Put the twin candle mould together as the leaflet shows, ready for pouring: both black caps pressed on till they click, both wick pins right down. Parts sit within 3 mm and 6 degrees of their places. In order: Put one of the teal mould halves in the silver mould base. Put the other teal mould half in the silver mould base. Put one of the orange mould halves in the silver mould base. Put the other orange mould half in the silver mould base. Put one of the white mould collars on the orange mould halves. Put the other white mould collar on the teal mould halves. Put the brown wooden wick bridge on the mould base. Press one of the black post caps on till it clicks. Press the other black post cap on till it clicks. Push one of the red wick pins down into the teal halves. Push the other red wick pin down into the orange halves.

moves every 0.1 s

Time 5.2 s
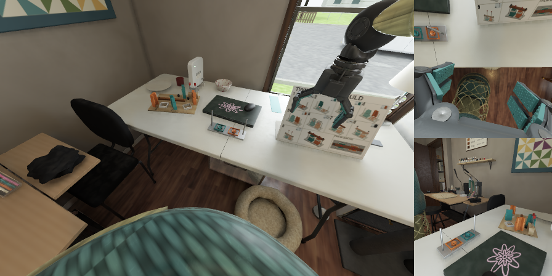C546 R590566344499600500576501436112e611463234 E540546

hold
B500500503
B500500510
B500500520
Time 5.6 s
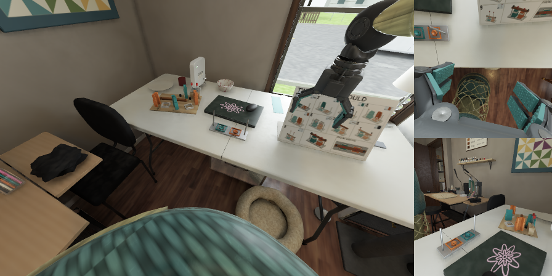C546 R590566344499600500576501436112e611463234 E540546

R499500501 B500500530
B500500539
R499500501 B500500548
B500500557
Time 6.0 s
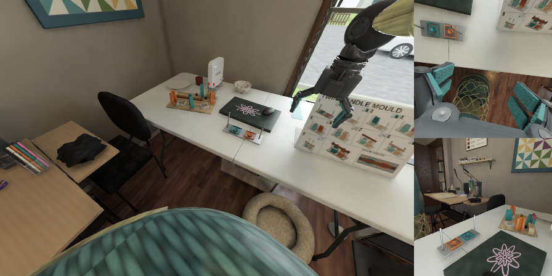C546 R590566344499600500576501436112e611463232 E540546

R498500501 B500500563
B500500569
B500500573
B500500578
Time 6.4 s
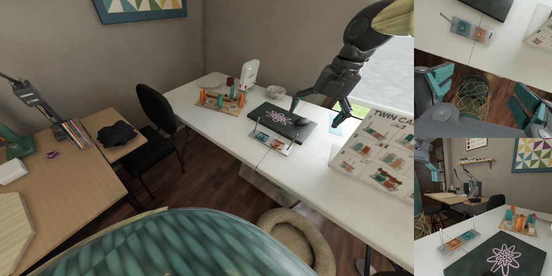C546 R590566344499600500576500436112e611463231 E540546

B500500579
B500500581
B500500579
B500500578
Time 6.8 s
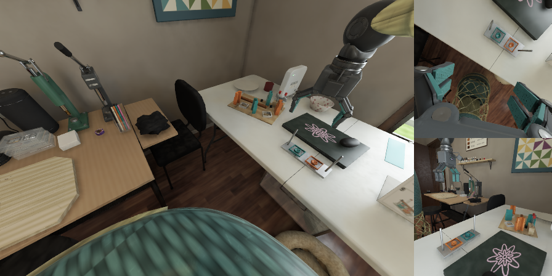C546 R590566344499600500576500436112e611463231 E540546

B500500575
B500500571
B500500565
B500500558
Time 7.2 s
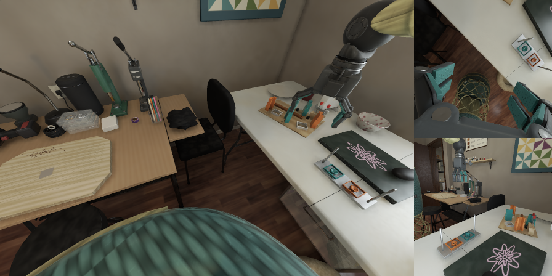C546 R590566344499600499576500436112e611463235 E540546

B500500551
B500500543
B500500535
R501500499 B500500525
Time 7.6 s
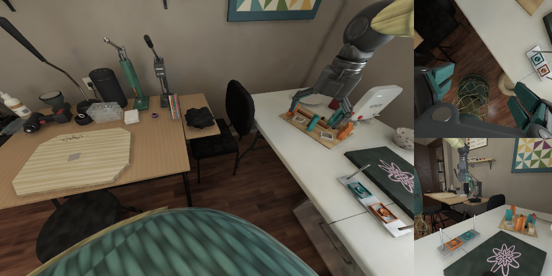C546 R590566344499600499576500436112e611463233 E540546

B500500514
R501499499 B502500506
B511500506
B524500513
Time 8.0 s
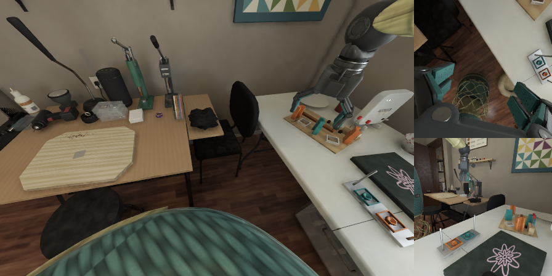C546 R590565344499600500576501436112e611463235 E540546

R502503503 B538501521
R501503503 B549501528
B555502531
B557502532
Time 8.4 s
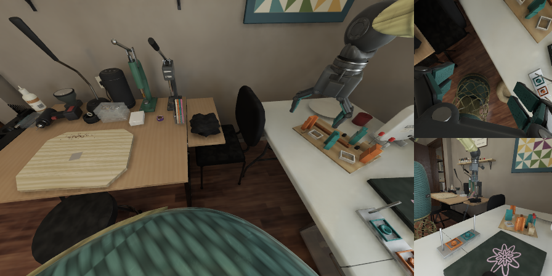C546 R590566344499600500576501436112e609463231 E540546

B555501529
B548501525
B535501521
B521500512
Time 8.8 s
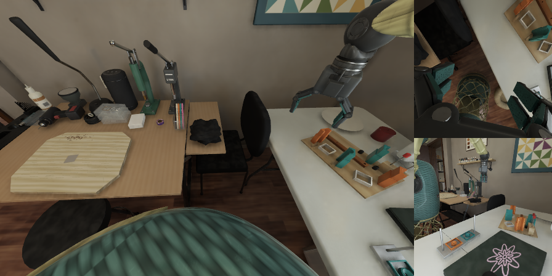C546 R590567344499600499576500436112e610463234 E540546

hold
R499498497
hold
hold
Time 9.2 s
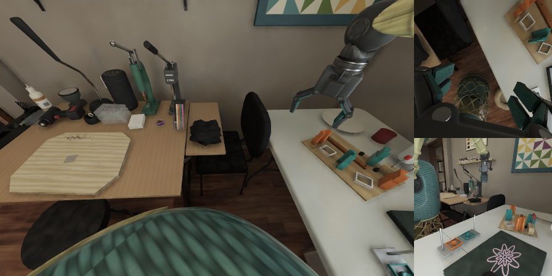C546 R590566344499600500576501436112e611463234 E540546

E499500
E487498
E463495
E432491
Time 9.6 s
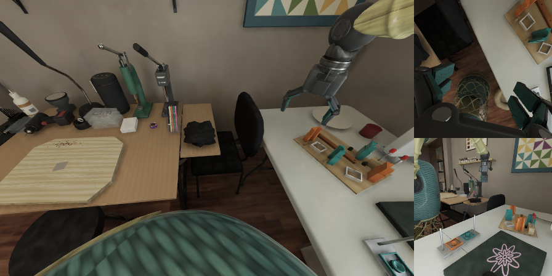C545 R580566351499600500582501442112e610463243 E535545

E401488
E374484
E356482
E347481
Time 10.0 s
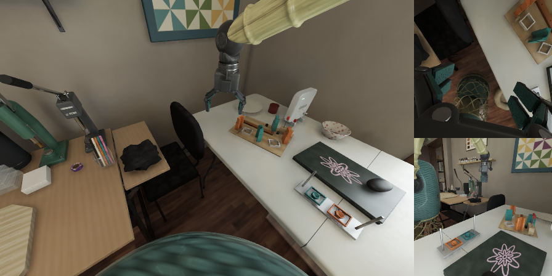C542 R519567372499600499599501484112e593464289 E509542

E350481
E361482
E383485
E412489
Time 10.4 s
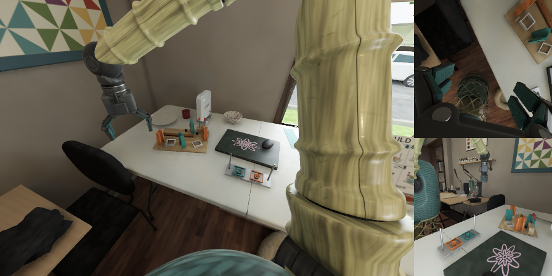C537 R427569350500600499587501549112e537466331 E471537

E447494
hold
hold
hold
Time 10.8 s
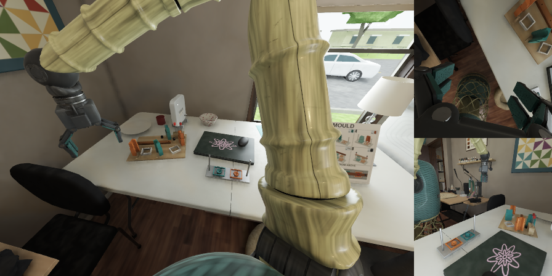C536 R412570339500600499580501560112e523466335 E463536

hold
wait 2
R504501513500504500460
R509503527500509500460
R513506540500513500460
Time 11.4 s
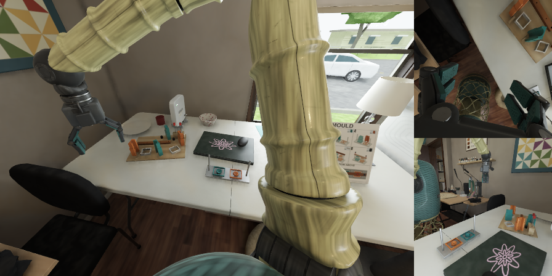C536 R413570345500600499584501555091e524467336 E463536

R515507546500515500470e509505510
R515506549500516500500e510507512
R515506550501517500500e508506511
R516507550501517500500e506506510
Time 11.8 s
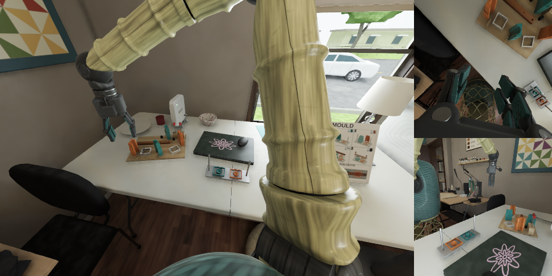C536 R419573362500600498593501536062e528469341 E463536

R515507549501516500500e504506509
R515507550501516500500e502507509
R515507550501517500500e501508510
R516506549501517500500e501509511
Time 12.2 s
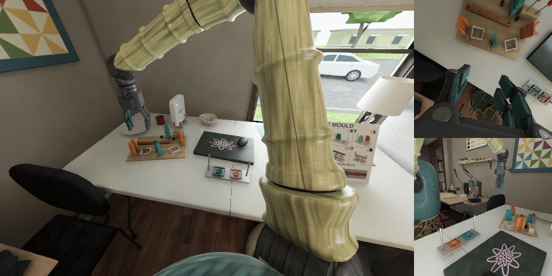C536 R427577387500600499600500509062e530473345 E463536

R516506550501516500500e499509512
R515507550501516500500e497510512
R515508550501517500500e496511513
R515508548501516500500e496513513
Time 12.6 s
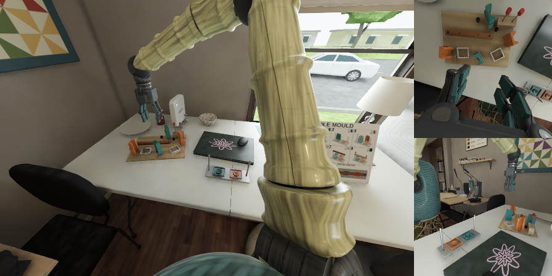C536 R434580409500600499599500484062e530478351 E463536

R514508547501515500500e495513514
R512509541501514500500e494513513
R510510533501511500500
R506509520501507500500
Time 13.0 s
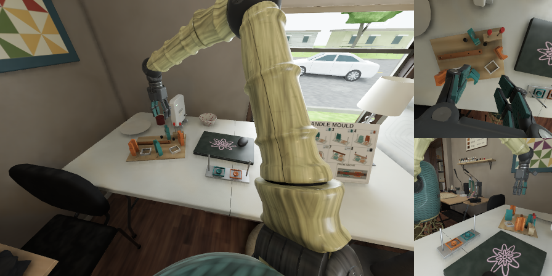C536 R439584427500600499593500464062e528484357 E463536

R503508510501504500500
hold
R500501500
hold
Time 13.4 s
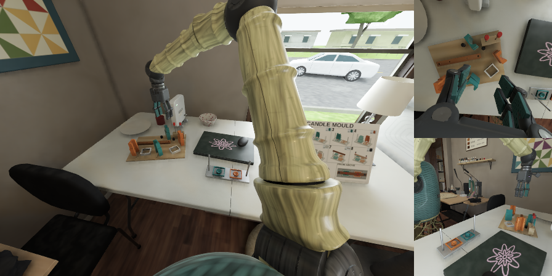C536 R440587430500600500592500461062e527485358 E463536

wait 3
R499499499
hold
hold
R499500500
hold
hold
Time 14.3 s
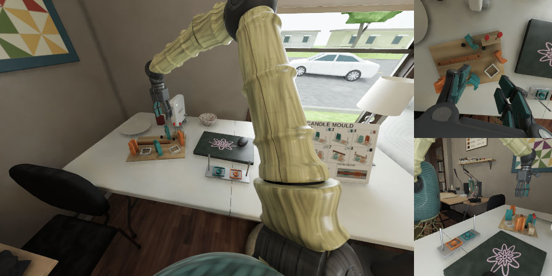C536 R440587430500600500592500461062e526485358 E463536

R494510491500506500500
R488522482500514500500
R483533475500519500500
R482537473500522500500e473499492
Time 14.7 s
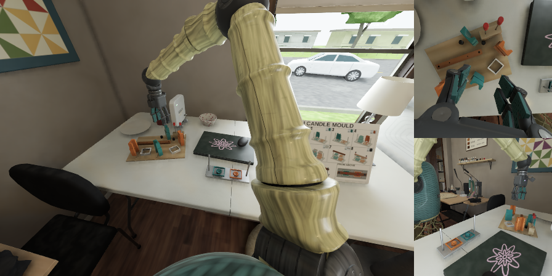C536 R435595423500600500583500445062e520484355 E463536

R483537474500521500500e472501493
R486532478500517500500e474502493
R490524485500511500500
R495516492500506501500
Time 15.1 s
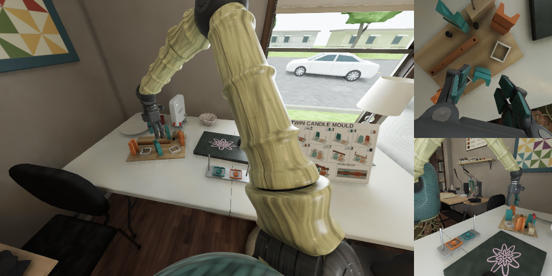C536 R429609414501600500567500425062e509484352 E463536

R499508498
hold
hold
hold
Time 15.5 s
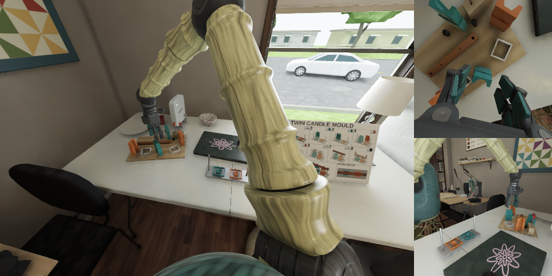C536 R429611413500600500565500424062e508485353 E463536

R501513500
R502525500500499500500
R501526501
R500517500
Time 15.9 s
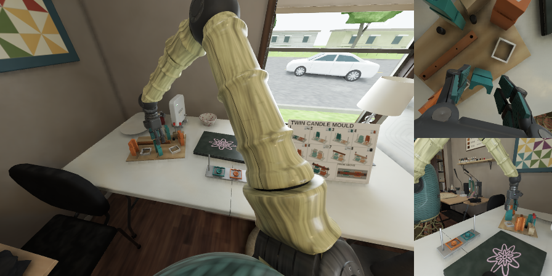C536 R429618413500600500566500425062e506488355 E463536

R500508499
Re501502503
hold
R500500500
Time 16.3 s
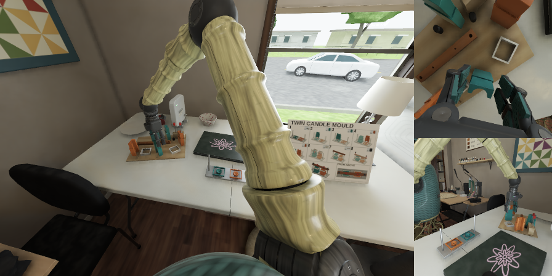C536 R429622414500600500566500425062e505489356 E463536

hold
hold
R500499500500500500476
hold
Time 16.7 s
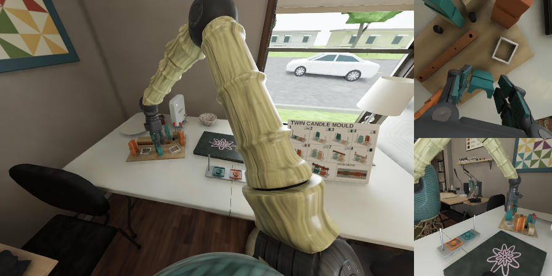C536 R429622414500600500566500425059e505489356 E463536

hold
hold
hold
hold
R502485498
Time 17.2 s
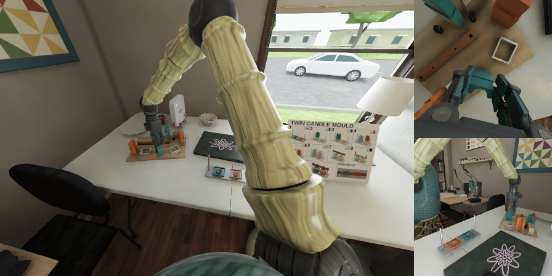C536 R429621413500600500566500425047e505489356 E463536

R506470497500499500500
R518460492500496500500e527478487
R531460488500493499500e539475486
R540466486500491499500e545474485
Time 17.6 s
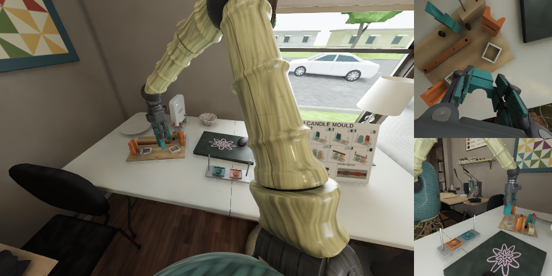C536 R439605410500600501571501430047e516480350 E463536

R545472483499490500500e549476485
R548478481499490500500e551480485
R551482480500490499500e552483485
R553486480500489499500e553487485
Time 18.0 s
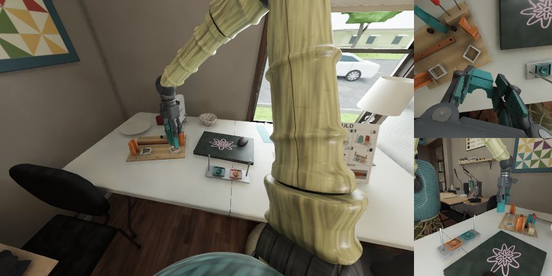C536 R460596402499600501581501442047e539471344 E463536

R552488480499489499500e554490484
R552488480499489499500e553493483
R552489480499489499500e554494481
R553489480500489499500e556497480
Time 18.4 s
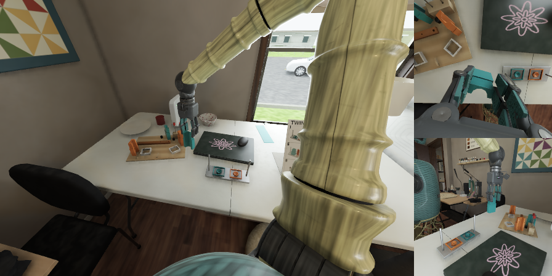C536 R483591394499600500590501456047e563467336 E463536

R549490481500489499500e552500480
R533493487500493498500e534501486
R515497494499497498500e514501494
R505499498499499499500
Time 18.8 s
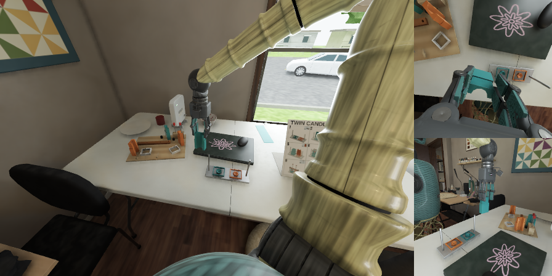C536 R495588389500600500593500464047e579467330 E463536

R504499498500499500500
R505499496500498500500e510505502
R502501493498497499500e528522519
R501503493497497499500e544541533
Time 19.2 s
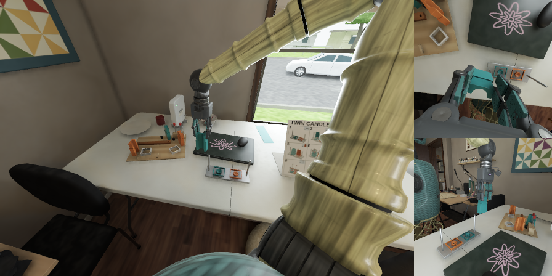C536 R496589387501600499595499468047e586471333 E463536

R504501497e551553537
R507497500501500500500e552560534
R508494503503501501500e545555526
R507496502e528535514
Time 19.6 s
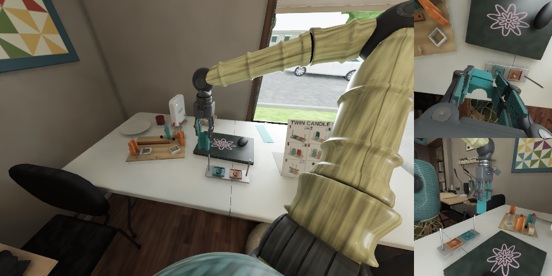C536 R499587387500600500595500468047e606495346 E463536

R506498499500499500500e513516505
R504499497e508508501
R504499497500499500500e507507500
R505499497500499500500e507507500
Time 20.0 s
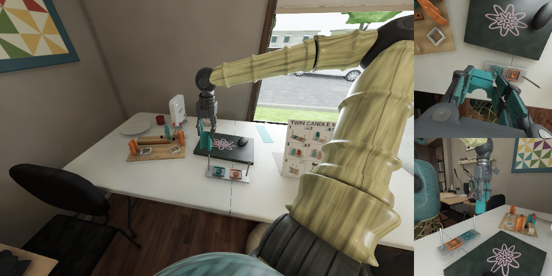C536 R501587387500600500595500469047e612500348 E463536

R505498497500499500500e507507500
R505498497500499500500
R505498498500499499500
R505498498500499499500
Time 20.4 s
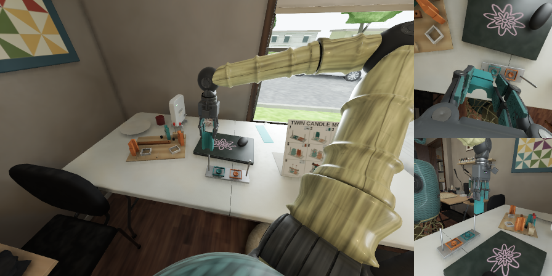C536 R504587386500600500596500470047e615503347 E463536

R508498496500498500500e514519503
R515496493500496500500e528544510
R521496493500495500500e533558511
R522496492500495500500e530559509
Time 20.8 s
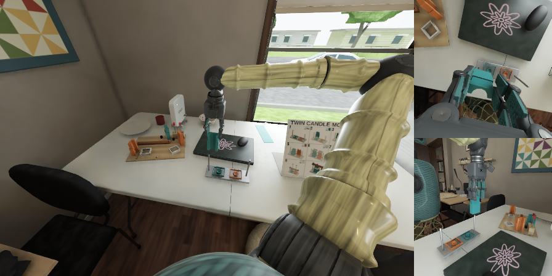C536 R511585383500600500597501476047e625519350 E463536

R520499491500496499500e525557508
R519509491499496499500e521558508
R517524493499496499500e516556507
R510541497e510543505
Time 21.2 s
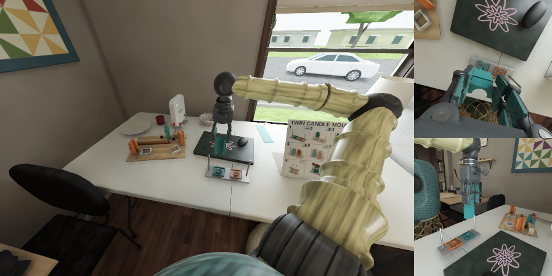C536 R519592380500600500598500482047e634544353 E463536

R502550498
R499549499
R498540499
R499528499e501520503
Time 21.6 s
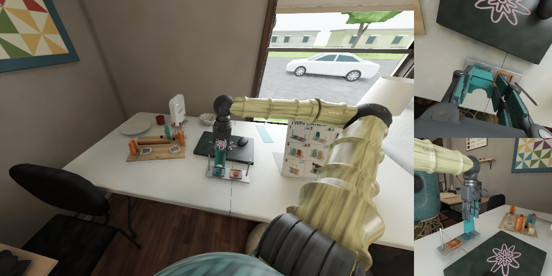C536 R519612380501600500598499482047e636553355 E463536

R500516499
R500507499
hold
hold
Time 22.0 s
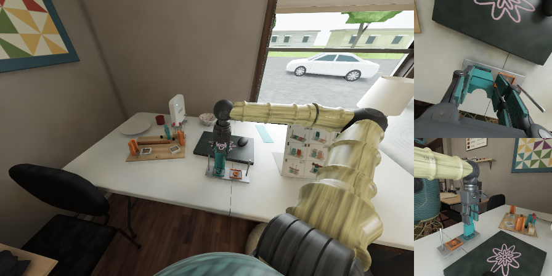C536 R519615380500600500598500482047e636558355 E463536

hold
R499506500e501505501
R498512500e499510503
R498513500e500507502
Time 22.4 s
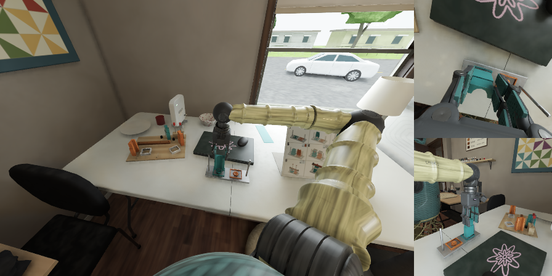C536 R519618380501600500598499482047e636560356 E463536

R499511500
R499505499
hold
R499500499500500501500
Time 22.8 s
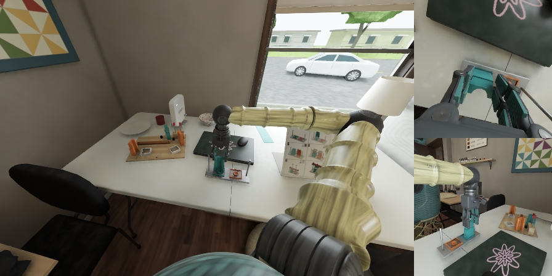C536 R519620380501600500598499482047e636560356 E463536

hold
hold
R499500500500500500513
hold
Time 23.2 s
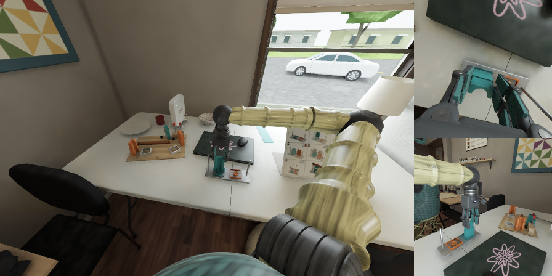C536 R519620380501600500598499482057e636560356 E463536

hold
hold
hold
hold
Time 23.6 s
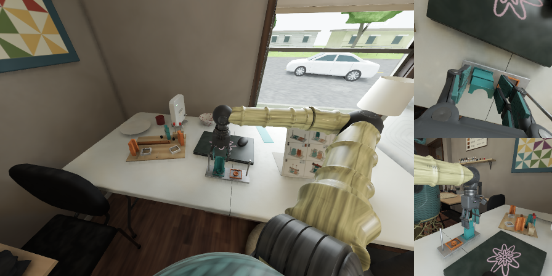C536 R519620380500600500598499482060e636560356 E463536

R500485499
R499469500
R497460501e497491502
R494460503500502500500e493485504
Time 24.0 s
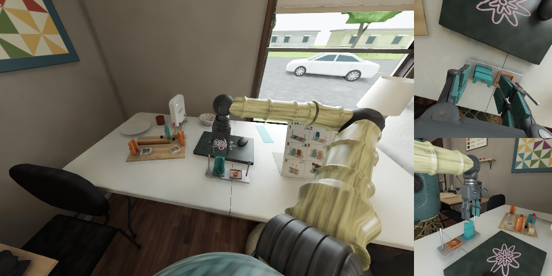C536 R518607380500600500598500481060e635558356 E463536

R484473512500505500500e485471509
R473487521500507500500e473459515
R463497527500509500500e463454519
R458500531500511500500e456454521
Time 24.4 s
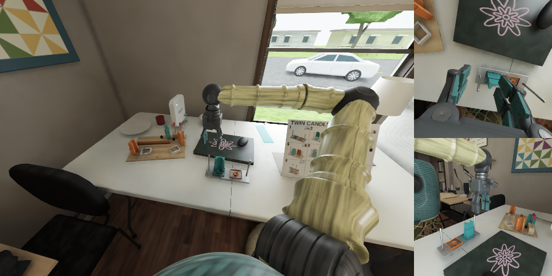C536 R505602390501600500595499470060e625542362 E463536

R456501534500512500500e452460522
R456501534500512501500
R456502534501512501500
R456502534501512501500e450478518
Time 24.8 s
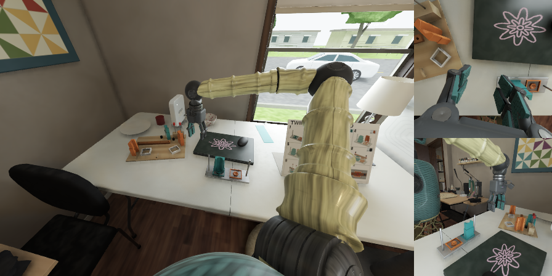C536 R489603403501600499589499455060e602526371 E463536

R456502533501512501500e449478515
R456502534501512501500
R456501534501512501500
R456501533501512501500e449493512
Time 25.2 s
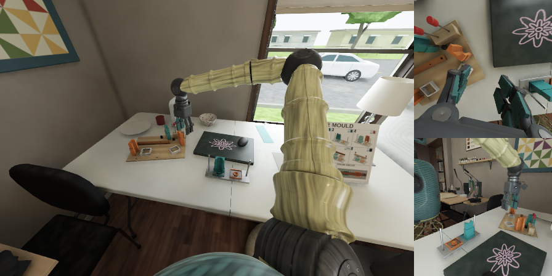C536 R468603420501600499578499438060e579517377 E463536

R456502534501512501500e449498512
R457503535501512501500e448501511
R456503534501512501500e447503510
R456503534501512501500e447506509
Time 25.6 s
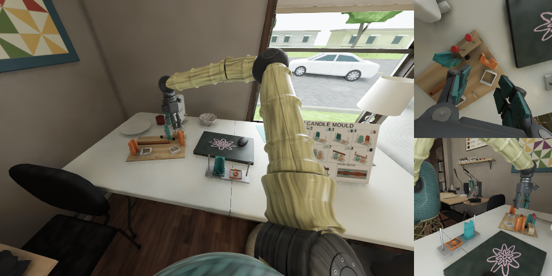C536 R449604434501600499566499425060e555517382 E463536

R456505534501512501500e446510508
R458508533501512500500e446514506
R462511530501510500500e450516504
R468513525502509501500e459517504
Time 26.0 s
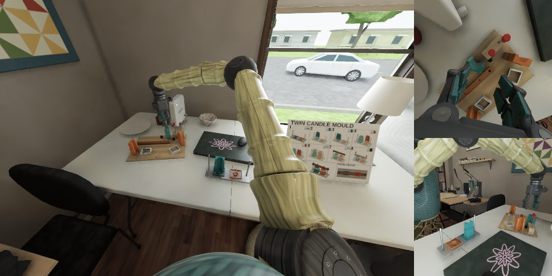C536 R431608448501600498553498415060e532523384 E463536

R480514516502506501500
R491514508
R498508503
hold
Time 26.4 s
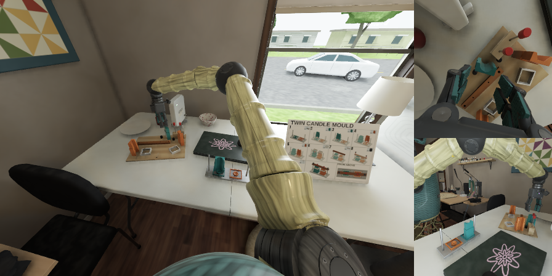C536 R427613451500600500550500413060e524527385 E463536

R500500499
hold
R500500500500501500500
hold
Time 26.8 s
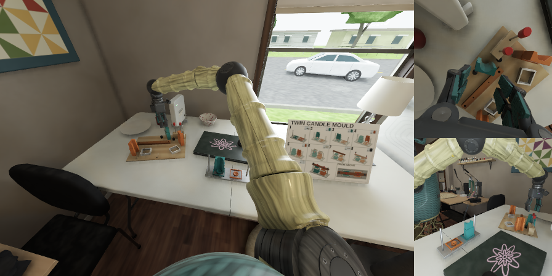C536 R428613451500600500549500413060e524527385 E463536

R500505500500500500503
R500517500500500500500
R500523500
R500520500e500510504
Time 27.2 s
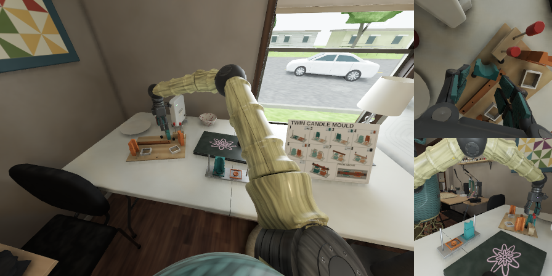C536 R428620451500600500549500413063e523529386 E463536

R501511499
hold
hold
hold
R499500500500500500475
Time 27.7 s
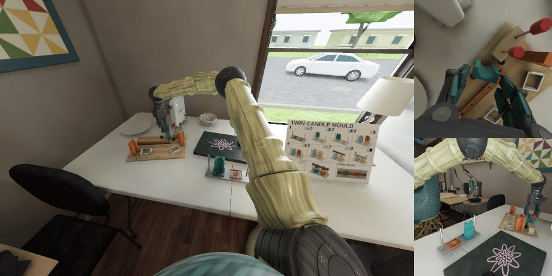C536 R428622451500600500549500413063e524531387 E463536

hold
hold
R500499499
hold
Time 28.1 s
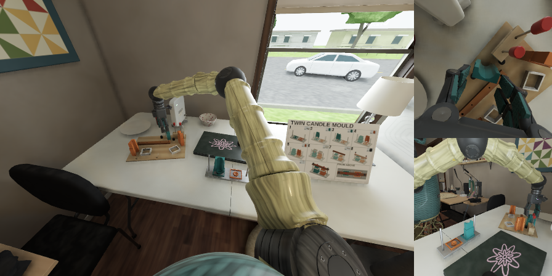C536 R428622451500600500549500413057e524531387 E463536

hold
hold
hold
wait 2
R500486499
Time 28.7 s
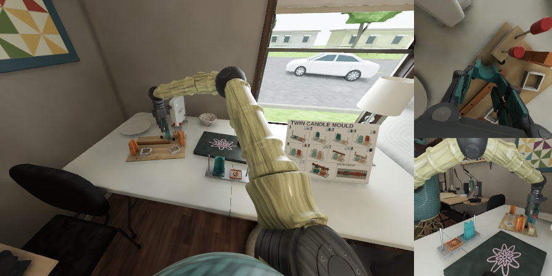C536 R428622451500600500549500413047e524531387 E463536

R501470498
R503456494500499500500e509481493
R507450489500498500500e514478493
R512451484500496499500e521474491
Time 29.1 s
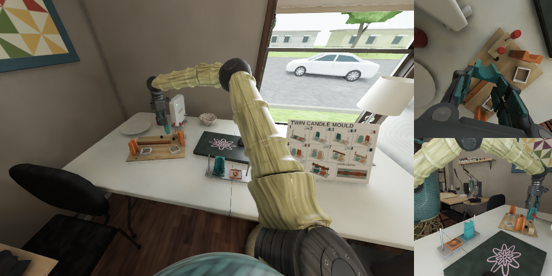C536 R429605449500600500550500414047e528523384 E463536

R516453478500495499500e526473490
R520461471500493500500e532475490
R523467466499492500500e537477489
R528472463499491499500e540481490
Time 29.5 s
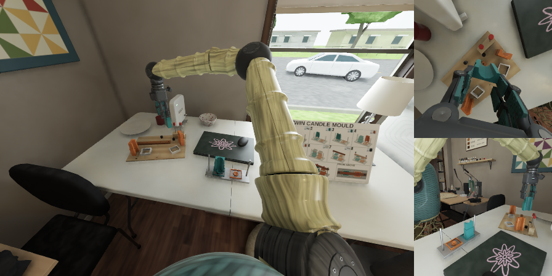C536 R436590439499600501557501418047e542512379 E463536

R530475462499490499500e543485490
R532479462499490499500e544489489
R533482461499490499500e545491488
R535485460499489499500e545495489
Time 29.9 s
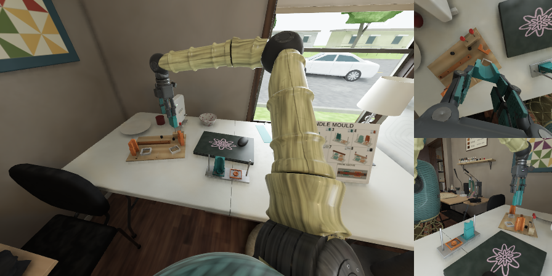C536 R449579423500600501569501427047e561506374 E463536

R536487461499489499500e545498489
R536489462499490499500e545501488
R536490462499489499500e544504488
R537491461499489499500e545507488
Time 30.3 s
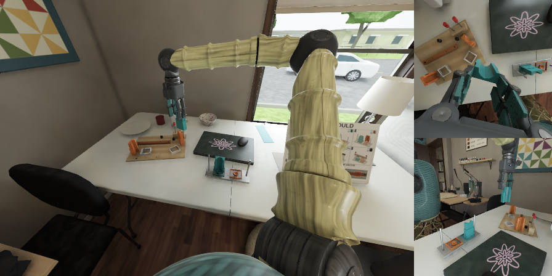C536 R467573404500600501581501441047e582506369 E463536

R538491461499489499500e544510488
R538493462499489499500e543513487
R538494463499489499500e542516487
R539495464498489499500e541520488
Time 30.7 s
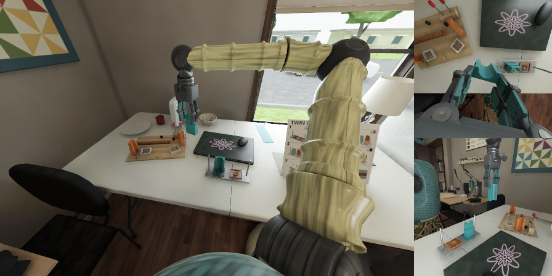C536 R483570388499600501590501455047e601512364 E463536

R540497464499489499500e542524488
R541501465499489499500e542530488
R542504467499490499500e540536489
R539508473499491499500e535546495
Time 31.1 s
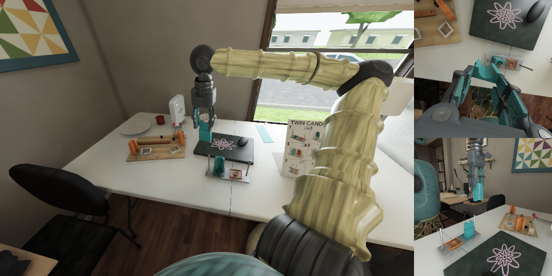C536 R498569375499600501595501469047e620525359 E463536

R535513480499492499500e530548497
R527522487499494499500e521541497
R519530490499496499500
R512540493499497499500
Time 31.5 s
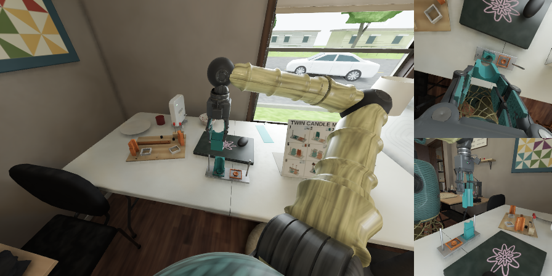C536 R513579366500600500598500479047e631544357 E463536

R507548496
R504553498500499500500
R503551499
R502547498
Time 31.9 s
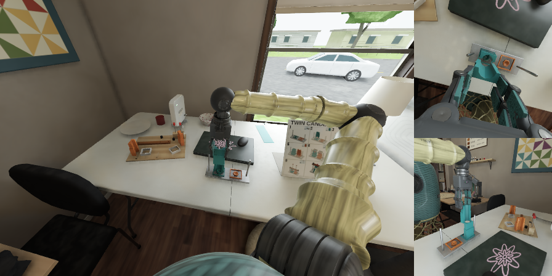C536 R516601365500600499598500481047e635556356 E463536

R500539499
R500529500
R500518499
R500508499
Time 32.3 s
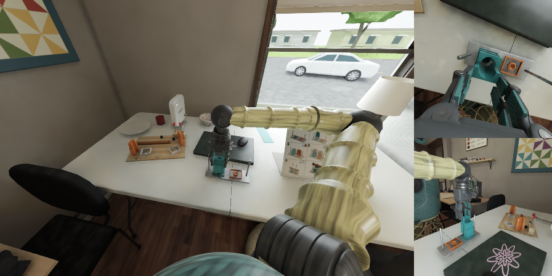C536 R516614365500600499598500481047e636561356 E463536

hold
hold
hold
R500500502500499500500
R500502504
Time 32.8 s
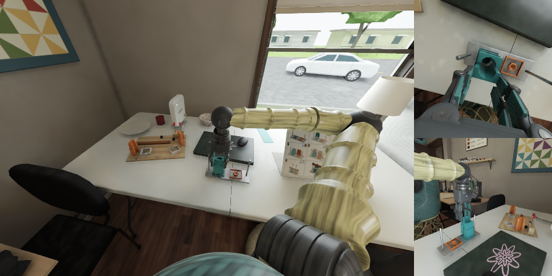C536 R516615366500600500598500482047e636561356 E463536

R500507503
R500510501
R500510499
R500509499
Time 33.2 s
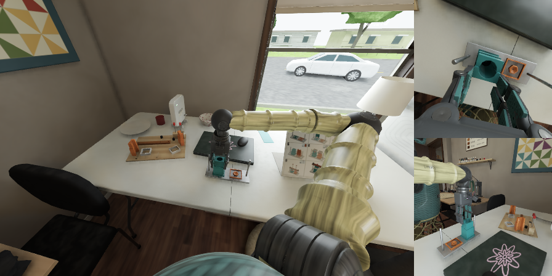C536 R516619366500600499598500482047e636562356 E463536

hold
R499502500
hold
hold
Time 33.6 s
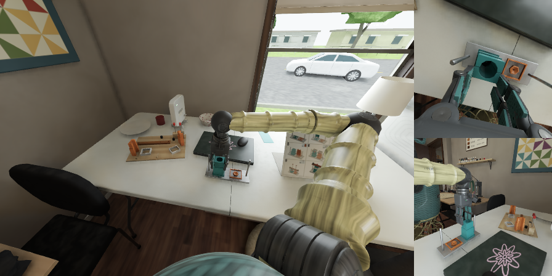C536 R516620367500600500598500482047e636562357 E463536

R500502500500499500513
hold
hold
hold
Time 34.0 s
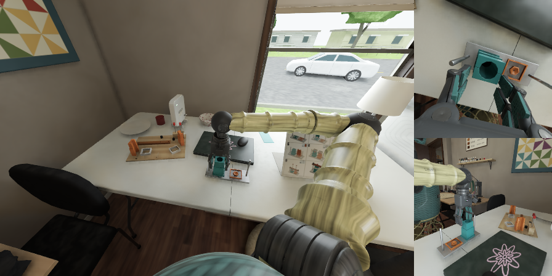C536 R516621366500600500599500483060e636562356 E463536

hold
hold
hold
R499485499
R499469499
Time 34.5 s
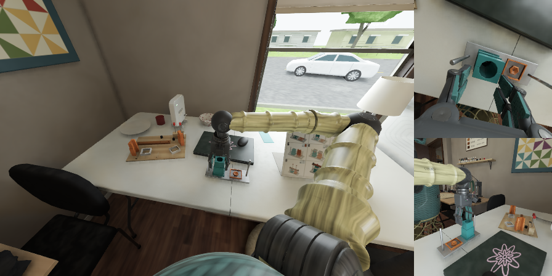C536 R516619366500600499599500483060e636562356 E463536

R497460500
R493460502500498500500
R480472507500493499500e482466512
R467487511500488499500
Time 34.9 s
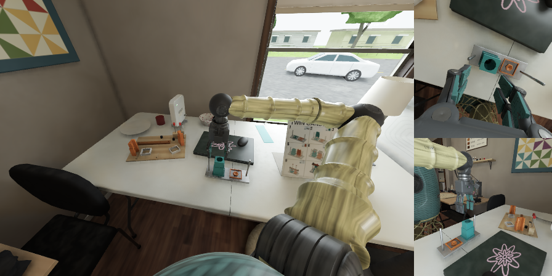C536 R512603368500600500599500488060e631552358 E463536

R456498515500484499500
R450501517500482500500
R448502517500481501500
R447503518500481501500e447470522
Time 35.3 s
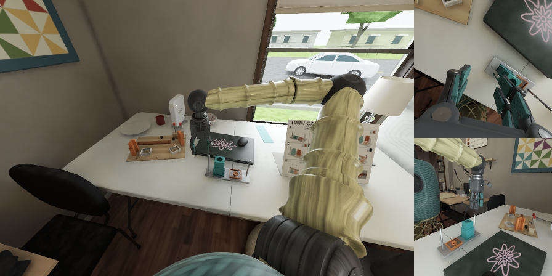C536 R495603374501600500600499510060e611531368 E463536

R447503518500481501500e446477521
R447503518501480501500e446481519
R447503518501480501500e447485517
R447503517500481501500e447490516
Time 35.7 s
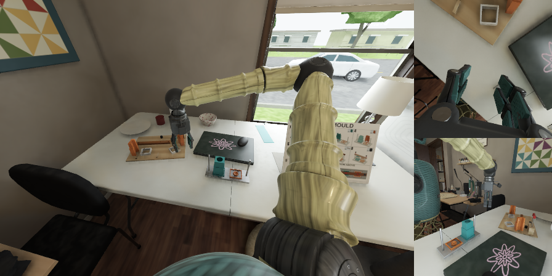C536 R469604383501600500591499542060e586522377 E463536

R447503518500481501500e448493514
R448503519501481501500e449497513
R448503518501481501500e449500511
R448503518501481501500e450503510
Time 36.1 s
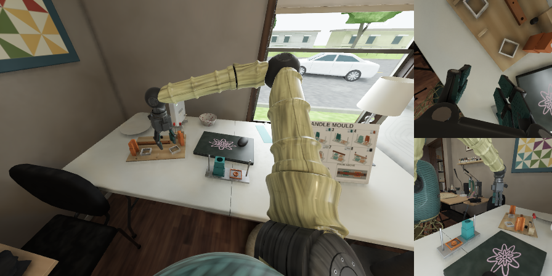C536 R450605390501600499578500563060e563520382 E463536

R447503518501481501500e450506508
R448503518500481501500e450507506
R448503518500480501500e450509505
R447503518501480501500e449511504
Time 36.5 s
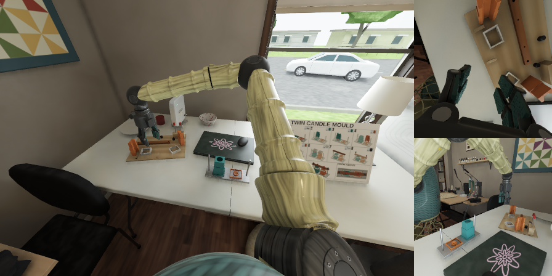C536 R427606397501600499557501582060e540523385 E463536

R447504518501481501500e449513502
R448505518501481501500e449514499
R448505519501481501500e448516497
R450505518501482501500e450517496
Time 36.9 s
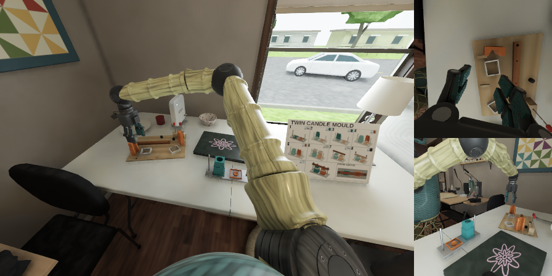C536 R401608406501600499527501596060e517529385 E463536

R456506516502484501500e455517495
R464507513502486501500e463515494
R478508508501491500500e476512496
R489508505501496500500
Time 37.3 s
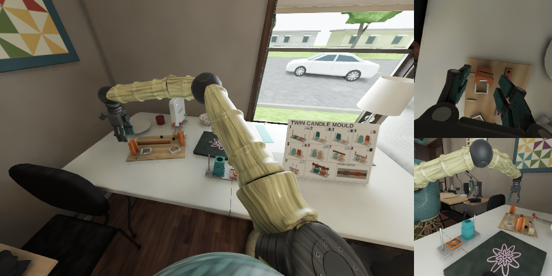C536 R386611411501600499507501600060e501536382 E463536

R496506503
hold
hold
hold
hold
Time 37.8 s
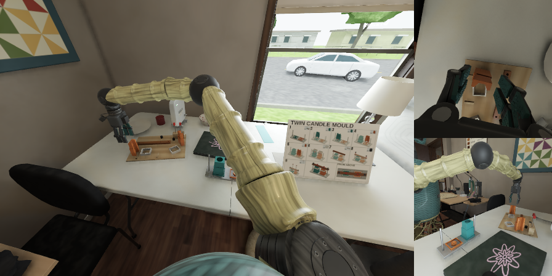C536 R385613412500600500506500600060e499537382 E463536

hold
R501500500
hold
hold
hold
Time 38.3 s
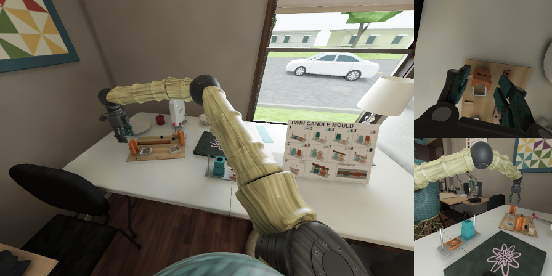C536 R385613412500600500506500600060e500537382 E463536

R501510500500498500503
R503520501500497500500
R503523501
R501516500
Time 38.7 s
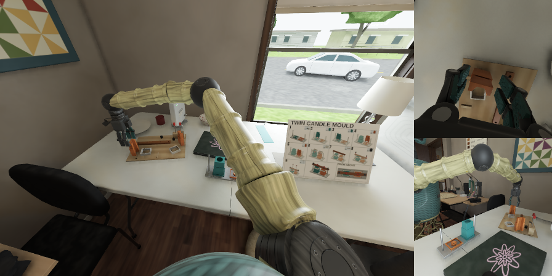C536 R386621412501600500504500600063e500540383 E463536

R500508499
hold
hold
hold
R499500499500500500475
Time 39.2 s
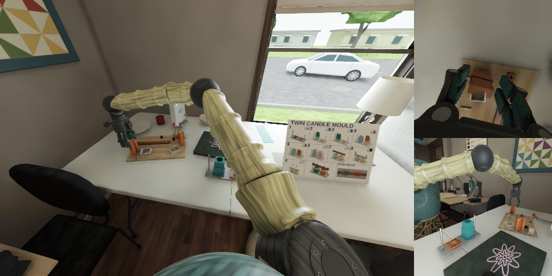C536 R386622412500600500504500600063e500540383 E463536

hold
R500500500
hold
hold
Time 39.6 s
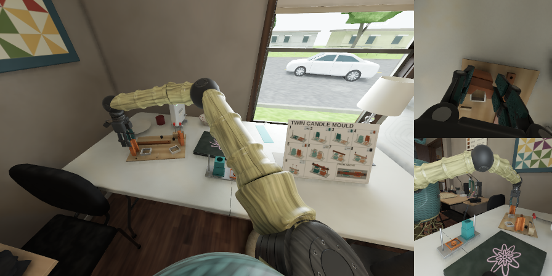C536 R386622412500600500504500600047e500540383 E463536

hold
R502485499e505495500
R507470498500502500500e511488500
R521463494500507500500e525479501
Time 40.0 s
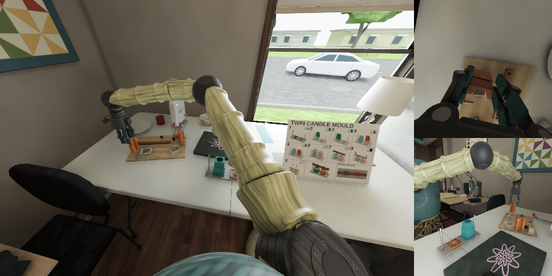C536 R388614412500600500506500600047e502538383 E463536

R536466491500511500500e539474503
R546474489500514500500e549476504
R551483488499516500500e553481504
R553489487499517500500e554484503
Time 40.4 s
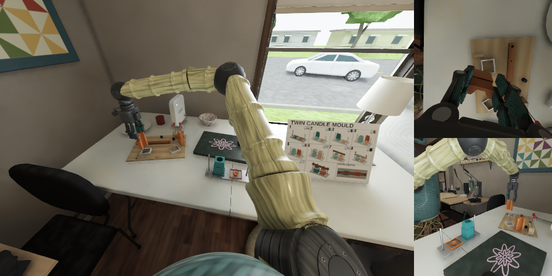C536 R405604408499600501525499597047e522528385 E463536

R555489487499517499500e555485500
R555488487499517499500e553487498
R554488487499517499500e553489496
R554489487499517499500e553491494
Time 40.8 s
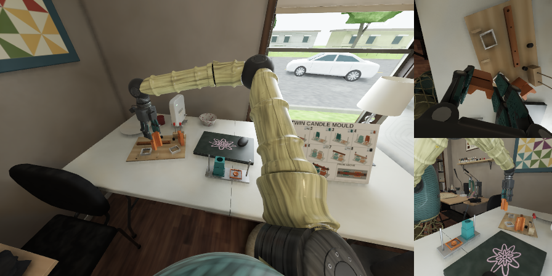C536 R432599401499600501551500586047e546522384 E463536

R555489487499518499500e554493492
R555489487499517499500e554496491
R554489487499517499500e554499489
R553489487499517499500e555501487
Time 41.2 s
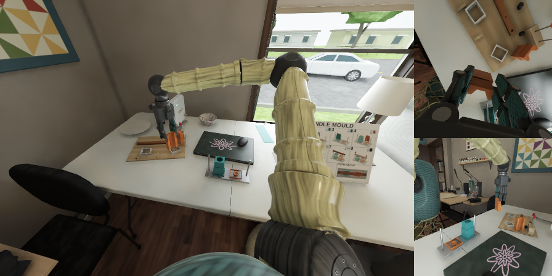C536 R455594396500600500572500570047e570520380 E463536

R554489487499517499500e555505486
R555489487499517499500e555507484
R554489487499517499500e554512483
R554489487500518499500e553516482
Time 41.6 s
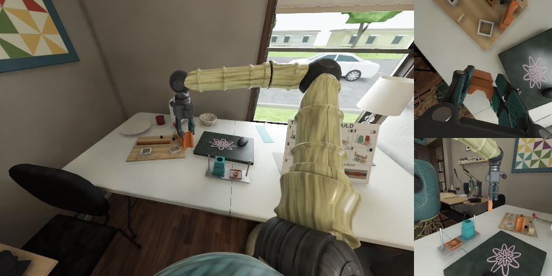C536 R479590390499600500587500549047e595524374 E463536

R554489487500518499500e552521481
R554488487499517499500
R554489487499517499500
R554491487499517499500
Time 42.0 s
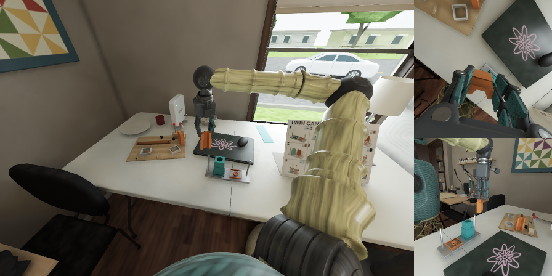C536 R502585385499600500597501525047e618535365 E463536

R554493486499517499500
R554499487500517499500
R553505487500517499500
R550516488499516499500
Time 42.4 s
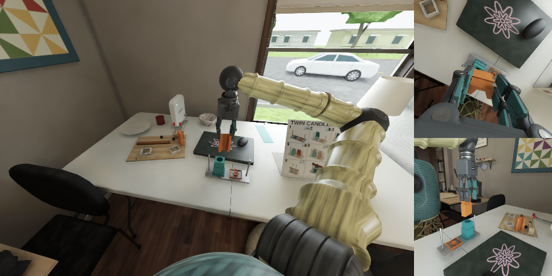C536 R525585380499600501600501500047e637557355 E463536

R546528489499515499500
R536540492499512498500e522561477
R526546494499509498500
R517549495500506498500
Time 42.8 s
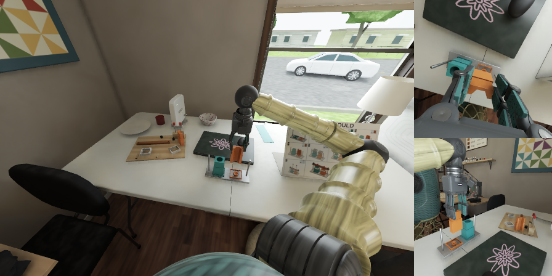C536 R540603376500600499599500484047e646583345 E463536

R509543496
R503530498500501500500
R500521500
R500510500
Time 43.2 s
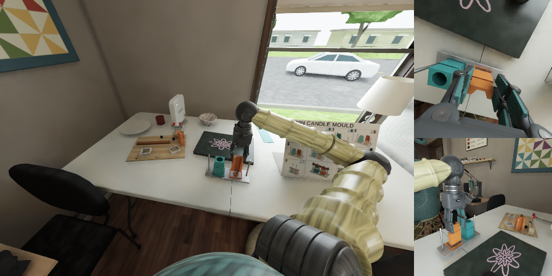C536 R541615376500600499598500482047e649592339 E463536

hold
hold
hold
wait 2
R499499499
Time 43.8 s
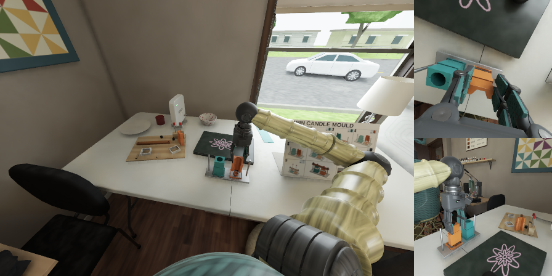C536 R541616376500600500598500483047e649593339 E463536

R498499499
hold
hold
hold
R500505499
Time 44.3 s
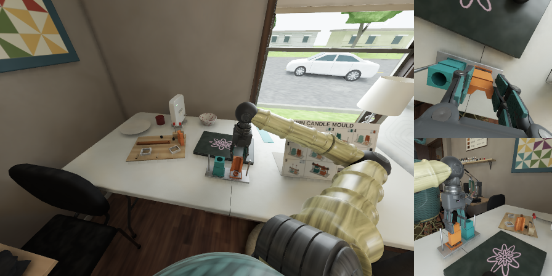C536 R541615376500600500598500483047e649593339 E463536

R501510499500501500500
R501512499
R500509500
R499505500
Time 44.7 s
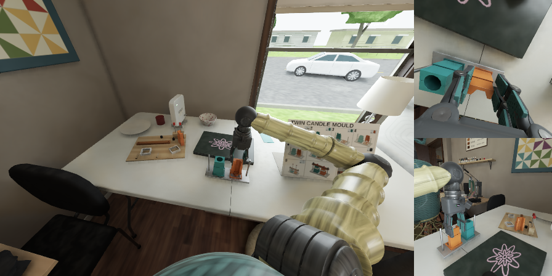C536 R541620376500600500598500482047e650594338 E463536

hold
hold
R500501499501500500515
hold
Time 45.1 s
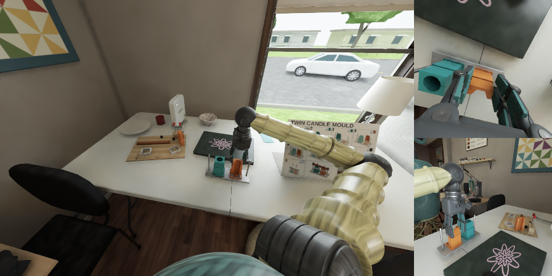C536 R541620376500600500598500482052e650594338 E463536

hold
hold
hold
hold
R498484501500499500500
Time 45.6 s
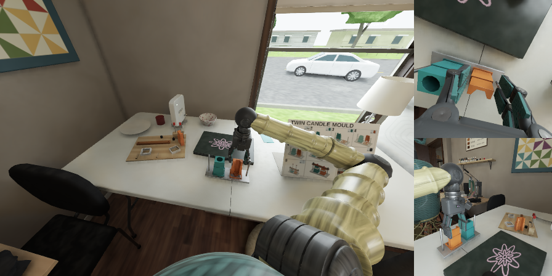C536 R541621376500600500598500482062e650595337 E463536

R495468503500497500500
R486459509500490500500
R476458515500482500500
R466466523500474500500
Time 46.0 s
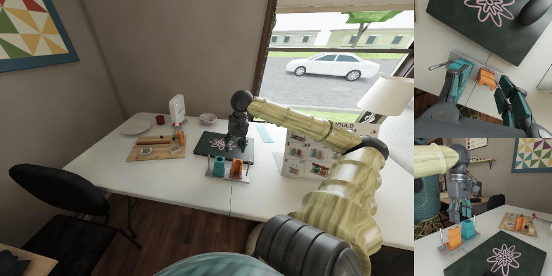C536 R534603381500600500600500502062e646581346 E463536

R458478528500469499500
R454489530500466499500
R453496531500464500500
R454502531500464501500
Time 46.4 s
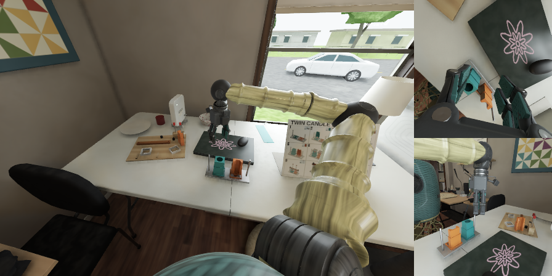C536 R517599392501600499589499545062e631554360 E463536

R453505532501464501500
R453507532501465501500
R453508532501464501500
R453509532501464501500e452480524
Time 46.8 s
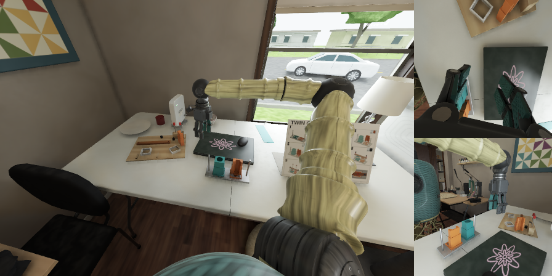C536 R494602408501600499548500588062e610537371 E463536

R453509531501464500500e452487523
R453509531501464500500e450491522
R453508532501464501500e450494520
R454508532501465501500e450497518
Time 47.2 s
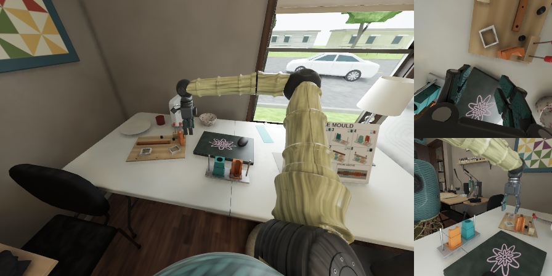C536 R476605420501600499502501600062e587532380 E463536

R455509531501466501500e451500516
R459511528501468501500e455506515
R466511524501473500500e462508512
R479513516501482500500
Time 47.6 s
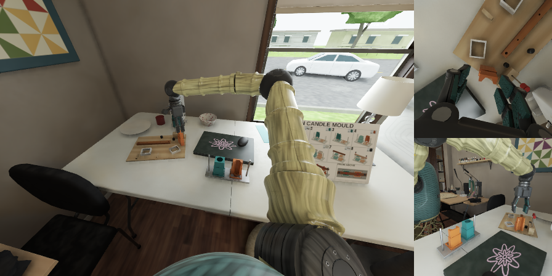C536 R457610433501600499453501588062e567533386 E463536

R489512508501491501500
R497508503
hold
hold
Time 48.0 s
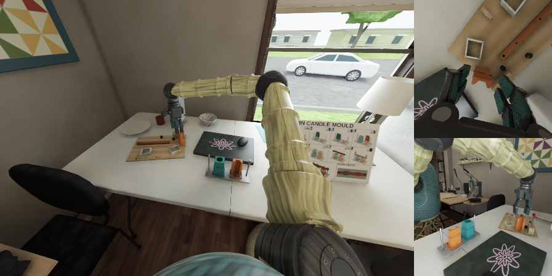C536 R455613434500600500449500586062e564535388 E463536

hold
R499511499
R498522499
R498523500
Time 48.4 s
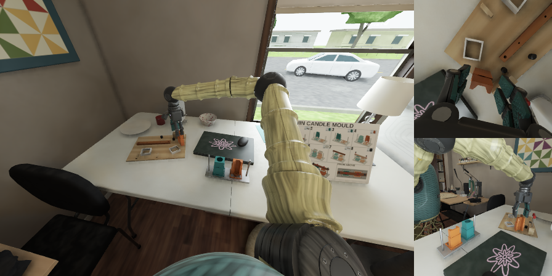C536 R455619434500600500449500586062e563536388 E463536

R499516500
R500508499
hold
hold
hold
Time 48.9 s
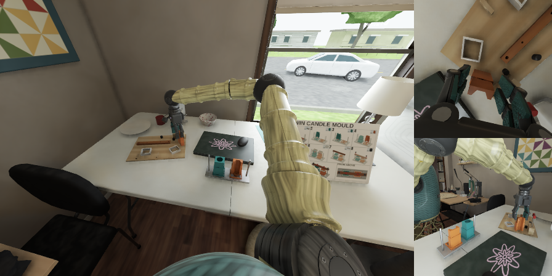C536 R455622434500600500449500586062e562538389 E463536

R500499500500500500476
hold
hold
hold
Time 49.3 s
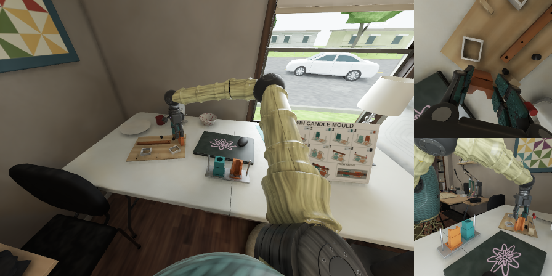C536 R455622434500600500449500586047e562538389 E463536

hold
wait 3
R503486496500499500500e507498498
R508472491500497500500e514492495
R520465482500494500500e527491492
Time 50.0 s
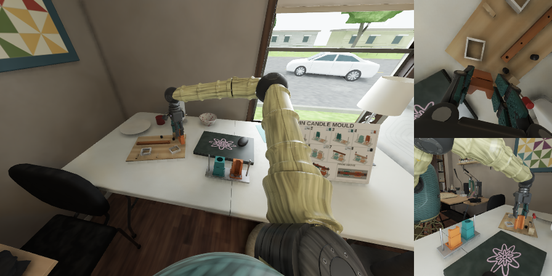C536 R456616433500600500448500585047e566536387 E463536

R530468472500491500500
R537475467500489500500
R540479466499489499500e546499485
R540483465499489499500e546506485
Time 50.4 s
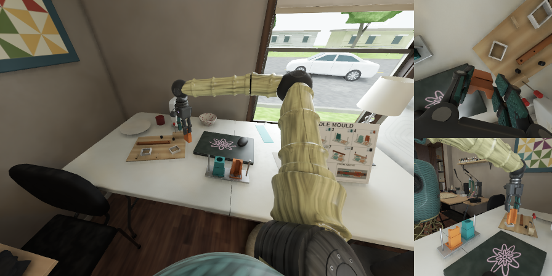C536 R471605420499600501436499576047e585534382 E463536

R541485463499488499500e546510484
R542486462499487499500e546512482
R541487463499488499500e544513481
R541489463499488499500e544518480
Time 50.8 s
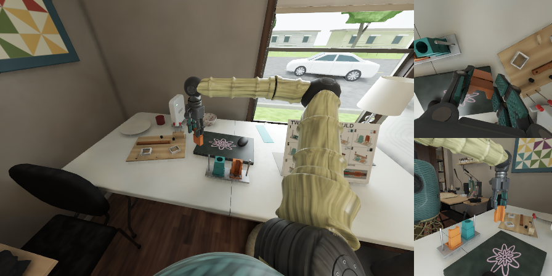C536 R489598404499600501423499563047e606539374 E463536

R541489463499488499500e541521480
R542488463499488498500e540524479
R542488463499487498500
R542488463499487499500
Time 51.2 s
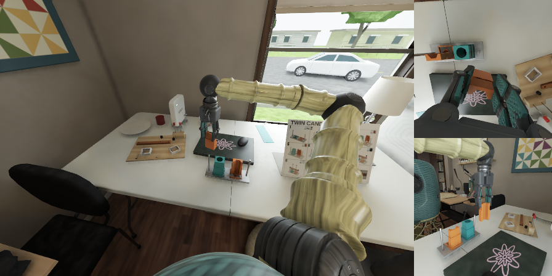C536 R507593388500600501412499548047e624550364 E463536

R542488463499488499500
R541488463499488499500
R540488463499488499500
R539488465499489499500
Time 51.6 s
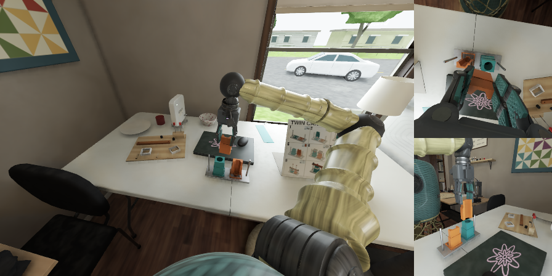C536 R525588372499600501405499531047e639565353 E463536

R535492468499490498500
R527503476499492498500
R519518483499494499500
R509535492
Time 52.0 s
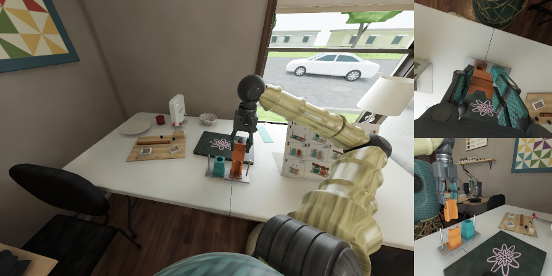C536 R537588362500600500402500520047e646580345 E463536

R503548497
R500549500
R499544500501499500500
R499532499
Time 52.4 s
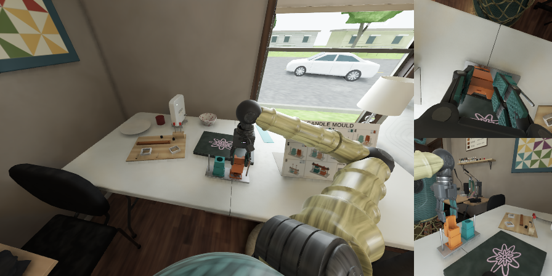C536 R538608361500600499402500519047e650589339 E463536

R500520499
R500509499
hold
R499499500
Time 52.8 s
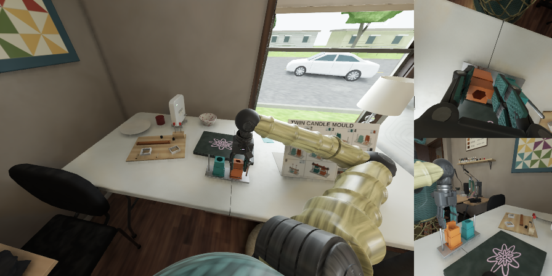C536 R538616361500600500402500518047e651592337 E463536

hold
R500500501
R500500504500501500500
R501502507
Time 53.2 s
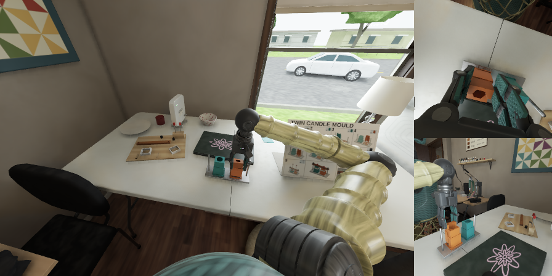C536 R538616362500600500402500519047e651592337 E463536

R501506505
R500509502
R499510500
R499509500
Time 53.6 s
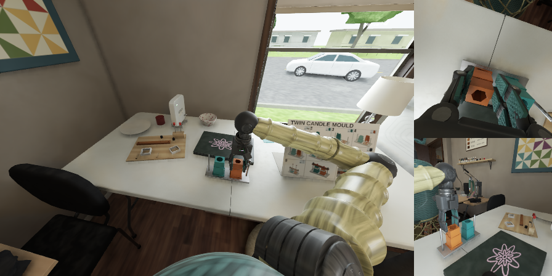C536 R539619363500600500402500519047e651592337 E463536

hold
R500501500
hold
hold
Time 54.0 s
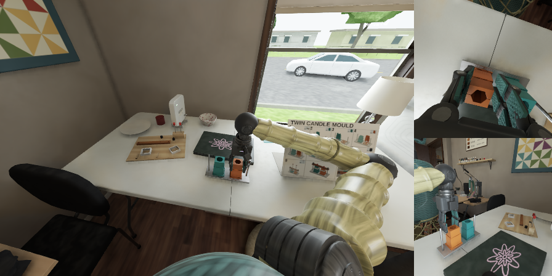C536 R539620363500600500402500519047e651593336 E463536

R500501500500500500515
hold
hold
R499499499
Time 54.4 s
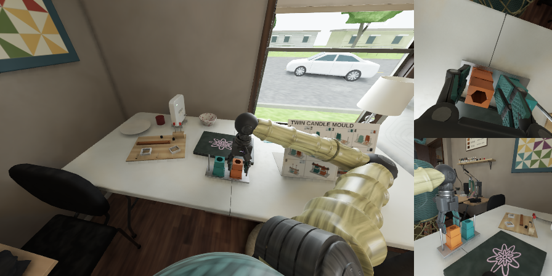C536 R539621363500600500402500519062e651593336 E463536

hold
hold
hold
R499486500
R496471502500501500500
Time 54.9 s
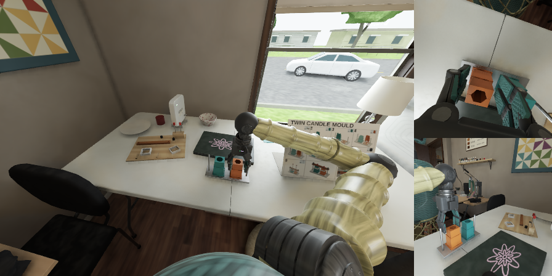C536 R539620363500600500402500519062e651592337 E463536

R487463507500503500500
R477461513500506499500
R467471520500508499500
R459483525500510500500
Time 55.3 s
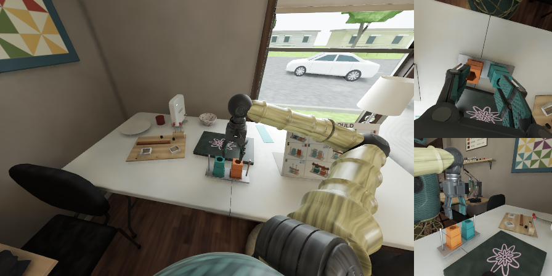C536 R532605367500600500403500525062e643575349 E463536

R455496527500511501500
R455504528500511501500
R455509528500510501500
R456512527501510501500e460467527
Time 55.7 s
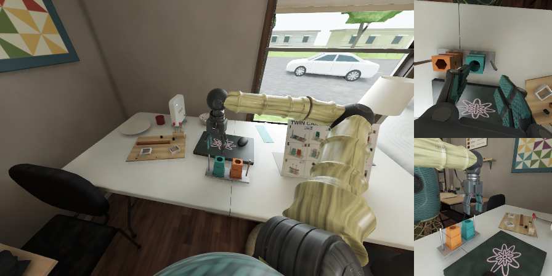C536 R510604381501600499409501542062e628554362 E463536

R455514527501511501500e458473527
R456516527501511501500
R456516527501511501500
R457515526501510501500
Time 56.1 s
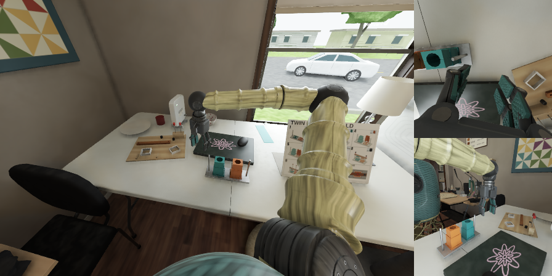C536 R491611392501600499417501556062e608542373 E463536

R457515526501510501500
R457516527501511501500e454490519
R457517527501511501500e454495518
R457518527501510501500e454496516
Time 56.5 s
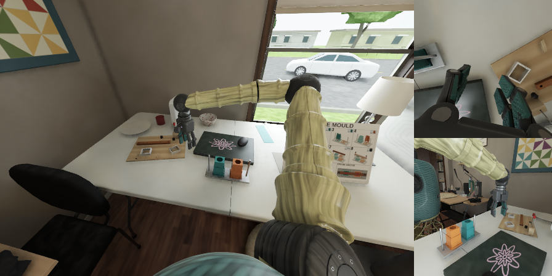C536 R472617404501600499427501569062e587536382 E463536

R457519526501510501500e454499515
R459520525501510501500e455502513
R464521523501509501500e460505511
R472521519501507501500
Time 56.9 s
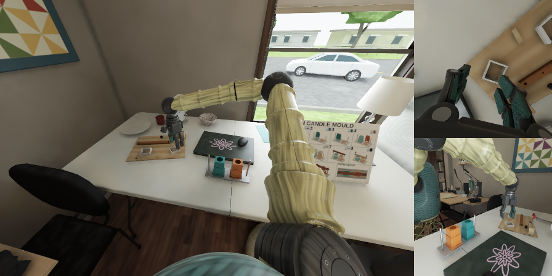C536 R455626415501600499438501578062e567536388 E463536

R483519511501505501500
R493516505
R498509501
R500503500
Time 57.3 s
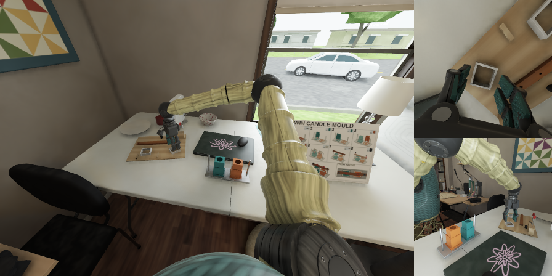C536 R450632418501600500442501581062e560538389 E463536

hold
hold
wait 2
R501500500
hold
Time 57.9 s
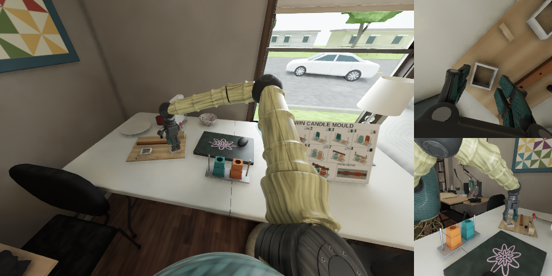C536 R450633418500600500442500581062e561538389 E463536

hold
hold
R500510500500500500505
R500519500
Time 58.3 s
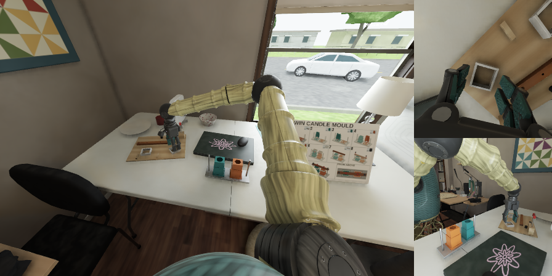C536 R450634418500600500442500581065e560539390 E463536

R500520500500499500500
R499513500e500508502
R499506500
R500502500
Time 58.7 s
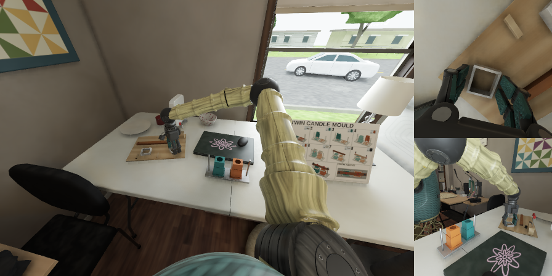C536 R450641418500600500441500581067e559542390 E463536

hold
hold
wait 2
R500500499500500500476
hold
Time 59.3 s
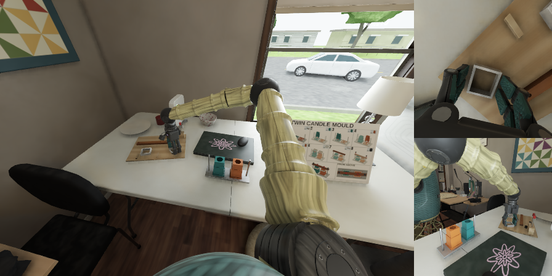C536 R450641418500600500441500581066e560542390 E463536

hold
hold
hold
hold
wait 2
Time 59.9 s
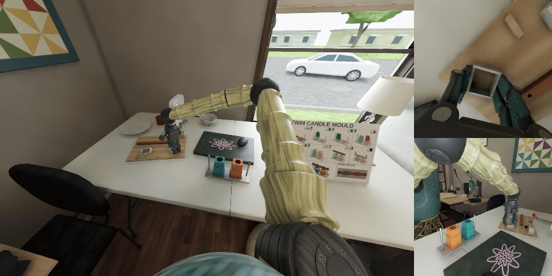C536 R450641418500600500441500581052e560542390 E463536

R502484499500501500500
R506469497500502500500
R517459490500504500500e524485492
R528460483500507500500e536487489
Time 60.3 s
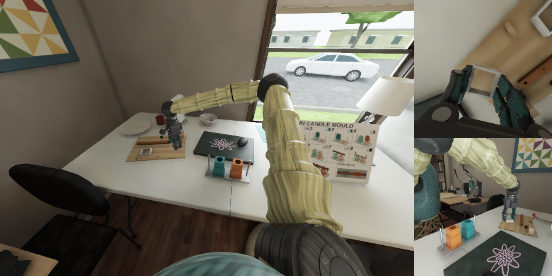C536 R456628415500600500445499583052e566538388 E463536

R538465479500510500500e545489486
R543472477499512499500e549493484
R545478475499512499500e551499483
R547482474499512499500e551505482
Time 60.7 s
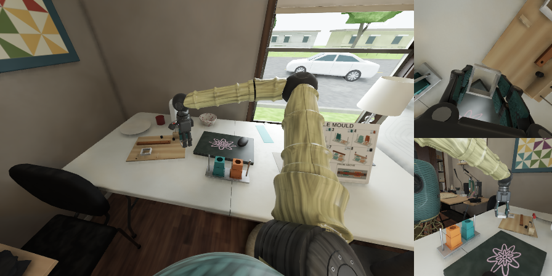C536 R474616405499600501460499592052e587535381 E463536

R549485473499513499500e552509480
R549487473499513499500e553513478
R549489473499513499500e552520477
R549489473499513499500
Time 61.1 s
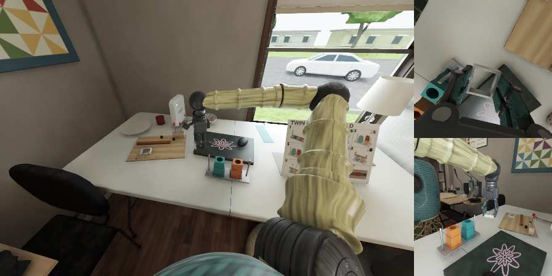C536 R493611395499600501476499597052e610541372 E463536

R550489473499513499500
R549489473499513499500
R548491473499513499500
R549492473499513499500
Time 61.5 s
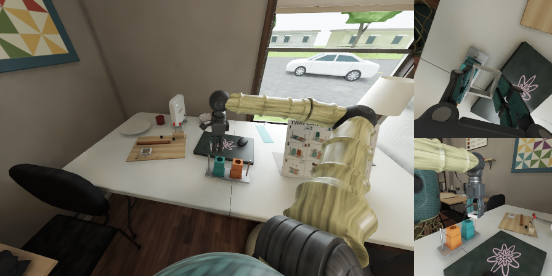C536 R514607384499600500495500600052e632557359 E463536

R550495473499513499500
R549499473499513499500
R543507476499512498500
R535515480499509498500e520547470
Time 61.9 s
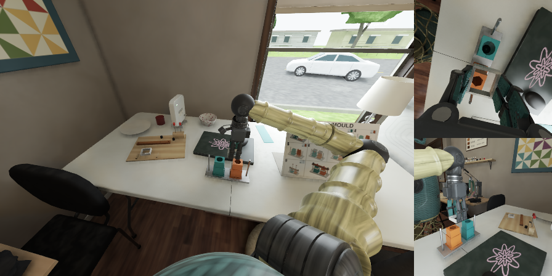C536 R536607372499600500515500599052e646583345 E463536

R521518488500505498500e512530479
R509516495500502499500
R502509499
hold
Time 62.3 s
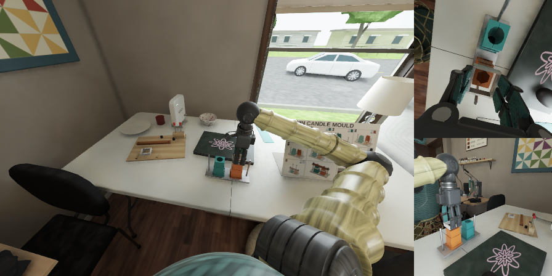C536 R540613370500600500518500598052e650592338 E463536

hold
R499500500
R499501500
R499507499
R499513499
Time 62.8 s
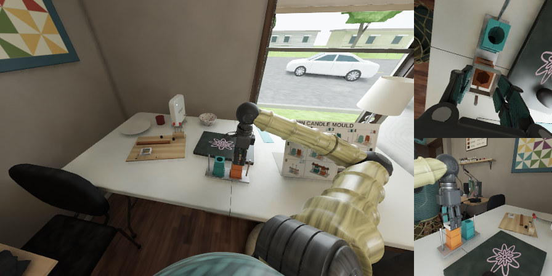C536 R540614370500600500518500598052e650593338 E463536

R500518499
R500520499
R499520499
R499516500
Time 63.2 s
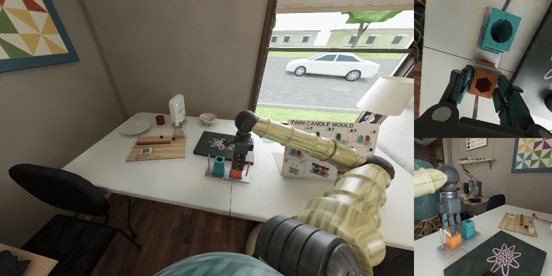C536 R540622369500600500519500598052e651595336 E463536

R500508500
hold
hold
R499501500500500500513
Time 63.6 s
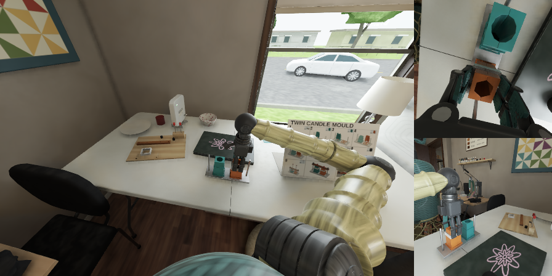C536 R540624369500600500518500598052e651596336 E463536

hold
hold
hold
hold
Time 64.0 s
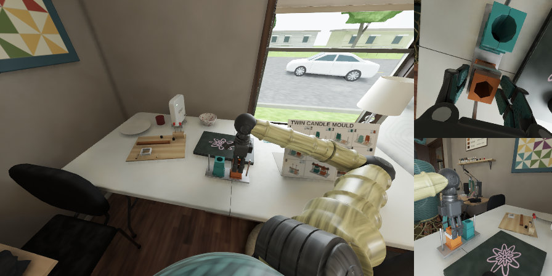C536 R540625369500600500518500598066e651595336 E463536

hold
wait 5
R498485499
R495471500
R485461504500499500500
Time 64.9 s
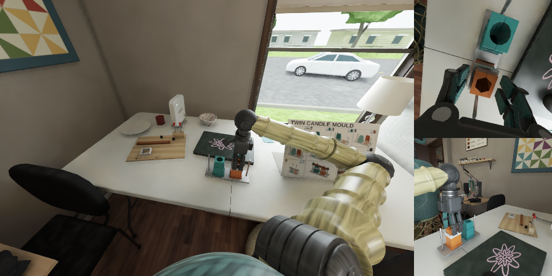C536 R540620369500600500518500598066e650593338 E463536

R475461507500498500500
R464469511500497500500
R455480514500497500500
R450491516500497500500
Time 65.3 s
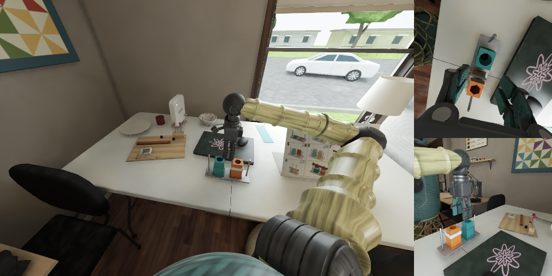C536 R527606373500600500515500599066e640569352 E463536

R448499517500496500500
R449505517500496501500
R449509516500496501500
R450511516500496501500
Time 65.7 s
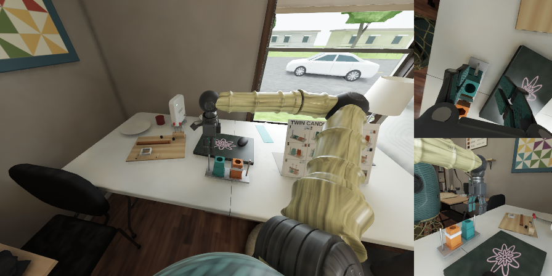C536 R505606381501600500510500600066e621545366 E463536

R450511516500496501500
R450511516501496502500
R449511516501496502500e449480521
R450512516500496501500e450486520
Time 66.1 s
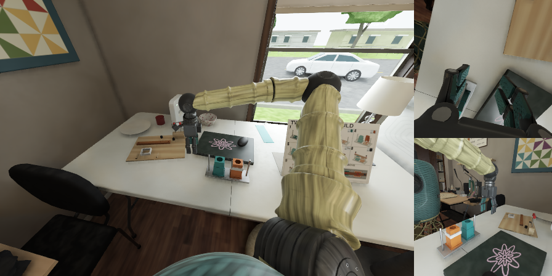C536 R481611389501600500503500600066e597532376 E463536

R450512517500496501500e449490518
R450512517501496501500e449493516
R450512516501496501500e449496515
R450512516501497501500e449498513
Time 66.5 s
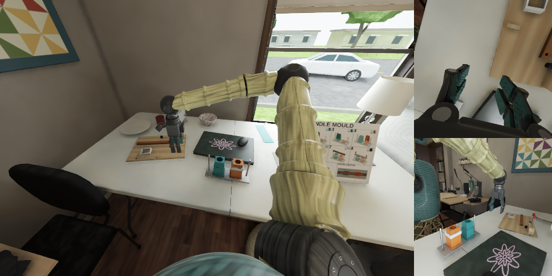C536 R459616396501600499497501600066e574528383 E463536

R450512517501496501500e449501511
R450512517500496501500e450504509
R451512516500496501500e450507508
R451512517501496501500e451508506
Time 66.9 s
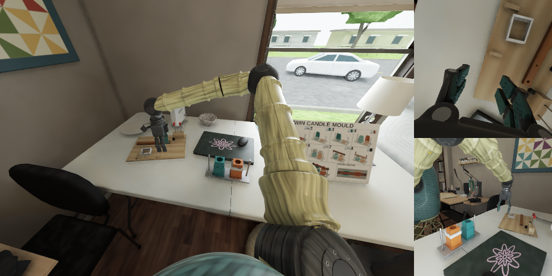C536 R440621402501600499492501600066e551529387 E463536

R451513517501497501500e450509504
R451513516501497501500e451513503
R452513516501496501500
R459514515501496501500
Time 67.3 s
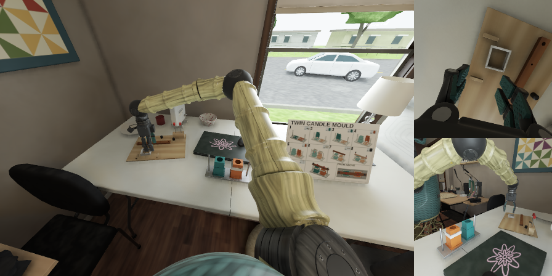C536 R416627410501600499486501599066e528534388 E463536

R467513512
R479512508501499501500
R490511504
R498506503e498507502
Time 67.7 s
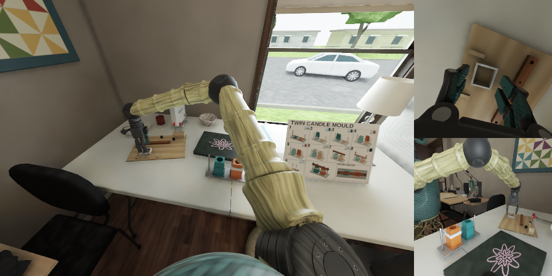C536 R406632413500600499484501599066e517538388 E463536

R500502501
hold
hold
R501510500500499500500
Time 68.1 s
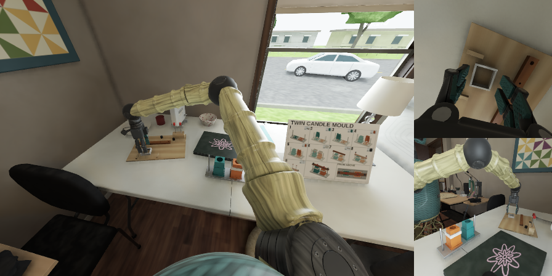C536 R405633413500600500484500599066e517539388 E463536

R502519500
R501520500
R500514500
R500507500
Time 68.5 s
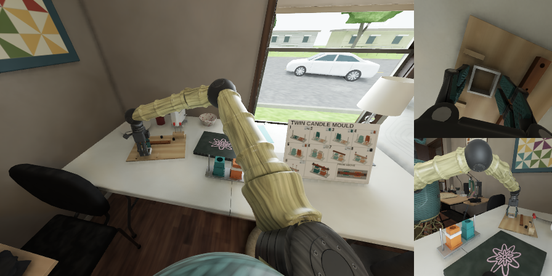C536 R406640413500600500483500599066e516542388 E463536

R500502500
hold
hold
R500500500500500500477
hold
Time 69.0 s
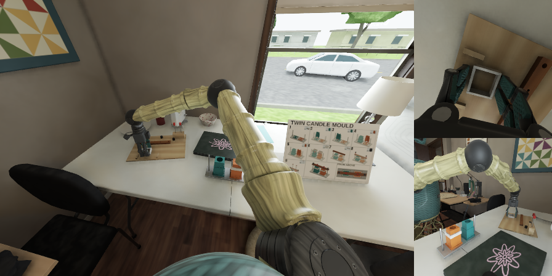C536 R406641413500600500483500599066e516543389 E463536

hold
R500499499
hold
hold
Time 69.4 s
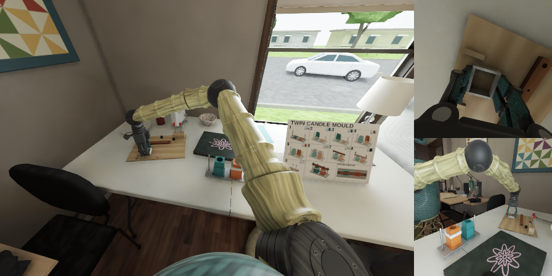C536 R406641413500600500483500599052e516543389 E463536

hold
R503486499e507495500
R509473497500501500500e514487499
R523466491500502500500e528480499
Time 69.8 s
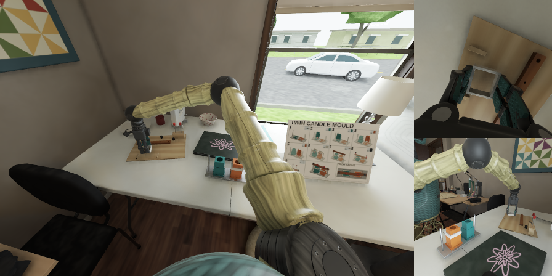C536 R409633412500600500484500599052e519540388 E463536

R535467487500503500500e540478499
R542472485500504500500e546480499
R546476483499505499500e548481497
R548480483499504499500e549486496
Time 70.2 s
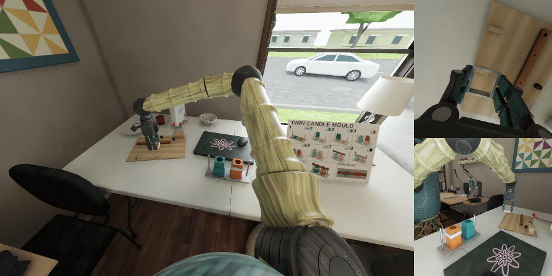C536 R427622406499600501490499600052e539531388 E463536

R549482482499504499500e551489495
R549484482499505499500e550492494
R549485482499505499500e550494492
R550485482499505499500e552496490
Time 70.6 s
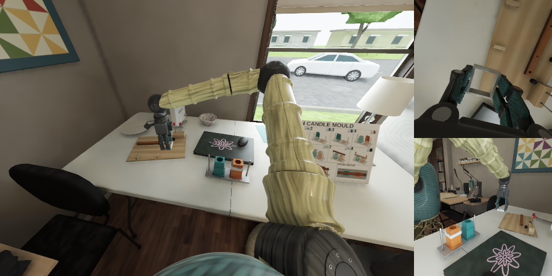C536 R449615398499600501497499600052e562527385 E463536

R549485482499504499500e551499489
R549485482499504499500e551502487
R549486482499505499500e551505485
R550485482499505499500e552509484
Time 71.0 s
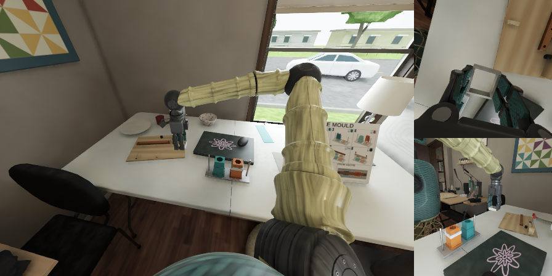C536 R470608390499600500504500600052e585527379 E463536

R550485482500504499500e551511482
R549486482500504499500e551515481
R550486481499505499500e551520479
R550489481499505499500e550525478
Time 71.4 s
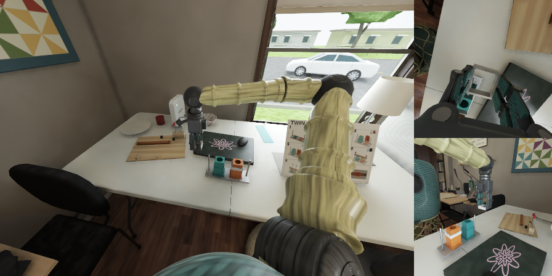C536 R489603384499600501509500600052e608535371 E463536

R550493482499505499500e549532477
R550499482499505498500e548540477
R548506482499504498500
R538517486500503499500
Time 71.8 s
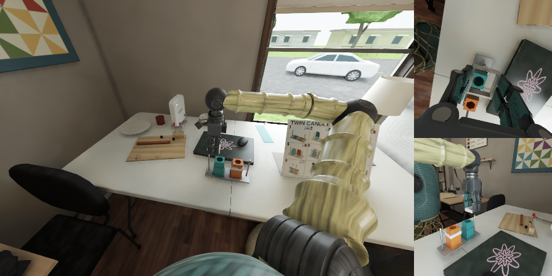C536 R510602376499600500516500599052e629552361 E463536

R526526490500503499500
R513525495
R504518498
R501508499
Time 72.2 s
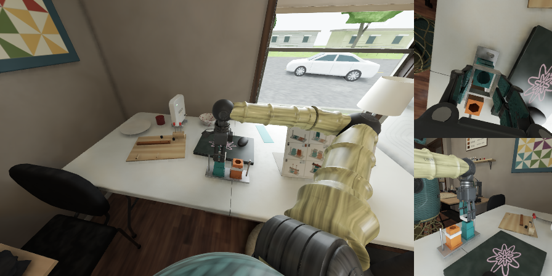C536 R518612373500600500519500598052e636563356 E463536

R500502499
hold
hold
R500501501
R501502501
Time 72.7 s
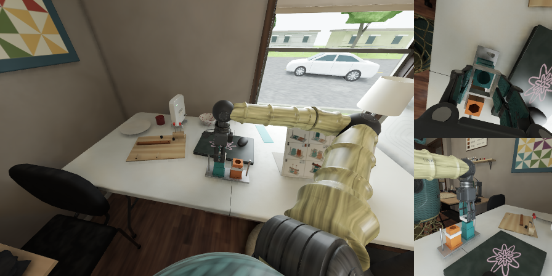C536 R518612373500600500518500598052e636563356 E463536

R501507501
R500513500
R499519499
R499521499
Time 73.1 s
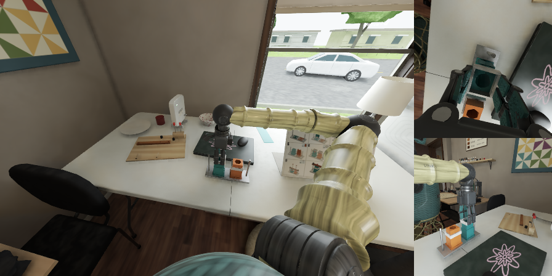C536 R518618374500600500519500598052e636565356 E463536

R500518500
R500514500
R500508499
hold
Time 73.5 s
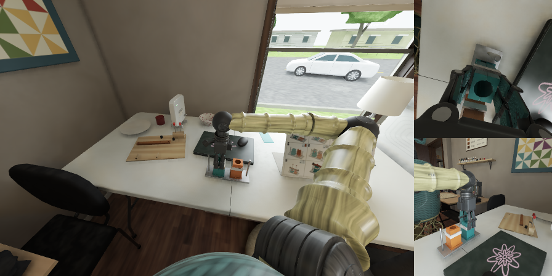C536 R518624373500600500518500598052e637566356 E463536

hold
R499500500500500500513
hold
R500500500
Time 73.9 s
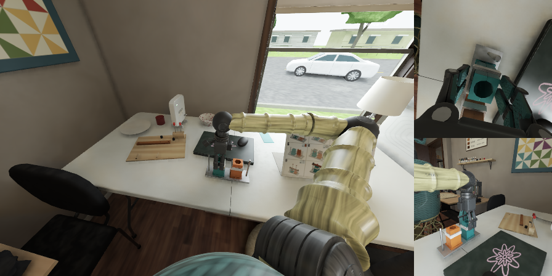C536 R518624374500600500519500598066e637566356 E463536

hold
hold
hold
R499484500
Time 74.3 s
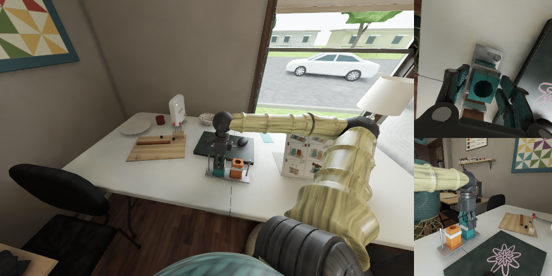C536 R518624374500600500519500598065e637566356 E463536

R497468501
R490456504500499500500
R483452509
R471458517500498499500
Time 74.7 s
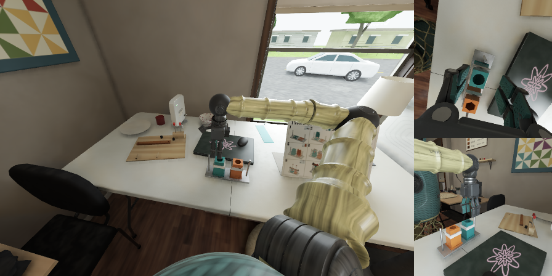C536 R513605377500600500517500598065e633557359 E463536

R462472522500497499500e463453522
R455486527500496500500
R453497529500496500500
R453506529500496501500
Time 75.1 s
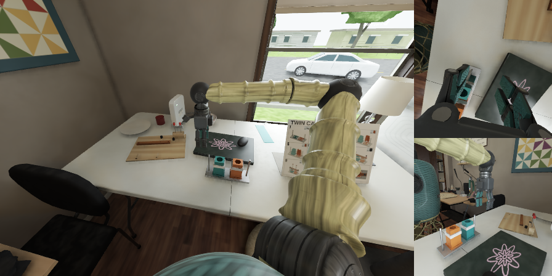C536 R496600387501600500513500599065e614537368 E463536

R452512529500497501500e451478522
R453516529500497501500e451486522
R454518529501496501500e450489520
R453518528501496501500e450492518
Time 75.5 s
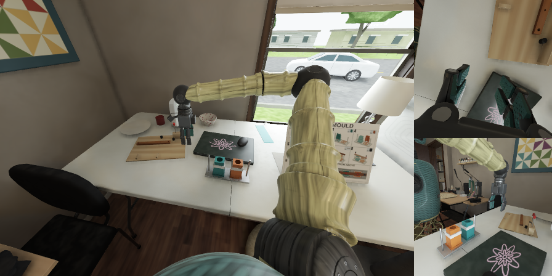C536 R476606400501600499507501600066e592529377 E463536

R453517527501497501500e450496517
R453517529501497501500e449499516
R454518529501497501500e449501514
R454518529501497501500e449506513
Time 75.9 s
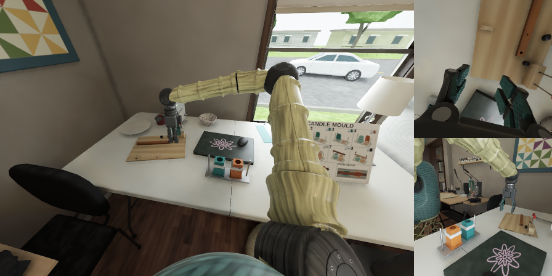C536 R453614414501600499502501600066e569528384 E463536

R453518529501496501500e449509512
R454518528501496501500e449511510
R455518528501497501500e449513508
R455518528501497501500e449515506
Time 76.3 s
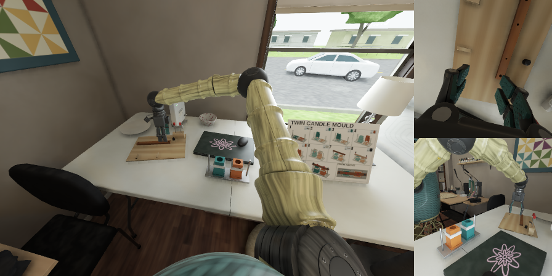C536 R436621424501600499497501600066e545532388 E463536

R455518528501497501500e450517504
R459518525502497500500e452520503
R465519522502497500500
R478518515501498501500
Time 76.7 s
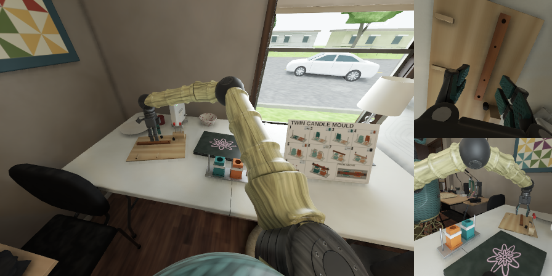C536 R418628435501600499493501600066e524540389 E463536

R489515508
R497508503
hold
hold
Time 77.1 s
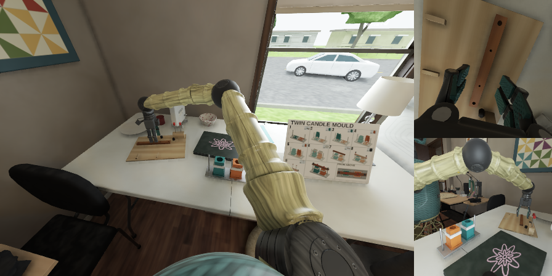C536 R415632437500600500492500600066e521543390 E463536

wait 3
R500500500
R501500500
hold
R500500500
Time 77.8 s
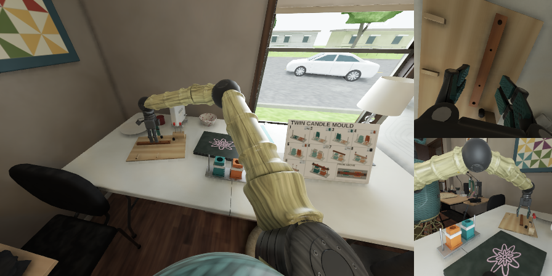C536 R415633437500600500492500600066e521543390 E463536

hold
hold
R499509498500500500472
R497518497
R497520498
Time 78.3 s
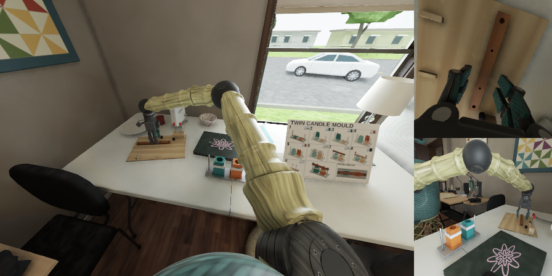C536 R415635437500600500492500600058e520545390 E463536

R499514500
R500506500
R500502499
hold
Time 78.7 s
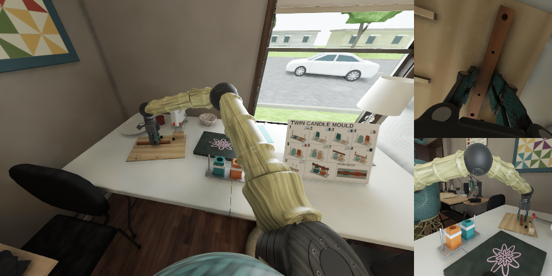C536 R414641437500600500492500600038e519546390 E463536

hold
R500499500500500500463
hold
hold
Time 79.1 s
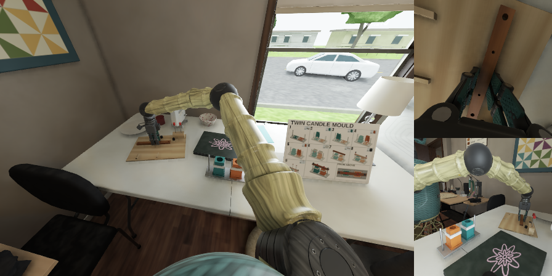C536 R415641437500600500492500600023e519546390 E463536

hold
hold
hold
R502485499e505495500
R506471496500501500500e511487499
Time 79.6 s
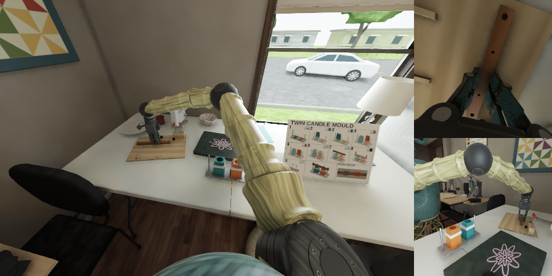C536 R415639437500600500492500600023e520546390 E463536

R516462490e523478498
R527461484500502500500e536475498
R537467480500502500500e545476498
R543475477499503499500e548481497
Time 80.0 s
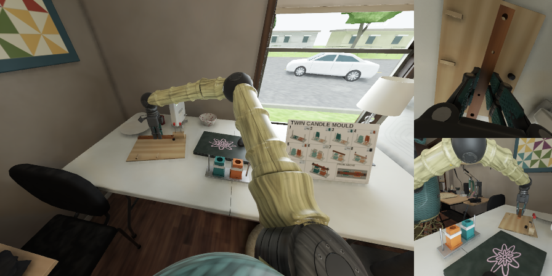C536 R425623431499600501495499600023e535535389 E463536

R545482475499503499500e550484495
R546486473499503499500e552488494
R547488473499503499500e552491493
R548490474499503499500e552494491
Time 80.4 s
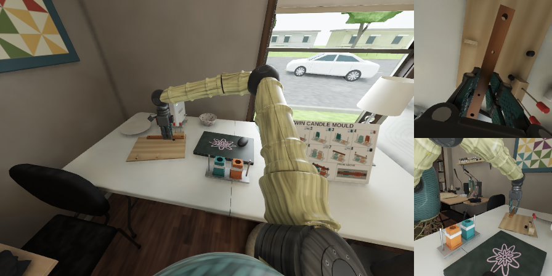C536 R445617420500600501499499600023e557530387 E463536

R547493473499503500500e551498490
R548494473499503499500e552502489
R549492473499503499500
R548493473499503499500
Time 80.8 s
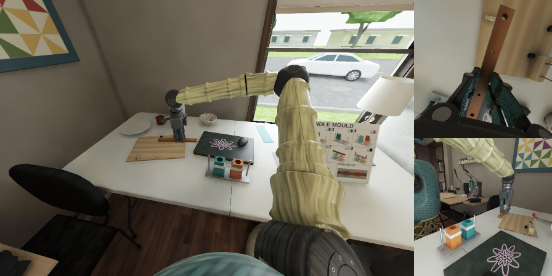C536 R466613408500600501504499600023e581530382 E463536

R547493473499503499500e551509484
R547493473499503499500e551515483
R548494473499503499500e552518481
R549493473499503499500e551522479
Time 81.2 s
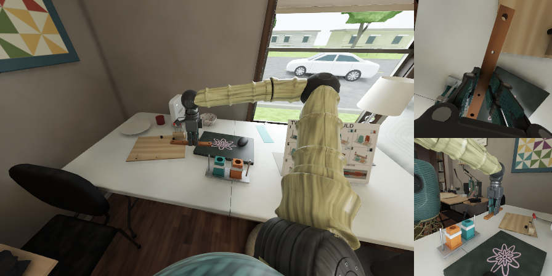C536 R486610396499600500508500600023e604535374 E463536

R547493473499503499500
R547493473500503499500
R548493473500503499500
R548494473499503499500
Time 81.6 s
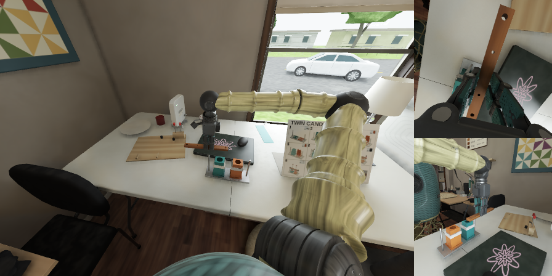C536 R504608386499600501512499599023e626549363 E463536

R548495473499503499500
R546496474499503499500
R540498477499503498500
R533500481499502498500
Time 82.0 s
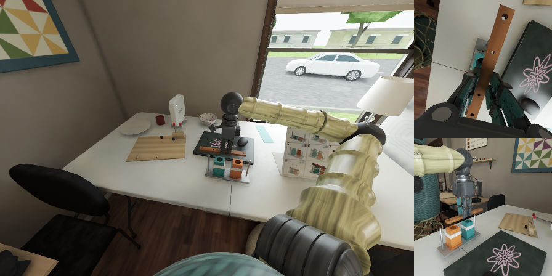C536 R526605374499600500517500599023e642572351 E463536

R521503487
R511506493
R504505498
R501502499
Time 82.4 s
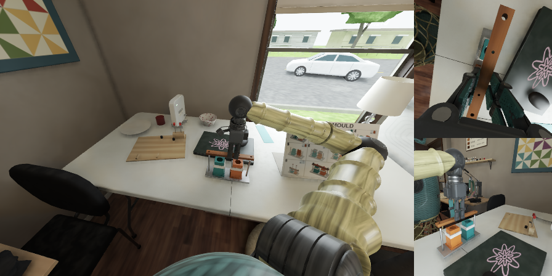C536 R533607371500600500518500598023e645582346 E463536

R500500499500501500500
hold
hold
R499504501
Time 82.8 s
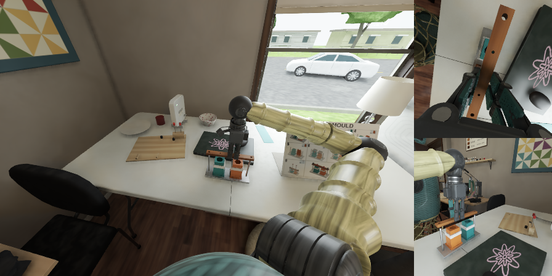C536 R533607370500600500518500598023e645582346 E463536

R499510501500499500500
R500511500
R500508500
R500504500
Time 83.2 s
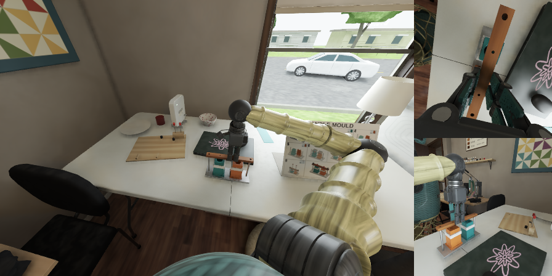C536 R533612371500600499518501598023e646583345 E463536

R499501500
R499500499
hold
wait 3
R499499499
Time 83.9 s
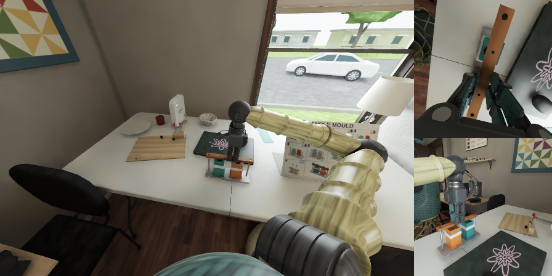C536 R533612371500600500518500598023e646584345 E463536

hold
hold
R500504499
R500508499
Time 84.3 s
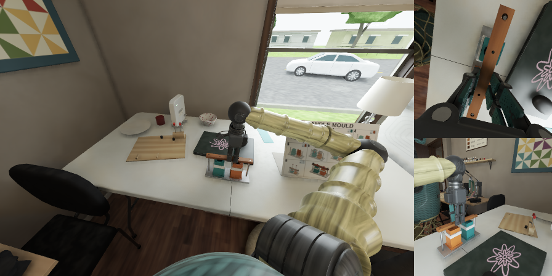C536 R533613371500600500518500598023e646584345 E463536

R499508500
R499506500
hold
hold
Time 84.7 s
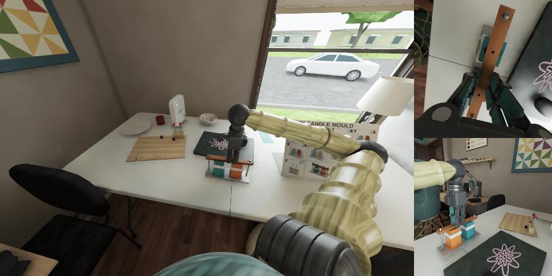C536 R533615371500600500518500598023e646585345 E463536

hold
R499500499500500500517
hold
hold
R500500500
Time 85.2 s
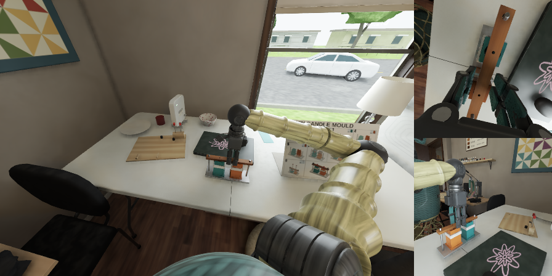C536 R532616371500600500518500598040e646584345 E463536

hold
hold
R497485501
R493471505
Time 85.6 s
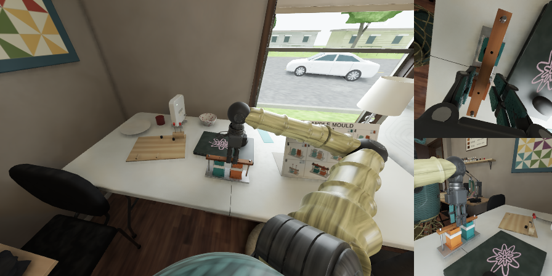C536 R532611371500600500518500598040e646583345 E463536

R480467513500498500500
R467473522
R458482529500497499500
R455492532501497500500e462442529
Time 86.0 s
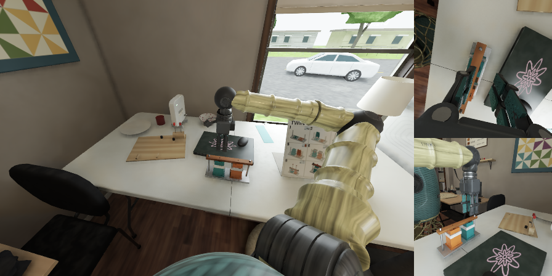C536 R517602382501600499514500599040e636560356 E463536

R454500533501497501500e460452527
R455504533500497501500e456459526
R455506533500497501500e455464524
R454508532501497501500e454470523
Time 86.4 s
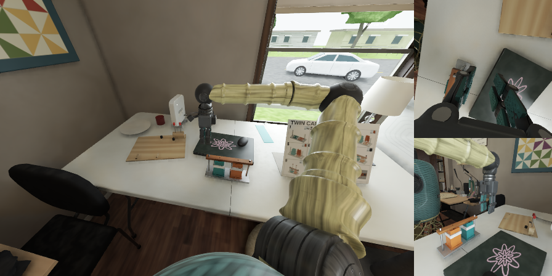C536 R498603396501600499510501599040e617540368 E463536

R454509533501497501500e452475522
R454510533501497501500e451480521
R455510532501497501500e451486520
R455509532501497501500e450489519
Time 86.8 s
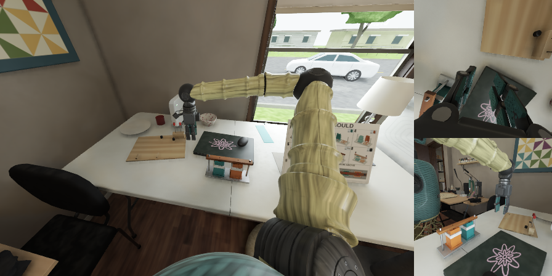C536 R478608410501600499505501600040e594531377 E463536

R455510533501497501500e450493517
R455510533501497501500e450498516
R455510533501497501500e449501515
R455509532501497501500e448501513
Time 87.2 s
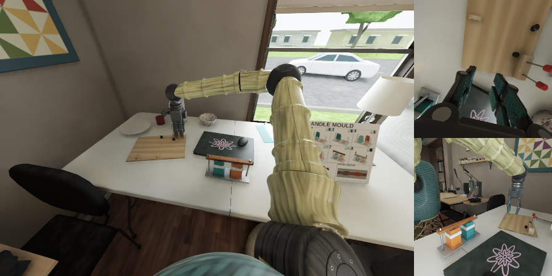C536 R458612424500600499501501600040e571529384 E463536

R455510533501497500500e447504511
R454511533501497500500e446508510
R455512533501497501500e447512509
R456513532501497501500e448515507
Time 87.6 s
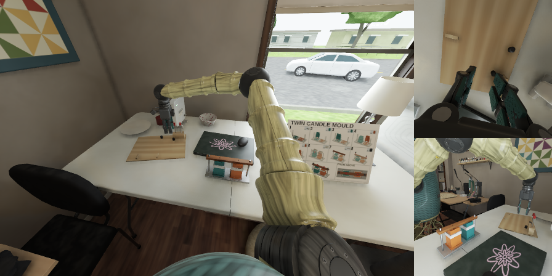C536 R439617439500600499497502600040e547532388 E463536

R457517531501497501500e447519505
R458521530502497500500e447522503
R465526526502498500500e453525502
R473528520501498501500
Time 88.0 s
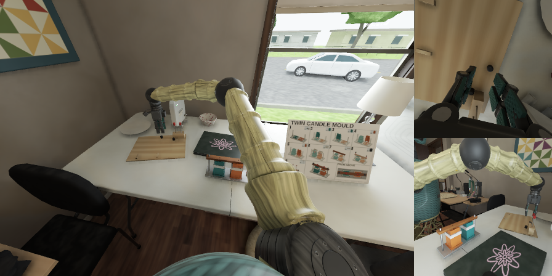C536 R422626451501600499493501600040e524541390 E463536

R485525512501499501500
R495518506
R500509502
R501503500
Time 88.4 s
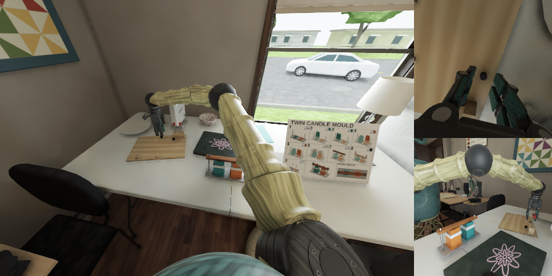C536 R419632453500600500492500600040e518547390 E463536

hold
hold
R500500500
hold
R500505500500500500492
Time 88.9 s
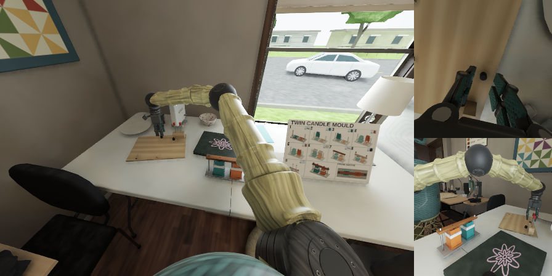C536 R419633453500600500492500600040e518547390 E463536

R501515500
R501520501
R500517501
R500509500
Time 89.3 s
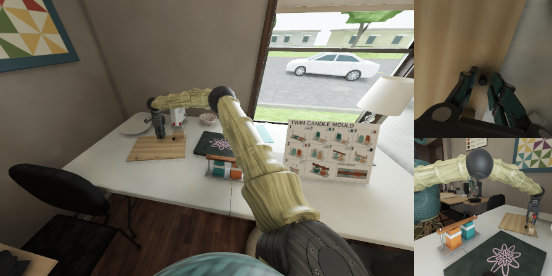C536 R420640453500600500492500600032e517550390 E463536

R500504499
hold
hold
hold
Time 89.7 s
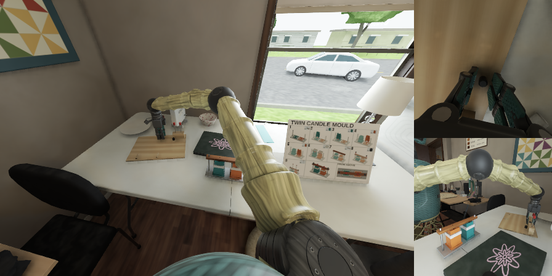C536 R420641453500600500492500600032e517550390 E463536

R500499499500500500468
hold
R500499500
hold
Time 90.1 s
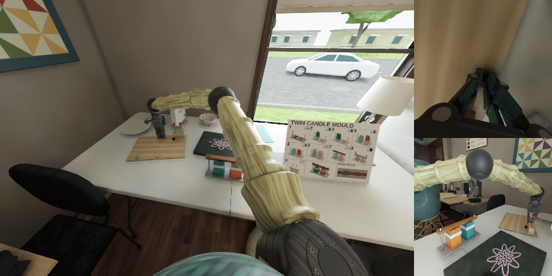C536 R420640453500600500492500600013e517550390 E463536

hold
hold
R501485498e506495500
R505471496500498500500e512487500
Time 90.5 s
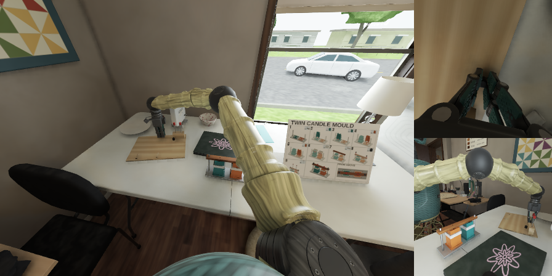C536 R420637453500600500492500600013e518550390 E463536

R516462489500495500500e525477499
R526462482500493500500e538473499
R536468477500490499500e548476499
R541476473499488499500e553481498
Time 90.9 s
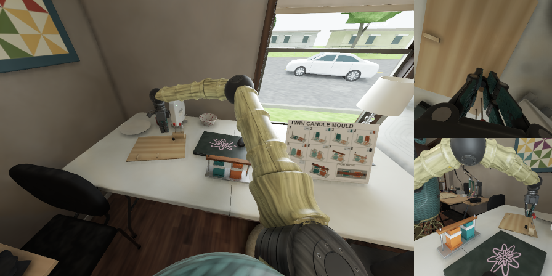C536 R432622445500600501479499598013e534539390 E463536

R543484471499488499500e554485496
R545487471499488499500e555488494
R546490470499487499500e555495494
R546492470499487499500
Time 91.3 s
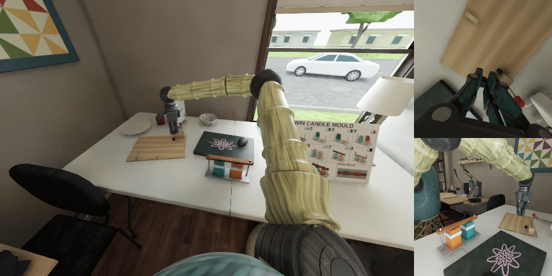C536 R450617434500600501464499593013e558534388 E463536

R545494470498487499500
R545494470498487499500e552503489
R546493469499487499500e553506487
R547494470499487499500e553509485
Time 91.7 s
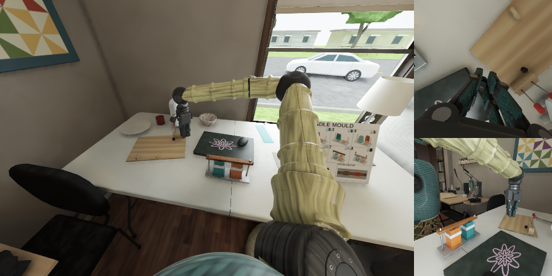C536 R472614420499600501444499583013e581534383 E463536

R546494470499487499500e551511484
R546495469499487499500e551514482
R546494469499487499500e550516480
R546494470499487499500e548521479
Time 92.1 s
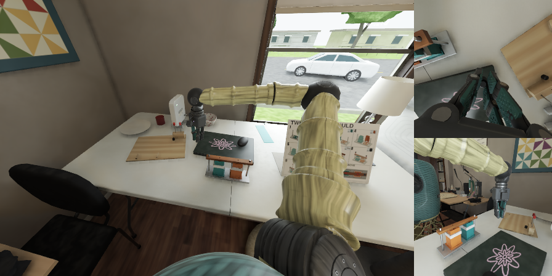C536 R492611407499600501429499571013e604541375 E463536

R545494470499487499500e547523477
R545495470499487499500e547528475
R545494470499487499500e544532474
R546494470499487498500e542538473
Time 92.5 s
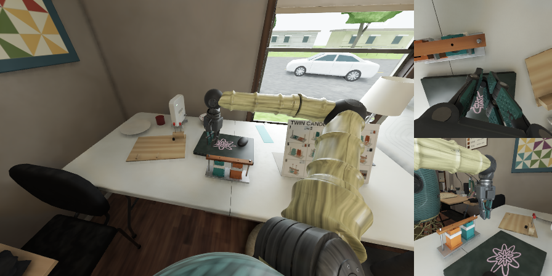C536 R511608394499600500417499556013e625553364 E463536

R546494470500487498500e541540470
R546495469499487499500
R546494469499487499500
R546495469499487498500
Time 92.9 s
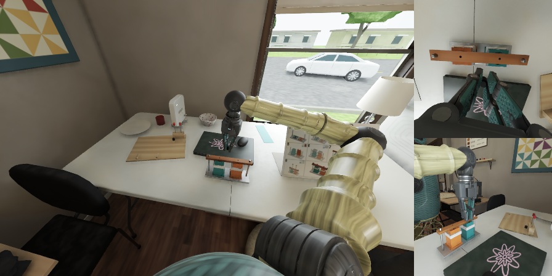C536 R531606381499600501408499539013e642573350 E463536

R545496470499487498500
R544497470499488498500
R539499474499489499500e517541466
R531501479499491499500e514526470
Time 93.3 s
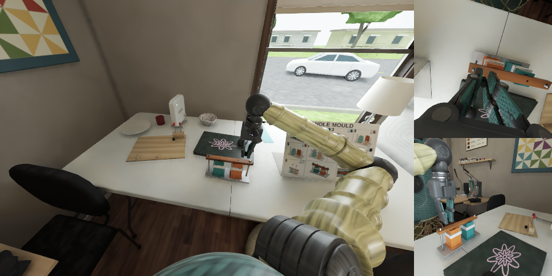C536 R549605369499600501402498522013e652595335 E463536

R520504486499494498500e509512480
R510506493e506504488
R504504497499499499500e502500495
R501501499500499500500e502499497
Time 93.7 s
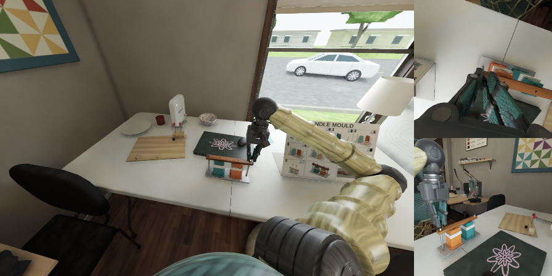C536 R553607366500600500402500518013e655599328 E463536

Re502499498
hold
hold
R499501501
R499502502e501495499
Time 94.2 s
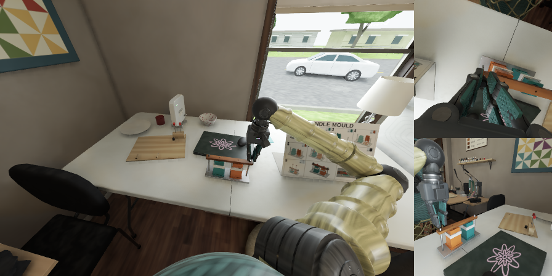C536 R553607367500600500402500518013e655598328 E463536

R499507501e504493495
R500512500e505493492
R500513499e505495492
R500511500e503496494
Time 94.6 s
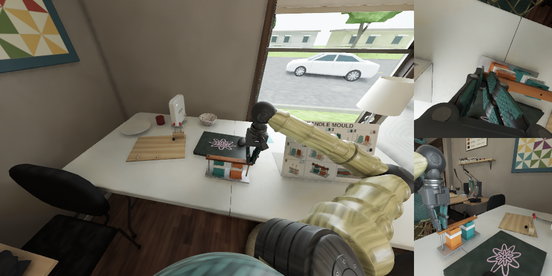C536 R553611367500600500402500518013e657595325 E463536

R499506500e503498496
hold
hold
hold
R499504500
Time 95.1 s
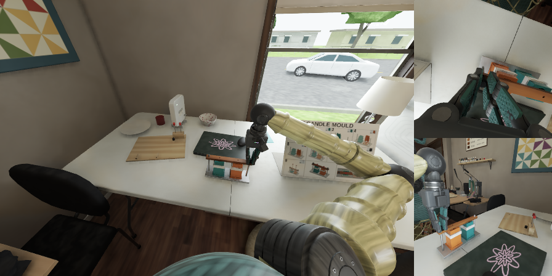C536 R554612367500600500402500518013e658595325 E463536

R499506500
R499507500
R499506500
R499502500
R499498500
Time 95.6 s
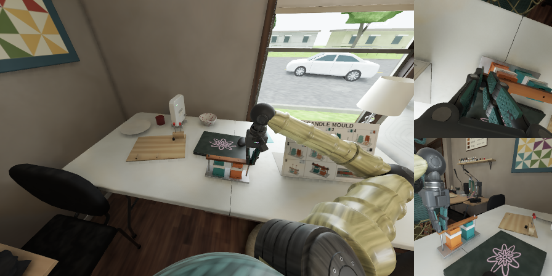C536 R554612367500600500402500518013e658594325 E463536

R499497500
hold
hold
R499497500500500500517
hold
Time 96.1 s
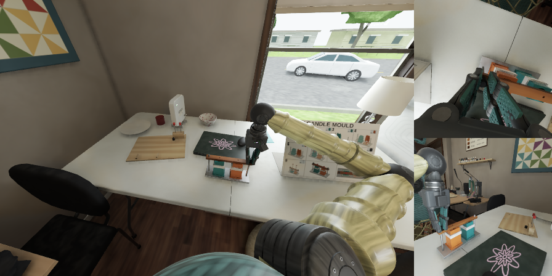C536 R553612367501600499402501518021e658594325 E463536

hold
hold
hold
hold
R497485501
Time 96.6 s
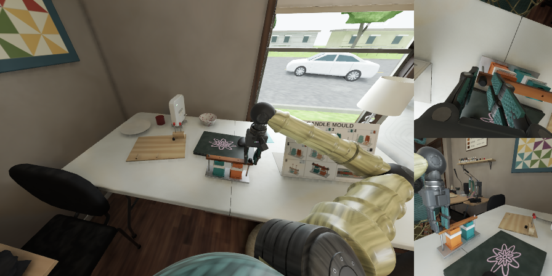C536 R553611367500600500402500518030e658594325 E463536

R493471504
R480468513
R467473521
R459482527
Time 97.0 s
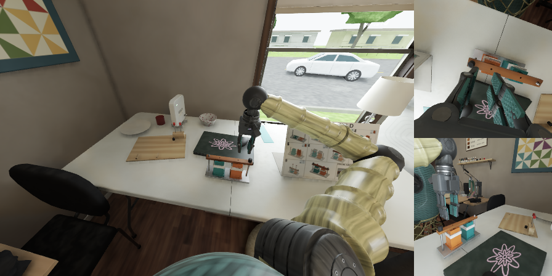C536 R543598374501600500402501518030e651584338 E463536

R455491530
R453498531
R453503531
R454506530
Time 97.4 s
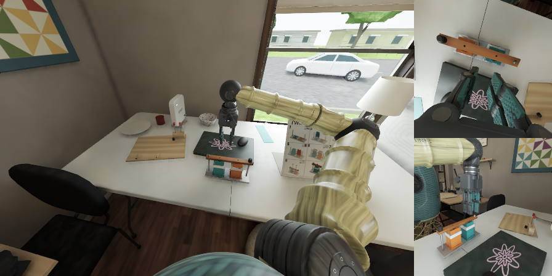C536 R523598388501600499402501518030e637567355 E463536

R454507530
R454508531
R454508531
R454508530e460483527
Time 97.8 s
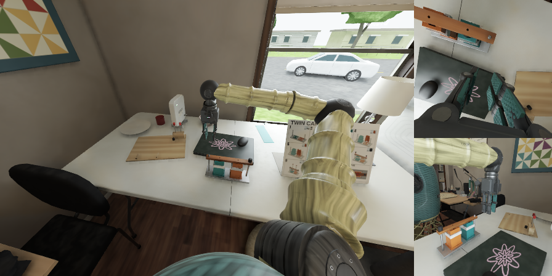C536 R503602401501600499402501518030e620555369 E463536

R453508531
R454509531
R454508531
R454508531e455490520
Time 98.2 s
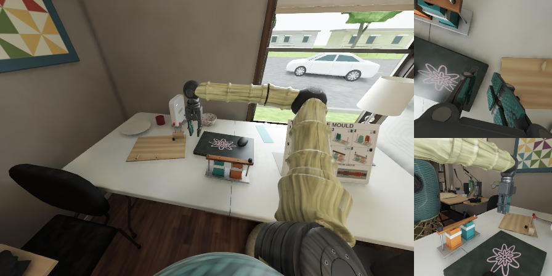C536 R485605413501600499402501518030e600548380 E463536

R455509531e454494519
R454510531e453495517
R455511530e453497515
R455513530e451500514
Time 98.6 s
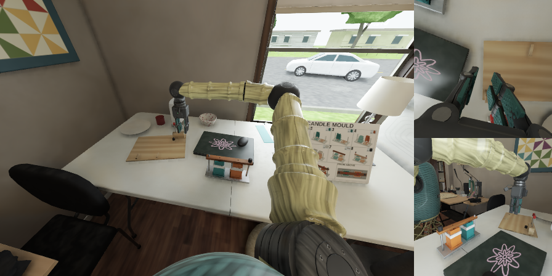C536 R466609426501600499402501518030e578545387 E463536

R456517530e452503512
R458523529e452508511
R462529526
R471533520
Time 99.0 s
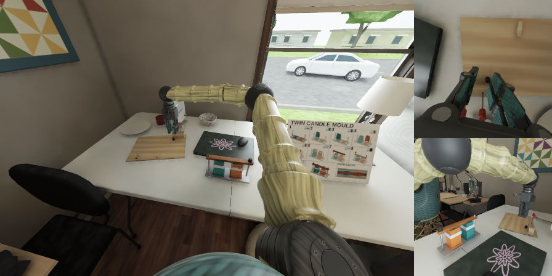C536 R446620439501600499402501518030e556548392 E463536

R481535514
R491529508
R497520503e498511502
R500509501
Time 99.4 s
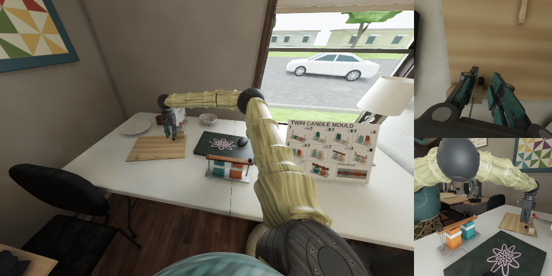C536 R442631442501600499402501518030e549553393 E463536

R501503500
hold
hold
R500510500
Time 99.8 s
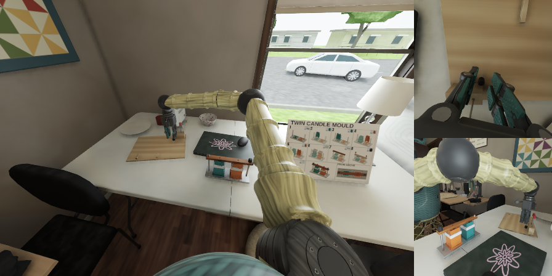C536 R442632443500600500402500518030e549553394 E463536

R500519500
R500520500
R500513500
R500506499
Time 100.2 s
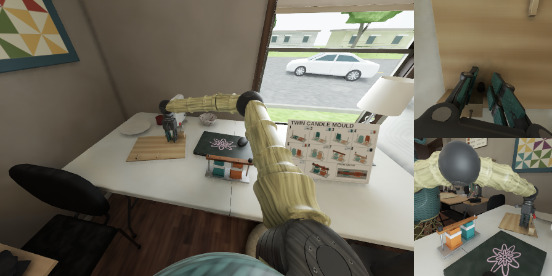C536 R442639443501600500402501518030e548556394 E463536

R500502499
hold
hold
R500499500500501500470
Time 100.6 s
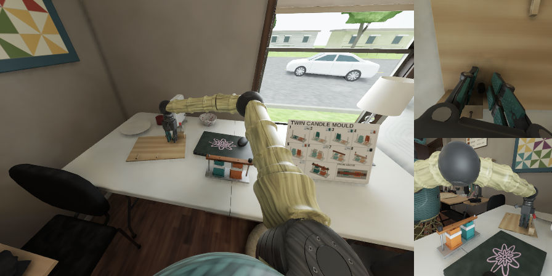C536 R442640442500600500402501518030e549556394 E463536

hold
hold
hold
hold
hold
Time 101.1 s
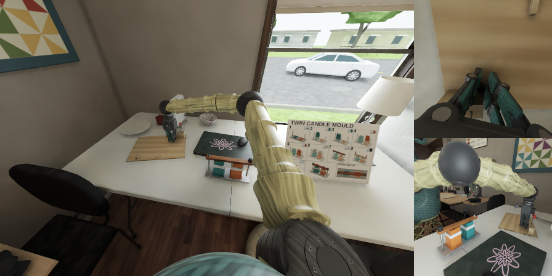C536 R442640443500600500402501519017e549556394 E463536

R500486499e504497499
R500470499e505491498
R500456499e504484497
R501449497e505480496
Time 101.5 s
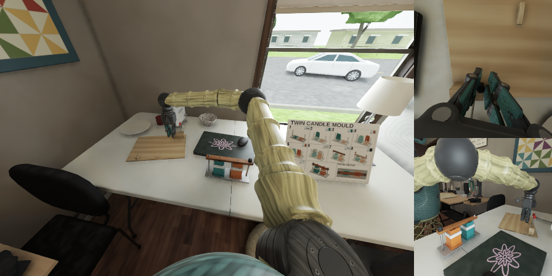C536 R442628443500600500402500519017e550552393 E463536

R505448492e509478495
R511450486e515478494
R519461477e527483493
R527473468e538489492
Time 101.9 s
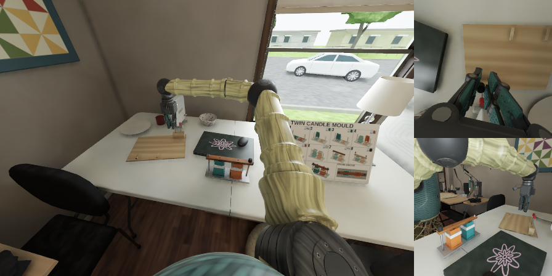C536 R447608437500600501402500519017e558543391 E463536

R533486463e542496492
R535494460e543499491
R535498459e543501490
R535499459e543504489
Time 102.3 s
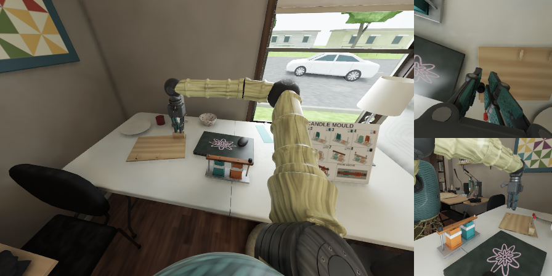C536 R462604420500600501402500519017e577542387 E463536

R535499459e542506488
R535499459e540507487
R535499459e539509486
R535499458
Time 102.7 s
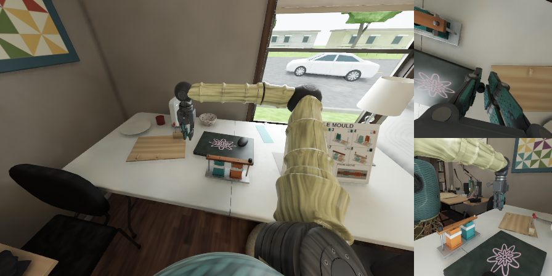C536 R477603402500600501402500519017e595545381 E463536

R535499458
R535499458
R534500459
R534502460e535518482
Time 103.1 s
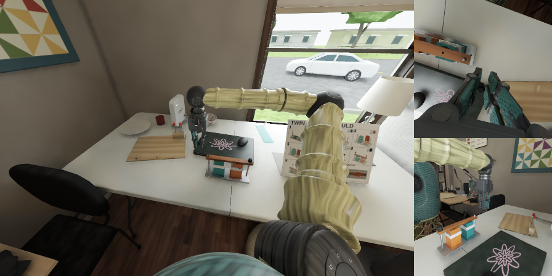C536 R494603382500600501402500519017e611549374 E463536

R530503465
R524504472
R515506481
R507508490
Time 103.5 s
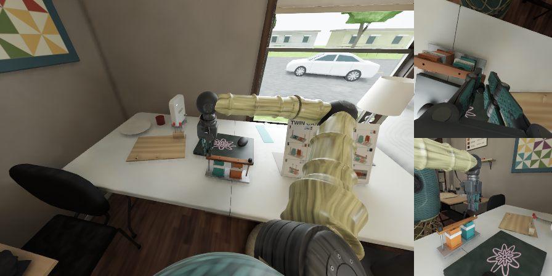C536 R503604372500600500402500519017e622556368 E463536

R502506496
R501502499500499500500
hold
hold
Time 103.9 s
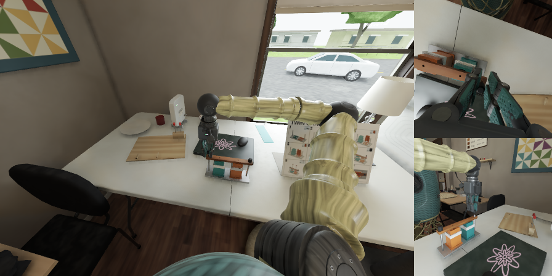C536 R504605372500600500402500518017e623556367 E463536

R500501501
R501502502
R501507501
R500512500
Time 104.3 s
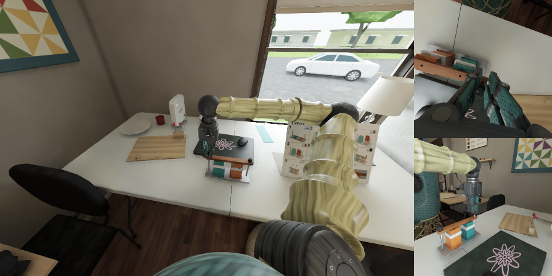C536 R504608372500600500402500518017e623557367 E463536

R499513499
R499510499
R500505499
hold
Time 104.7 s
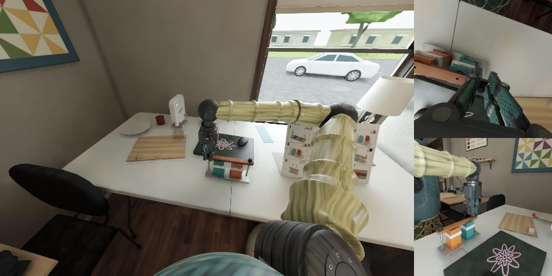C536 R504611372500600500402500518017e623558367 E463536

hold
R500504499
R500506499
R500507500
hold
R500503500
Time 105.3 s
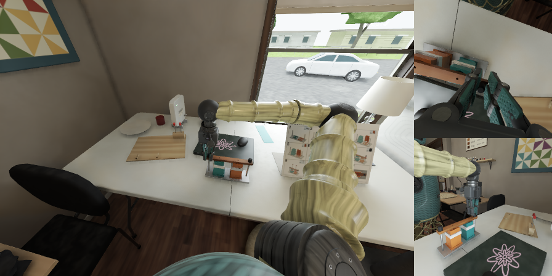C536 R504611372500600501402500518017e623558367 E463536

R500499499
R500498499
hold
hold
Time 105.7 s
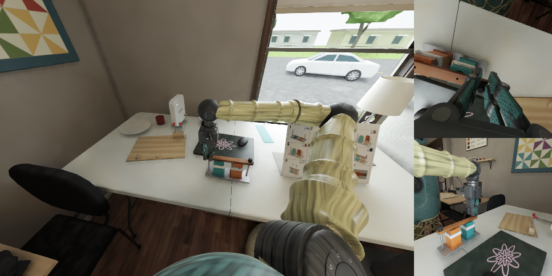C536 R504611372500600500402500518017e623558367 E463536

R500498499500500500513
hold
hold
hold
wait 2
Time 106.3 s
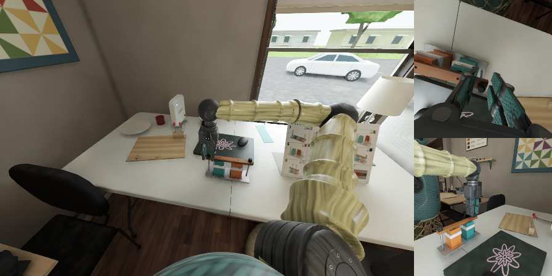C536 R504611372500600500402500518030e623558367 E463536

R498485502
R495472506
R487468517
R479471528e479483513
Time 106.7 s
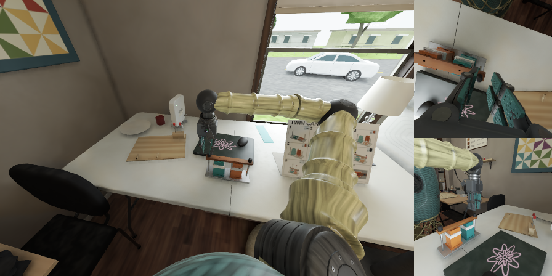C536 R501601376500600500402500518030e620554368 E463536

R473479537e471484517
R471488541
R470496543
R468499544
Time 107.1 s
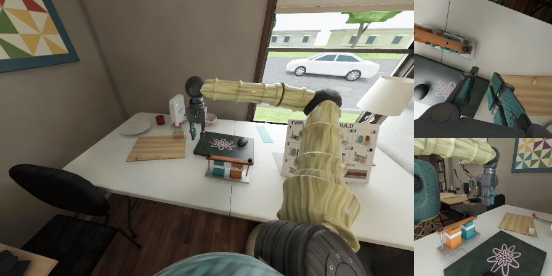C536 R491595391500600499402501518030e607546375 E463536

R468503544e466491516
R469505543e465496516
R470506543
R469506544
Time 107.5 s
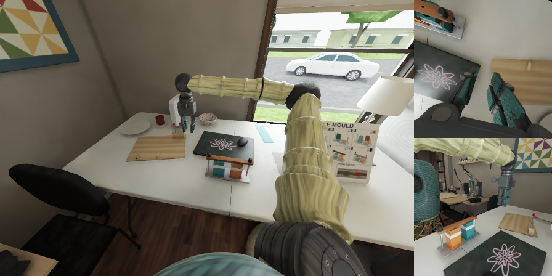C536 R477596410501600499402501518030e591543382 E463536

R469506543
R469506543e462498512
R469506543e460502512
R469507544e458502511
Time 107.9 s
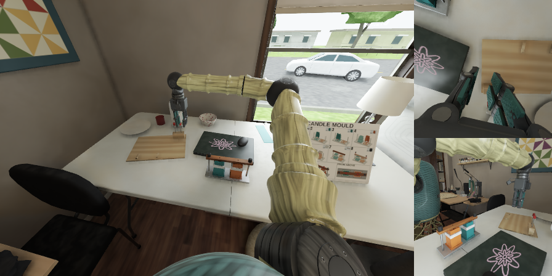C536 R462599431501600499402501518030e573541388 E463536

R469508544e457501509
R471508542e457504508
R475509536e462505506
R479509530e469506504
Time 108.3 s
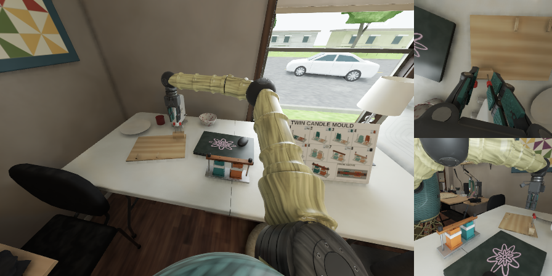C536 R450603449501600499402501518030e554543391 E463536

R487509519
R493509509
R498506503
hold
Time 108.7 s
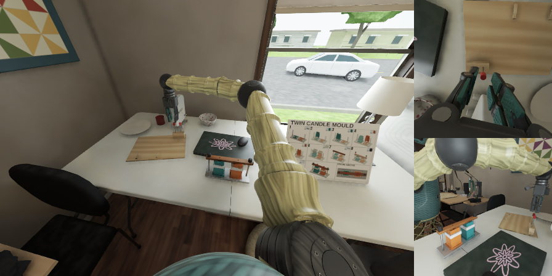C536 R446606454500600500402500518030e548544392 E463536

hold
hold
R501509500500500500495
R501518500
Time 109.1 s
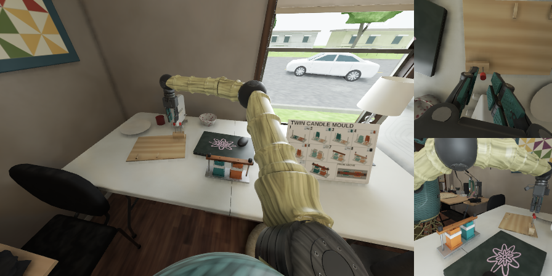C536 R446607454500600500402500518030e548545392 E463536

R500519500
R500513499
R500507499
hold
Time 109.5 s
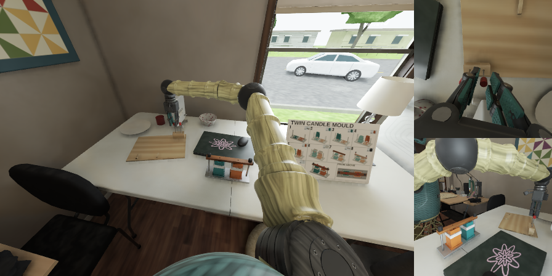C536 R446614454500600500402500518025e549547392 E463536

hold
R500499499
R500499499500500500475
hold
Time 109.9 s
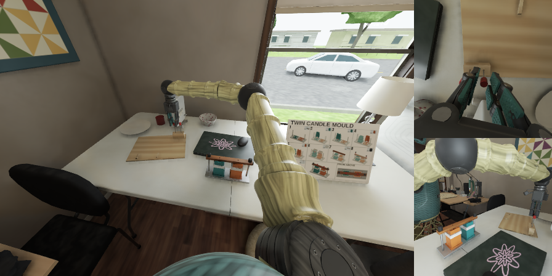C536 R446614454500600500402500518021e549547392 E463536

hold
hold
hold
hold
R500485500e501497499
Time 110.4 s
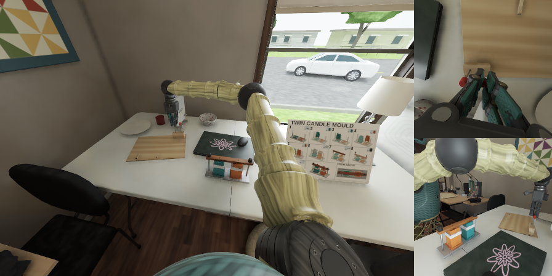C536 R446614454500600500402500518010e549547392 E463536

R500469499e501492498
R501456498
R503450495
R509450488e510479494
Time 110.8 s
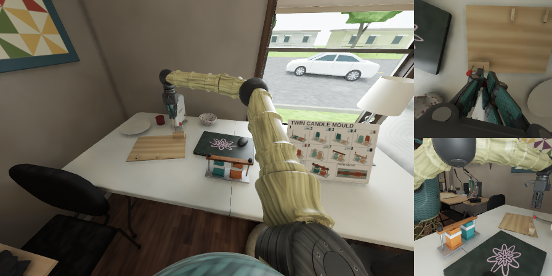C536 R447597454500600500402500518010e549540391 E463536

R517455480e522483493
R525464473e533486492
R529472467e539491492
R533481463e544495491
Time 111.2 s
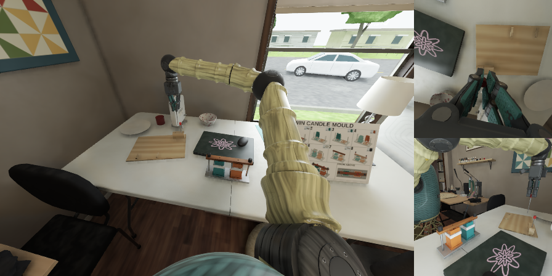C536 R457581443500600501402500518010e563534388 E463536

R534488461e546497489
R535494460e545503489
R535497460e544507489
R536499460e544509488
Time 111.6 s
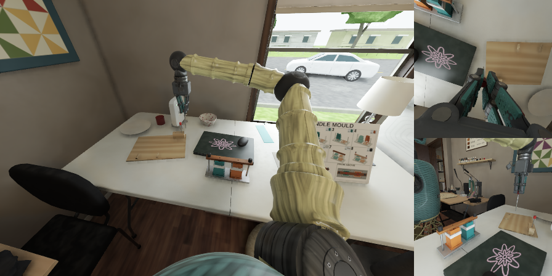C536 R472578426500600501402500518010e583535383 E463536

R536500459e544510486
R536501459e541511485
R536502459e541513484
R536501459e538514484
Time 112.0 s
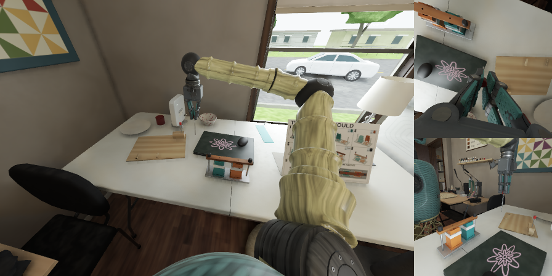C536 R486578411500600501402500518010e602540376 E463536

R536501459e538516483
R536502459e536517482
R535502460e536519481
R535503460e533521481
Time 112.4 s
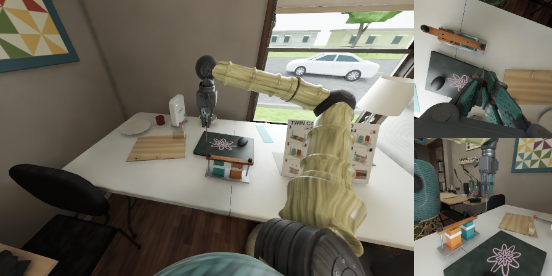C536 R504578391500600501402499518010e618548368 E463536

R534503461e531522481
R530504465
R524505472
R515508482
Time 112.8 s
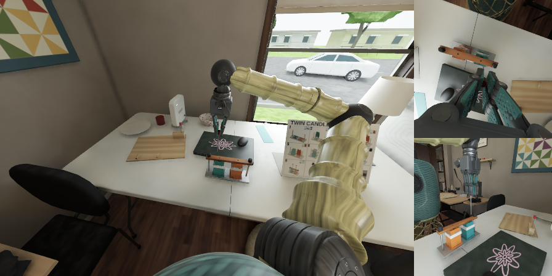C536 R515580378500600501402499518010e630557361 E463536

R507508491
R502505497
R500502498
hold
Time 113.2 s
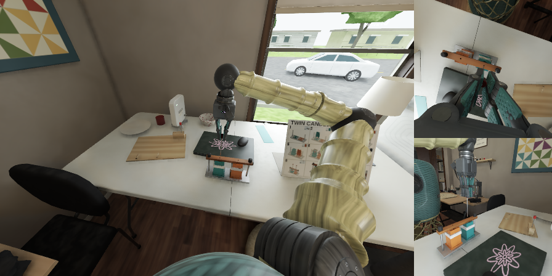C536 R519582375500600500402500518009e632559359 E463536

hold
R499506500
R499512499
R499513499
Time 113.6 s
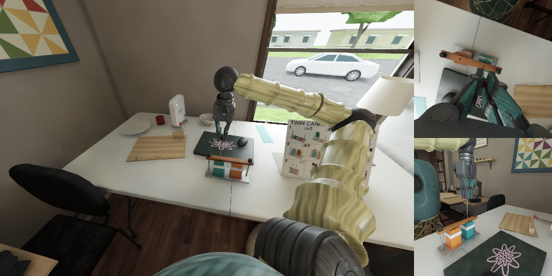C536 R519585374500600500402500518009e633560359 E463536

R499510499
hold
R500501500
hold
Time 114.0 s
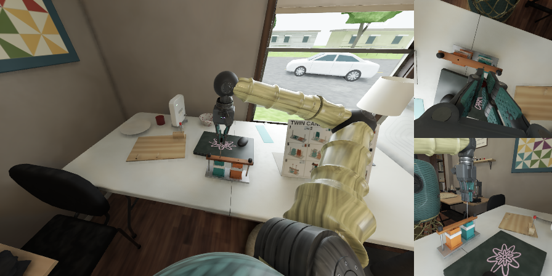C536 R518588374500600500402500518009e633560359 E463536

hold
R499511499
R499522499
R499529499
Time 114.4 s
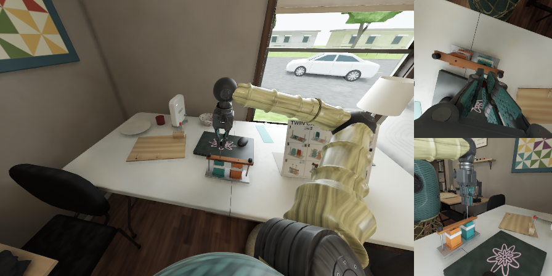C536 R518594374500600500402500518009e634562358 E463536

R499532499
R499532499
R500530499
R500523499
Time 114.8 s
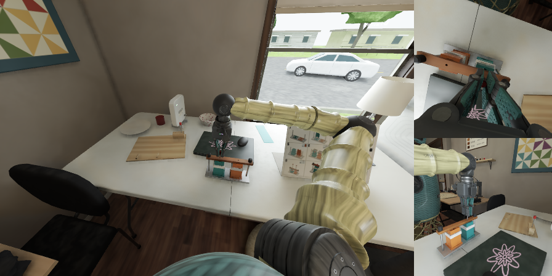C536 R518607374500600499402501518009e635566357 E463536

R499516499
R499511499
R500509499
hold
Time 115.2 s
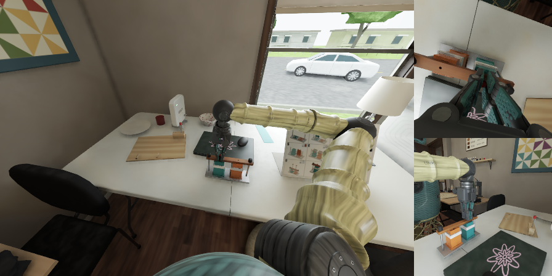C536 R518613374500600500402500518009e636567357 E463536

hold
hold
R499501500500500500519
hold
hold
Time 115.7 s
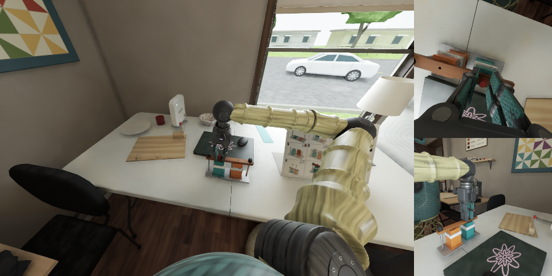C536 R518613374500600500402500518029e636567357 E463536

R500500499
hold
hold
hold
R499484500
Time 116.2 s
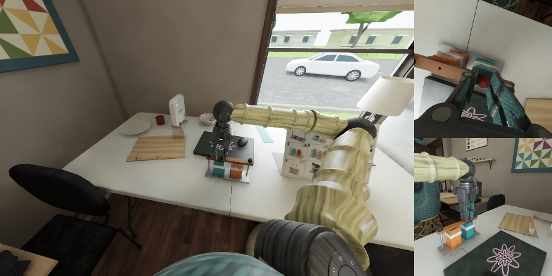C536 R518613374500600500402500518028e636567357 E463536

R498470501
R493469508
R486476517
R477487529e476483520
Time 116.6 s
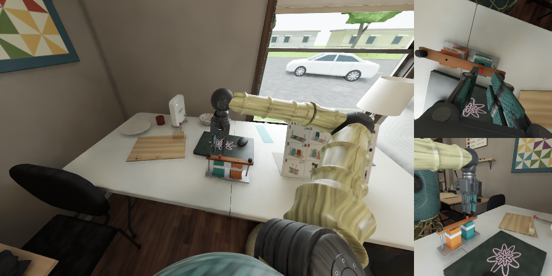C536 R516602376500600500402500518028e632562360 E463536

R470497539e471481523
R466502543e467479524
R465500544
R465500545
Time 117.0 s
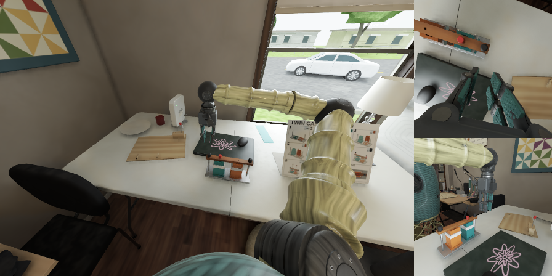C536 R501601395501600499402501518028e617553370 E463536

R466501545
R465501545e461486520
R465501545e461490519
R465501546e459490518
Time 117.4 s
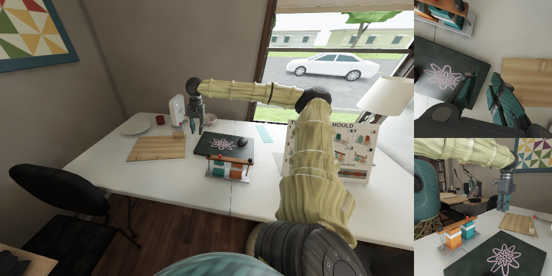C536 R486601415501600499402501518028e600546379 E463536

R466501545e457491517
R466500544e457492515
R465500545e455493514
R465501545e454496513
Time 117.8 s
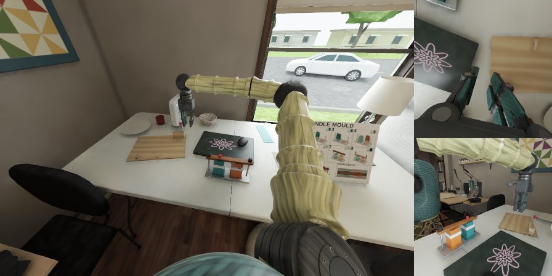C536 R472602435501600499402501518028e580542386 E463536

R465502544e452498512
R469503539e456501510
R474505534
R484508522
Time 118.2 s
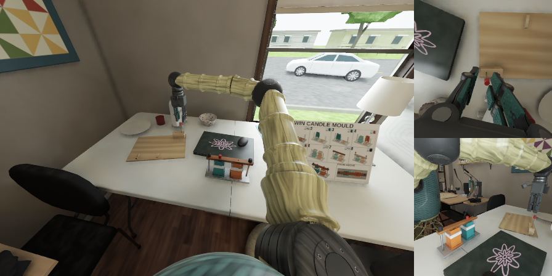C536 R458604452501600499402501518028e560543390 E463536

R492510511
R498506504
hold
hold
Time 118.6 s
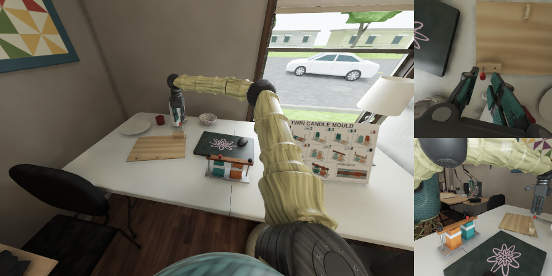C536 R456606455500600499402500518028e557544391 E463536

R499509500
R499519502
R500521502
R500514500e501509502
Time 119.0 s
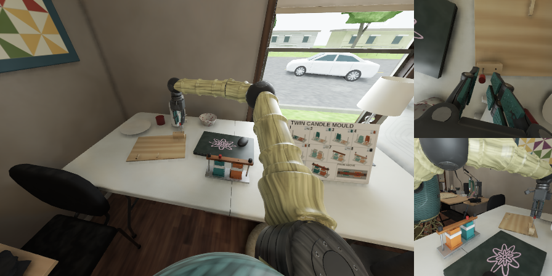C536 R456613456500600500402500518028e557546391 E463536

R500507498
hold
hold
hold
R500499500500500500472
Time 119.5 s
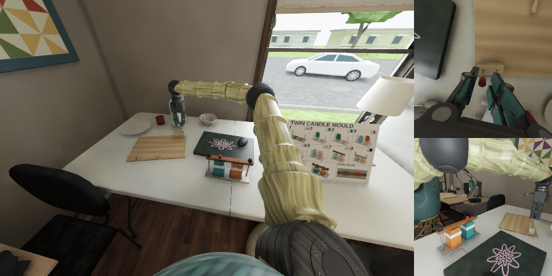C536 R456615455500600500402500518028e557547392 E463536

hold
hold
hold
hold
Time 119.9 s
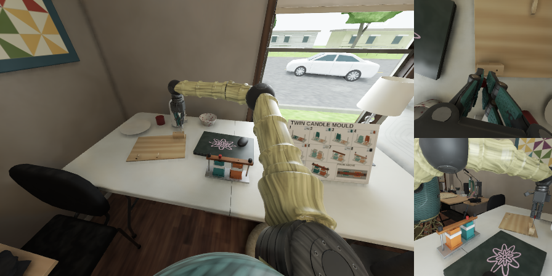C536 R456615456500600500402500518010e557547392 E463536

hold
hold
hold
R499485500
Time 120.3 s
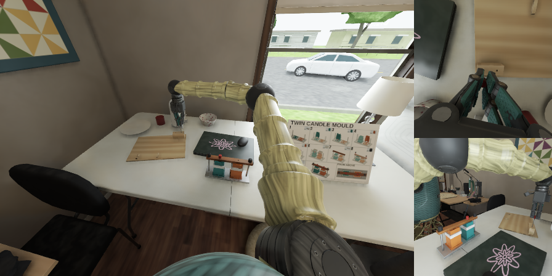C536 R456614455500600500402500518009e557547392 E463536

R499468499
R501453498e500483496
R503448496e502483495
R508447492e507480493
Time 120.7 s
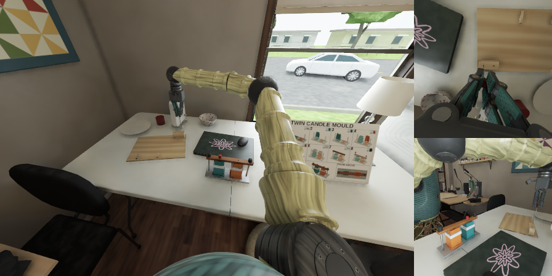C536 R457594455500600500402500518009e558540390 E463536

R513449486e514478491
R521455477e525483491
R527463471e534489490
R533474466e541494489
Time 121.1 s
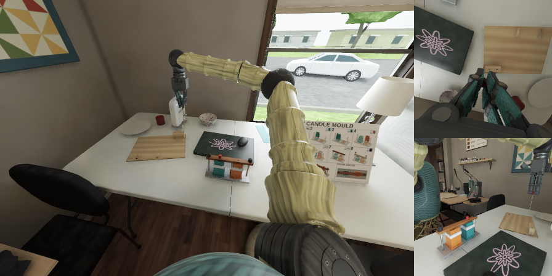C536 R467576445500600501402500518009e568533386 E463536

R537484463e545499488
R538492461e547504487
R539497460e547509486
R539501460e546512485
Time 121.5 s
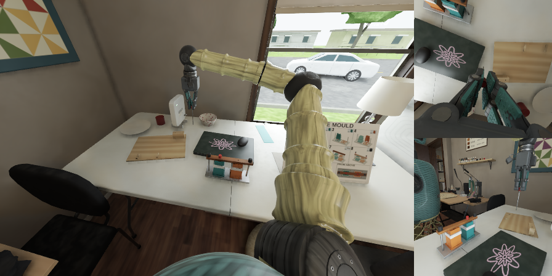C536 R481572430500600501402499518009e589534380 E463536

R539504460e546515484
R539505459e544517483
R538505460e542518482
R538505460e540522482
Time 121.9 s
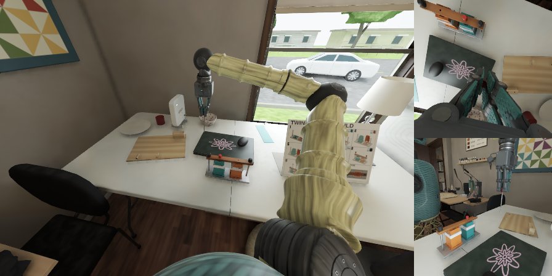C536 R500574411500600501402499518009e609541373 E463536

R539505460
R539505460
R539505459
R539505459
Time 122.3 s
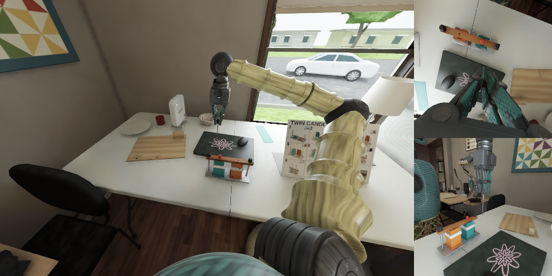C536 R518576393499600501402499518009e626552364 E463536

R539505460
R538506461
R537507461
R533507465
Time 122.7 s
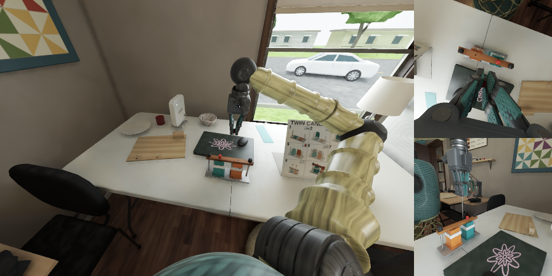C536 R534579377499600501402499518009e640567353 E463536

R527508472499501499500
R517509482
R508509490
R502506496
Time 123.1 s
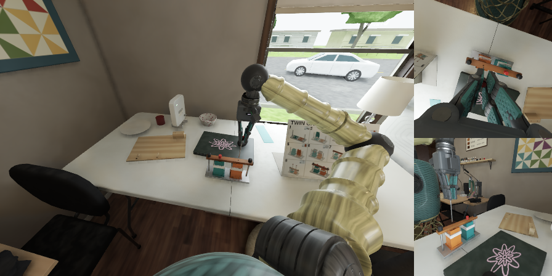C536 R541582370500600500402500518009e646576346 E463536

hold
hold
hold
R499505500
R499511500
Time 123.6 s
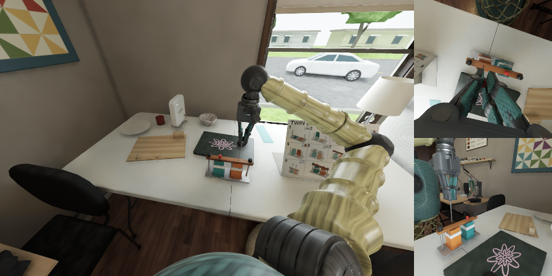C536 R541583370500600500402500518009e646577346 E463536

R499512500
R500510500
R500505500
hold
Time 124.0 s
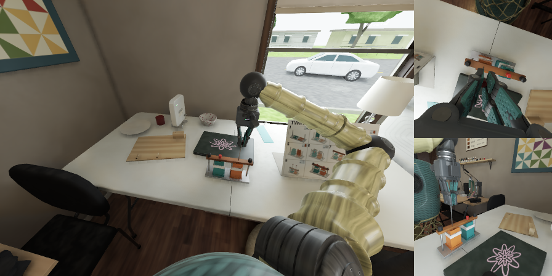C536 R541588370500600500402500518009e647578345 E463536

hold
R499510499
R499522499
R500530499
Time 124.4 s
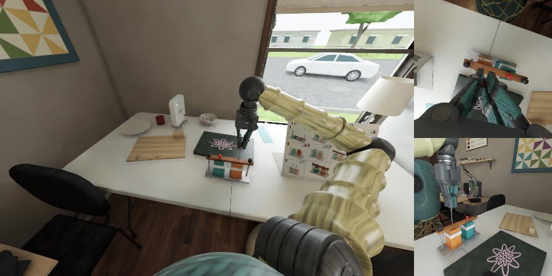C536 R540592370500600500402500518009e648580343 E463536

R499533498
R499532498
R499529499
R500523499
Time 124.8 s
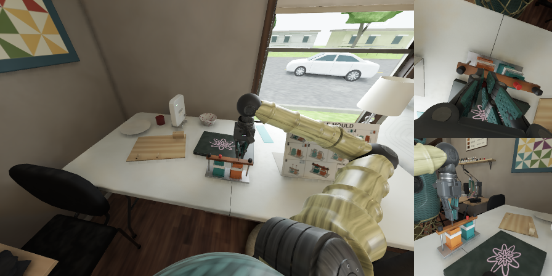C536 R540605370501600500402501518009e650585340 E463536

R500516499
R499511499
R499509499
hold
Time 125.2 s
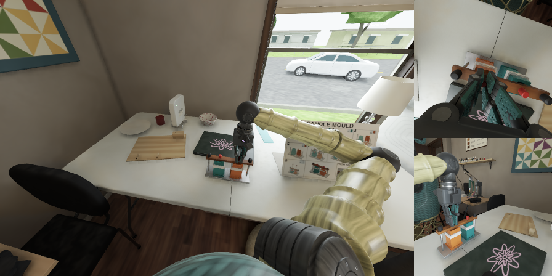C536 R540612369500600500402500518009e651587338 E463536

hold
R500500500
hold
R499500500500500500519
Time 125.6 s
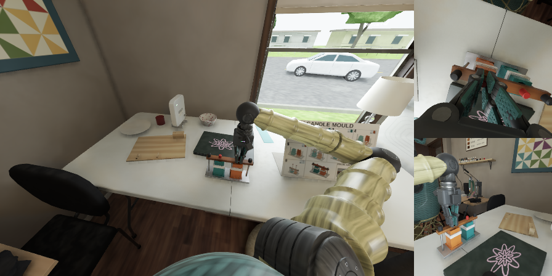C536 R540613369500600500402500518009e651587338 E463536

hold
R500500499
hold
hold
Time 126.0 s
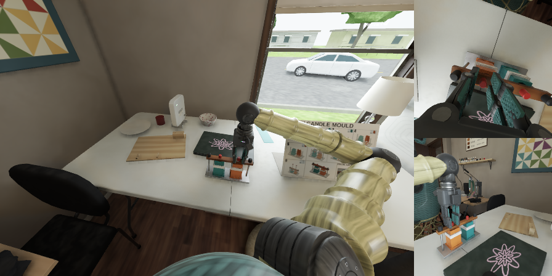C536 R540613369500600500402500518028e651587338 E463536

hold
R499486500500500500516
R499472499
R499460497
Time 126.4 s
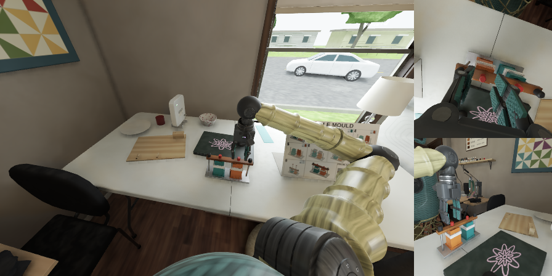C536 R540607369500600500402500518045e650586339 E463536

R498453494
R497452489
R497453484
R497460481
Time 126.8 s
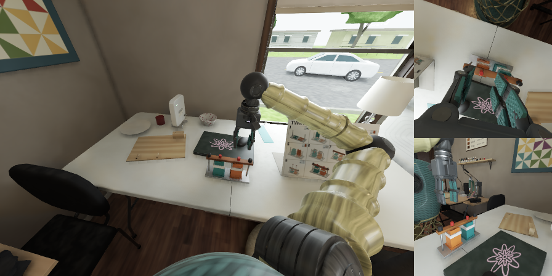C536 R539584364500600501402500518044e647578345 E463536

R496467481
R496477485
R497486490
R499493495
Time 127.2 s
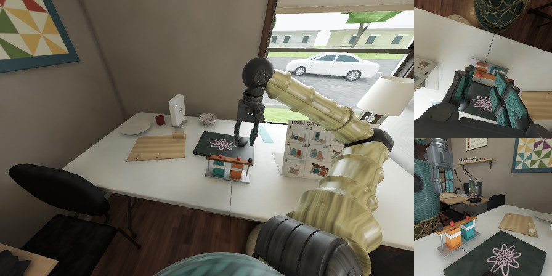C536 R538576359500600501402500518044e644573348 E463536

R499498498
hold
hold
hold
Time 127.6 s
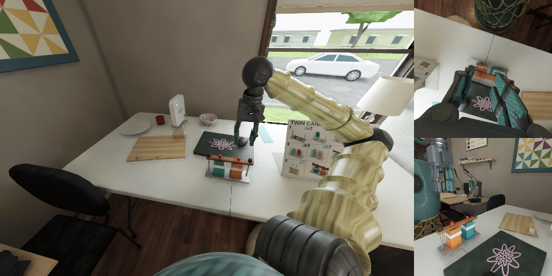C536 R538575358500600500402500518044e644572348 E463536

hold
hold
hold
hold
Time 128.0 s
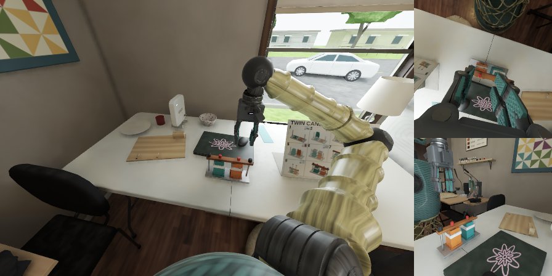C536 R538575358500600500402500518044e644572348 E463536

hold
hold
hold
hold
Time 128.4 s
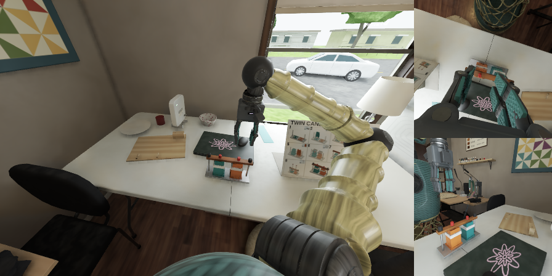C536 R538575358500600500402500518044e644572348 E463536

done
